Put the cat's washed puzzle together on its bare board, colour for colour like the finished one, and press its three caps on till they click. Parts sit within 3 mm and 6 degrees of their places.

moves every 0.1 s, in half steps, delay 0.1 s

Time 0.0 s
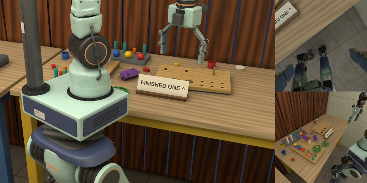C526 R541620564499600500579501438138e469511533

hold
B502498502
B507494509
B514487518
B520481526
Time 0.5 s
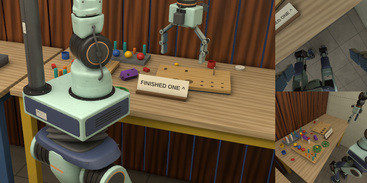C526 R543620566499600500580501440138e470511533

B526476534
B531472540
B535469544
B536468546
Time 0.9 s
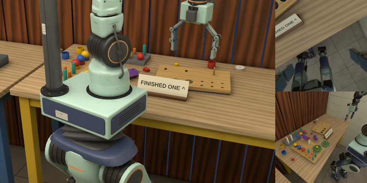C526 R554620577499600500586501449138e484511537

B537467547
B537467547
B535469544
B530473539
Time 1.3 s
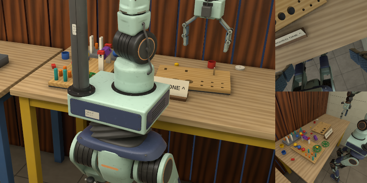C526 R567620595499600500592501461138e504511544

B525477533
B520482526
B514488518
B507494509
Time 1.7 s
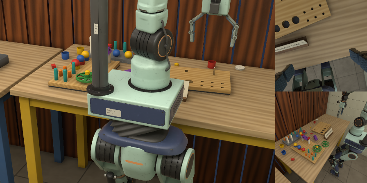C526 R574620607499600500595501470138e517511552

hold
hold
hold
hold
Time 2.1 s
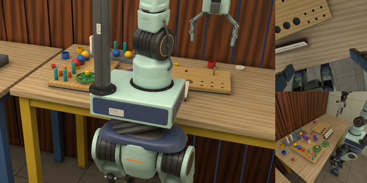C526 R575620608499600500596501471138e519511553

R501500502
R502494509
R504490522500502500460
R509496542502504501460
R512508560502504501460
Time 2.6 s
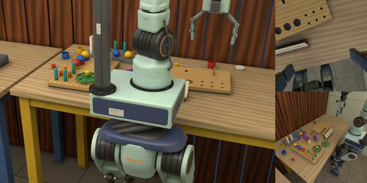C526 R575619610499600500596501470137e519511554

R518520578502506499460
R520526591502508499460
R522532598504508499460
R522534600505508497468
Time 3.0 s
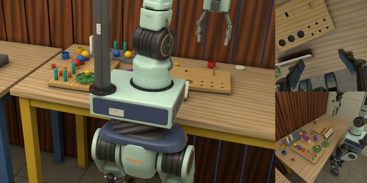C526 R579622626500600501594501466086e528512566

R521534602505510497500
R521534604507512498500
R523536602507512498500
R524534600507512498500
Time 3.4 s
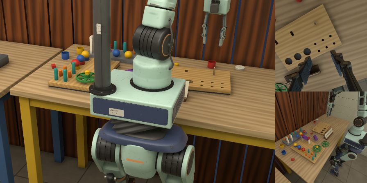C526 R584630648501600503591501459054e537519583

R522534600507510498500
R524534600507510496500
R523534602505512495500
R524534600505512497500
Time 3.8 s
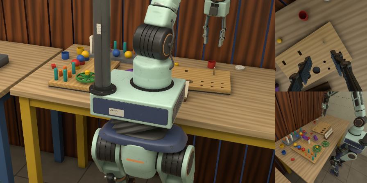C526 R588637670503600507588501452054e544529599

R524540600505512497500
R523544596505510495500
R522550591507510496500
R522556585507510498500
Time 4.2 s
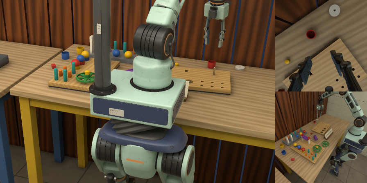C526 R593646692505600508583500444054e549545615

R518560568505508497500
R513562551503506497500
R510558532
R506550516502502499500
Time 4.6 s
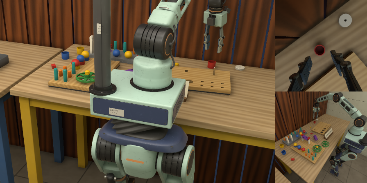C526 R596659707507599510580500439054e552563626

R505536505504502499500
R502522501
R500510500
hold
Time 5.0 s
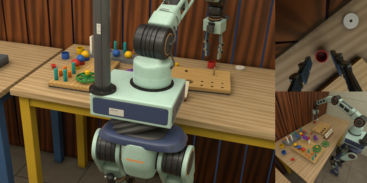C526 R597668709508599511579501438054e553568628

hold
hold
R501510498
R499522498499500498500
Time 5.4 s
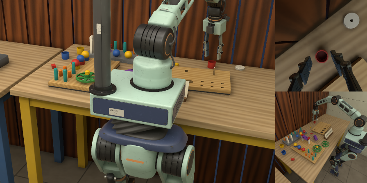C526 R597668709508599512579501438054e553568628

R498530499
R498530499
R500524500
R500516500
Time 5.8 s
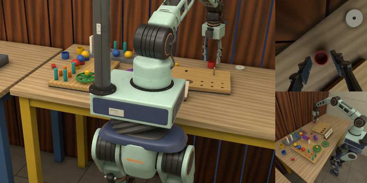C526 R597674709509599511579500438054e553571629

hold
hold
R500500500500498500481
hold
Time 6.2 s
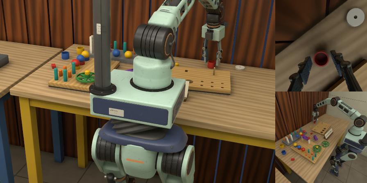C526 R597676709509599511579500438054e553572629

hold
hold
R500500500500500500493
hold
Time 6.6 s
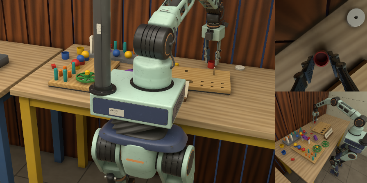C526 R597676709509599511579500439039e553572629

hold
hold
R499488498500502500500
R495478495500506500500
R482470482500510500500
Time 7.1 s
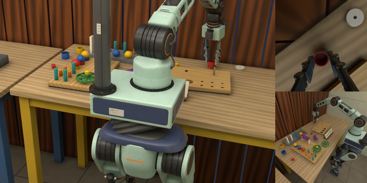C526 R597674708509599511579500438039e553571629

R469468469500516500500
R455468452500524500500
R445474439499530502500
R440482433498534501500
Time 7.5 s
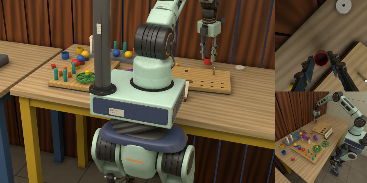C526 R589668700510599511569500427039e547558626

R440488433498536501500
R441492436498536501500
R445492439498536501500
R445490439498536499500
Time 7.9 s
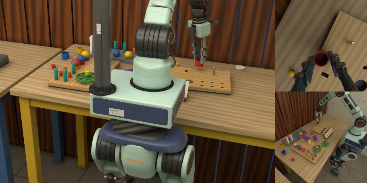C526 R576665686512599507547501412039e535544620

R445490439498536499500
R445490439498536501500
R445492439498538501500
R441494436498536499500
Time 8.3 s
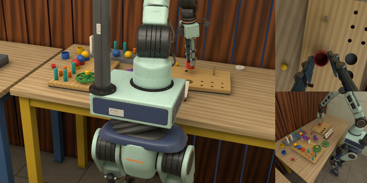C526 R565663673514599503521500402039e524536614

R439494435498534499500
R443498438500530500500
R449506444498526501500
R461518456498520501500
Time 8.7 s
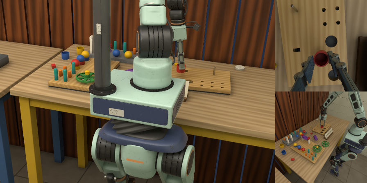C526 R552662659515599500496500400039e514529607

R473524470498514501500
R486524484500508500500
R495520496500504500500
R498512499
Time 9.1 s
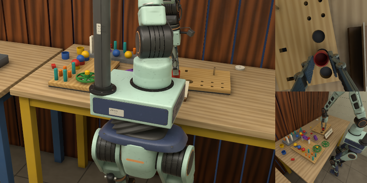C526 R547667653514599498487500401039e510529606

hold
hold
hold
R502502499
R502506499
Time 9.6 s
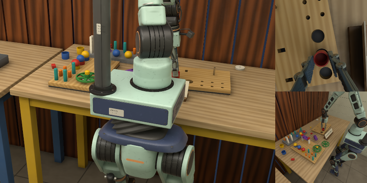C526 R547668653514599497486499401039e510530607

R502508499
R502508499
R501508498
R500508500
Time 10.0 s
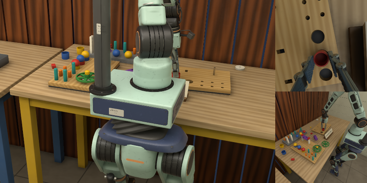C526 R547669653514599497486499401039e510530608

R500510500
R500510500
R500510500
R500510500
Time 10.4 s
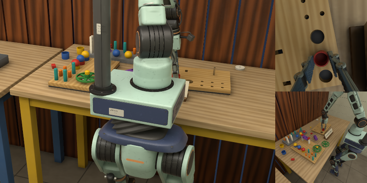C526 R547671653514599497486499401039e510531609

R500510500
R500510500
hold
hold
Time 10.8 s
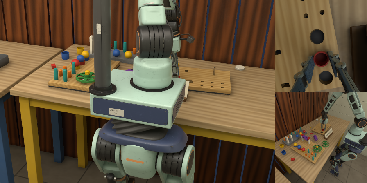C526 R547673653514599497486499401039e511533611

R500502500500500500511
hold
hold
hold
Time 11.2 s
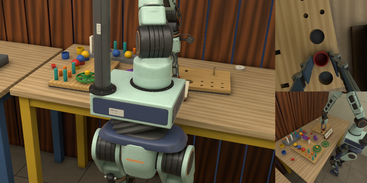C526 R547674653514599497486499401050e511533611

hold
hold
R500486500
R501470502500500500512
R518460511501494498500
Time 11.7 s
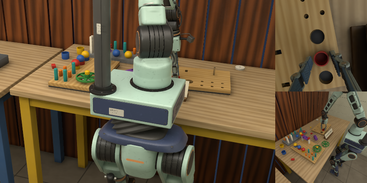C526 R547672653514599497486499401050e511532610

R537458523501486496500
R562464538499478496500
R581474550500470494500
R590484557500466494500
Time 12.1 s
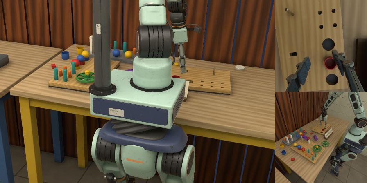C526 R557663659517599500499500400062e513530607

R592488557502464494500
R589492554502462492500
R585492553502462492500
R581492552504462493500
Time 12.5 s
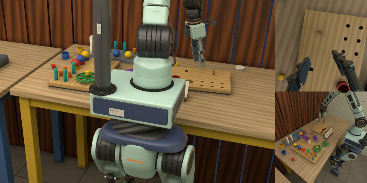C526 R577661671521598505527499404062e524534612

R580492549504462493500
R580492549504462493500
R579492551506462493500
R578494549506464493500
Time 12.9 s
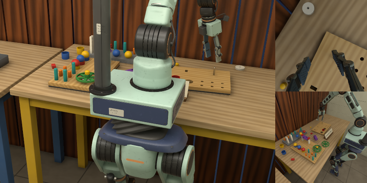C526 R594659682522597513553499415062e537539614

R580492549506464493500
R583494552506462493500
R585498553507462496500
R587508554507462496500
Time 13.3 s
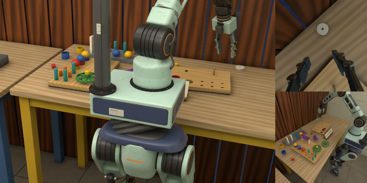C526 R612658693521595523575499433062e551546615

R587516554507464496500
R576532548507470496500
R560544538505476497500
R537550525505482497500
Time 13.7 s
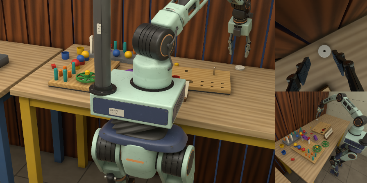C526 R629663704516594531589500454062e568563616

R517550513505488497500
R505538505502494499500
R499526502
R498514499
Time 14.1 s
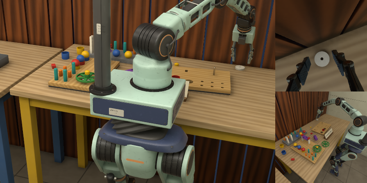C526 R633672707514593534592500461062e574575617

hold
hold
R500508500
R498518501502498499500
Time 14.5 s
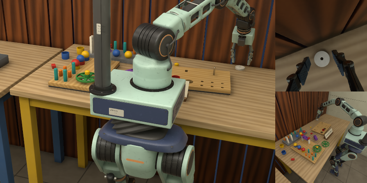C526 R633674706515593534592500461062e574576617

R498522501
R498522499
R500518500
R500514500
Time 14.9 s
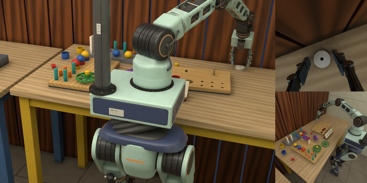C526 R632678706515592535592500462062e574577617

hold
hold
R500500500500500500460
R500500500500500500460
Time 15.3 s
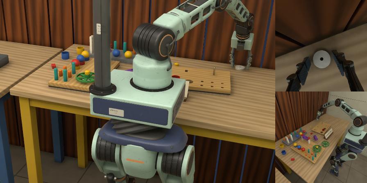C526 R632680706515592535592500462062e575578617

R500500500500500500460
R500500500500500500460
R500500500500500500460
R500500500500500500490
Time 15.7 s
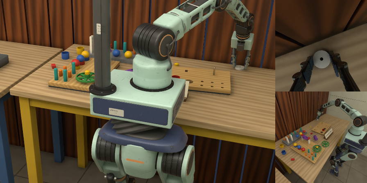C526 R632680706515592535592500462044e575578617

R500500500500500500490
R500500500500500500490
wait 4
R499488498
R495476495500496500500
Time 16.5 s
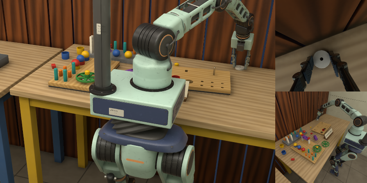C526 R632680706515592535592500462043e575578617

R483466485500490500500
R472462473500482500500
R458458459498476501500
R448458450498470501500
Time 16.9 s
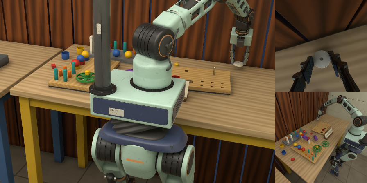C526 R628672702512592537596499471044e574569613

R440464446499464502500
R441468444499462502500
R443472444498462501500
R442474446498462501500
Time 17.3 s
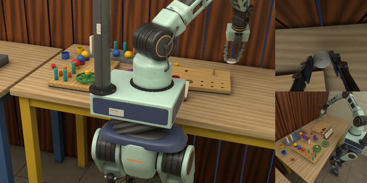C526 R616664690502592538600499496044e575553601

R441474444498464501500
R442476442499464502500
R441482444499466502500
R446490449498472501500
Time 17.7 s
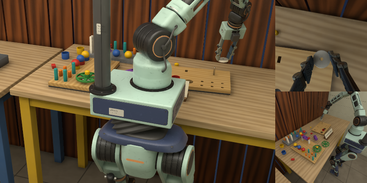C526 R603659678492592537597499523043e575544589

R456502458498478501500
R469514470499484502500
R484520483
R495518496500498500500
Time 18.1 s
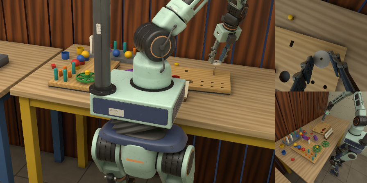C526 R594660670486593535593500537043e575540583

R500512500
hold
hold
hold
R500502500501500502500
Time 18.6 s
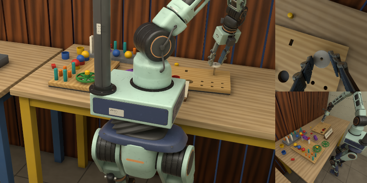C526 R594662670486593535593500538043e576541583

R499504502503500505500
R499508502503500505500
R498510501
R499510502501500502500
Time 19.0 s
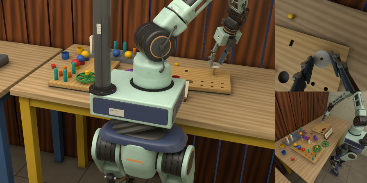C526 R594663670484592536593502538043e578542582

R500508500
R500510500
R500512500
R500512500
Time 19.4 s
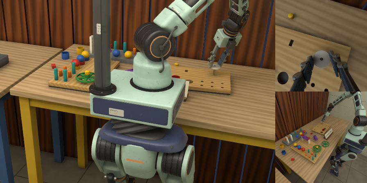C526 R594665670483591537593502538043e580544582

R500510500
R500510500
R499510502
R499510502
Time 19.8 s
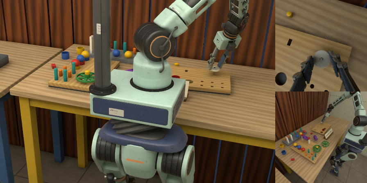C526 R594667670483591537593502538043e581545583

R500510500
R500510500
R500512500
R499512502
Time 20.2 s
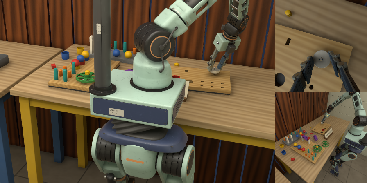C526 R594669670483591537593502538043e581546583

R499510502
R499508502
R500510500
R500512500
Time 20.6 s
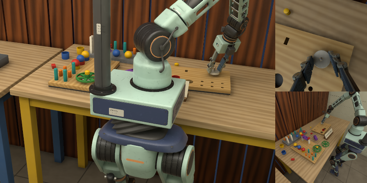C526 R594671670483591537593502538043e582548584

R500512500
R499508502
R499504502
hold
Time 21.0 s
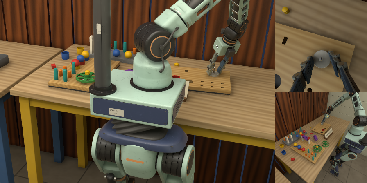C526 R594673670483591537593502538043e583549584

hold
R500500500
hold
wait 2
R500500500500500500511
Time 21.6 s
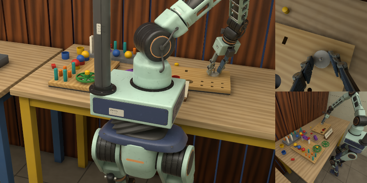C526 R594673670483591537593502538043e583549584

hold
hold
hold
hold
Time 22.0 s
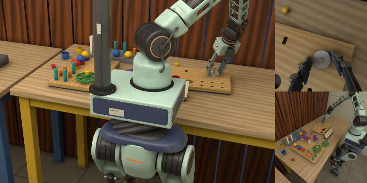C526 R594673670483591537593502538054e583549584

hold
R500488500
R496474499498500499486
R487456496496500499500
R472444490495500496500
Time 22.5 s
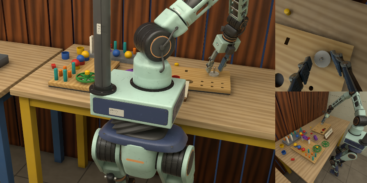C526 R593670670483592536593502537052e581547584

R445444480493500496500
R421454471490500497500
R404466465488498497500
R399478461487498494500
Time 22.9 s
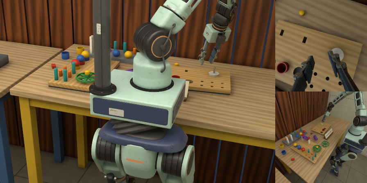C526 R580658665486594531593502537040e570534582

R396490462487500494500
R394496462487500496500
R396498462485500496500
R396498462485500496500
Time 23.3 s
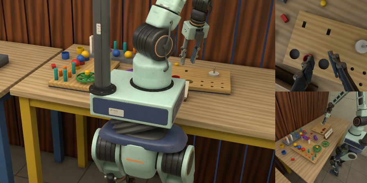C526 R557656656490597522593501537040e552524583

R396498462485498494500
R397498461485498494500
R394498462485500496500
R396498462485500496500
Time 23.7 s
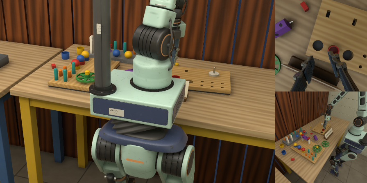C526 R534655648495599511593500538040e536519584

R397498461485500494500
R397500461485500494500
R394502462485500496500
R394506462487500496500
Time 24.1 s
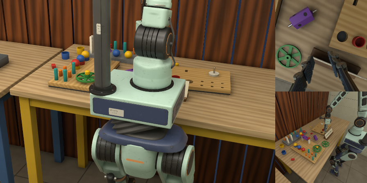C526 R512655639501600500593500538040e525517584

R396514462488500497500
R400524464488500497500
R417536470490500497500
R436548476492500500500
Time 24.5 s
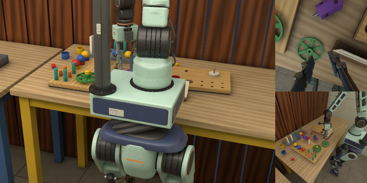C526 R490659631505599491593499538040e516519590

R460552487494500500500
R481548493496500501500
R492536498
R498524499
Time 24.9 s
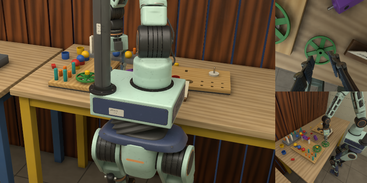C526 R482670628506599487593500538040e510525601

R500512500500500500500
hold
hold
hold
R501510498
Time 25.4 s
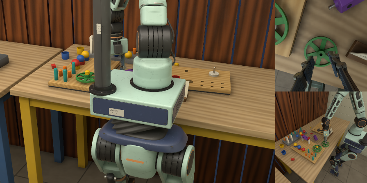C526 R482672628506599487593500538040e509527603

R501518496
R501524496
R502524499
R501520498
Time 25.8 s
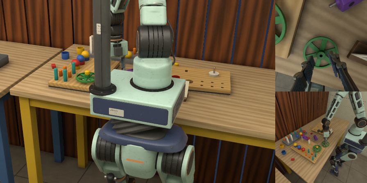C526 R483675628506599487593500538040e508529606

R500514500
hold
hold
R500500500500500500460
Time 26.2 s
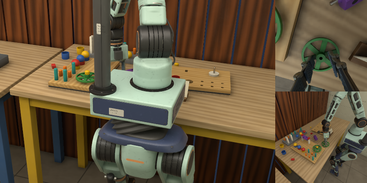C526 R483678628506599487593500538040e507531608

hold
hold
hold
hold
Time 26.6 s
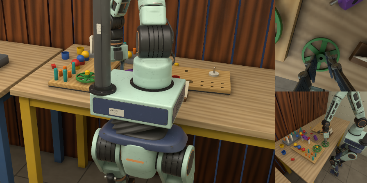C526 R483678628506599487593500538025e507531608

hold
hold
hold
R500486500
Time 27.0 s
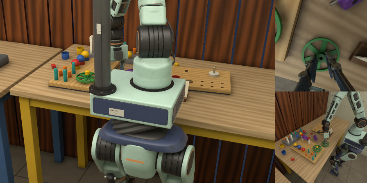C526 R483678628506599487593500538024e507531608

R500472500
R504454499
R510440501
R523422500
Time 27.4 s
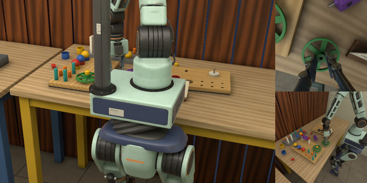C526 R483671628506599487593500538025e509527604

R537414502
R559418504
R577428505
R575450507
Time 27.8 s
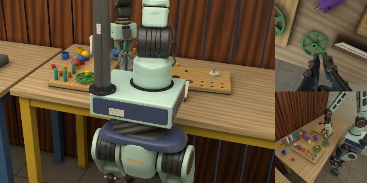C526 R493653628505599487593500538004e516518588

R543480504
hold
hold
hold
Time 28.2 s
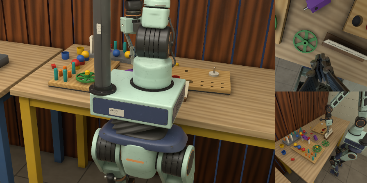C526 R501649629505599487593501538000e519516581

R500500500500500500534
hold
hold
hold
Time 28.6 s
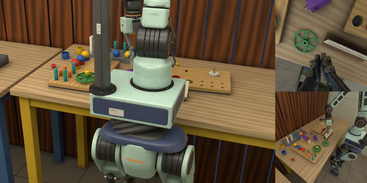C526 R501649629505599487593501538009e518516581

hold
hold
hold
hold
R490508499500500500506
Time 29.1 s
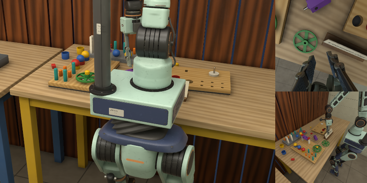C526 R501649629505599487593501538034e518516581

R478516498
R463530498
R451544497
R447556496
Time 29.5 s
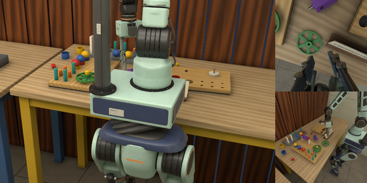C526 R495654628505599486593500538040e517517585

R451564497
R466562497
R482552499
R492538498
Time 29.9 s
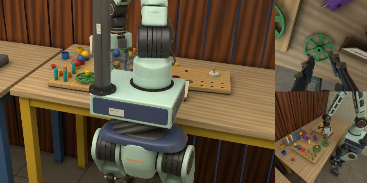C526 R486667628506599486593500538040e512523598

R498524499
R500512500
hold
hold
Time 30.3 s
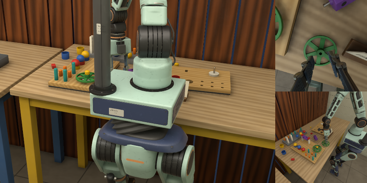C526 R486672628505599486593500538040e511527603

hold
R500510500
R498520499
R498524499
R500524500
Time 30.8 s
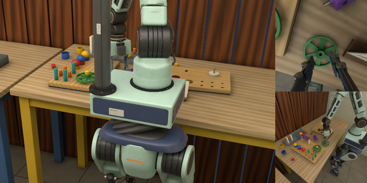C526 R486674628505599487593500538040e510528604

R500520500
R500514500
hold
hold
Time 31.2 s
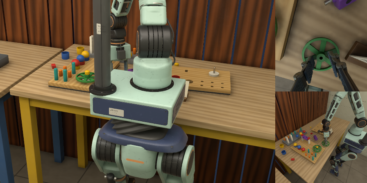C526 R485678628505599486593500538040e509530607

R500500500500500500460
hold
hold
hold
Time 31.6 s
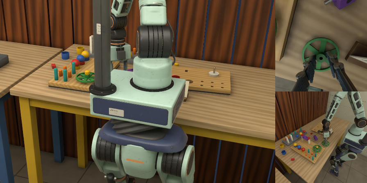C526 R485678628505599487593500538026e509530608

hold
hold
hold
hold
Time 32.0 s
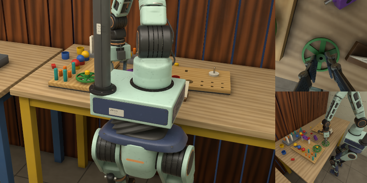C526 R485678628505599487593500538023e509530608

R500488500
R500472500
R502456499
R506442500
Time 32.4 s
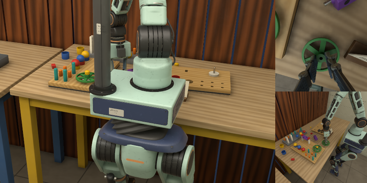C526 R486674628505599487593500538023e509529605

R512426501
R521414500
R535408502
R549410503
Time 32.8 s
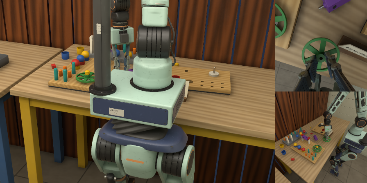C526 R489657628505599487593500538023e514520592

R565422506
R581436506
R595456510
R600474516
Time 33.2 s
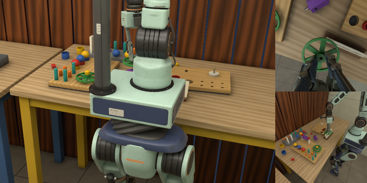C526 R504642629504599487593501538023e518514576

R602488521
R604498523
R602508529
R598516534
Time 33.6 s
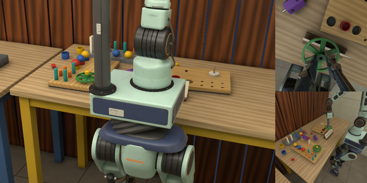C526 R526640633504599486593502538023e522514574

R595518539
R594518541
R593518545
R590518548
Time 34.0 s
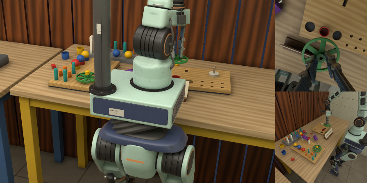C526 R547643642504599486593502538023e531518583

R592520551
R589518552
R589518554
R586518557
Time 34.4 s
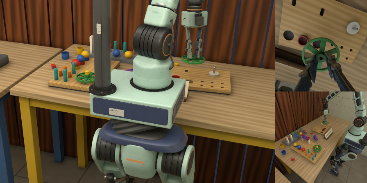C526 R567647653504599486593502538023e541525594

R584520557
R578522555
R569524549
R558526539
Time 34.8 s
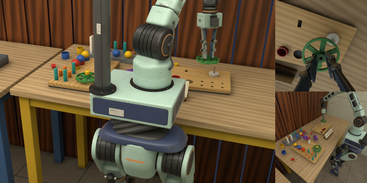C526 R585652665504599486593502538023e551536604

R543530531
R528532520
R513526512
R505518504
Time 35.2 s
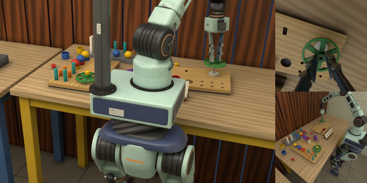C526 R593659671504599486592501538023e557545611

R500510500
hold
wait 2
R500500500
R500504500
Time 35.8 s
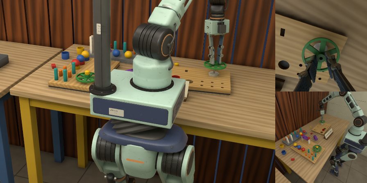C526 R593661671505599487592501538023e557547611

R500508500
R500508500
R500508500
R500510500
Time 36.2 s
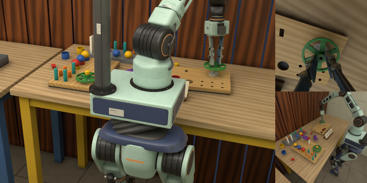C526 R593662671505599487592501538023e558547612

R500510500
R500510500
R500510500
R500510500
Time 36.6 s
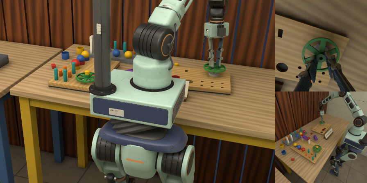C526 R593665671505599487593501538023e558548613

R500510500
R500510500
R500510500
R500510500
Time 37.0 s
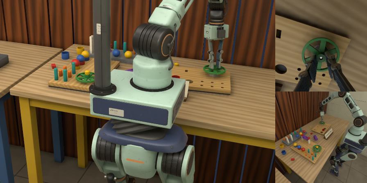C526 R593667671505599487593501538023e558550613

R500510500
R500510500
R500510500
R500510500
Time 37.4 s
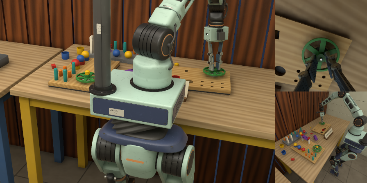C526 R593669671505599487592501538023e559551614

hold
R500502500
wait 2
R500502500500502500511
hold
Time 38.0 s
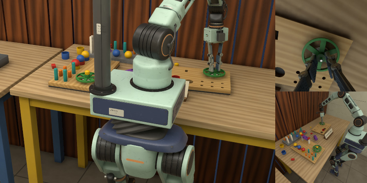C526 R593670671505599487592501538023e559551614

hold
hold
hold
hold
R500488500
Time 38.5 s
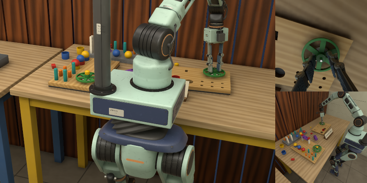C526 R593670671505599487593501537034e559551614

R498476501500500500496
R487466509502502501500
R472462519504506501500
R451468532504510501500
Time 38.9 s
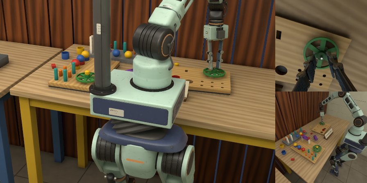C526 R592666672504599487593500537030e558549613

R434478542503514503500
R423484551505516504500
R419490552508518502500
R416494553508520502500e471500515
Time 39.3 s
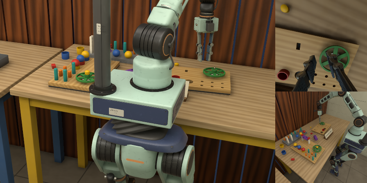C526 R579660680502600490596501527030e552547615

R418496554508520502500
R423498551508518502500
R426496548508516500500
R439496541506512500500
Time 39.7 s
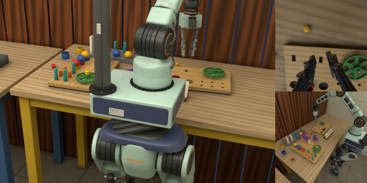C526 R561659692500600496599501513030e545548619

R448496535504510501500
R459500528504506501500
R467500522504504501500
R482500512
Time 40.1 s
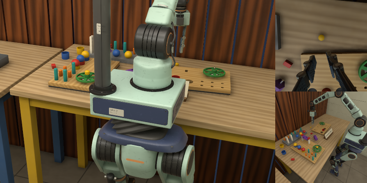C526 R550659700500600499600500505030e538549622

R495500503
hold
R500500500
hold
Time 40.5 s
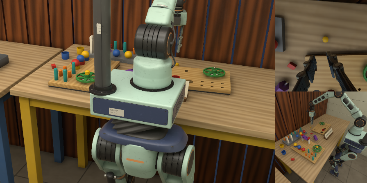C526 R547659701500600500600500505030e537549623

B500503500
B500507500
B500513500
B500518500
B500522501
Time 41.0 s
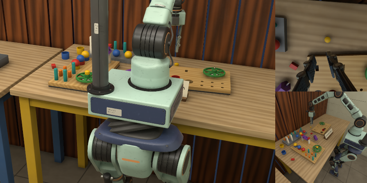C526 R545659702500600500600500505030e535549624

B500526501
B500529500
B499532500
B499534501
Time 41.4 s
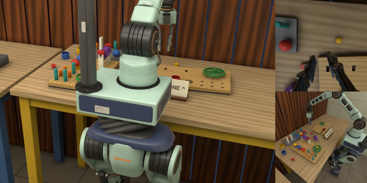C526 R534659705500600500600500505030e524549627

B500536501
B500536501
B500536500
B500535500
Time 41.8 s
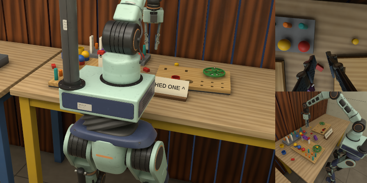C526 R519659710500600500600500505030e509549631

B500535501
B499533501
B499529500
B500525500
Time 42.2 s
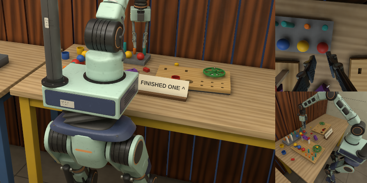C526 R504659714500600500600500505030e494549635

B500521501
B500517501
B500512500
B500506500
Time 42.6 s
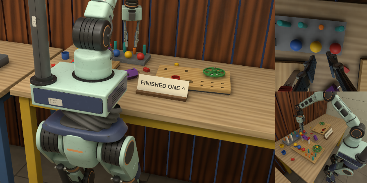C526 R494659716500600500600500505030e485549638

hold
hold
hold
hold
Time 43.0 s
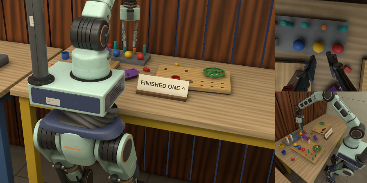C526 R493659717500600500600500505030e484549638

R493498510
R483496522502502501500
R471496537504502499500
R459494549506504500500
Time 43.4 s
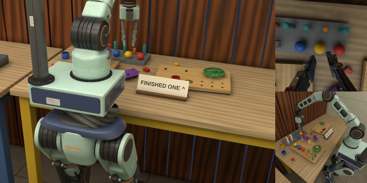C526 R491658719500600501600500505030e483551640

R447494564508506500500
R435494575510508501500
R426496577513510499500
R421494573516510500500
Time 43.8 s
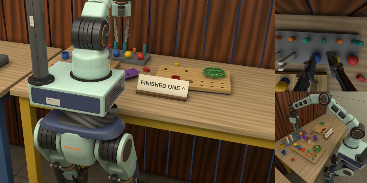C526 R480657733500600506600500500030e476558645

R413494565519512499500
R410496554519512499500
R409500541517510499500
R422508528513510499500
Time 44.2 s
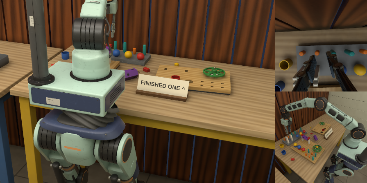C526 R462656747501598518600500492030e465564649

R444522515510506501500
R464532511508504500500
R486530504
R495522503
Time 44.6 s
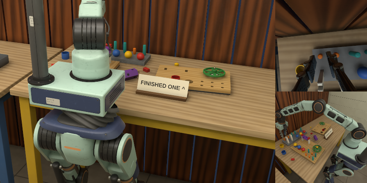C526 R449660751503597525599500486030e457566650

R500512500
R500504500
hold
hold
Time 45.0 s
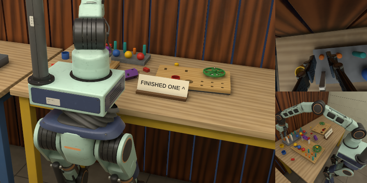C526 R448663751503597526599500486030e457567651

R499512498
R497526497
R499536498
R501538498
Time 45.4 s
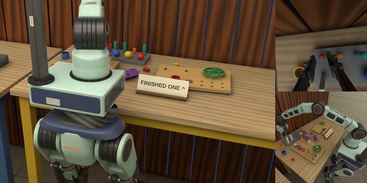C526 R448667751503597526599500486030e456568651

R500530500
R500520500
R500508500
hold
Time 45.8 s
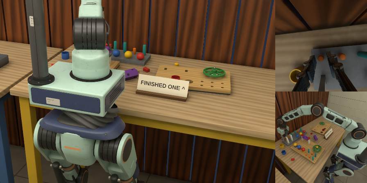C526 R448673751503597526599500486030e456571652

R500500500
R500500500500500500481
hold
hold
hold
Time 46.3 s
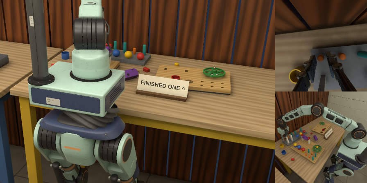C526 R448673750503597526599500486025e456571652

hold
R500500500500500500494
R500500500500500500494
hold
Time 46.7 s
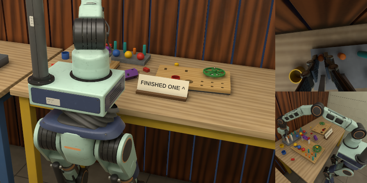C526 R448673750503597526599500486015e456571652

hold
R500488500
R500474500
R502456499
R510442493
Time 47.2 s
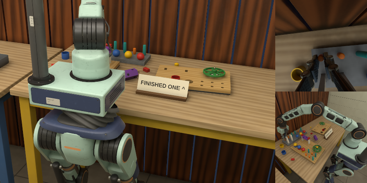C526 R448669750503597526599500486015e456570652

R528434481
R546432469
R564444456
R579462448
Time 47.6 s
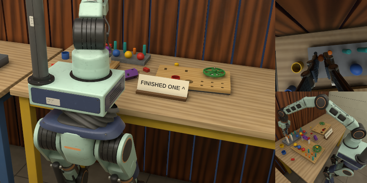C526 R455655746503596527599500486015e460558646

R585478443
R587488441
R588498440
R588502438
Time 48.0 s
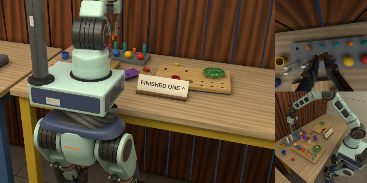C526 R474651733503596526599501486015e470544637

R586506437
R586506437
R586508437
R584506437
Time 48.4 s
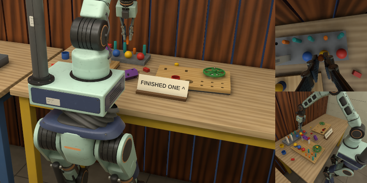C526 R493652719503596526599501486015e479537629

R581508434
R582506432
R582506430
R580506431
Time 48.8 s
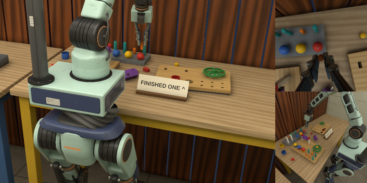C526 R511653704503596526599501486015e489532620

R580508431498500499500
R578508429
R577508426
R577506424
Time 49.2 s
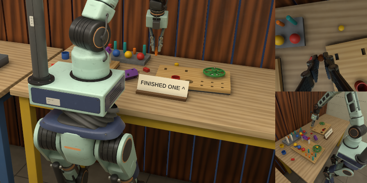C526 R528655689503597526599501486015e497530611

R577506426
R577506424
R574508423
R574506423
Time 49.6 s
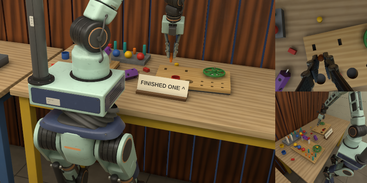C526 R545656672503597526599501486015e506529601

R572506423
R572506423501500498500
R572508423
R569512424e536512452
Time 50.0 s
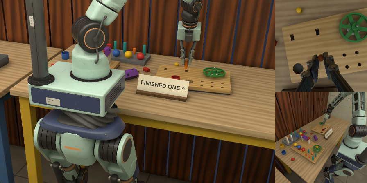C526 R560658655503596526599500486015e513530591

R561516432
R551520444
R537526458
R527530472
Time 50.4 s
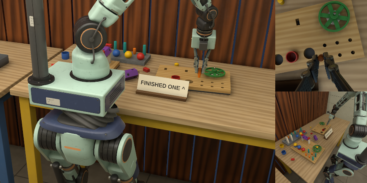C526 R573661642503596527599501486015e521533582

R513526485
R503520497
hold
R500504500
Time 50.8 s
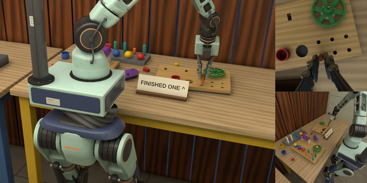C526 R575667639503596526599500486015e525536581

R500500500
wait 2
R499502502
R497506503499500498500
R497508503
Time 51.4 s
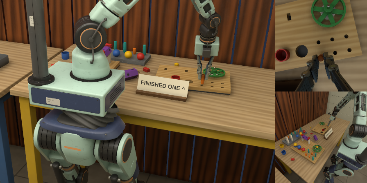C526 R575667639504596526599500486015e525536581

R499508502
R502508499
R502510499
R500510500
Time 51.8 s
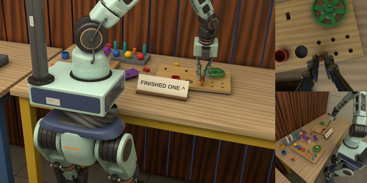C526 R575669640504597526599499486015e525537583

R500512500
R500512500
R500510500
R500508500
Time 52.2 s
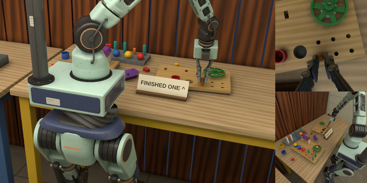C526 R575671639505597526599499486015e526538583

R500508500
R500506500
hold
hold
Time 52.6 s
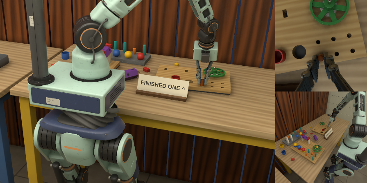C526 R575673639505597526599499486015e527539583

R500502500500500500511
hold
hold
hold
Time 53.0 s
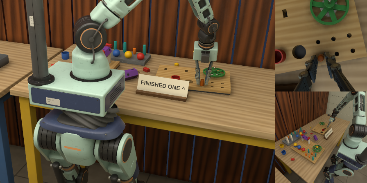C526 R575673639505597526599499486026e527539583

hold
hold
R500486500
R498470501500500500504
R490454507
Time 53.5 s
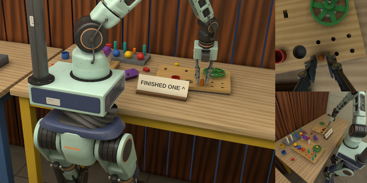C526 R575671640505597526599499486026e527539583

R478450519500502500500
R457458542500506500500
R435472563499508502500
R424484572499508502500
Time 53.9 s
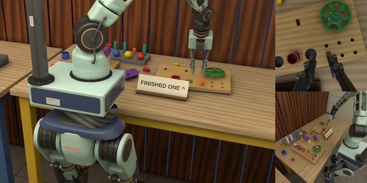C526 R568661646505596526599499483030e519532585

R421492573500508500500
R419494575500508500500
R418496577500510500500
R421496573500510500500
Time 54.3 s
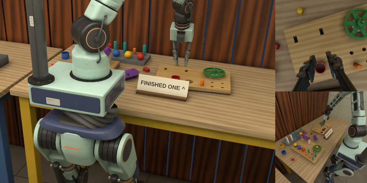C526 R551659662507597525597499477030e509528595

R421496575501510502500
R421496575501512502500
R419496575500512500500
R419496575500510500500
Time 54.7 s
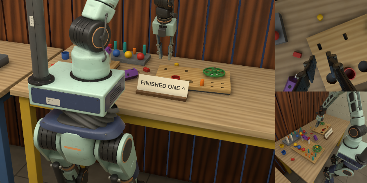C526 R533659678508597524595500469030e498528607

R421496575502512501500
R421496573500512500500
R419496575500512500500
R419496575502512501500
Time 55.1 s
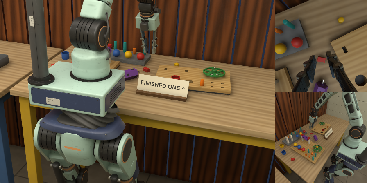C526 R516658695511597523592499460030e486529617

R421496573502512501500
R419496575500512500500
R419496575500510500500
R421496575502510501500
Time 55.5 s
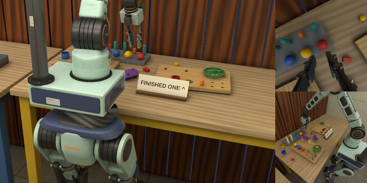C526 R498657711513597522588499452030e474534627

R421496573502512501500
R421496573500510500500
R421496575500510500500
R421498573502510501500
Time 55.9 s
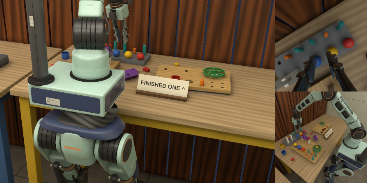C526 R481656727515597521584499445030e463542636

R424502570502508501500
R432506564502506501500
R440514558502506501500
R457524542
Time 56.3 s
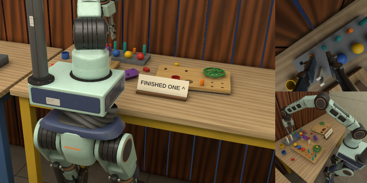C526 R465657742516597520580499440030e454556645

R472530525502502501500
R488528513
R496522505
R500512500
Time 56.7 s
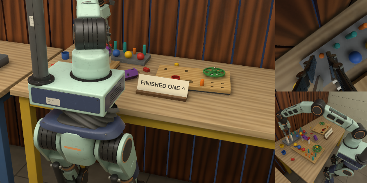C526 R460663747516597520579499439030e451566649

hold
R500500500
hold
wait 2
R500512500
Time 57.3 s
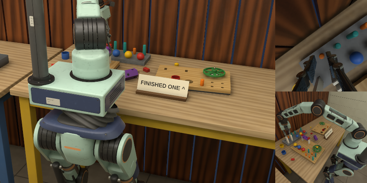C526 R460664747516597520579500439030e451566650

R500526500
R500534500
R499534502
R500528500
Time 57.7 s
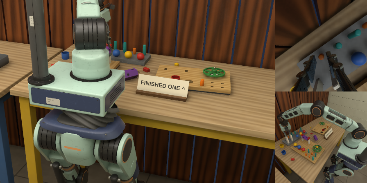C526 R460668747516597520579500439030e451569651

R500520500
hold
R500502500
R500500500500500500481
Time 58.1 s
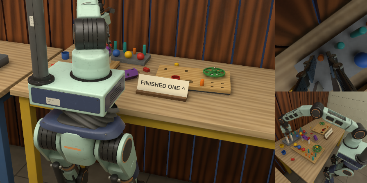C526 R460673747516597520579500439030e451571651

hold
hold
hold
R500500500500500500494
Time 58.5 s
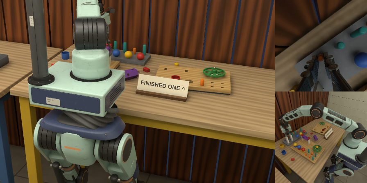C526 R460673747516597520579500439015e451571651

hold
hold
hold
R500488500
R502474501
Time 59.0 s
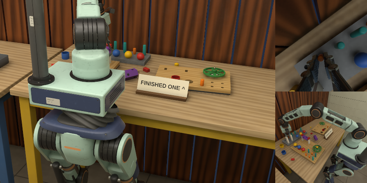C526 R460673747516597520579500439015e451571651

R507456496
R516446488500498500500
R535442470498494499500
R556448456498494499500
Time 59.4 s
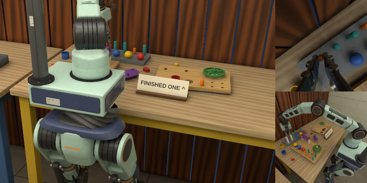C526 R462664746516597521580500439015e452565649

R572462445499494502500
R582474438500492500500
R585486435498490499500
R585494435498490499500
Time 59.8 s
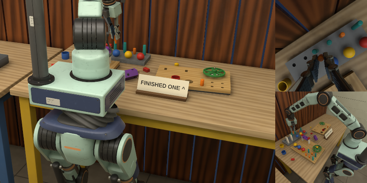C526 R476656734514596522583501444015e459549641

R585500435498492499500
R585500435498492499500
R585500435500490500500
R585500435500488500500
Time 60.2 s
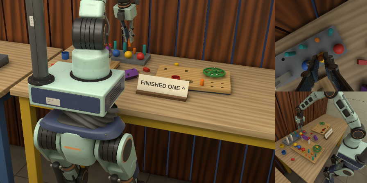C526 R495655720513597523587500450015e470539632

R587500435498490499500
R585500435498490499500
R585500435500490500500
R587500435500490500500
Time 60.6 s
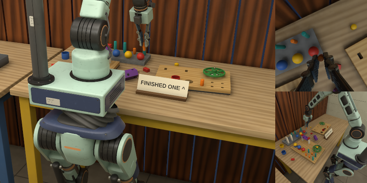C526 R513655706511597524590500457015e482533624

R587502435498488499500
R585502435500488500500
R585500433500490500500
R587498433500490500500
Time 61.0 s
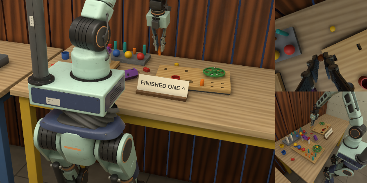C526 R532655692509597525594500465015e494531615

R585500435500490500500
R587502433500490500500
R587502433500490500500
R585502435498490499500
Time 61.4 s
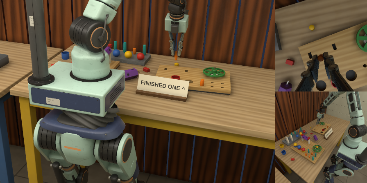C526 R551655677507596526596500472015e505531605

R584500437500490500500
R585502435500490500500
R585506435500492500500
R582512438501494498500
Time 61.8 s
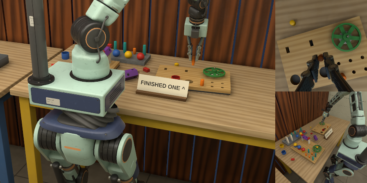C526 R569655663504596526598501480015e516534596

R572520445501494498500
R559528454
R540536470498496499500
R523538484
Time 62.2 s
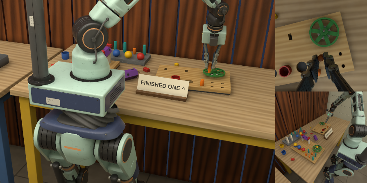C526 R585659651503596527599501485015e526540589

R510532494
R503522497501500498500
R501510498
hold
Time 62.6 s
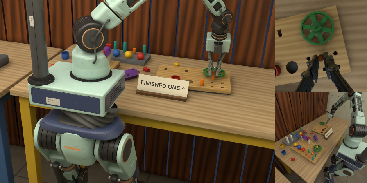C526 R588666648503596526599500486015e530544589

hold
hold
R499504502499500502500
R498508501
R498508499
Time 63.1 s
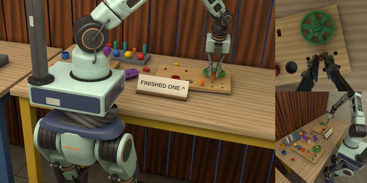C526 R588667648503597526599501486015e530544590

R500506500
R500508500
R500510500
R500510500
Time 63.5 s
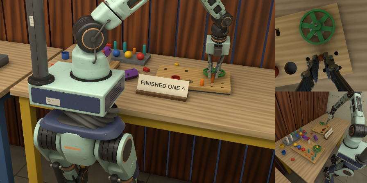C526 R588669648503597526599501486015e531545590

R500510500
R500510500
R500510500
R500512500
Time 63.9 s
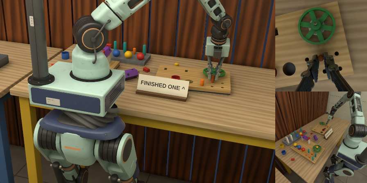C526 R588671648503597526599501486015e532547590

R500510500
R500506500
hold
hold
R500502500500500500511
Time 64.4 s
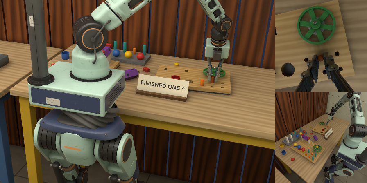C526 R588673648503596526599501486015e532547590

hold
hold
hold
hold
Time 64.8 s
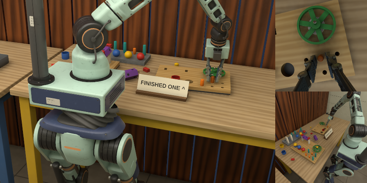C526 R588673648503596526599501486026e532548590

hold
R500486500
R499470502500498500504
R491454510
R478448521498494501500
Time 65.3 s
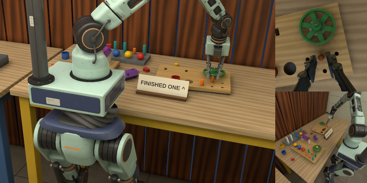C526 R588669649503596526599501487030e531546590

R455456543498490501500
R434472565498486499500
R423484576498484499500
R421488580496482501500
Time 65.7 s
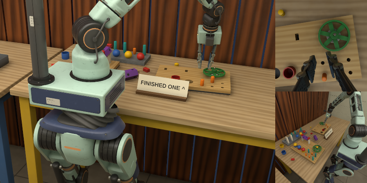C526 R577660659501597525600501495030e525540593

R422494578496480501500
R421496580498478499500
R422496578498478499500
R422494578496478499500
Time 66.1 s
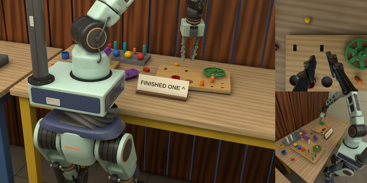C526 R560659676497597522599501510030e519539603

R422494578496478499500
R420496577498478501500
R419496579498476499500
R419494579496476499500
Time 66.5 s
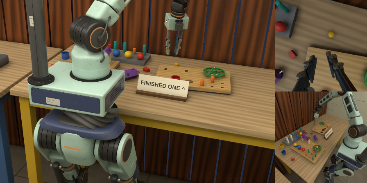C526 R542658693494598519596501527030e513541613

R422494578496478499500
R422494578498478499500
R422496578499478498500
R422496578499480498500
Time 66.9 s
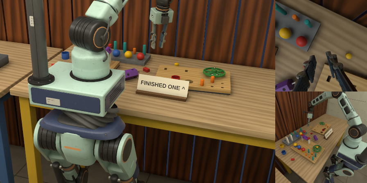C526 R525656710492599515590501543030e507546624

R422496578498482499500
R425498574498484499500
R430504570501486498500
R442514558501488498500
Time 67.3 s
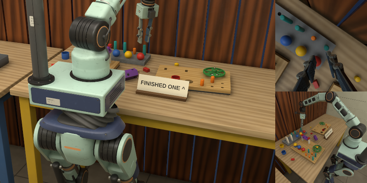C526 R508656727491599512583501555030e499555636

R457524542500490500500
R473532528500494500500
R487528515
R496522505
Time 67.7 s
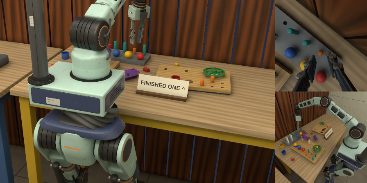C526 R500662735491599510580501560030e493565644

hold
R502504499
hold
R500500500500498500500
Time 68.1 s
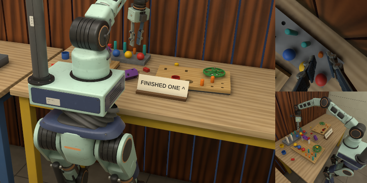C526 R500664735492599511580500560030e493567645

hold
R500500500500500500500
R500502500
R498512499
R496526501
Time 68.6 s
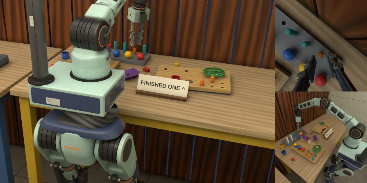C526 R500664736491599511580500561030e493567645

R498534501
R499536502
R500530500
R500520500
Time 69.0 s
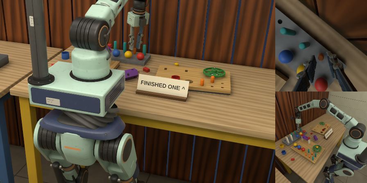C526 R500670736491599511580500561030e493570647

hold
hold
R500500500499500502481
hold
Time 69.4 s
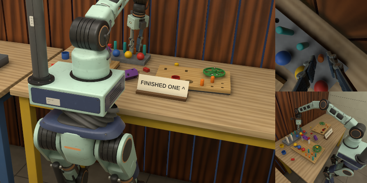C526 R500673736491599511580500561030e494571647

R500500500500500500500
R500500500
R500500500500500500493
hold
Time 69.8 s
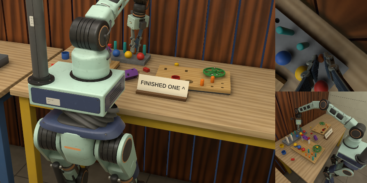C526 R499673736491599511580501561015e494572647

hold
R500500500500500500504
hold
hold
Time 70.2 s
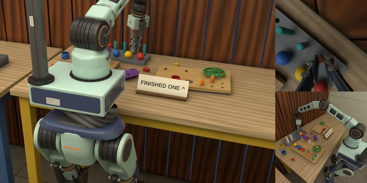C526 R499673736491599510580501561015e494572647

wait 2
R500488500
R501472498
R506456493
R513446483
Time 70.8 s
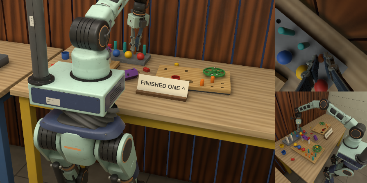C526 R500670736491599511580501561015e494570646

R531444465
R549448445e534438452
R564462429e543440444
R570478420
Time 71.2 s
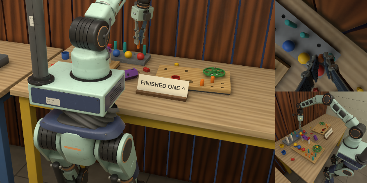C526 R506659728491599511580500560015e498559639

R572492421
R573498419
R573502419
R573504419
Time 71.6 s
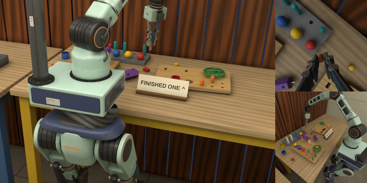C526 R522656711491599511580501560015e506549627

R573504419
R573504419
R573504419
R572504421
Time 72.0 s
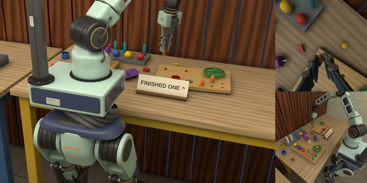C526 R538657693490599511580501560015e513543615

R574502421
R572504421
R573504419
R571504418
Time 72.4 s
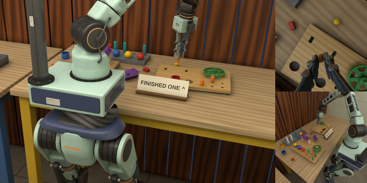C526 R554657675490599511580501560015e520541605

R573504419
R575504419
R572506421
R570508420
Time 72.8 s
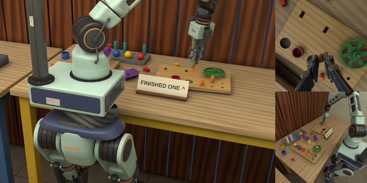C526 R569658658490599511580501560015e526542595

R563512431
R554516442
R539526457499500498500
R528530468
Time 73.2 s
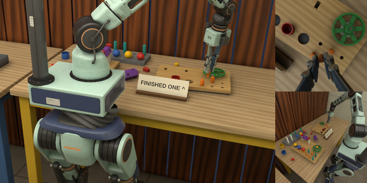C526 R583661643490599511580501561015e532545587

R513526483
R505520495
hold
R499504502
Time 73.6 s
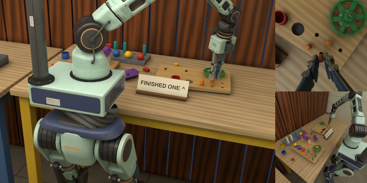C526 R587666638491599511580501560015e534549586

hold
hold
R498502499502500501500
R498504499
R498506499502500501500
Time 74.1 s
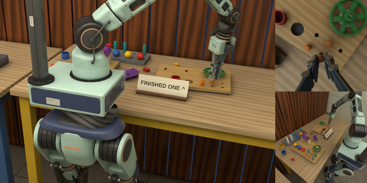C526 R587667638491599511580500560015e534549586

R498508501
R499510502
R500510500
R500510500
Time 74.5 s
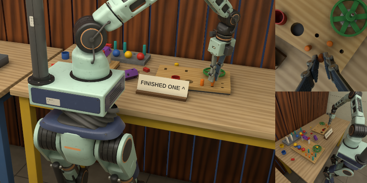C526 R586669638491599512580500560015e535550586

R500510500
R500510500
R500510500
R500510500
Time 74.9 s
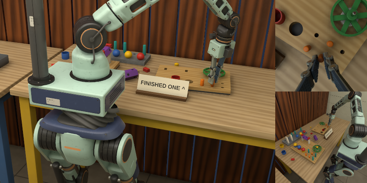C526 R586671638491599512580500560015e536551586

R500510500
R500508500
hold
hold
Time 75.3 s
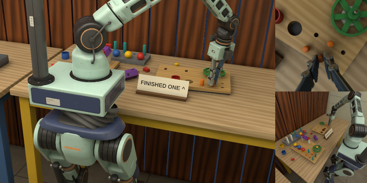C526 R586673638491599512580500560015e536552587

R500502500500500500511
hold
hold
hold
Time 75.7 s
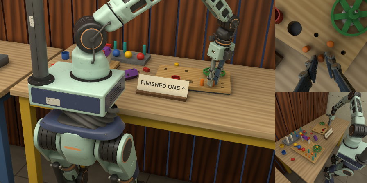C526 R586673638491599512580500560026e536552587

hold
hold
R500486500
R498470501
R492456508
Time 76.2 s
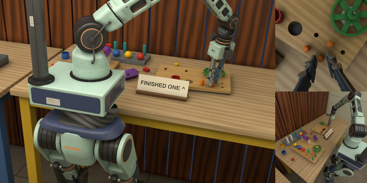C526 R586671638491599512580500560026e536551586

R481450517500502500504
R458454538
R438466559500504500500
R426480571
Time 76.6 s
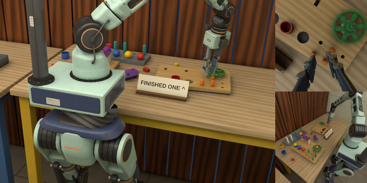C526 R580661644491599512580500559030e531545587

R424488572500504500500
R421490573499504502500
R421490573499506502500
R421492573500506500500
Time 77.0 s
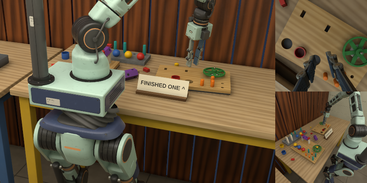C526 R563658660492599512582500557030e523539595

R421492573500506500500
R421492573
R421492573500506500500
R421490573502506501500
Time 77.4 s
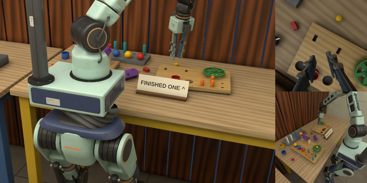C526 R546657676492599512585500553030e515537604

R421490575502506501500
R423490574500506500500
R421492573500506500500
R421492573500506500500
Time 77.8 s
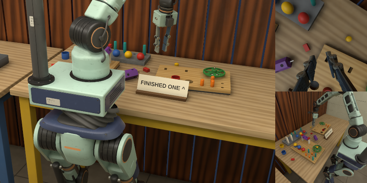C526 R529655692493599512587500549030e507537614

R422492571499506502500
R421492573501506502500
R421492573502506501500
R422492571
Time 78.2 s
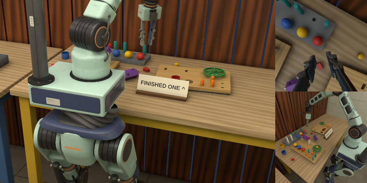C526 R511653708493599512589501545030e499540623

R421490573500504500500
R421492573500506500500
R421492573502506501500
R423494574502506501500
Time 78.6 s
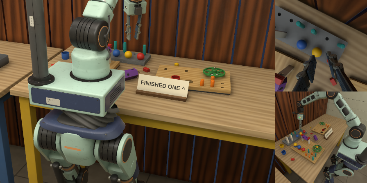C526 R494651724494599512591500542030e490546634

R426496571
R432504564500504500500
R441510554
R458522540502502501500
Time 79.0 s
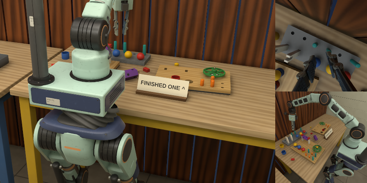C526 R479651739495599512592500538030e481557644

R474530526
R490528512
R497520503
R502510501
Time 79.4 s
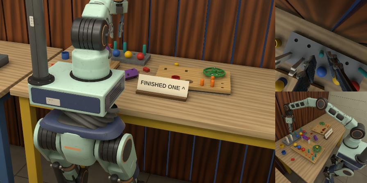C526 R474656743495599512592500538030e477566649

hold
R500502500
hold
R500502500
R500514500
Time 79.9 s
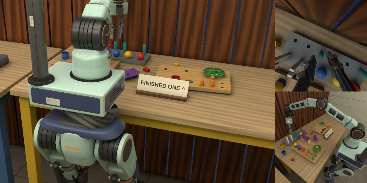C526 R474658743494599513592500538030e477566649

R498528499
R498538499
R499540502
R500532500
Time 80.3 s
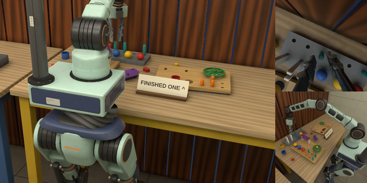C526 R474663743494599512592500538030e477568650

R500524500
R500510500
hold
hold
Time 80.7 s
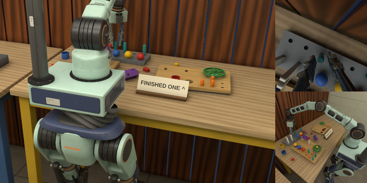C526 R474668743494599513592500538030e477571651

R500500500500500500481
hold
hold
hold
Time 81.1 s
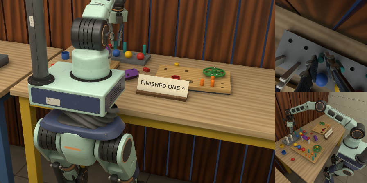C526 R474668743494599513592500538016e477571651

R500498500500500500494
hold
R500500500500500500494
hold
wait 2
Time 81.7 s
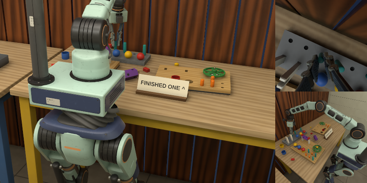C526 R474668743494599513592500538015e477571651

R500488500
R500474500
R505456495
R514446487500498500500
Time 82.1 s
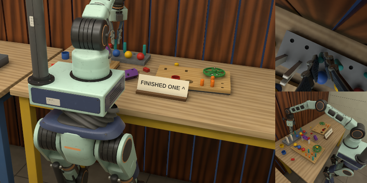C526 R474664743494599513592500538015e477569651

R533444470
R553450451499496502500e543436458
R571462439499494502500e551434450
R577476432e550442450
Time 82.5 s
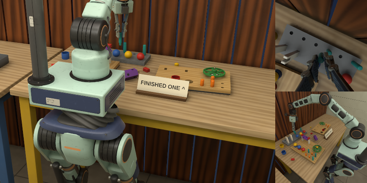C526 R482653736494599513592500540015e482558644

R578490429498496499500
R578498429498494499500
R580502429498494499500
R582502430498494499500
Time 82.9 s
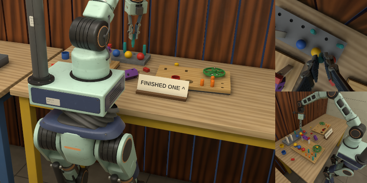C526 R500651720493599513590500544015e492546633

R580502429500494500500
R580504429500494500500
R580504429498494499500
R580504429498494499500
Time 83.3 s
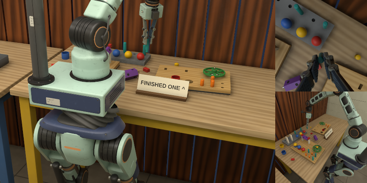C526 R517651705493599513588500548015e501540622

R580504429498492499500
R582502430500492500500
R580504431500494500500
R580504429498494499500
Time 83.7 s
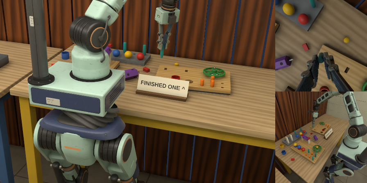C526 R535652689492599513585500553015e509538613

R580504429499494498500
R580504429500496500500
R580504429500496500500
R582504430498494499500
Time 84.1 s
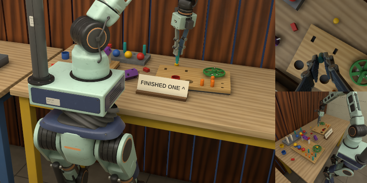C526 R552653674491599512583500556015e516537604

R580504431498494499500
R575508434500496500500
R569512439501496498500
R558518448
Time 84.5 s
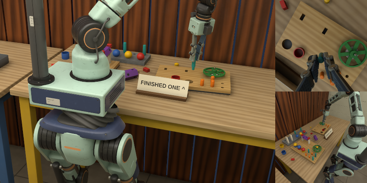C526 R569654659491599512581501559015e523540596

R544524462
R530528475500498500500
R514528487
R505520495
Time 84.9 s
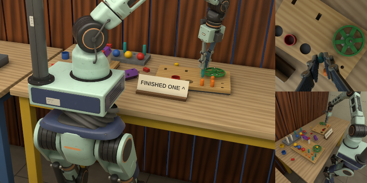C526 R578660651490599512580500561015e529544592

R500510500
hold
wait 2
R500502500
R499504498
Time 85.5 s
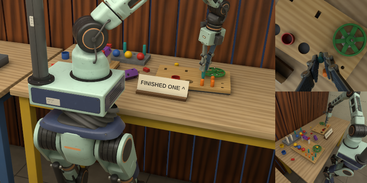C526 R578662651491599512580500560015e530545592

R499508498
R498508499
R498508499498500499500
R500508500
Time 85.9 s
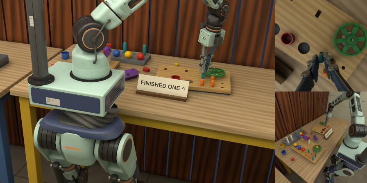C526 R578663651491599512580500560015e530546592

R500510500
R500512500
R500514500
R500512500
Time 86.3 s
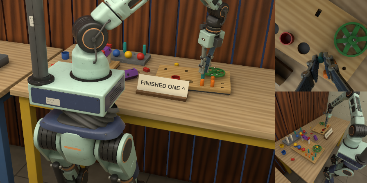C526 R577665651491599511580500560015e531546593

R500508500
R500510500
R499508502
hold
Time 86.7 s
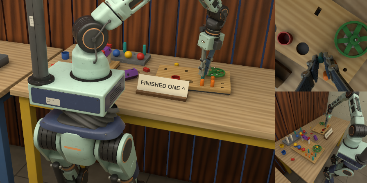C526 R578668651491599511580501560015e531548593

hold
hold
R500502500500500500511
hold
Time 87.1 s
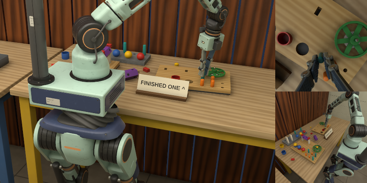C526 R577668651491599511580500560015e531548594

hold
hold
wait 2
R500486500
R500470500
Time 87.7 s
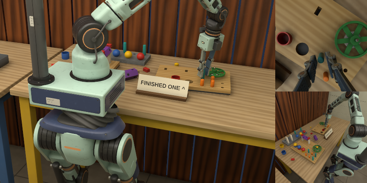C526 R577668651491599511580501560026e531548594

R495454505
R486446513500500500504
R465452536
R442466557
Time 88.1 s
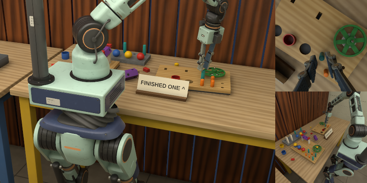C526 R576659652491599511580500560028e528543593

R429480569
R426488573
R426494573
R423496574
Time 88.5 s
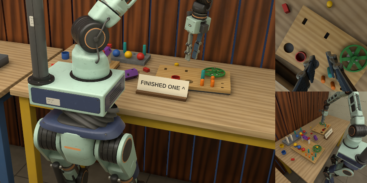C526 R562654666492599511580500560030e521539599

R423494574
R423494574
R425494574
R425496574
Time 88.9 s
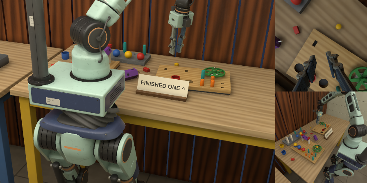C526 R545652682492599511580500560030e514539608

R425496574
R425496574
R426496573
R424494572
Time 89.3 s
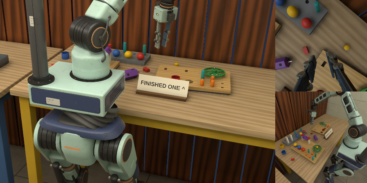C526 R529652699492599510580501560030e508541618

R423494574
R425496574
R423496574
R425496574
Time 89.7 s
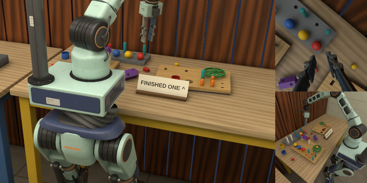C526 R512650715492599510580501560030e500546629

R426498573
R429502569
R437506561
R448512552
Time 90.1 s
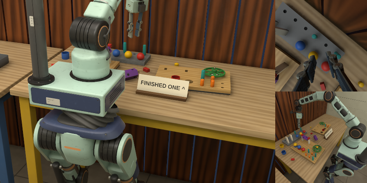C526 R496650730492599510580501561030e492555640

R462524539
R474532526
R488528511
R497520503
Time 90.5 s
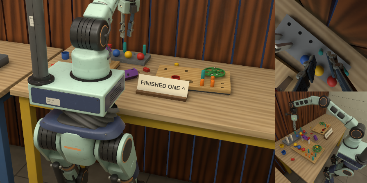C526 R487655739492599510580501561030e486565647

R502512501501500502500
hold
hold
hold
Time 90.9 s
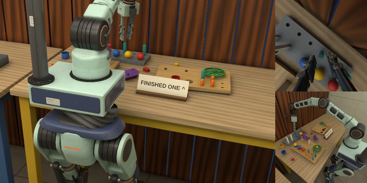C526 R487658740491599511580501561030e487566647

R498512499
R498528499
R498540499
R500540500
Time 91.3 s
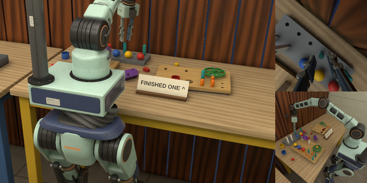C526 R487661739491599510580501561030e487567648

R500532500
R500520500
R500510500
hold
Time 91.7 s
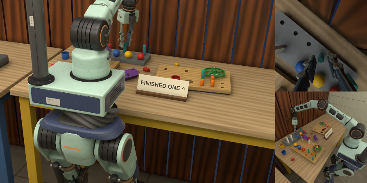C526 R486667740491599511580501561030e487570649

hold
R500498500500500500481
hold
hold
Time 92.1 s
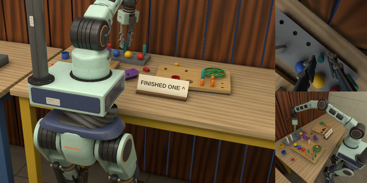C526 R487668739491599511580501561028e487570649

hold
hold
hold
R500500500500500500494
hold
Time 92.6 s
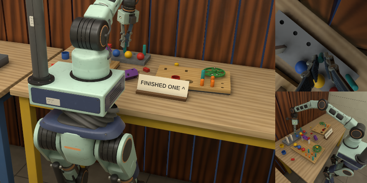C526 R487668740491599511580501561015e487570649

hold
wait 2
R500490500
R502476499
R505458495
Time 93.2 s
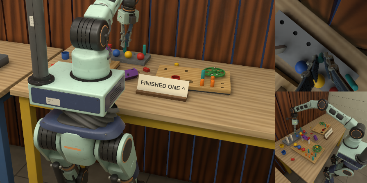C526 R487667740491599511580501561015e487570649

R513446489
R532442474
R552448456
R570460443e547444451
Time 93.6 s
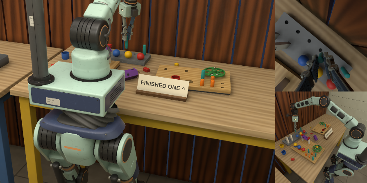C526 R490657737491599511579501561015e489563645

R576474436
R581486435
R583492434
R583496434
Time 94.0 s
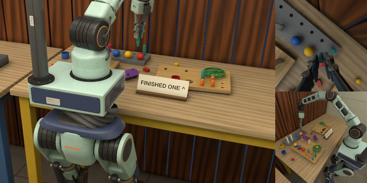C526 R506650724491599511580501561015e498551634

R584500432
R581502434
R581500434
R582500432
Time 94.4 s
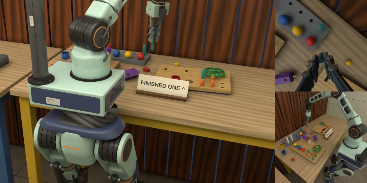C526 R524650709490599511580501561015e507546624

R581500434
R584502432
R583502434
R583500434
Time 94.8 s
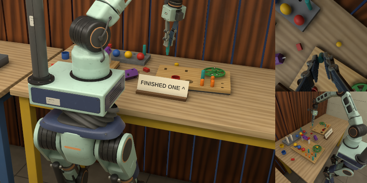C526 R542650694490599511580501561015e514543615

R581500434
R581500434
R584500432
R584500432
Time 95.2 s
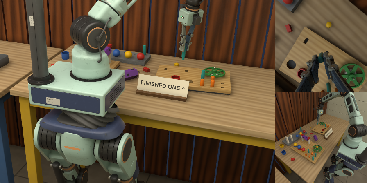C526 R560650680490599511580501560015e521543606

R584502432
R581502434
R583502434
R581506434
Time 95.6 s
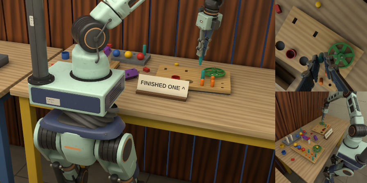C526 R578650665490599511580501561015e528547599

R578512437
R567522446
R554530455
R538536469
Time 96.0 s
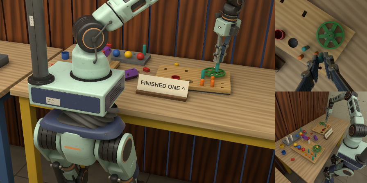C526 R594653652490599511579501561015e535553594

R521538483
R510532493
R502522499
R500510500501500498500
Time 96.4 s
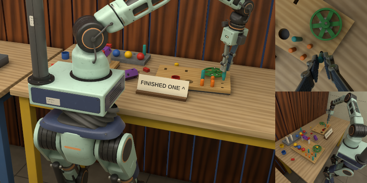C526 R600660647490599511580501561015e539559593

hold
hold
R500498500
hold
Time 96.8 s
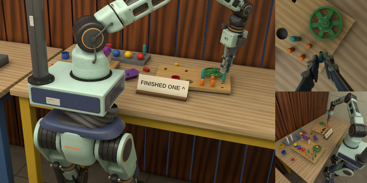C526 R600662647491599511580500561015e539559593

R498502501499500502500
R498506501
R499508502498500501500
R500508500
R498508499
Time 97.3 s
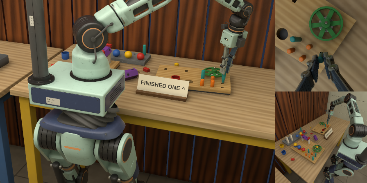C526 R600663647490599511580502561015e540560593

R498510499
R500510500
R500512500
R500510500
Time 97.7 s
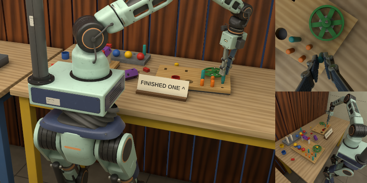C526 R600665647490599510580502561015e540561594

R500510500
R500510500
R500510500
hold
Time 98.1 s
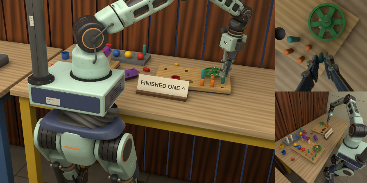C526 R600667647490599510580502561015e541562594

hold
hold
R500500500500500500511
hold
hold
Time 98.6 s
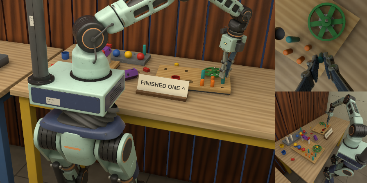C526 R600668647490599510580502561016e541563594

hold
hold
hold
R500486500
R499470502500500500504
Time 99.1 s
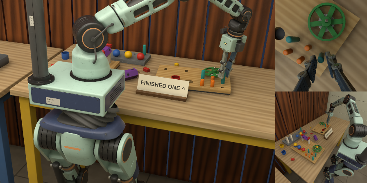C526 R600668647490599510580502561026e541563594

R494454507
R482446518
R458454540
R437468561
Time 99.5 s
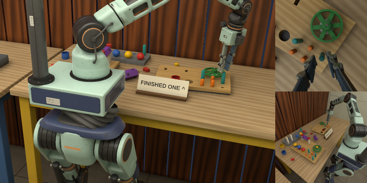C526 R598659649490599510580502561030e538558594

R426480573
R421488575
R421494575
R420494577
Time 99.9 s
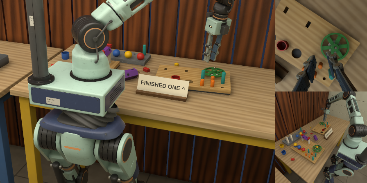C526 R583654663490599510580502561030e531551600

R422494578
R423494576502500501500
R423496576e474498532
R423496576
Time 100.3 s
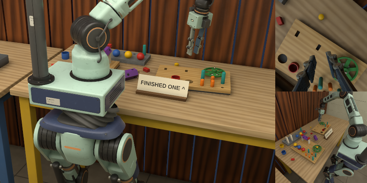C526 R565652680490599510580502560030e524548609

R420494577
R420494577
R421494575
R423496576
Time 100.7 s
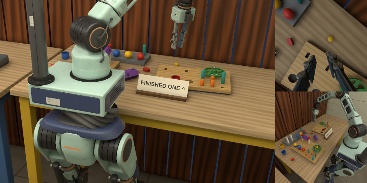C526 R548651697490599510580502560030e517549618

R423496576501500498500
R421496575
R423496576
R426498573502500501500
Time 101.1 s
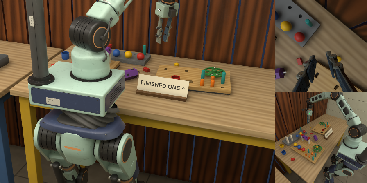C526 R531650713491599510580501561030e509552628

R432506566
R441512556
R457522542
R473532528
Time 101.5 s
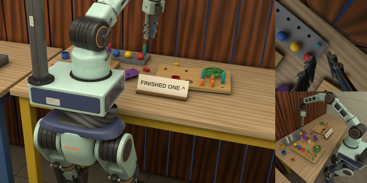C526 R516651728491599510580501561030e501560638

R488530513
R496522505
R502512501
hold
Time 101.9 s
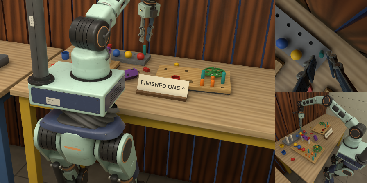C526 R512657732491599510580501561030e499565642

hold
hold
R498512499
R498528501
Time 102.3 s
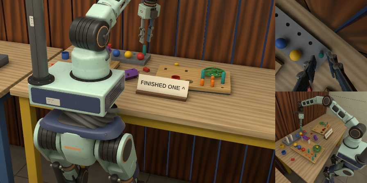C526 R513658732491599511580501561030e500565642

R499540502
R500540500
R500532500
R500520500
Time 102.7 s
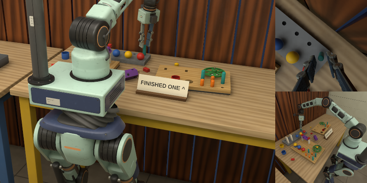C526 R512665732491599510580501561030e500568643

R500512500
hold
hold
R500498500500500500481
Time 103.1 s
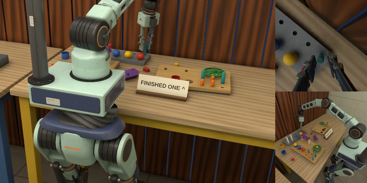C526 R512668732491599511580501561030e500569643

hold
hold
hold
hold
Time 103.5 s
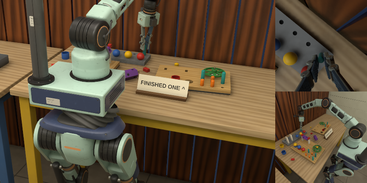C526 R512668732491599511580501561016e500569643

hold
R500500500500500500494
hold
hold
hold
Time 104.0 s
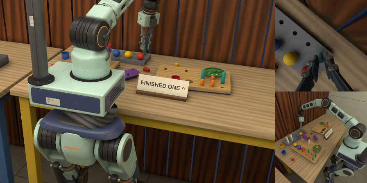C526 R512668732491599511580501561015e500569643

hold
R500488500
R502476499
R513464489
R529460477
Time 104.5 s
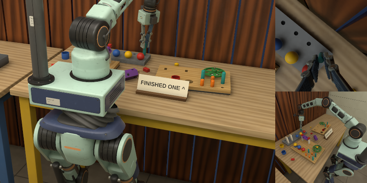C526 R513664731491599511580501561015e500568643

R550464462
R567474448
R578484439
R581490434
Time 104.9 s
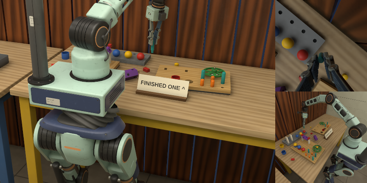C526 R525658722491599511580500561015e505561636

R580492431
R580492431
R580492429
R579494427
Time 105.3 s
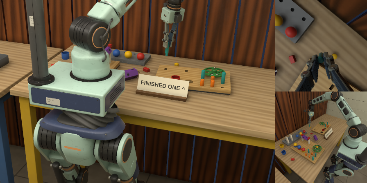C526 R542656707491599511580501561015e514555626

R577494426
R574494423
R572492421
R568492420
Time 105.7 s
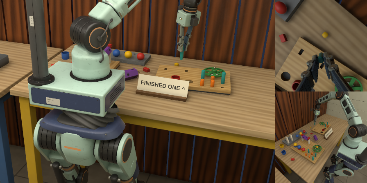C526 R559654691491599511580501561015e521551616

R569494418
R567494417
R565494417
R564494414
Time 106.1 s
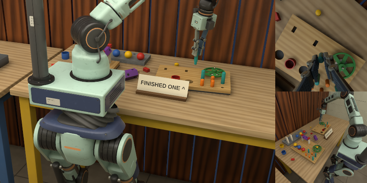C526 R574653673491599511580501560015e526549605

R560494413e523496446
R558496411
R556500412
R555506416
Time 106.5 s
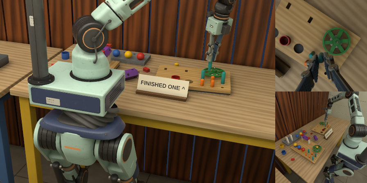C526 R587652654490599511580501561015e531548594

R548516426
R540524439
R529532456
R518534474
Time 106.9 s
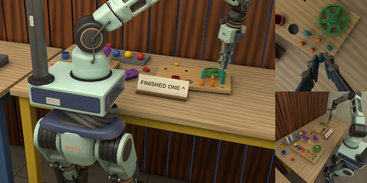C526 R596656639490599511580501561015e536550586

R507532490
R501522496
R500512500
hold
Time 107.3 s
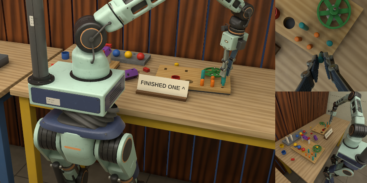C526 R598662636490599511580501561015e538553585

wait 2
R498500499
R498504499
R500506500501500498500
R500508500
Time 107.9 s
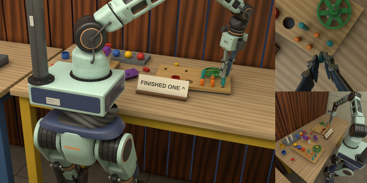C526 R598662636491599511580501560015e538554585

R500506500
R500508500
R500510500
R500512500
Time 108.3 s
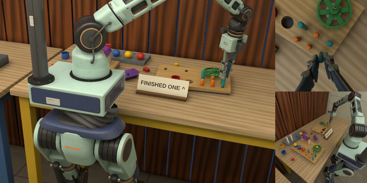C526 R598664636491599511580500560015e538554585

R500512500
R500512500
R500510500
R500510500
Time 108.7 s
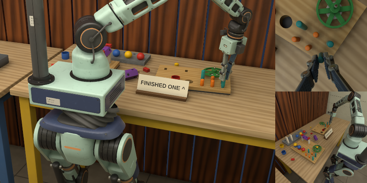C526 R598666636491599511580500561015e539555586

R500508500
hold
hold
hold
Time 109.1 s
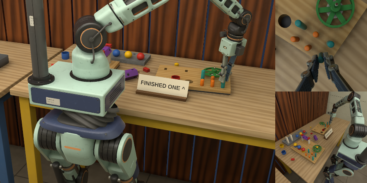C526 R598668636491599511580500561015e539556586

R500500500502500501511
hold
hold
hold
hold
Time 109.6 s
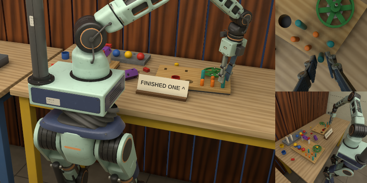C526 R598668636491599512580500561026e539556585

hold
R500486500
R499470502
R492454506
R482448514500500500528
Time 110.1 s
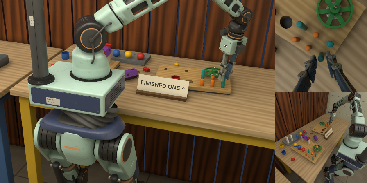C526 R598665636491599512580500560026e539554585

R459454534
R435466552499500502500
R419480565
R419488566
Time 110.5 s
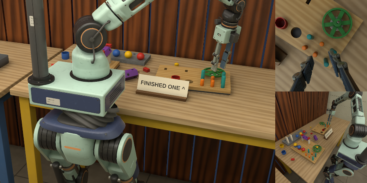C526 R589655643491599512580500560050e533546587

R416492568501500502500
R416494568
R415496567
R415496565502500501500
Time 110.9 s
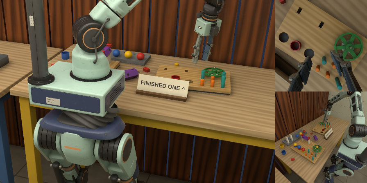C526 R571653658490599513580500560054e525540593

R416496563
R416494563501498502500
R413494565503498503500
R414494563
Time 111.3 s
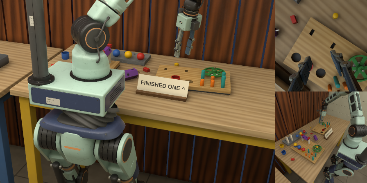C526 R552652672490599513580500561054e518537600

R412492562
R412494562501500502500
R412496560
R412496560503500503500
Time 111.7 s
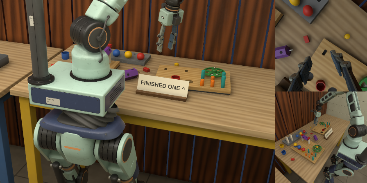C526 R533651686489598514579500561054e511535607

R410494560
R411494558
R411494558502500501500
R410496556503500503500
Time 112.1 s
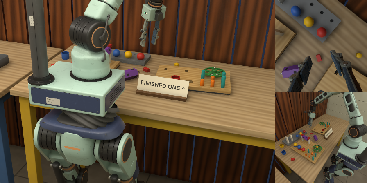C526 R514649699488598515580500561054e503535615

R408494555
R408494555
R408494555502500501500
R406496553503500503500
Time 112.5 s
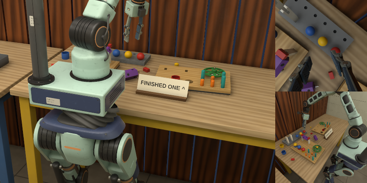C526 R494648711487598516580500561054e495537623

R407494551
R409494551
R405494550502500501500
R405496550504500501500
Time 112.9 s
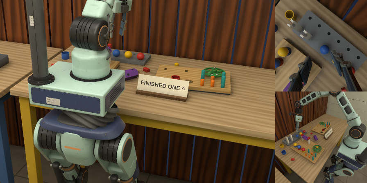C526 R473647722486597517580501561054e486541631

R405498548
R405500548
R405508548501500502500
R408516547503500503500
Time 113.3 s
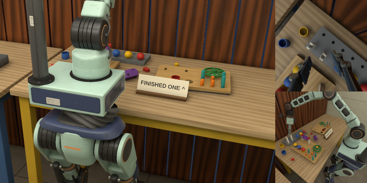C526 R452647733486597518579500561054e475547639

R410530545
R418542539
R437554532
R458560523
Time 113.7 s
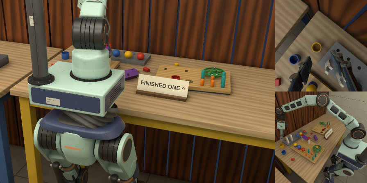C526 R433653743485597519579501561054e464559647

R478558512
R490550506
R498536501
R500524500
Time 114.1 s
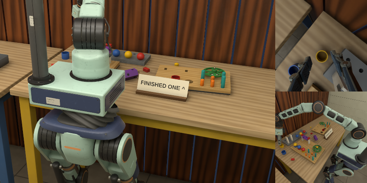C526 R427665746485597519579500561054e459569652

R500510500501500502500
hold
hold
R500500500
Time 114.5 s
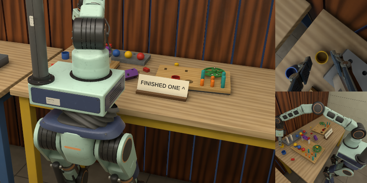C526 R427668746484597520579501561054e460570652

R500502500
R500512500
R498522499
R498528499
R500528500
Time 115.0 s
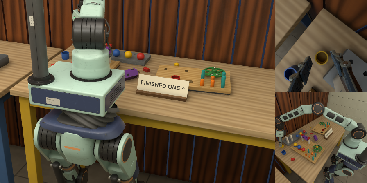C526 R427671746484597520579501561054e460571652

R500522500
R500514500
R501508498
hold
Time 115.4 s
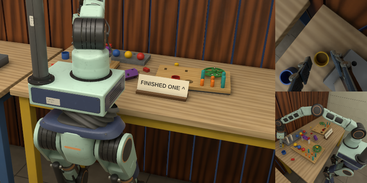C526 R427675746484597520579501561054e460574653

hold
R500500500501500498481
hold
hold
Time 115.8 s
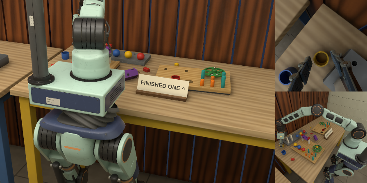C526 R427676746484597520579500561054e460574653

hold
hold
R500500500499500502494
hold
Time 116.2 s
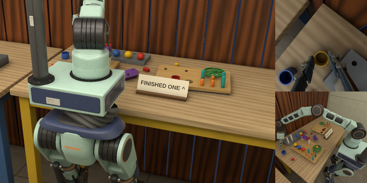C526 R427676746485597520579500561039e459574653

hold
R500486500
R500470500
R502450499
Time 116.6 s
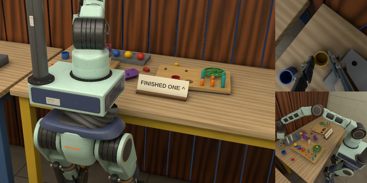C526 R427675746484597520579501561039e460573653

R505436495
R515420490500498500500
R524410482500496500500
R537404473
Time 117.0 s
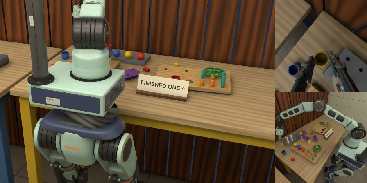C526 R428662745484597520579500561039e461565650

R547410466498496499500
R557418460e545436457
R567428453498496499500
R575440446
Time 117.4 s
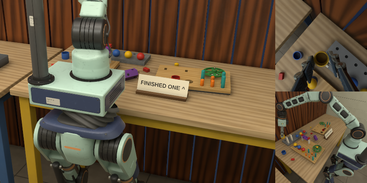C526 R438642738483596520578500563039e469549641

R578448445498496499500
R583458442498494499500
R588466440
R586474439500496500500
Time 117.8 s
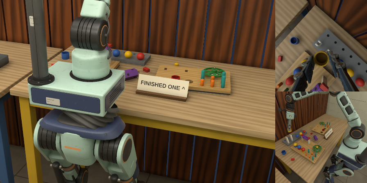C526 R455630726483596520575500566039e479536628

R586478439498496499500
R588484438498494499500
R590488438
R590490438498496499500
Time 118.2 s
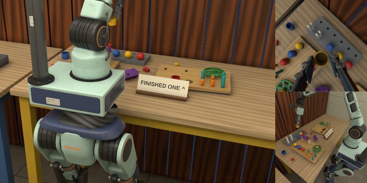C526 R474625712482596520573500568039e487528615

R590492438498494499500
R591496436
R591496436498496499500
R591494436498496499500
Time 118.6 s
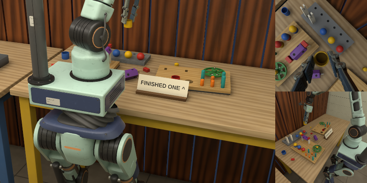C526 R494623698481596519571500570039e492524604

R591496436498496499500
R591500436498496499500
R591504436498494499500
R590508438500494500500
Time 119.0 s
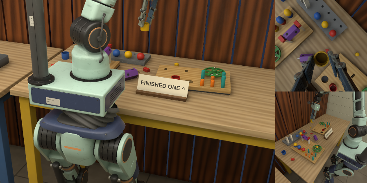C526 R514622684480596518569500573039e496522596

R590514438500496500500
R588520438498496499500
R588526440
R585536441500496500500
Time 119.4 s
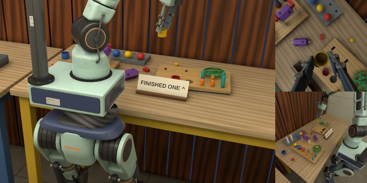C526 R533625671479596517566501575039e503523591

R581546442
R575560446501496498500
R567572453
R556584462499498498500
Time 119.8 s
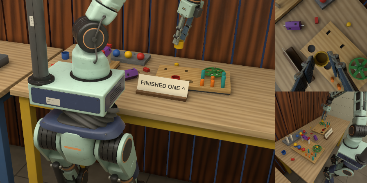C526 R551635658479596517564501577039e513528588

R546590469500498500500
R531588480500498500500
R520580487501498498500
R510568494
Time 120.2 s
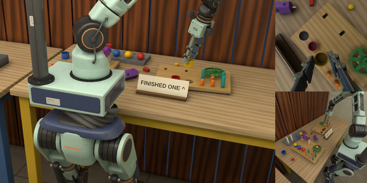C526 R561654651478596517562501578039e524538588

R505554497501498498500
R500538500
R498526499
R500512500
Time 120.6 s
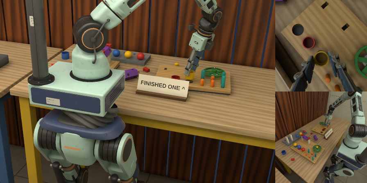C526 R562666650478596516561500579039e529543590

hold
hold
hold
R500502500
R498504499
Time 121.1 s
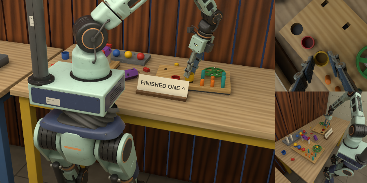C526 R562668650479596516561500579039e530544590

R498506499
R498506499
R498508499
R500508500
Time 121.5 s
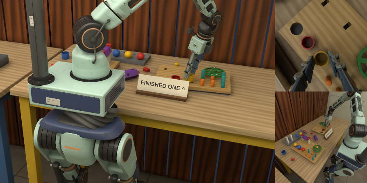C526 R562669650479596516561500579039e530545590

R500510500
R500510500
R500510500
R500510500
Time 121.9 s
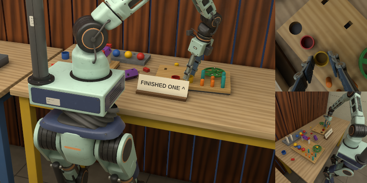C526 R562671650479596516561500579039e531546590

R500510500
R500510500
R500508500
hold
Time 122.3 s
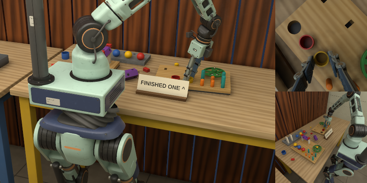C526 R562674650479596516561500579039e532547591

hold
R502502501501500498511
hold
R500500500
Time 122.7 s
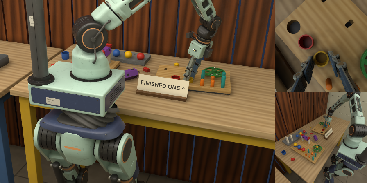C526 R562674650479596517561499579046e532547591

hold
hold
hold
R501488498
R498472499
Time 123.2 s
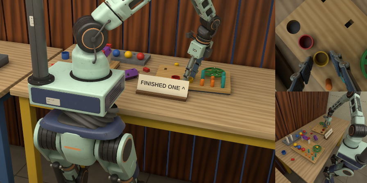C526 R562674650479596517561499579050e532547591

R493454504498502499500
R483444510498502499504
R461440520498502499500
R440442529498502499500
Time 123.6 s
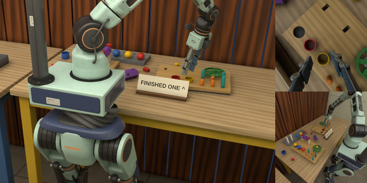C526 R560663651480597516562500578052e527541590

R421452538499502498500
R413466544497504497500
R408476547
R405482548498504499500
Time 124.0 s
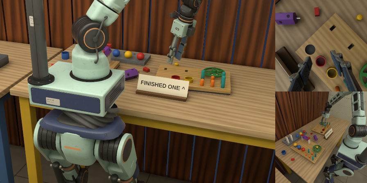C526 R542654660483597515564500577054e515532593

R406486546499504498500
R403488548497504497500
R405488548497504497500
R406488546497504497500
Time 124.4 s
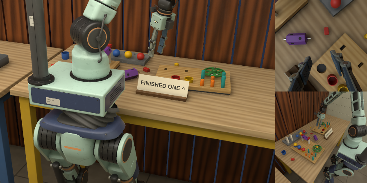C526 R522651670486598513567500575054e504527598

R406490546497504497500
R407490549499504498500
R407490549498504499500
R406488546496504499500
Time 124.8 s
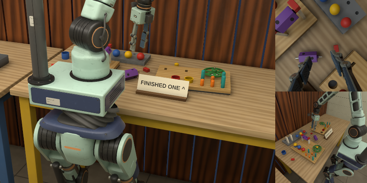C526 R501648680488599512569500572054e494525604

R406488546497504497500
R404488546497506497500
R406490546497506497500
R408490547497504497500
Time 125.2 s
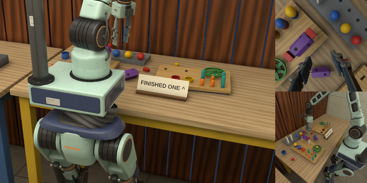C526 R480646690491599509572500570054e485525611

R408490547497504497500
R403488548499504498500
R406490546499504498500
R406490546496506499500
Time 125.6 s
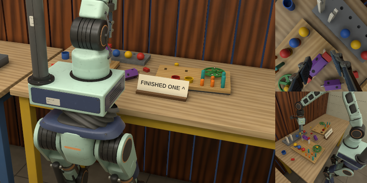C526 R460643701494600506574500567054e476529620

R405492548496506499500
R405496548499504498500
R406502546499504498500
R408508547499504498500
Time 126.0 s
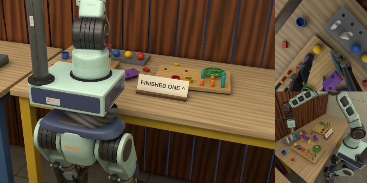C526 R439642711497600504576500565054e465536630

R410520547498504499500
R411530543498504499500
R418546539498504499500
R430560534499502498500
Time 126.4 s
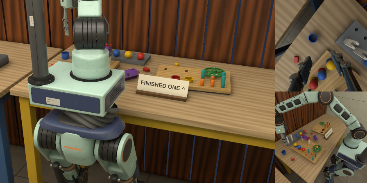C526 R420647721498600501578501562054e453549640

R451568526501502498500
R470568517500502500500
R485560508
R495552505
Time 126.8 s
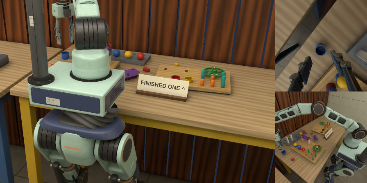C526 R410662725500600499579501561054e444565648

R498536501
R499522502
R500510500
hold
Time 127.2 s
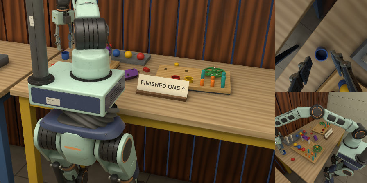C526 R410669726500600500579501561054e443570650

R500500500500502500500
hold
hold
R500510500
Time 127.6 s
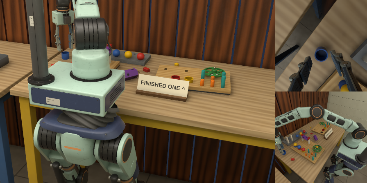C526 R410669726500600500580501560054e443570650

R502520499
R502528501
R500528500
R500524500
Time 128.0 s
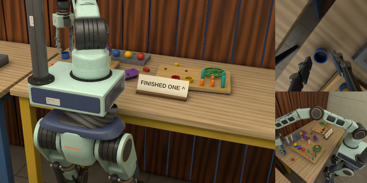C526 R410673726500600500580501560054e443572650

R500516500
hold
hold
R500500500501500498481
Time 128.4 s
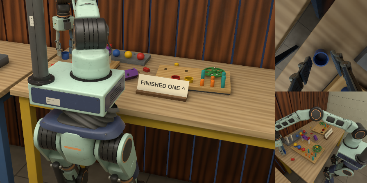C526 R410676726500600500580501560054e443574651

hold
hold
hold
hold
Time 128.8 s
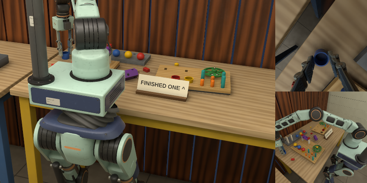C526 R410676726500600500580500560039e442574651

hold
R500500500500500500494
hold
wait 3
R500488500
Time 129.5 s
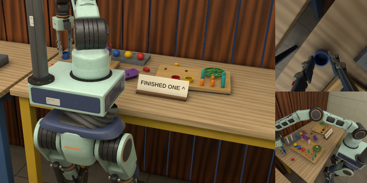C526 R410676726500600500580500560038e442574651

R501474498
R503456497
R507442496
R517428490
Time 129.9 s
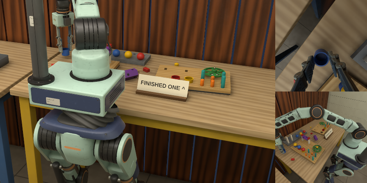C526 R410669725500600500580500560038e443570650

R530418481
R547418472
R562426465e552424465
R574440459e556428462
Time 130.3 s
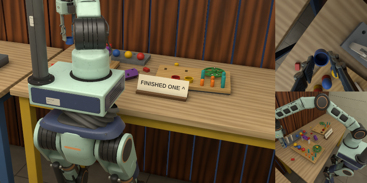C526 R418652721500600501580499560039e448556644

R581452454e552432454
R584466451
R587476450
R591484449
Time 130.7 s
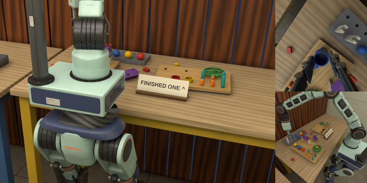C526 R436643711500600501580500560039e460540634

R592488447
R591496449
R592500447
R591502449
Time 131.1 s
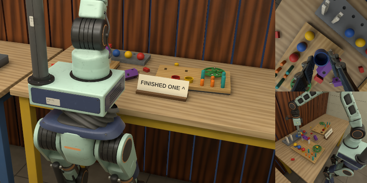C526 R456641699500600500580500560038e469531623

R591504449
R591506449
R594506447
R594506447
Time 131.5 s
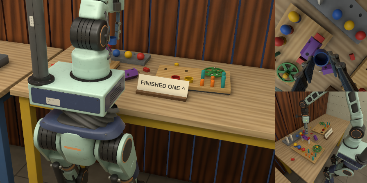C526 R476642688500600500580500560038e476525614

R591506449
R589506448
R592506447
R592510447
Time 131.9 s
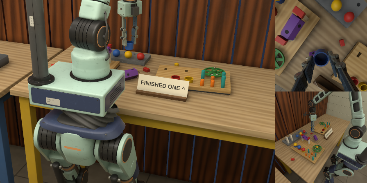C526 R496643677499600500580500560038e482522607

R591514449
R591520451
R587528450
R582540452
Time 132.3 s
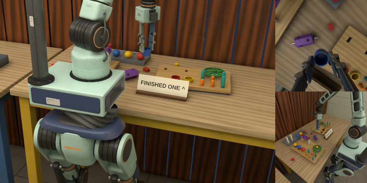C526 R516647665499600500580500560038e488522602

R573548460
R557558468
R539560478
R522554488
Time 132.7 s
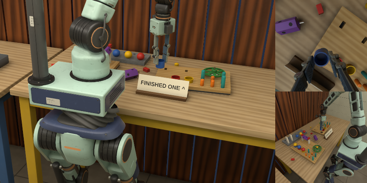C526 R530658657499600500580501560038e498525603

R510548494
R502534499
R500522500502500501500
R500510500
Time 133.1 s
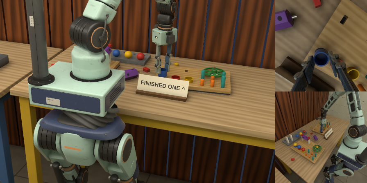C526 R532667656500600500580500560038e503530607

hold
R500500500
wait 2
R500502500
R501506498499500498500
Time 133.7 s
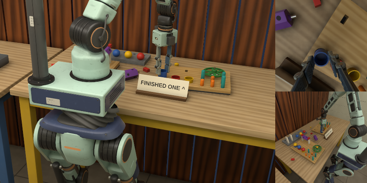C526 R532668656499600501580500560038e503530607

R501508498
R498508499
R500508500
R500508500
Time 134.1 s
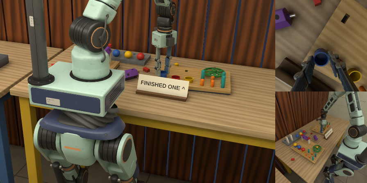C526 R532670655500600500580500560038e503531608

R500510500
R500510500
R500510500
R500510500
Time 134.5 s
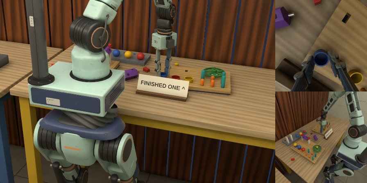C526 R532672655500600500580500560038e504532609

R500512500
R500510500
hold
R500502500
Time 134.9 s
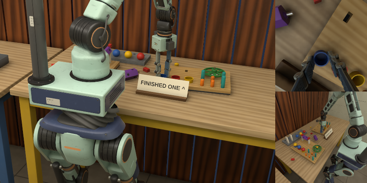C526 R532674655500600500580500560038e505533610

hold
hold
R500502500500500500511
hold
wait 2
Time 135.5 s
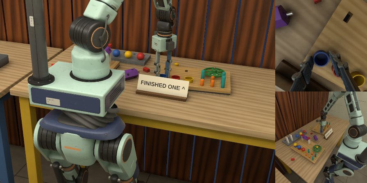C526 R532674655500600500580500560050e505533610

hold
hold
R500486500
R498470501500500500476
R491454510500504500500
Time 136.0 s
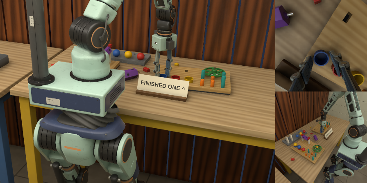C526 R532672656500600500580500560049e505533610

R479446521500510500500
R459446541500514500500
R442452558499518502500
R430462570499522502500
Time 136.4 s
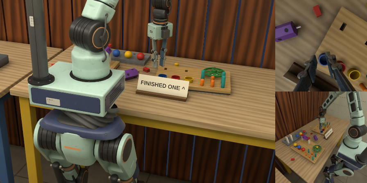C526 R526661662500600501585499553026e498528607

R427470575500526500500
R423476576500528500500
R423480576500528500500
R425480574499528502500
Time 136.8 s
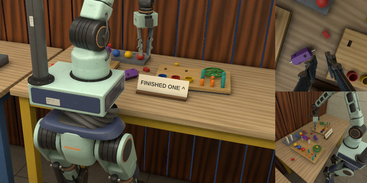C526 R510655678500600500593500536026e489528613

R424480576501530502500
R424480578502530501500
R424480576500530500500
R423480576500530500500
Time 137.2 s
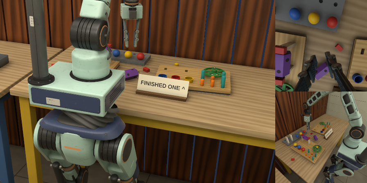C526 R493650695500600500599500514026e481531621

R424482576502530501500
R424480576502530501500
R424480576501528502500
R424482576502524501500
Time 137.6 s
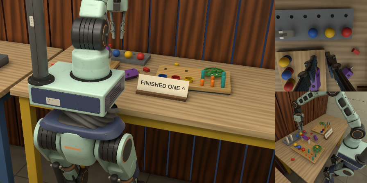C526 R476646712500600499600500491026e472538631

R427486573500522500500
R433492568500520500500
R441502560502518501500
R458514544502512501500
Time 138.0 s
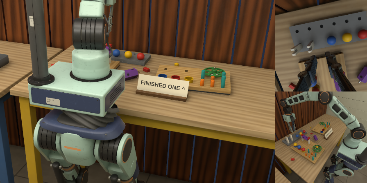C526 R461643727500600499597499475026e464550641

R473524528502508501500
R487528515
R496522505
R500512500
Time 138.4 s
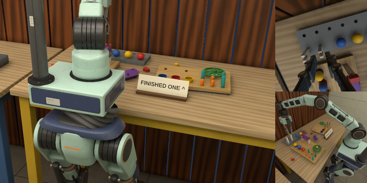C526 R456648732500600499595500470026e460559647

hold
hold
hold
R502510501
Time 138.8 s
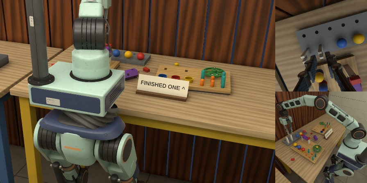C526 R456649732500600500596500470026e460559647

R500520500
R499530502500498500500
R499534502
R500534500
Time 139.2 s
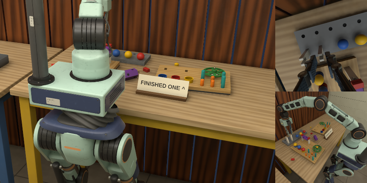C526 R456654733500600500596500471026e460560648

R500528500
R500520500
R500514500
hold
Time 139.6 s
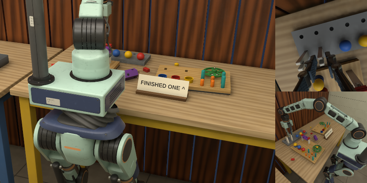C526 R456659733500600500596500471026e460563649

R500502500
R500500500500500500474
hold
hold
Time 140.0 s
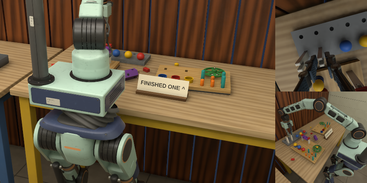C526 R456660733500600500596500471019e460563649

hold
hold
hold
hold
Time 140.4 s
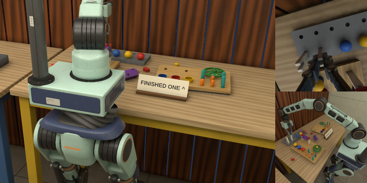C526 R456660733500600500596500471011e460563649

hold
R500488500
R502472501
R507454496
R520444489
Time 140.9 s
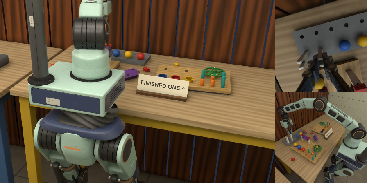C526 R456656733500600500596500471011e460562648

R544444477500498500500
R567446467
R586462460500498500500
R594476456
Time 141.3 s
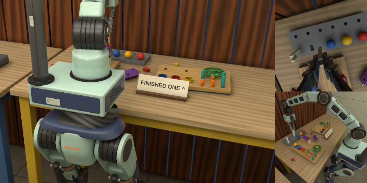C526 R467644727500600501596500472011e465552643

R599488451498498499500
R599494451498496499500
R599500451
R598500453500498500500
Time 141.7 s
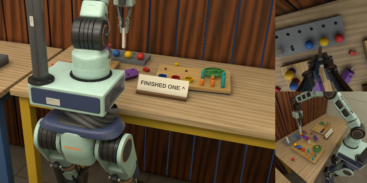C526 R489642717500600500597500474011e474543635

R598500453500496500500
R600500454
R598500453498498499500
R598500453498496499500
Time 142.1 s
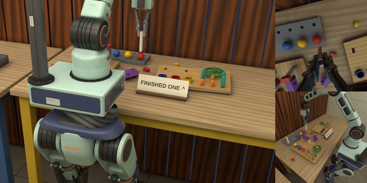C526 R510642706499600500597501476011e484539629

R598500453
R598502453501498498500
R599502451501498498500
R598502453500496500500
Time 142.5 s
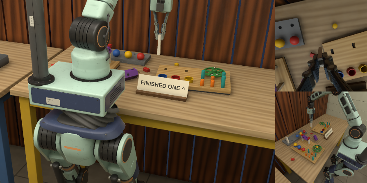C526 R532642696500600500598500479011e493538624

R598506453
R594512456
R584518461499498498500
R570528466
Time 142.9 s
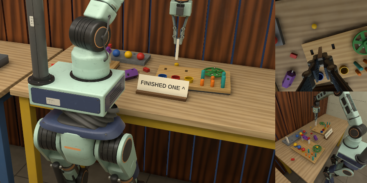C526 R553644686499600500598501480011e503540621

R548536476
R531538486
R514532496
R502524499500498500500
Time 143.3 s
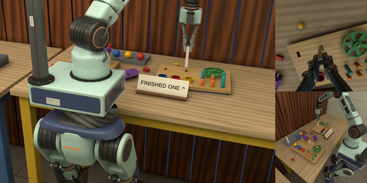C526 R562652681500600500598500481011e510545621

R500512500
R500502500
hold
hold
R498502499
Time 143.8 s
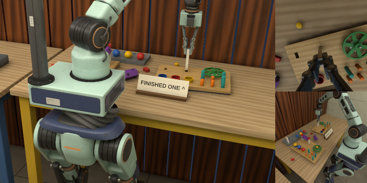C526 R562654681500600500598500482011e510546621

R498504499502500499500
R498506499
R501506498501502498500
R500508500
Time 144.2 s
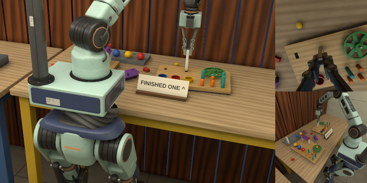C526 R562655681500600501598500482011e510546621

R500510500
R500510500
R500510500
R500512500
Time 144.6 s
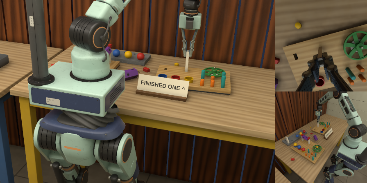C526 R562657681501600501598499481011e510546621

R500512500
R500510500
R500510500
R500508500
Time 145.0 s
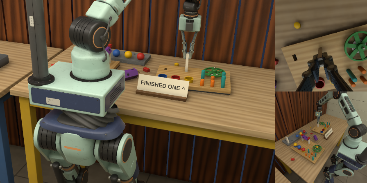C526 R562659681501600501598499481011e511547622

hold
hold
R500502500500500500511
hold
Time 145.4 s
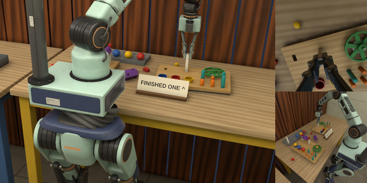C526 R562660681501600501598499481012e511548622

hold
hold
hold
hold
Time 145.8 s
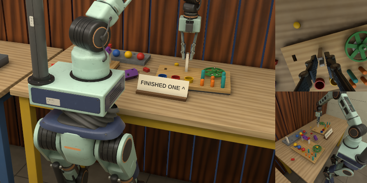C526 R562660681501600501598499481022e511548622

hold
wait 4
R500498500
R500486500
R500470500
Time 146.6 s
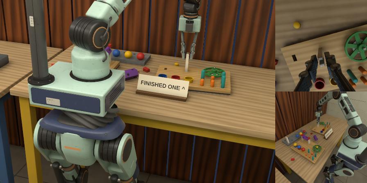C526 R562660681501600501598499481022e511548622

R493452502
R483442508500500500504
R452450522502500501500
R424464535
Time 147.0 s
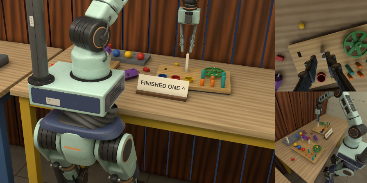C526 R560649682501600501598499481026e508543620

R405480542502502501500
R402488545
R402492547502502499500
R402496547502504499500
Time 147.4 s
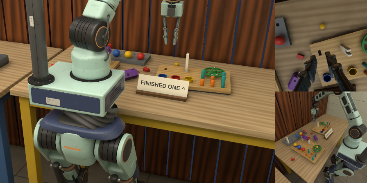C526 R539645691501600503598499480026e498538621

R400496545504504501500
R402496545504502501500
R402494545504502501500
R400494546504502501500
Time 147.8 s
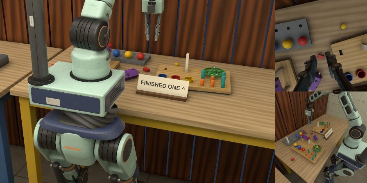C526 R518644701502600505597499478026e488535624

R400494546504504499500
R400496545
R400496546504502501500
R402496547504502501500
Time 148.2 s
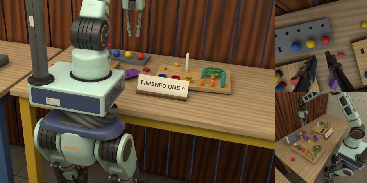C526 R496643711503600507597499475026e478536628

R400494545504504499500
R402494545504504499500
R402494545
R402498545504502501500
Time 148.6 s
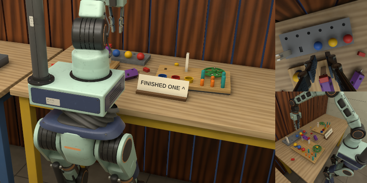C526 R474641721503599510596499473026e468538632

R403498543
R407498542504502499500
R414506540
R426514535502502501500
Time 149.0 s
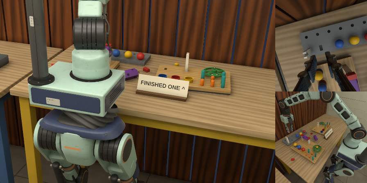C526 R453641731504599512596499471026e458545638

R447524525
R468530516
R486530506502500501500
R495522503
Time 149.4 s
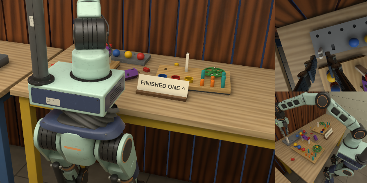C526 R443647736504599512596499471026e452553643

R500512500
hold
hold
hold
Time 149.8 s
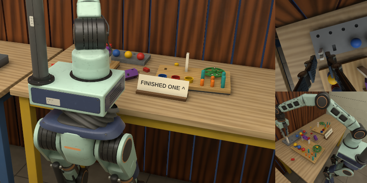C526 R443649736504599513596500471026e452554643

R500510500
R500520500
R500530500
R500534500
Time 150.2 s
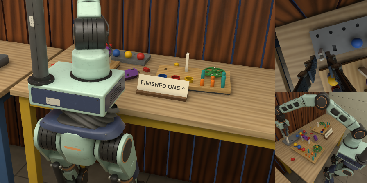C526 R443652736504599513596500471026e452555644

R500534500
R500528500
R500520500
R500514500
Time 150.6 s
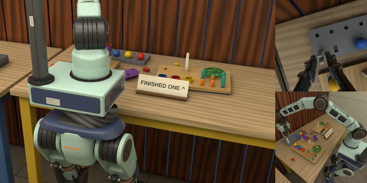C526 R443659736504599513596500471026e452557645

hold
hold
hold
R500500500500500500474
hold
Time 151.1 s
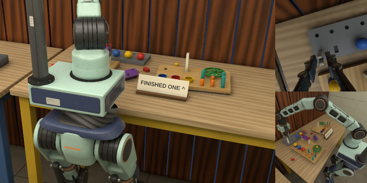C526 R443660736504599513596500471026e452558646

hold
hold
hold
hold
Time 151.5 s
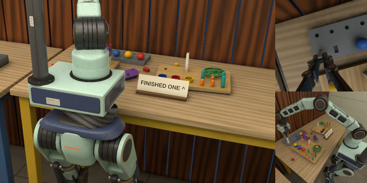C526 R443660736504599513596500471012e451558646

hold
hold
R500488500
R500472500
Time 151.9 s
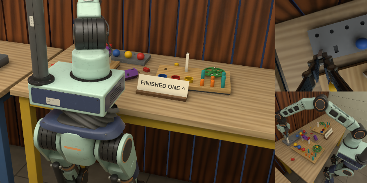C526 R443660736504599513596500471011e451558646

R507454496
R519444491500498500500
R544444477
R567450463500498500500
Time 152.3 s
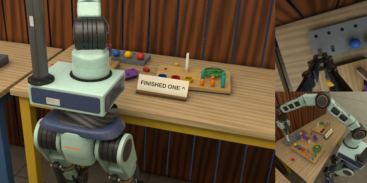C526 R446650734504599513596500471011e453553643

R586464454500498500500
R593480449498498499500
R598494449498496499500
R598500449
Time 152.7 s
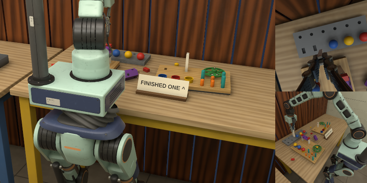C526 R464643724504599514596500473011e461541634

R596502448498496499500
R596504448
R595504450500498500500
R598504449500496500500
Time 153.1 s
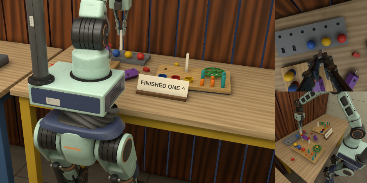C526 R486644713503599513597500475011e471534627

R596504448
R598506449499498498500
R596504448499498498500
R598504449498496499500
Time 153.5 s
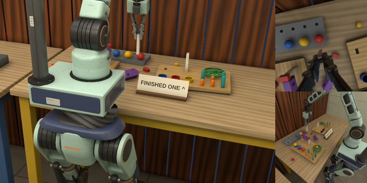C526 R507645701503599514598500478011e481530621

R596506448
R593508451500498500500
R583512457
R571518462
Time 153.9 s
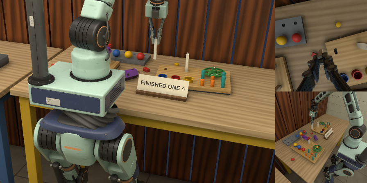C526 R527646691502599514598500480011e490530616

R554526472499498498500
R535528481
R517526490
R505522497500500500500
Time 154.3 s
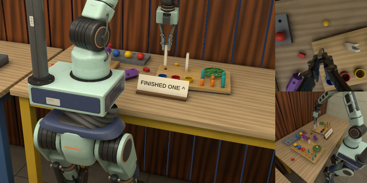C526 R537652685503599513598500481011e496532615

hold
R500504500
hold
hold
hold
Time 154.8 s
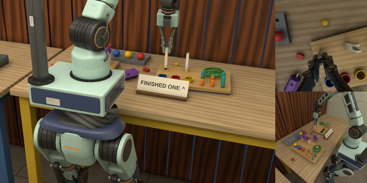C526 R538654685503599513598500481011e497533615

R500502500
R500506500501500498500
R500510500
R498508499
R500508500
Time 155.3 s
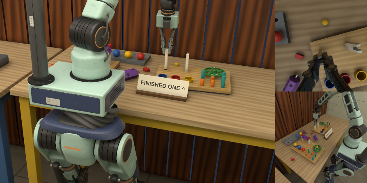C526 R538655685504599513598499481011e497533616

R500510500
R500510500
R500510500
R500510500
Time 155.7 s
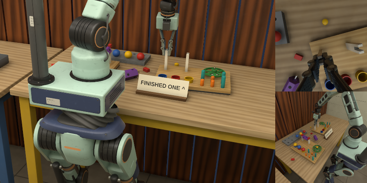C526 R538657685504599513598499481011e498534617

R500510500
R500510500
R500510500
hold
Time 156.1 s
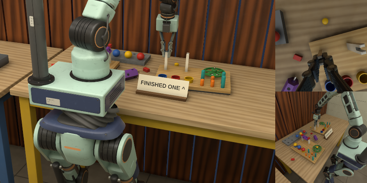C526 R538660685504599513598499481011e498535617

hold
R500504500500500500511
hold
hold
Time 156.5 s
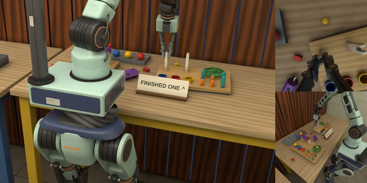C526 R538660685504599513598499481019e499535618

hold
hold
hold
R500484500
R498468499500500500540
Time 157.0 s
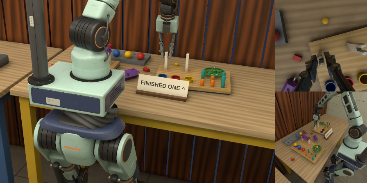C526 R538660685504599513598499481022e499535618

R492452498500504500540
R479448492498510501540
R454464481495520503500
R430490470495530503500
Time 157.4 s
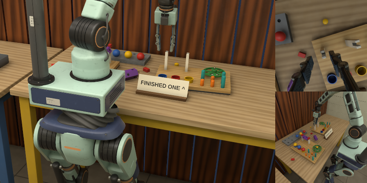C526 R534650684504599513597499476053e495531614

R422508468495536503500
R426514469493538504500
R429516472493536504500
R431520472493536504500
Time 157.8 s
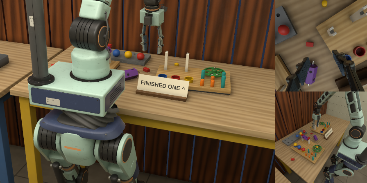C526 R518651677504600507587500451064e484525612

R431522472495538505500
R431524472494536507500
R435528473494532507500
R441532475496528505500
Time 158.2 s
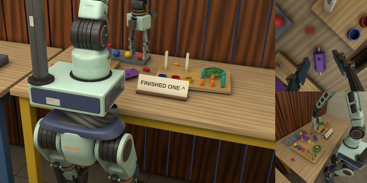C526 R503656671502600502570500429064e477524612

R457536482497522503500
R470538487497516503500
R485534496499510504500
R494524498
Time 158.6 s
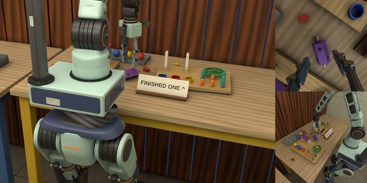C526 R495664667500600500559500419064e473525615

R500512500
hold
hold
hold
R501510498
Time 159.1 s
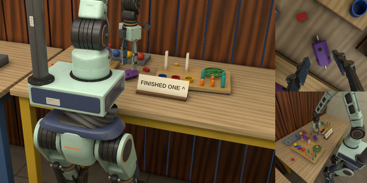C526 R494667667499600500558500419064e474527617

R502520499501500498500
R502530499
R502536501
R500534500
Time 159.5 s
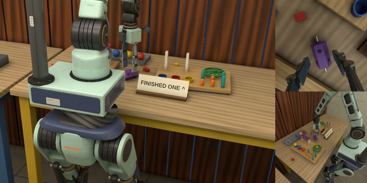C526 R495670667500600500558500419064e475528620

R500528500
R500520500
R500514500
R500508500
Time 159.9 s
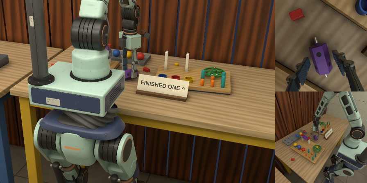C526 R495677667500600500558500419064e476532624

hold
hold
R500498500500500500478
hold
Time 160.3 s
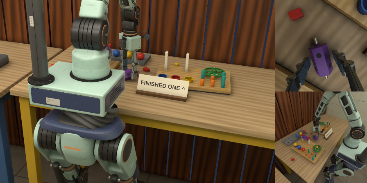C526 R495678667500600500558500419064e476532625

R500500500
hold
hold
hold
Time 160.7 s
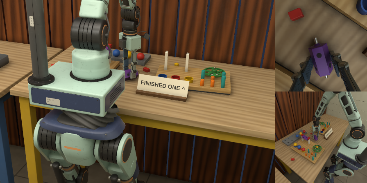C526 R495678667500600500558500419046e476532624

R500502500500500500493
R500502500500500500504
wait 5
R500490500
R504476499500504500500
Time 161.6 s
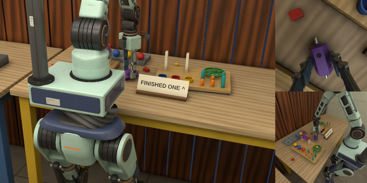C526 R495678667500600500558500419046e476532624

R514460494500510500500
R529452487500516500500
R544446483500524500500
R555444482500532500500
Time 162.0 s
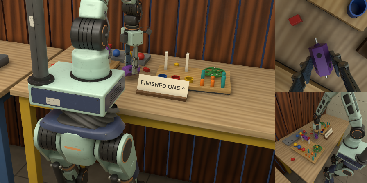C526 R498670665500600500552500415046e476528619

R563448489498536499500
R569454499498536499500
R574456510500536500500
R578458520500536500500
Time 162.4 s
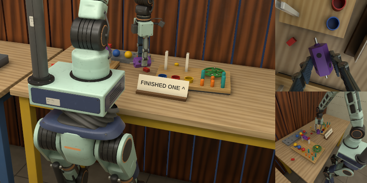C526 R511659663500600500529500404046e477525613

R583460532500536500500
R588464541500534500500
R588470550500530500500
R585478551501526498500
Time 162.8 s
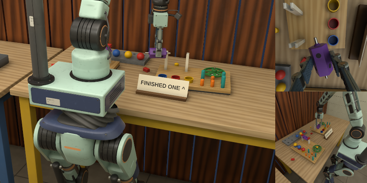C526 R529650670499600500502500400046e482528617

R578488549501520498500
R567498544502514499500
R550512535502512499500
R533522524501510498500
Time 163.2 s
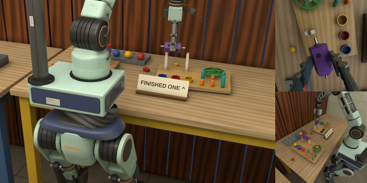C526 R546647680499600499486499401046e491537625

R515524513
R505520505502502501500
R500512500
hold
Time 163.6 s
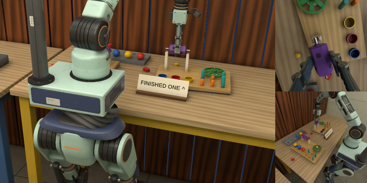C526 R551652684499600500481500402046e494543629

hold
hold
R500500500499500498500
R498504499
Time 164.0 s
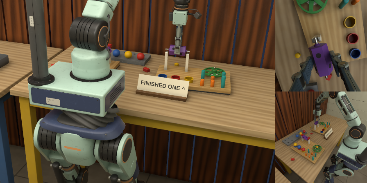C526 R551652683499600500481500402046e494543629

R498506501
R499506502
R500508500
R500510500
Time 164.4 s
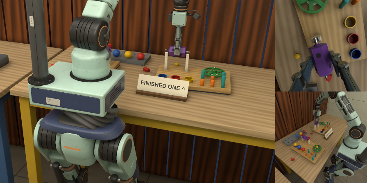C526 R550653684500600500481500402046e494543629

R500510500
R500510500
R500512500
R500512500
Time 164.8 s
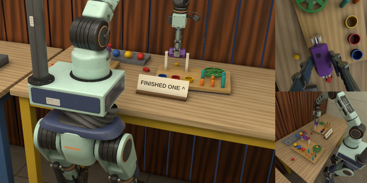C526 R550656683500600500481500402046e494544630

R500510500
R500510500
R500510500
R500510500
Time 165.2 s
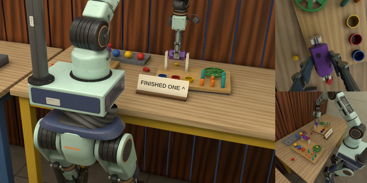C526 R550658684500600500481500402046e495545631

R500508500
hold
hold
hold
R500500500500500500511
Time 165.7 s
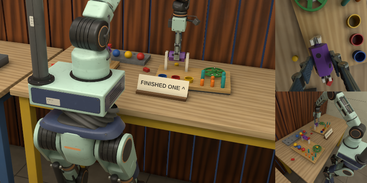C526 R550660684500600500481500402046e495546631

hold
hold
hold
hold
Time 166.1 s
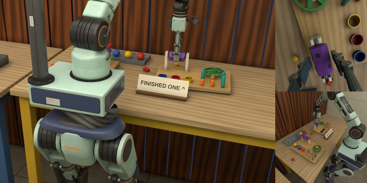C526 R550660684500600500481500402057e495546631

hold
R500486500
R498472499500500500497
R495454503
R487448509
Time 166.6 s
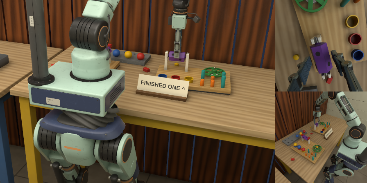C526 R550656683500600500481500402055e494544630

R463460529500498500500
R436480549
R421498559498498499500
R420508563500498500500
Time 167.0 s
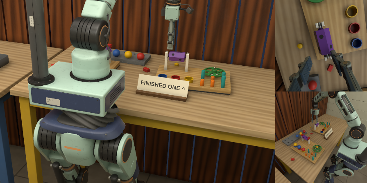C526 R540648691500600500482500402054e489541630

R419512565499496502500
R420516563499496502500
R421518561
R425520558502498501500
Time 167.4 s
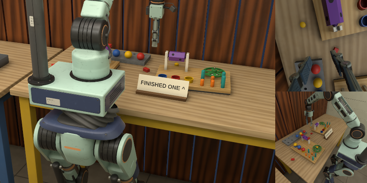C526 R523651705500600499485499401054e482545636

R434524550
R446528543501498502500
R462534531
R478536519
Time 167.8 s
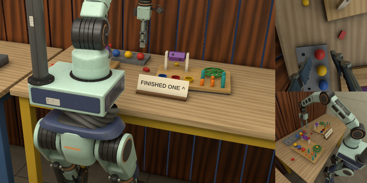C526 R509657715499600499486499401054e476552642

R490530507
R498520501
R501510498
hold
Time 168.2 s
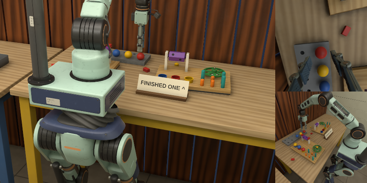C526 R507663717499600499486499401054e475555644

hold
hold
R502514501
R502528501501500498500
R501540502
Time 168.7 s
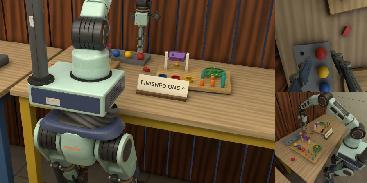C526 R508665717499600500486500401054e475556644

R499540502
R500532500
R501522498
R500510500
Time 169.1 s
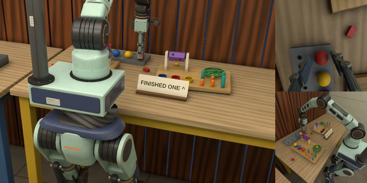C526 R508672717500600500486500401054e476560647

hold
hold
R500500500500500500481
hold
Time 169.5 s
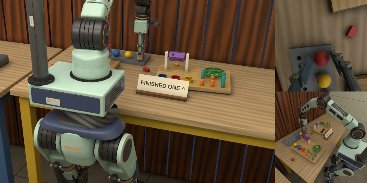C526 R508673717500600500486500401054e476561647

hold
hold
R500500500500500500494
hold
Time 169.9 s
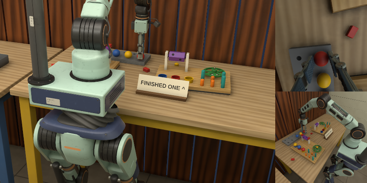C526 R508673717500600500486500401038e476561647

hold
hold
R500488500
R501474498
R503456490
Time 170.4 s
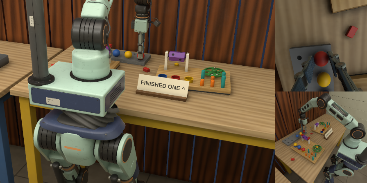C526 R508672717500600500486500401038e476560647

R506444479
R515438454
R523440432
R532448416
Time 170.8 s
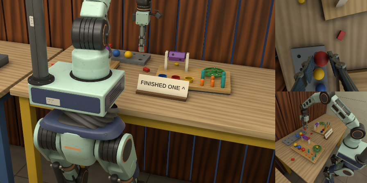C526 R510660710500600500486500401038e475551641

R536462408
R542474404
R547480401
R552488403
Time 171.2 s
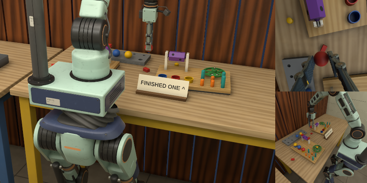C526 R518652690500600501486501401038e477536629

R558494406
R564498412
R571498418
R579500425
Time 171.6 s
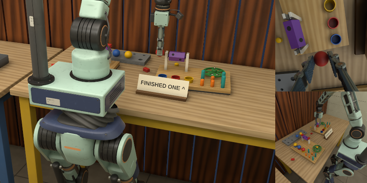C526 R531650670500600500486500401038e482529619

R585506433
R589514442500500500500
R588524452
R577536462
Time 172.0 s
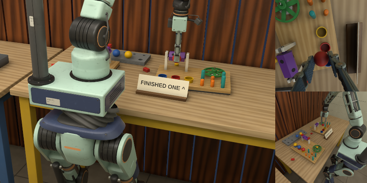C526 R550652655499600500486500401038e491529615

R560546471
R538548484
R519546493
R507536498
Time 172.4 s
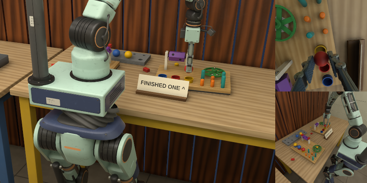C526 R561662650499600500486500401038e501536617

R502524499
hold
R500502500
hold
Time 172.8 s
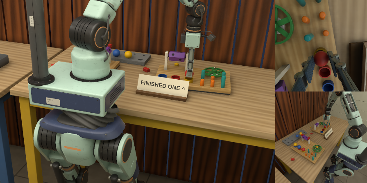C526 R562667650499600500486500401038e504538618

hold
R499502502
R501506502
R501510502
R501510502
R500510500
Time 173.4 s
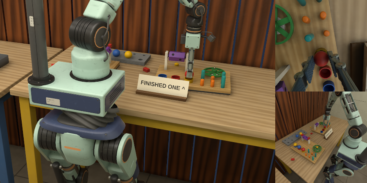C526 R562668650500600500486500401038e504539619

R500508500
R500508500
hold
hold
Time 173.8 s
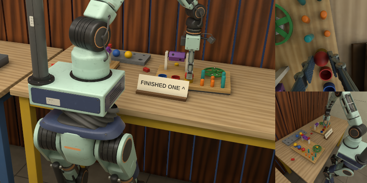C526 R562670650500600500486500401038e505540619

R500500500500500500511
hold
hold
hold
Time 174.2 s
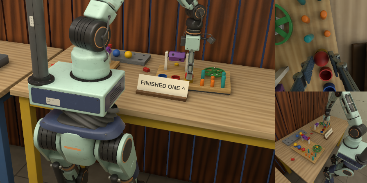C526 R562670650500600500486500401047e505540619

hold
hold
R500486500
R498470499500500500505
R491454502
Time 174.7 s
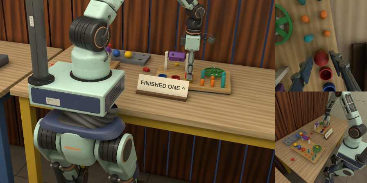C526 R562669650500600500486500401049e505540619

R479446507
R451454519
R422468532
R406482540
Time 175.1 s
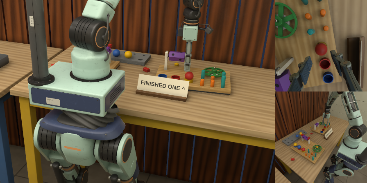C526 R557658652500600501486501401054e498534616

R405492544
R405498548
R405498550
R405496556
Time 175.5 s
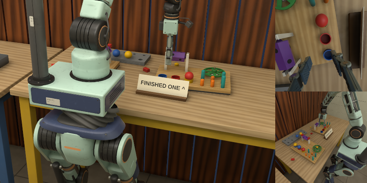C526 R536656662500600500486500401054e486529617

R410498560
R415498565
R418498568
R422498571
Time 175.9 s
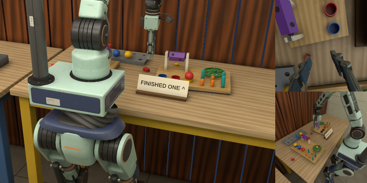C526 R517655675500600500486500401054e476529620

R424498576
R428498579
R433498583
R434498585
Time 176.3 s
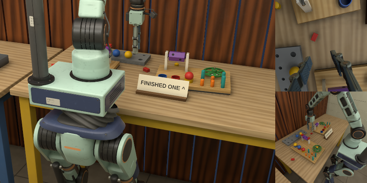C526 R500655691500600500486500401054e468534627

R436498586
R440500587
R445504584
R452510576
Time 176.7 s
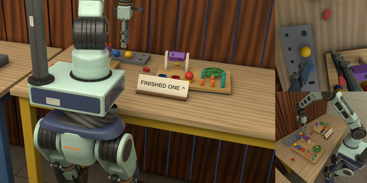C526 R486654710500600499486499401054e463543636

R456516567
R469524550
R483532531
R492528514
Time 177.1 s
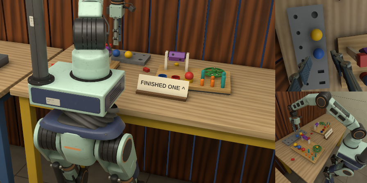C526 R477658724500600499486499401054e460555645

R496522505
R500510500
hold
hold
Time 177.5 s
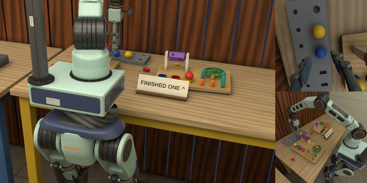C526 R476663726500600500486500401054e460558647

R500500500
R500504500
R502514501
R502528501
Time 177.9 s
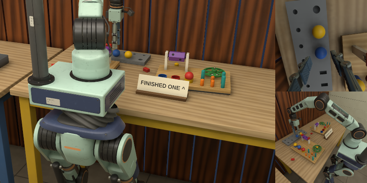C526 R476663726500600500486500401054e460558647

R501538502
R501540502
R502532501
R500522500
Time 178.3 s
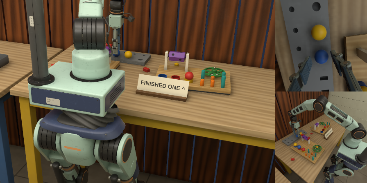C526 R476671727500600500486500401054e460562649

R500510500
R500504500
hold
R500500500498500499481
hold
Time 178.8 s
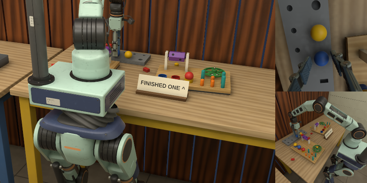C526 R476673726500600500486500401054e460564649

R500500500500500500500
hold
R500498500500500500494
hold
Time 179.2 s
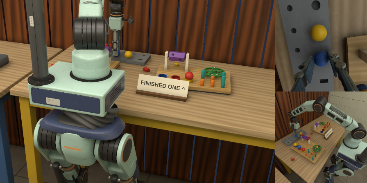C526 R476673726500600500486500401038e460564649

hold
hold
R500490500
R503478497
R512464487
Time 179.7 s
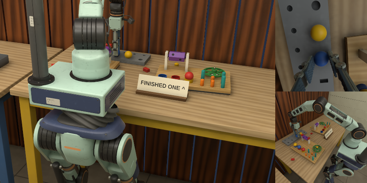C526 R476672727500600499486499401038e460564649

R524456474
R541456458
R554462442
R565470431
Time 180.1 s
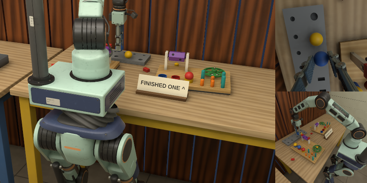C526 R481664721500600500486500401038e462555645

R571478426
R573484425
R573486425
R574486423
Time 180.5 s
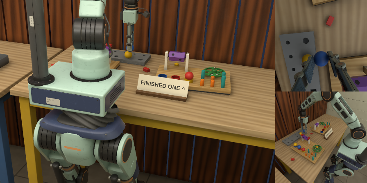C526 R496659705500600500486500401038e468543636

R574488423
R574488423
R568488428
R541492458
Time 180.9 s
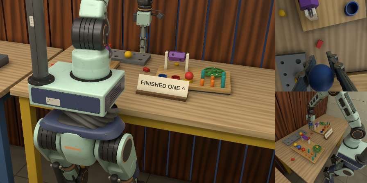C526 R512656689500600500486500401033e475535627

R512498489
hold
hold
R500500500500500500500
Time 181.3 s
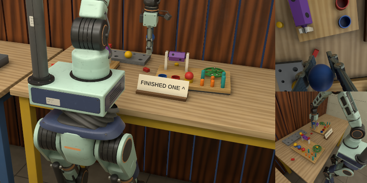C526 R517655683500600500486500401034e477533625

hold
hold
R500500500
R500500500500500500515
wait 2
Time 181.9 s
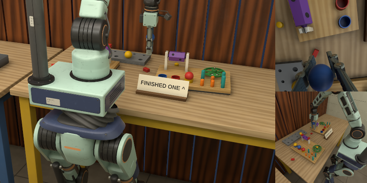C526 R518655683500600500486500401037e477533625

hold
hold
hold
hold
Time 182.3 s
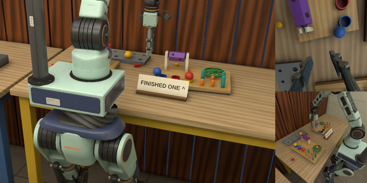C526 R517655683500600500486500401049e477533625

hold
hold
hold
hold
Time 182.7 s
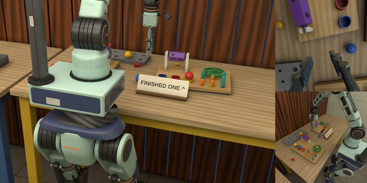C526 R517655683500600500486500401049e477533625

hold
hold
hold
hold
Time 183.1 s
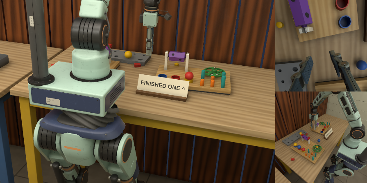C526 R517655683500600500486500401049e477533625

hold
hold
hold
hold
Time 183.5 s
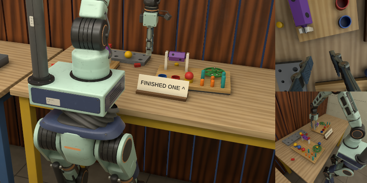C526 R517655683500600500486500401049e477533625

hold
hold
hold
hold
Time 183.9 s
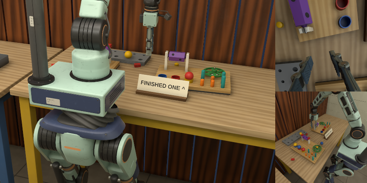C526 R517655683500600500486500401049e477533625

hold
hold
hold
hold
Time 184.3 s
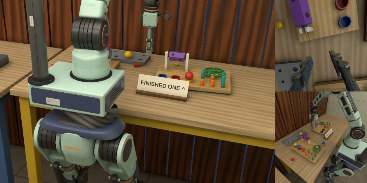C526 R517655683500600500486500401049e477533625

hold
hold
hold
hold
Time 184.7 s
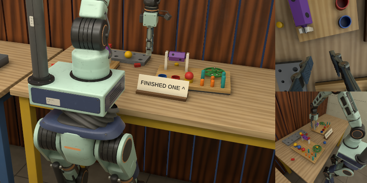C526 R517655683500600500486500401049e477533625

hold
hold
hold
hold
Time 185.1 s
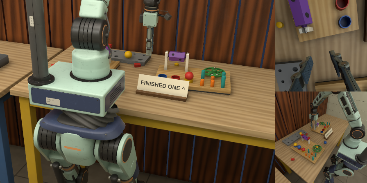C526 R517655683500600500486500401049e477533625

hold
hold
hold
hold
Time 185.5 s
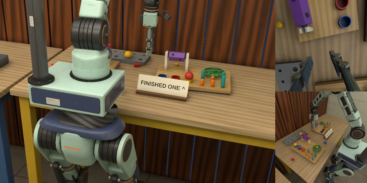C526 R517655683500600500486500401049e477533625

R499500498500500500505
R494498490500498500500
R489498480499496502500
R479500465501492504500
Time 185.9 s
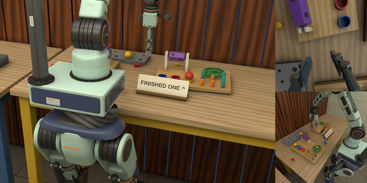C526 R517655682500600500487500401054e477532624

R472504451500490506500
R462504437500486508500
R457504425499480510500
R451504417501476513500
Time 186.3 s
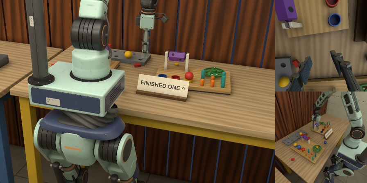C526 R511655672495600500494500400054e477527618

R450504413501474513500
R448506411498472514500
R448508413496472515500
R449510415494474515500
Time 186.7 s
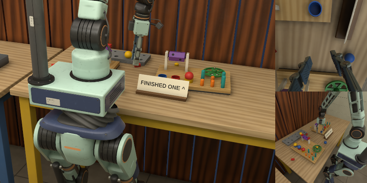C526 R500656653486599499514501401054e477521606

R452512418494476513500
R458516428495480509500
R465522440496484507500
R476528460498488506500
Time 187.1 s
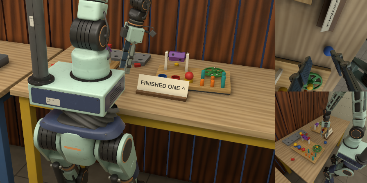C526 R489659636478597493531500405054e477518600

R486534475498492506500
R494528490
R499520498
R500510500
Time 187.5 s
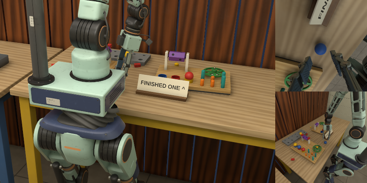C526 R486665630475596491537500407054e480520603

R500504500
hold
hold
R502508501
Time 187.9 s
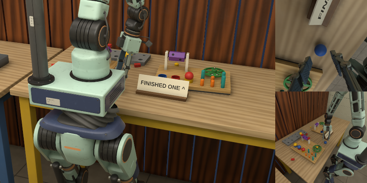C526 R486667630475596490537500407054e480520604

R502520501
R502530501
R500534500
R500532500
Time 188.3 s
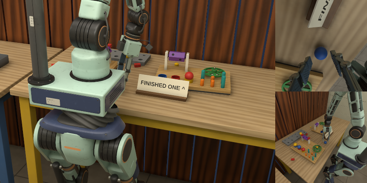C526 R486672630475596490537500407054e482523608

R500528500
R501520498
R500512500
hold
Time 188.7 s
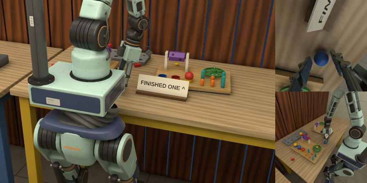C526 R486677629475596490537500407054e486526612

R500502500
R500500500500500500481
hold
R500500500
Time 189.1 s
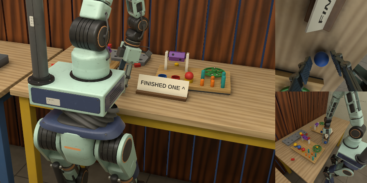C526 R486677630475596490537500407052e486527613

hold
hold
hold
R500500500500500500495
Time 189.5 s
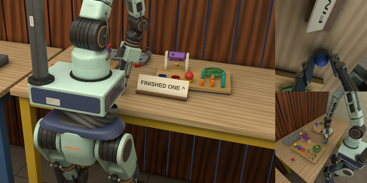C526 R486677630475596490537500407038e486527613

hold
hold
R500488500
R500474500
R504454501
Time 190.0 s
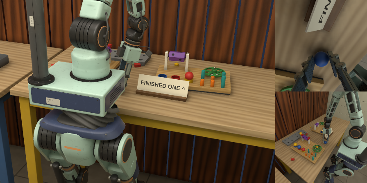C526 R486676630475596490537500407038e486526612

R512438503
R528424510
R545420517
R570432526
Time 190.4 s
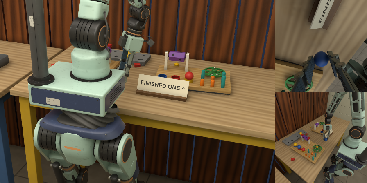C526 R489664631476597491537501407038e480519602

R588452533
R602474537
R603494539
R605508540
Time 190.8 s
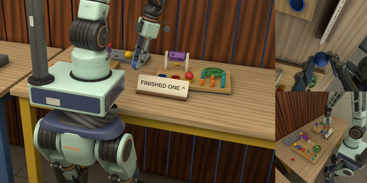C526 R507652637475596490537501407038e483520601

R605516540
R602520537
R598522536
R588526533
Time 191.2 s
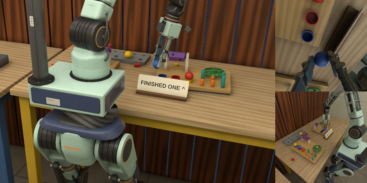C526 R529655646474596490537500407038e495529612

R577528530
R556532522
R537534517
R518530509
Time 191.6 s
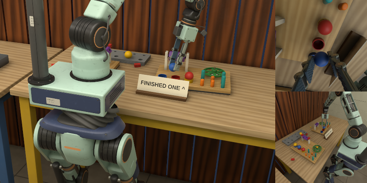C526 R546661652475596490537500407038e506540619

R505522504
R500510500
hold
hold
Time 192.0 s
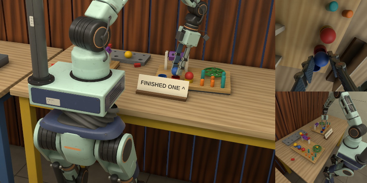C526 R548666653475596490537500407038e509544621

R500500500
R499504502
R501508502
R501510502
R500510500
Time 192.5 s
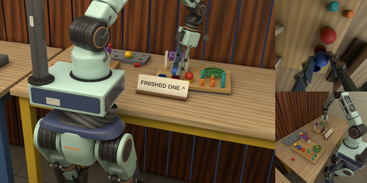C526 R548667653475596490537500407038e509545621

R500508500
R500508500
R500508500
R500508500
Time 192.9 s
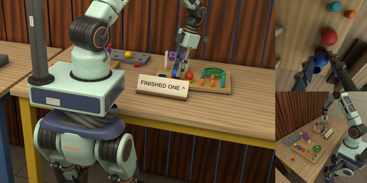C526 R548669654475596490537500407038e509546622

hold
hold
hold
R500500500500500500511
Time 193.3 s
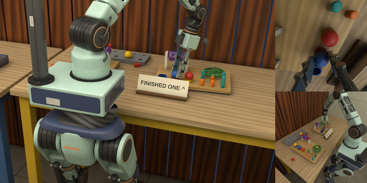C526 R548670654475596490537500407038e510546622

hold
hold
hold
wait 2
R500486500
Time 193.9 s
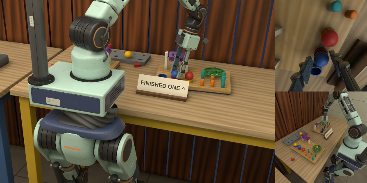C526 R548670654475596490537500407049e510546622

R500470500500500500505
R498450499
R495438505
R478434527501500496500
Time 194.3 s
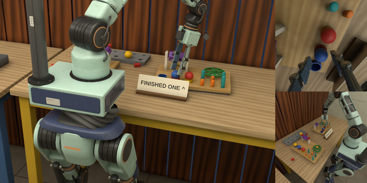C526 R548664654475596491537500407054e508543620

R459438549502500494500
R442454567502500494500
R437472576502500494500
R434490581502500492500
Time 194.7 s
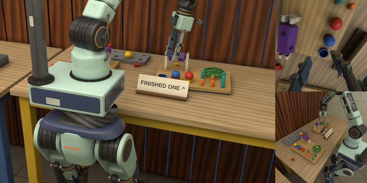C526 R540651663479597492537500407054e499536619

R433500583505500491500
R431504582505500491500
R432506580505500491500
R431508582504500493500
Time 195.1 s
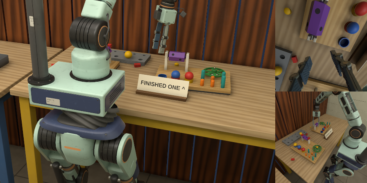C526 R526650681485599494537500407054e490536625

R433508583504500493500
R433508583505500491500
R431508582505500491500
R432510579504500493500
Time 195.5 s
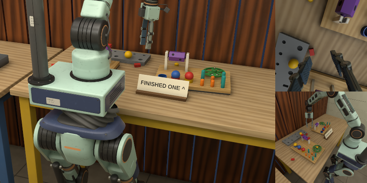C526 R511652699492600496537499407054e481541632

R435512577504500493500
R443518569504500493500
R453522557
R468530541503500497500
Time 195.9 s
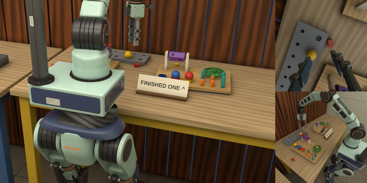C526 R497655715498600498537499407054e473549640

R480534526
R490530512
R497522503
hold
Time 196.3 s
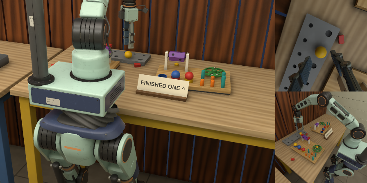C526 R492661722500600499537499407054e470556645

hold
R500500500
hold
R500502500
R502514501
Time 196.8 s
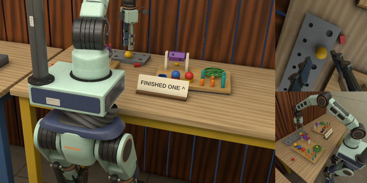C526 R492663722499600499537500407054e470556645

R502528501
R499538502
R499540502
R500534500
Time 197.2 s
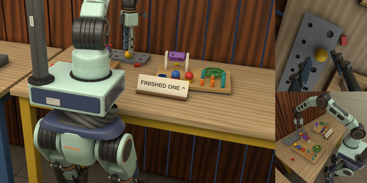C526 R492668722499600499537499407054e471559646

R500522500
R498510499
hold
R500500500
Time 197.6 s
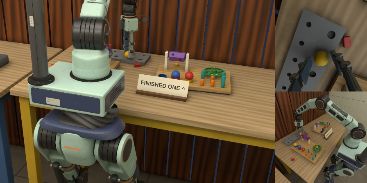C526 R492673722499600499537499407054e471561648

R500500500500498500481
hold
hold
hold
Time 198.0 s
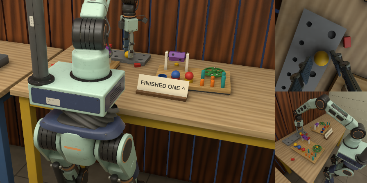C526 R492673722499600499538499408047e471561648

R500500500500500500494
hold
hold
hold
R502488499
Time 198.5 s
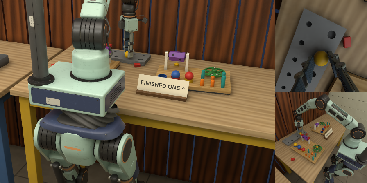C526 R492673722499600499538499408038e471561648

R504476495
R512468479
R524468459
R539470436
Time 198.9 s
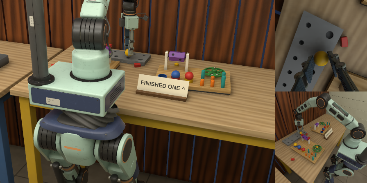C526 R493669720500600499538500408038e471557646

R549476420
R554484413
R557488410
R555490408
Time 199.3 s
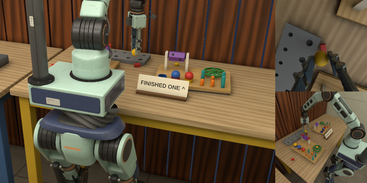C526 R503664704499600500538500408038e475544636

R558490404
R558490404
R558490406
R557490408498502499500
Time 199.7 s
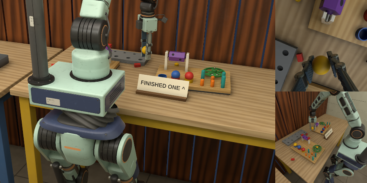C526 R515662683499600500538500408035e480535626

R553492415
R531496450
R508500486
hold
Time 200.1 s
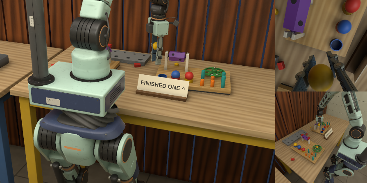C526 R525660666499600500537500407034e485529618

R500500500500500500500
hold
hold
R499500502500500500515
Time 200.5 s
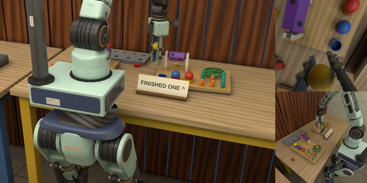C526 R525660666499600500537500407034e485529617

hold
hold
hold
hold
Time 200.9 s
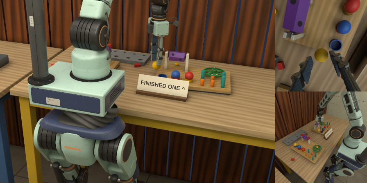C526 R525660667499600500537500407049e485529618

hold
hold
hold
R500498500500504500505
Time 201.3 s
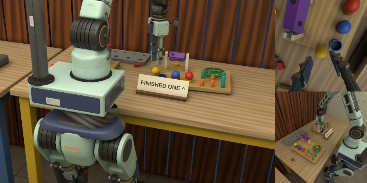C526 R525660667499600500537500407049e485529618

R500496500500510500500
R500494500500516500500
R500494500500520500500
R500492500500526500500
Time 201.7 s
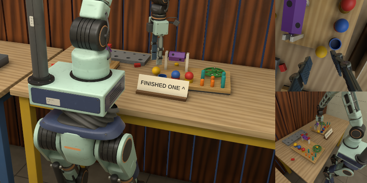C526 R525659667499600500529500404054e484529617

R500492500500530500500
R500494500500534500500
R500494500498534499500
R500494500498534499500
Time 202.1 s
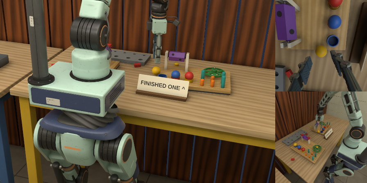C526 R525657667499600500506500400054e482529618

R500494500500534500500
R500498500500534500500
R500504500500532500500
R502506501500530500500
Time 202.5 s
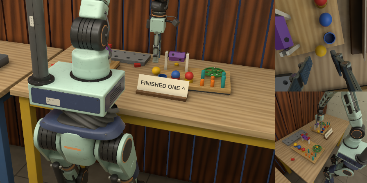C526 R525657667499600500480500402054e480529619

R502506501500526500500
R500508500500520500500
R500510500500514500500
R500514500500508500500
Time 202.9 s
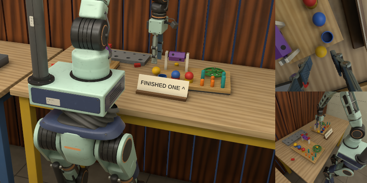C526 R525658667499600500463499407054e479530620

R500516500
hold
R498502499
hold
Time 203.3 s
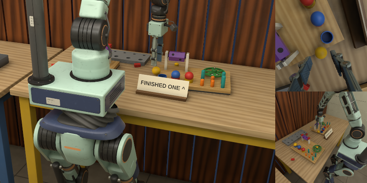C526 R526661667499600500461499408054e479531622

hold
R502510501
R502520501
R502530501
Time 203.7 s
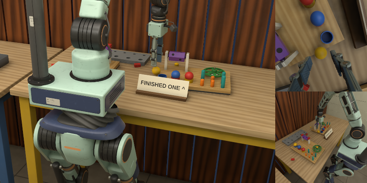C526 R525662667499600500461499408054e480531622

R502534501
R502534501
R500528500
R498520499
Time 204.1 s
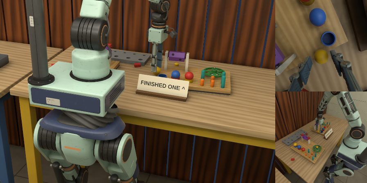C526 R526669667499600499461499408054e482535626

R500514500
hold
hold
R500498500500500500481
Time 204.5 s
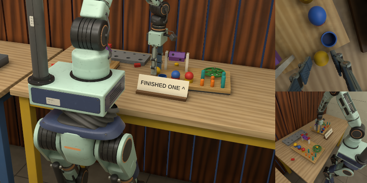C526 R526672667499600500461499408054e483536627

hold
R500500500
hold
hold
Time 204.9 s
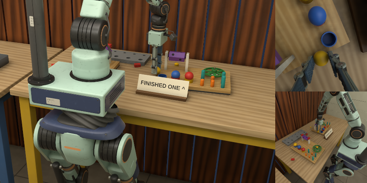C526 R526671667499600500461499408039e483536627

hold
R500500500500500500495
hold
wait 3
R501490498500498500500
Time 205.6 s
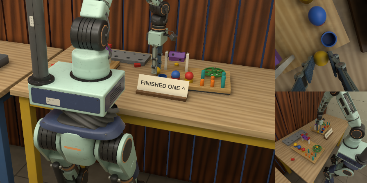C526 R526671667499600500461499408038e483536627

R502480494500496500500
R509474484500488500500
R516474473500482500500
R520476466500478500500
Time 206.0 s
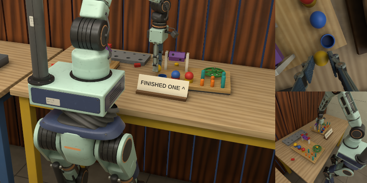C526 R527667664500600500467500406038e482534624

R520480464498476499500
R518492466498478501500
R516502471499482502500
R511512482
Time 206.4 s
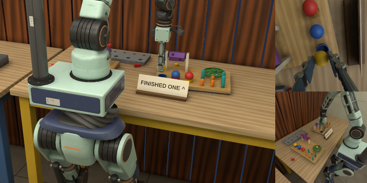C526 R531664657499600499483499401038e485530619

R504514493500496500500
R500510500
hold
R500500500
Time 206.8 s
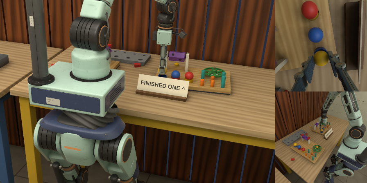C526 R532666655499600499486499401038e487531619

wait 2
R500504500
R499506502
R501508502
R502508501
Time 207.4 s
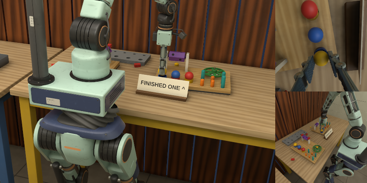C526 R532667655499600499486499401038e488531619

R500508500
R500508500
R500508500
R500508500
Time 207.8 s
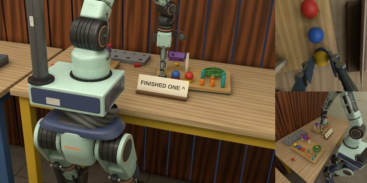C526 R532669656499600499486499401038e488532620

hold
hold
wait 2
R500502500501502498511
hold
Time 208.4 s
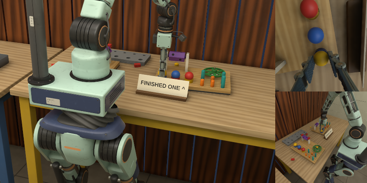C526 R532670656499600499486499401038e489533620

R500500500500500500500
hold
hold
R500500500
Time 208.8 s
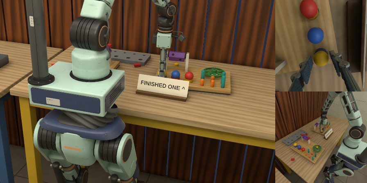C526 R532670656499600499486499401049e488533620

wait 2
R500488500
R500472500
R500452500
R503440505498500499487
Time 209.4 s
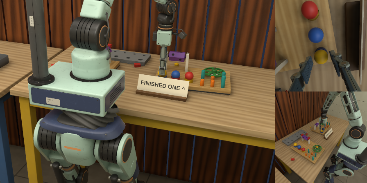C526 R532666655499600499486499401049e487531619

R510430524
R518430547
R526440570500500500500
R532456584
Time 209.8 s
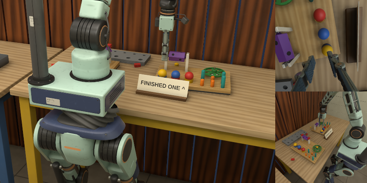C526 R535651663500600499486499401036e484527615

R536470593
R537480596
R537490596
R537500596
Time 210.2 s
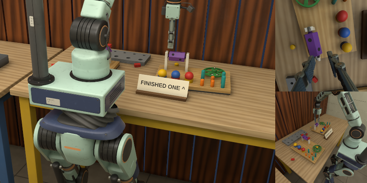C526 R543645683499600498486498401036e487536625

R537516596
R535534591
R528556577
R524572561
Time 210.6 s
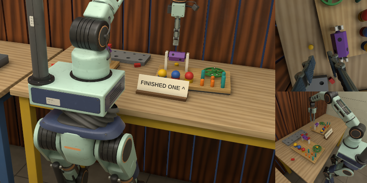C526 R550650703499600498486498401036e496554637

R516576538504500499500
R511574522
R505562512
R502550507
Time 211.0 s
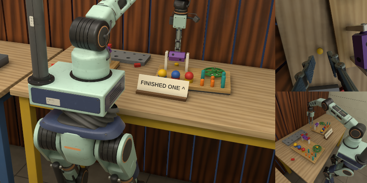C526 R553666710499600499486499401036e502571643

R501534502
R502522501
R500510500
hold
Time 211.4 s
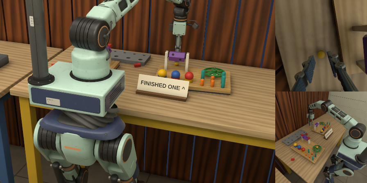C526 R553673710499600499486499401036e503576644

hold
hold
R500512500
R500522500
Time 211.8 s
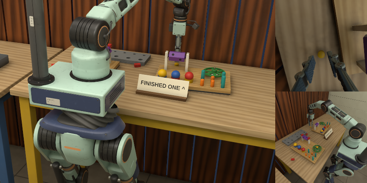C526 R553673710499600500486500401036e503575644

R500530500
R500530500
R500524500
R500514500501500498500
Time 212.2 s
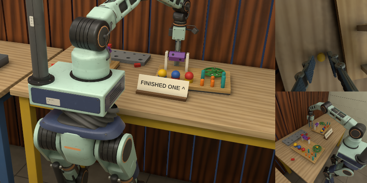C526 R553679710499600499486499401036e503579645

R500508500
hold
hold
R500500500500500500464
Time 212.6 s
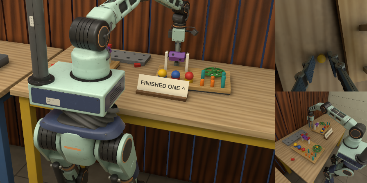C526 R553681710500600500486500401036e503579645

hold
hold
hold
hold
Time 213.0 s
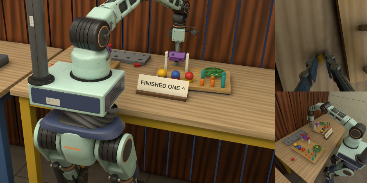C526 R553680710500600500486500401021e503579645

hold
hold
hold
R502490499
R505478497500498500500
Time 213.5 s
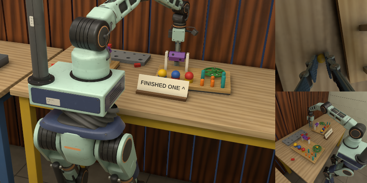C526 R553680710500600500486500401020e503579645

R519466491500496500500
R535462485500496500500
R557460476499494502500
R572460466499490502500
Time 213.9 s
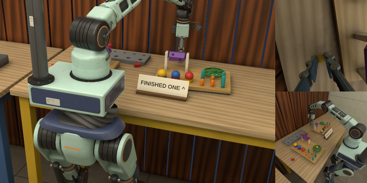C526 R559673708500600500489500401021e505577644

R579462456500488500500
R581464448500486500500
R575466440500486500500
R570470430500486500500
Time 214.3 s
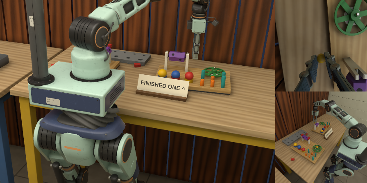C526 R576665698499600500498500400021e515577638

R559470423500486500500
R552472419498488499500
R542482425498490499500
R533492435500492500500
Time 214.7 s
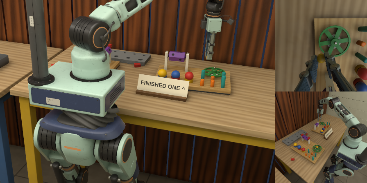C526 R588659681499600500508500400020e521570630

R523506448500494500500
R517516463
R508520479498498499500
R504518493
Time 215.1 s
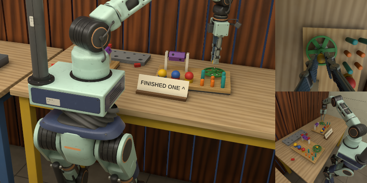C526 R593661671499600500512500401020e523565624

R500510500
hold
hold
hold
R500502500
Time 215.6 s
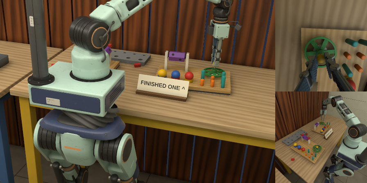C526 R593662671499600500512500401020e524566625

R499504502502500501500
R501506502
R501506502
R499506502
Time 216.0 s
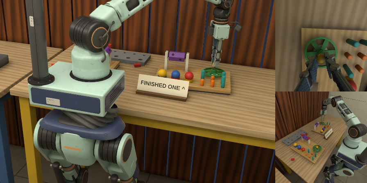C526 R593663671499600500512500401020e524566624

R500508500
R500508500
R500508500
R500508500
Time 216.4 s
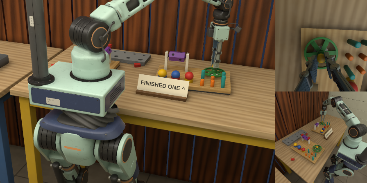C526 R593665671499600500512500401020e524567625

R500508500
R500510500
hold
hold
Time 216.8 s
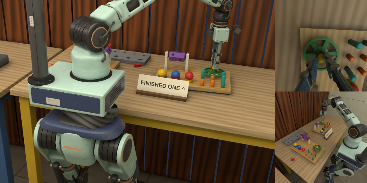C526 R593667671499600500512500401020e524568625

hold
R500506500
R500514500
R500520500
R500524500
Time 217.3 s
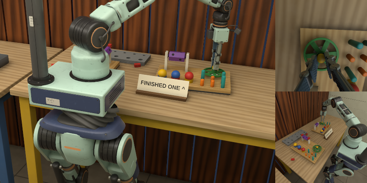C526 R593667671500600501512501401020e525568625

R500530500
R500534500
R498534499
R500538500
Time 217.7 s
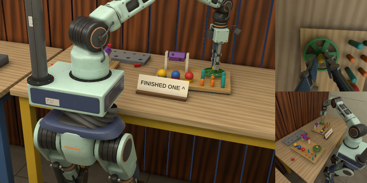C526 R593667671500600501512501401020e525569625

hold
hold
hold
R498518499
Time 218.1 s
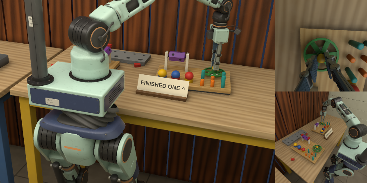C526 R594667671500600501513501401020e525569625

R498504499
R498500499
R498500499500500500511
hold
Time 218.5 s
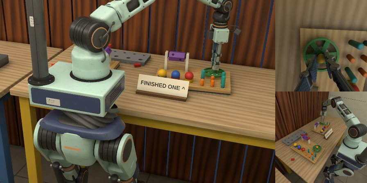C526 R594667671500600501512501401020e524568625

hold
hold
hold
hold
R500486500
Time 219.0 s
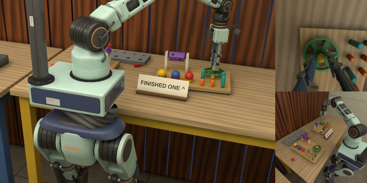C526 R593667671500600501512501401031e524568625

R500468500500500500516
R493450502
R479440502
R451438505499498502500
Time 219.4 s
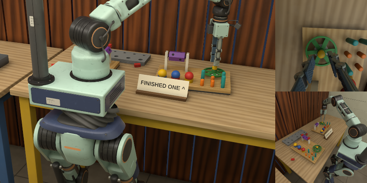C526 R592659671500600501512501401044e523565624

R425442508
R405456513499498502500
R392472513499496502500
R390486513499496504500
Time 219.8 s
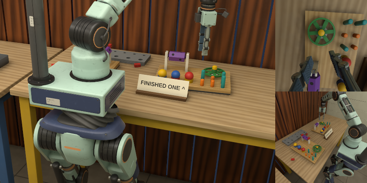C526 R575648673499600501514501401047e512549623

R390490513497496503500
R389494512497496503500
R388496514
R390498515499498504500
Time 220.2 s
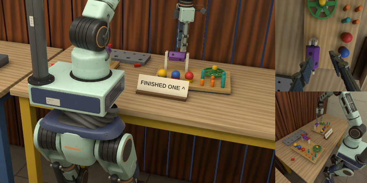C526 R551646676498600500517500401047e498538622

R390498513499496504500
R390496513499496504500
R390496513499496504500
R389496512499496504500
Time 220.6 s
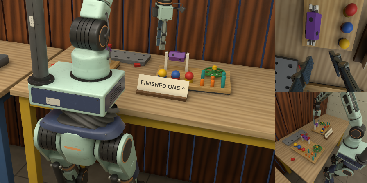C526 R527645679496600500519500402047e486531619

R389496512499496504500
R388496514499496504500
R390496515499494504500
R388498514
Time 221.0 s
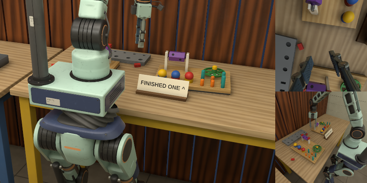C526 R502645682494600499522500402047e476527617

R389496512499496504500
R389496512499496504500
R390498513499496504500
R388498514499496504500
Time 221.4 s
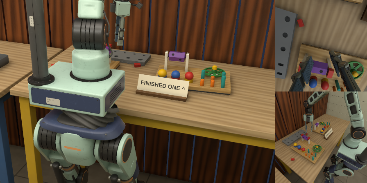C526 R478644684492600498525500403047e467525615

R389496512499496504500
R390496513499496502500
R390496513499496502500
R388498514499496504500
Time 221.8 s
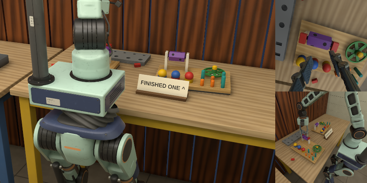C526 R454643687491600497528499404047e459525616

R390502513499496504500
R390508513e454516514
R390514513501496502500e452520516
R392522513501496504500
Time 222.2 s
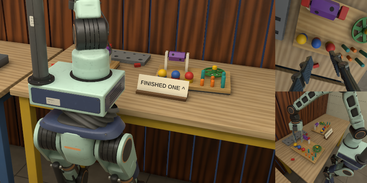C526 R430644690490599496531499405047e450528619

R397532511499498504500
R404550510499498502500
R416564510499496502500
R440572508
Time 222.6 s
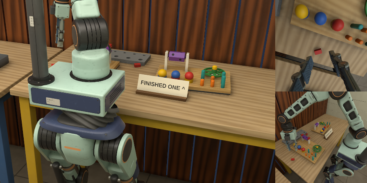C526 R408653692489599494533499406047e440535624

R461574506501498502500
R479568502
R491554502501500502500
R498538499
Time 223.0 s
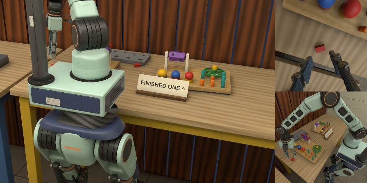C526 R400668693488599494534499406047e434545631

R502524501
R500512500
R500504500
hold
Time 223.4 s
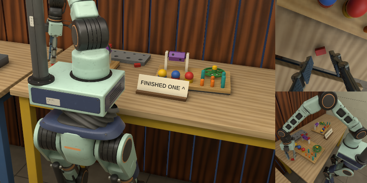C526 R400673693487599494534499406047e433548634

hold
R502510501500498500500
R504520499
R504528499
R502528501
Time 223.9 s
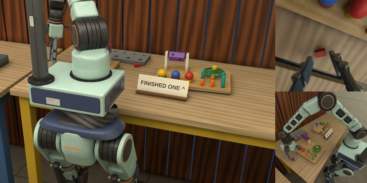C526 R401676693487599494535499406047e433549634

R500522500
R500514500
R500508500
hold
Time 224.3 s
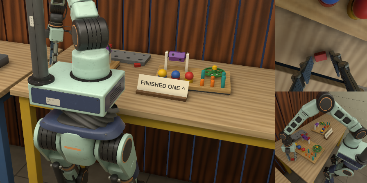C526 R401680693487599494535499406047e433551636

hold
R500498500500500500460
R500500500500500500460
R500500500500500500460
hold
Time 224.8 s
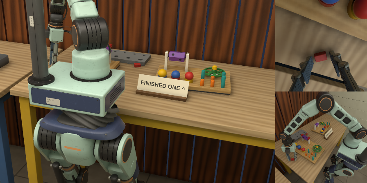C526 R401680693487599494535499406047e433551636

hold
hold
R500500500500500500463
hold
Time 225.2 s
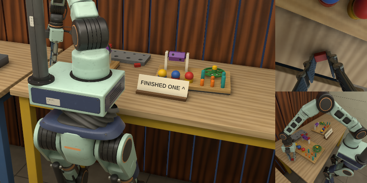C526 R401680693487599494535499406031e433551636

hold
hold
hold
hold
R502488501
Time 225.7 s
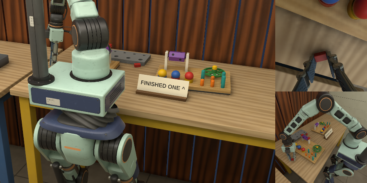C526 R401680693487599494535499406030e433551636

R502472501500502500500
R506454500
R513440497500504500500
R532426497498506499500
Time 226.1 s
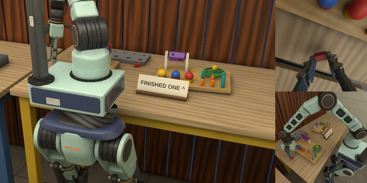C526 R402673693487599495534499406030e434548634

R551418498498508499500
R571424497500510500500
R585436495500510500500
R595450494498510499500
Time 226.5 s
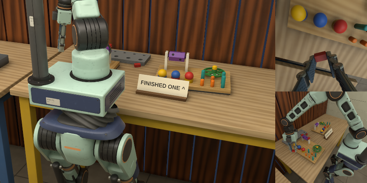C526 R414656693486599496527500404030e440537627

R601460495498510499500
R605470494498512499500
R608476493499512498500
R610484494501512498500
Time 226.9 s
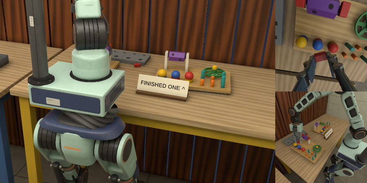C526 R436648691486599497519499402030e451530621

R612488494500512500500
R609488496500514500500
R609490496498514499500
R610490494499512498500
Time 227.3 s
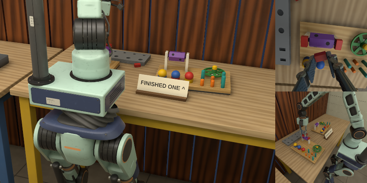C526 R461645690485599498509500400030e460527619

R610490494501512498500
R610490494500514500500
R610490494500514500500
R610492494501512498500
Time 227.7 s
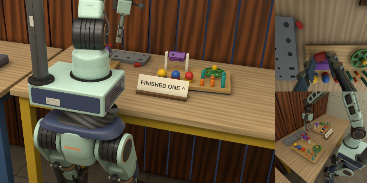C526 R485642688485599499499499400030e468527618

R610492494501512498500
R612490494500512500500
R610490494500510500500
R608496493501510498500
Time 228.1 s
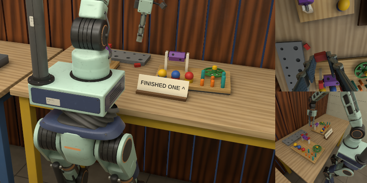C526 R509640687485599501490499400030e477529620

R605502494501510498500
R595510496501508498500
R580520496500506500500
R557530497500506500500
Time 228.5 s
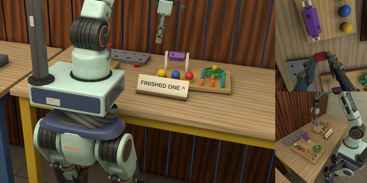C526 R531641686486599502484499401030e487534623

R534538499
R515532500501502498500
R504522499
R501512498
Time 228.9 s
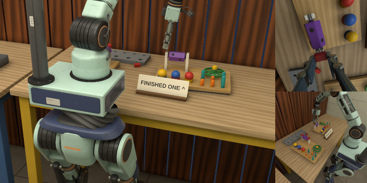C526 R537648686486599502482499402030e493540626

hold
hold
hold
R499502502
R501506502
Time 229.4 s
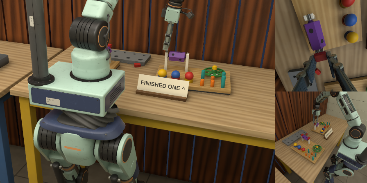C526 R537649685486599502481500402030e493540627

R501510502500498500500
R499510502
R500508500
R500508500
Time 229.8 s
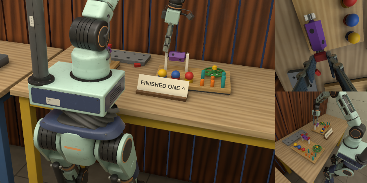C526 R537651686486599502482499402030e494541627

R500508500
R500508500
R500506500
hold
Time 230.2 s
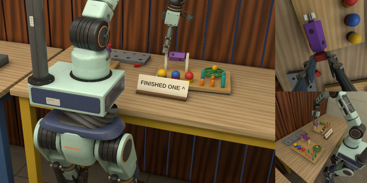C526 R537653686486599502482500402030e494542628

hold
hold
R500508500
R500514500
R500518500
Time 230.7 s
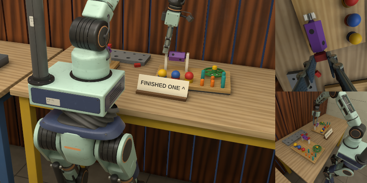C526 R537653686486599502482500402030e494542628

R500524500
R498530499
R498534499
R499536498
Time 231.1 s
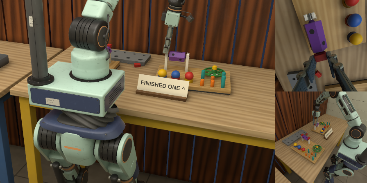C526 R538654686487599503482501402030e494542628

R499538498
hold
hold
hold
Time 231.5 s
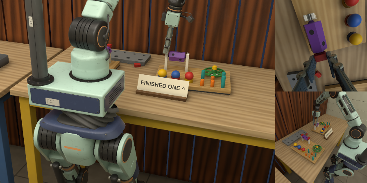C526 R538654686486599503482500402030e495543629

R498520499
R498504499
R498502499
R498502499500500500511
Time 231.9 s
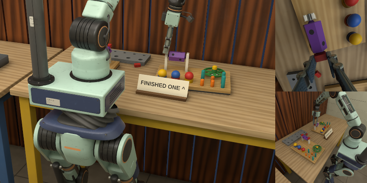C526 R538654686486599502482500402030e494542628

hold
hold
hold
hold
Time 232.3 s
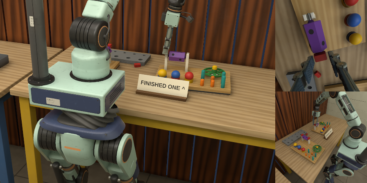C526 R537654686486599502482500402041e494542628

hold
R500486500
R499474502500498500495
R495472503498492499500
R488478505499484498500
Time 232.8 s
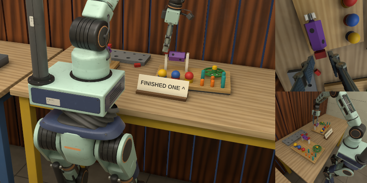C526 R537650686486599502484500401036e494541627

R480490511501474498500
R473500513501468498500
R473510513499464498500
R473512513501464498500
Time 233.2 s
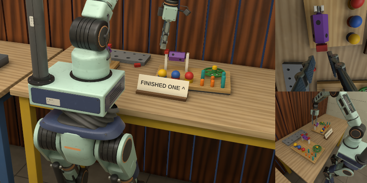C526 R533649688488599499504499400036e492540627

R476510512501464498500
R476510512501464498500
R478512512501464498500
R478512511501464498500
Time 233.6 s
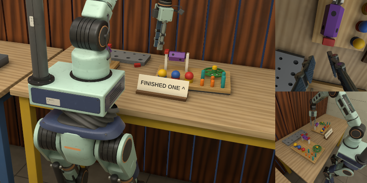C526 R527651691490599496531499405036e490541629

R481510509501464498500
R481510509503464497500
R480512511503464497500
R481512509501464498500
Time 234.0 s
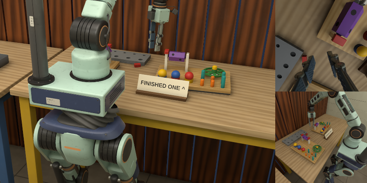C526 R523654693493600495556500417036e489541630

R483512510501464498500
R483512510502464499500
R481512509502464499500
R481512509502464499500
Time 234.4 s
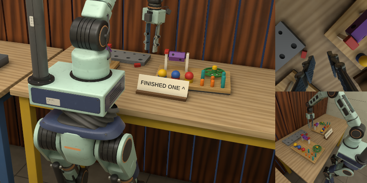C526 R519656695496600494576500435036e488542631

R481512509502464499500
R481512509502464501500
R481514509502464501500
R483514510502464499500
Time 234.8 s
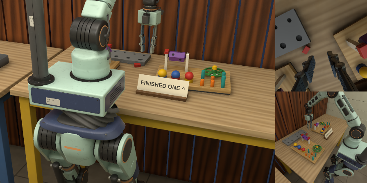C526 R515659697498600495591500459036e487542631

R481514509502464499500
R480514511502464499500
R480516511502464501500
R480518511502466501500
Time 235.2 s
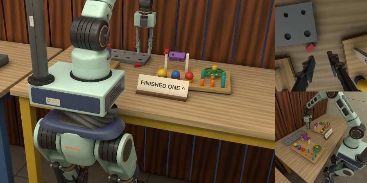C526 R511662699500600496599500485036e487543632

R481518509504466501500
R479520509504466501500
R483522508502468501500
R485522508502472501500
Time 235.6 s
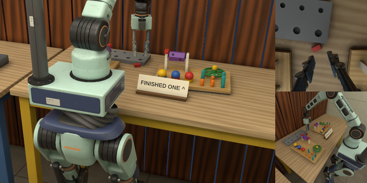C526 R506666701500600498599501511036e488544633

R490520506502478501500
R493520502502484501500
R498520501
R500518500
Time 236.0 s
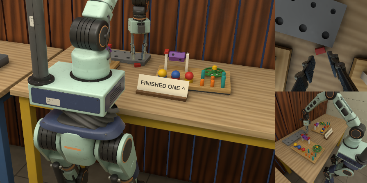C526 R504671702499600499596501526036e489547635

R500512500
R500504500
hold
hold
R500500500
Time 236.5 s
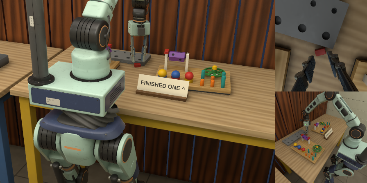C526 R504673702499600499597501526036e489548635

R500504500
R500508500
R500512500
R500512500
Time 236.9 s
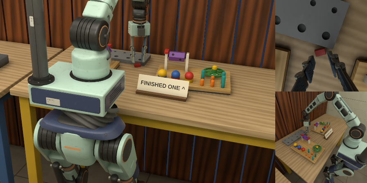C526 R504674702499600499597501526036e489548636

R500512500
R500510500
R500510500
R500510500
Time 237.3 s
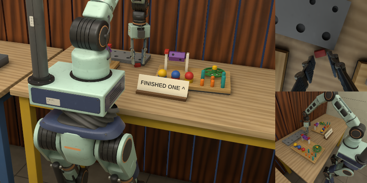C526 R504676702499600500597501526036e489550637

R500512500
R500512500
R500510500
R500510500
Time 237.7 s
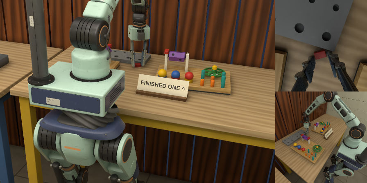C526 R504679702499600499597501526036e490551638

hold
hold
R500500500500500500464
hold
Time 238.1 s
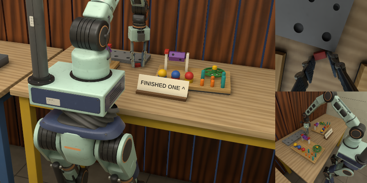C526 R504680702499600500597501526036e490552638

hold
hold
hold
hold
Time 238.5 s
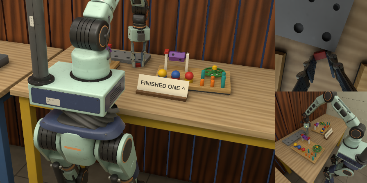C526 R504680702499600499597501526030e490552638

hold
hold
R500488500
R500474500
R501458498501494498500
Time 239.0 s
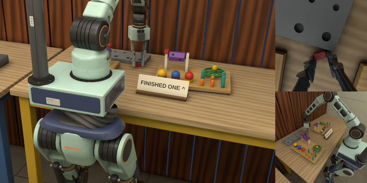C526 R504678702499600500597501526030e490551638

R505444497500486500500
R514428496498478499500
R523420492498472499500
R535420487500468500500
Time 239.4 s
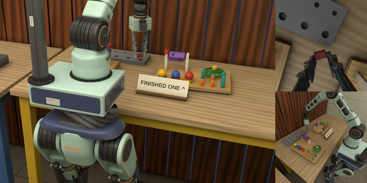C526 R506665702500600499593500538030e490545633

R549426483500466500500
R560440479499464502500
R565454477498464501500
R567468475498464499500
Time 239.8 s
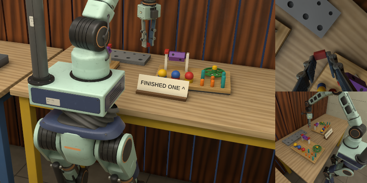C526 R517650698499600500579501561030e494538624

R569476476500464500500
R572482473500464500500
R574488473500466500500
R576492474500466500500
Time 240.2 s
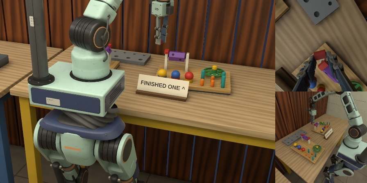C526 R533645692499600499560501580030e502538619

R578494472500464500500
R581494471501466498500
R581496469501468498500
R575502471500470500500
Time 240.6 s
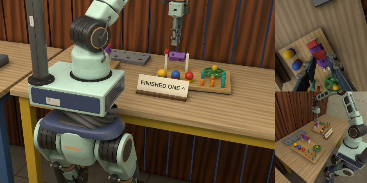C526 R550644686500600500537501593030e510540615

R567508475500476500500
R553518482500482500500
R537524488501486498500
R516524494
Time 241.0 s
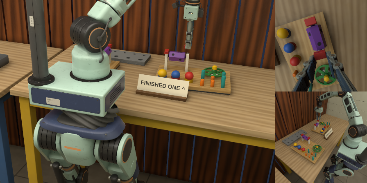C526 R563646681499600499521501598030e518545612

R505518497
R500510500
hold
hold
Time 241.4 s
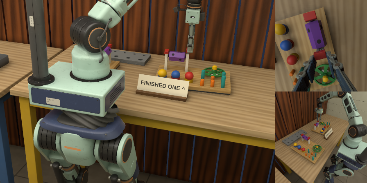C526 R564650680500600500519500598030e519546612

hold
R499504502499498502500
R499506502
R501508502
R501506502
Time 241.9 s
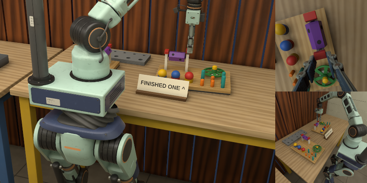C526 R564651681499600499518501598030e520547613

R499508502
R500508500
R500508500
R500508500
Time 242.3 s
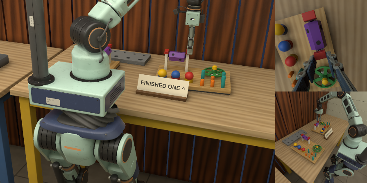C526 R564652681499600500518501598030e520548613

R500508500
R500508500
hold
hold
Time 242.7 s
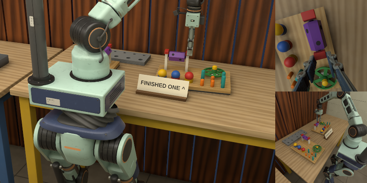C526 R564654681499600500518501598030e521549613

R500508500
R500514500
R500520500
R501526498
R501530498
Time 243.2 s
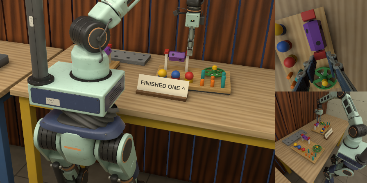C526 R564654681499600500518500598030e521549614

R500532500
R498536499
R498538499
hold
hold
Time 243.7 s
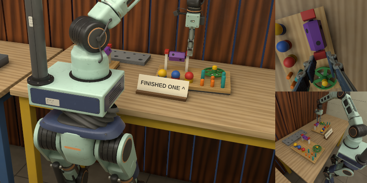C526 R565654681499600500518500598030e521549614

R498520499
R498504499
R498500499
R498500499500500500511
hold
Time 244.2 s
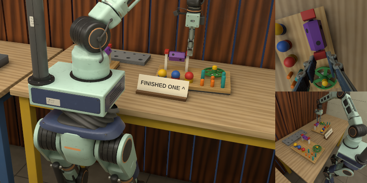C526 R565654681499600500518501598030e520549613

hold
hold
hold
hold
R500488500
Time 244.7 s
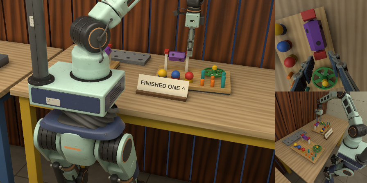C526 R564654681499600500518500598041e520549613

R498474499500500500540
R492460492500500500540
R483454479498500499540
R466454459500500500540
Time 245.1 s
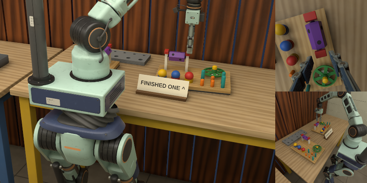C526 R564649680499600500518500598051e519546612

R451456445500500500540
R444458434500500500540
R440462431499500502540
R439468429498500501532
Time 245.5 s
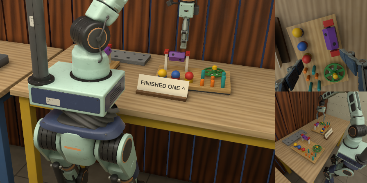C526 R554639669500600500518500598106e511532602

R441470429
R445472437
R453476445
R462482456
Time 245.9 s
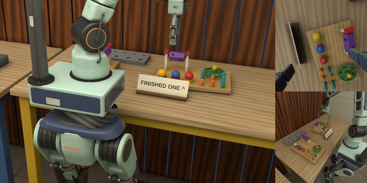C526 R542632654500600500519500598138e498521590

R469486464499500502500
R478490475
R486494484
R494498492
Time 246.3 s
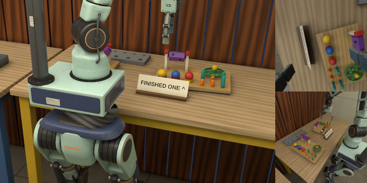C526 R535629646500600500519500598138e489516584

hold
hold
hold
hold
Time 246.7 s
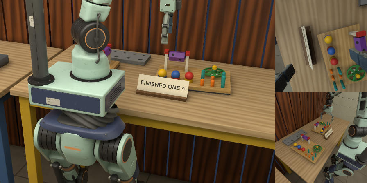C526 R534629645500600500519500598138e488516583

hold
hold
hold
hold
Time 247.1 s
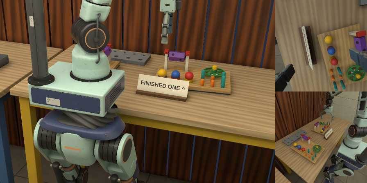C526 R534629645499600500519500598138e488516583

hold
hold
hold
hold
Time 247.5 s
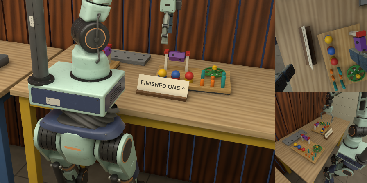C526 R534629645499600500519500598138e488516583

done
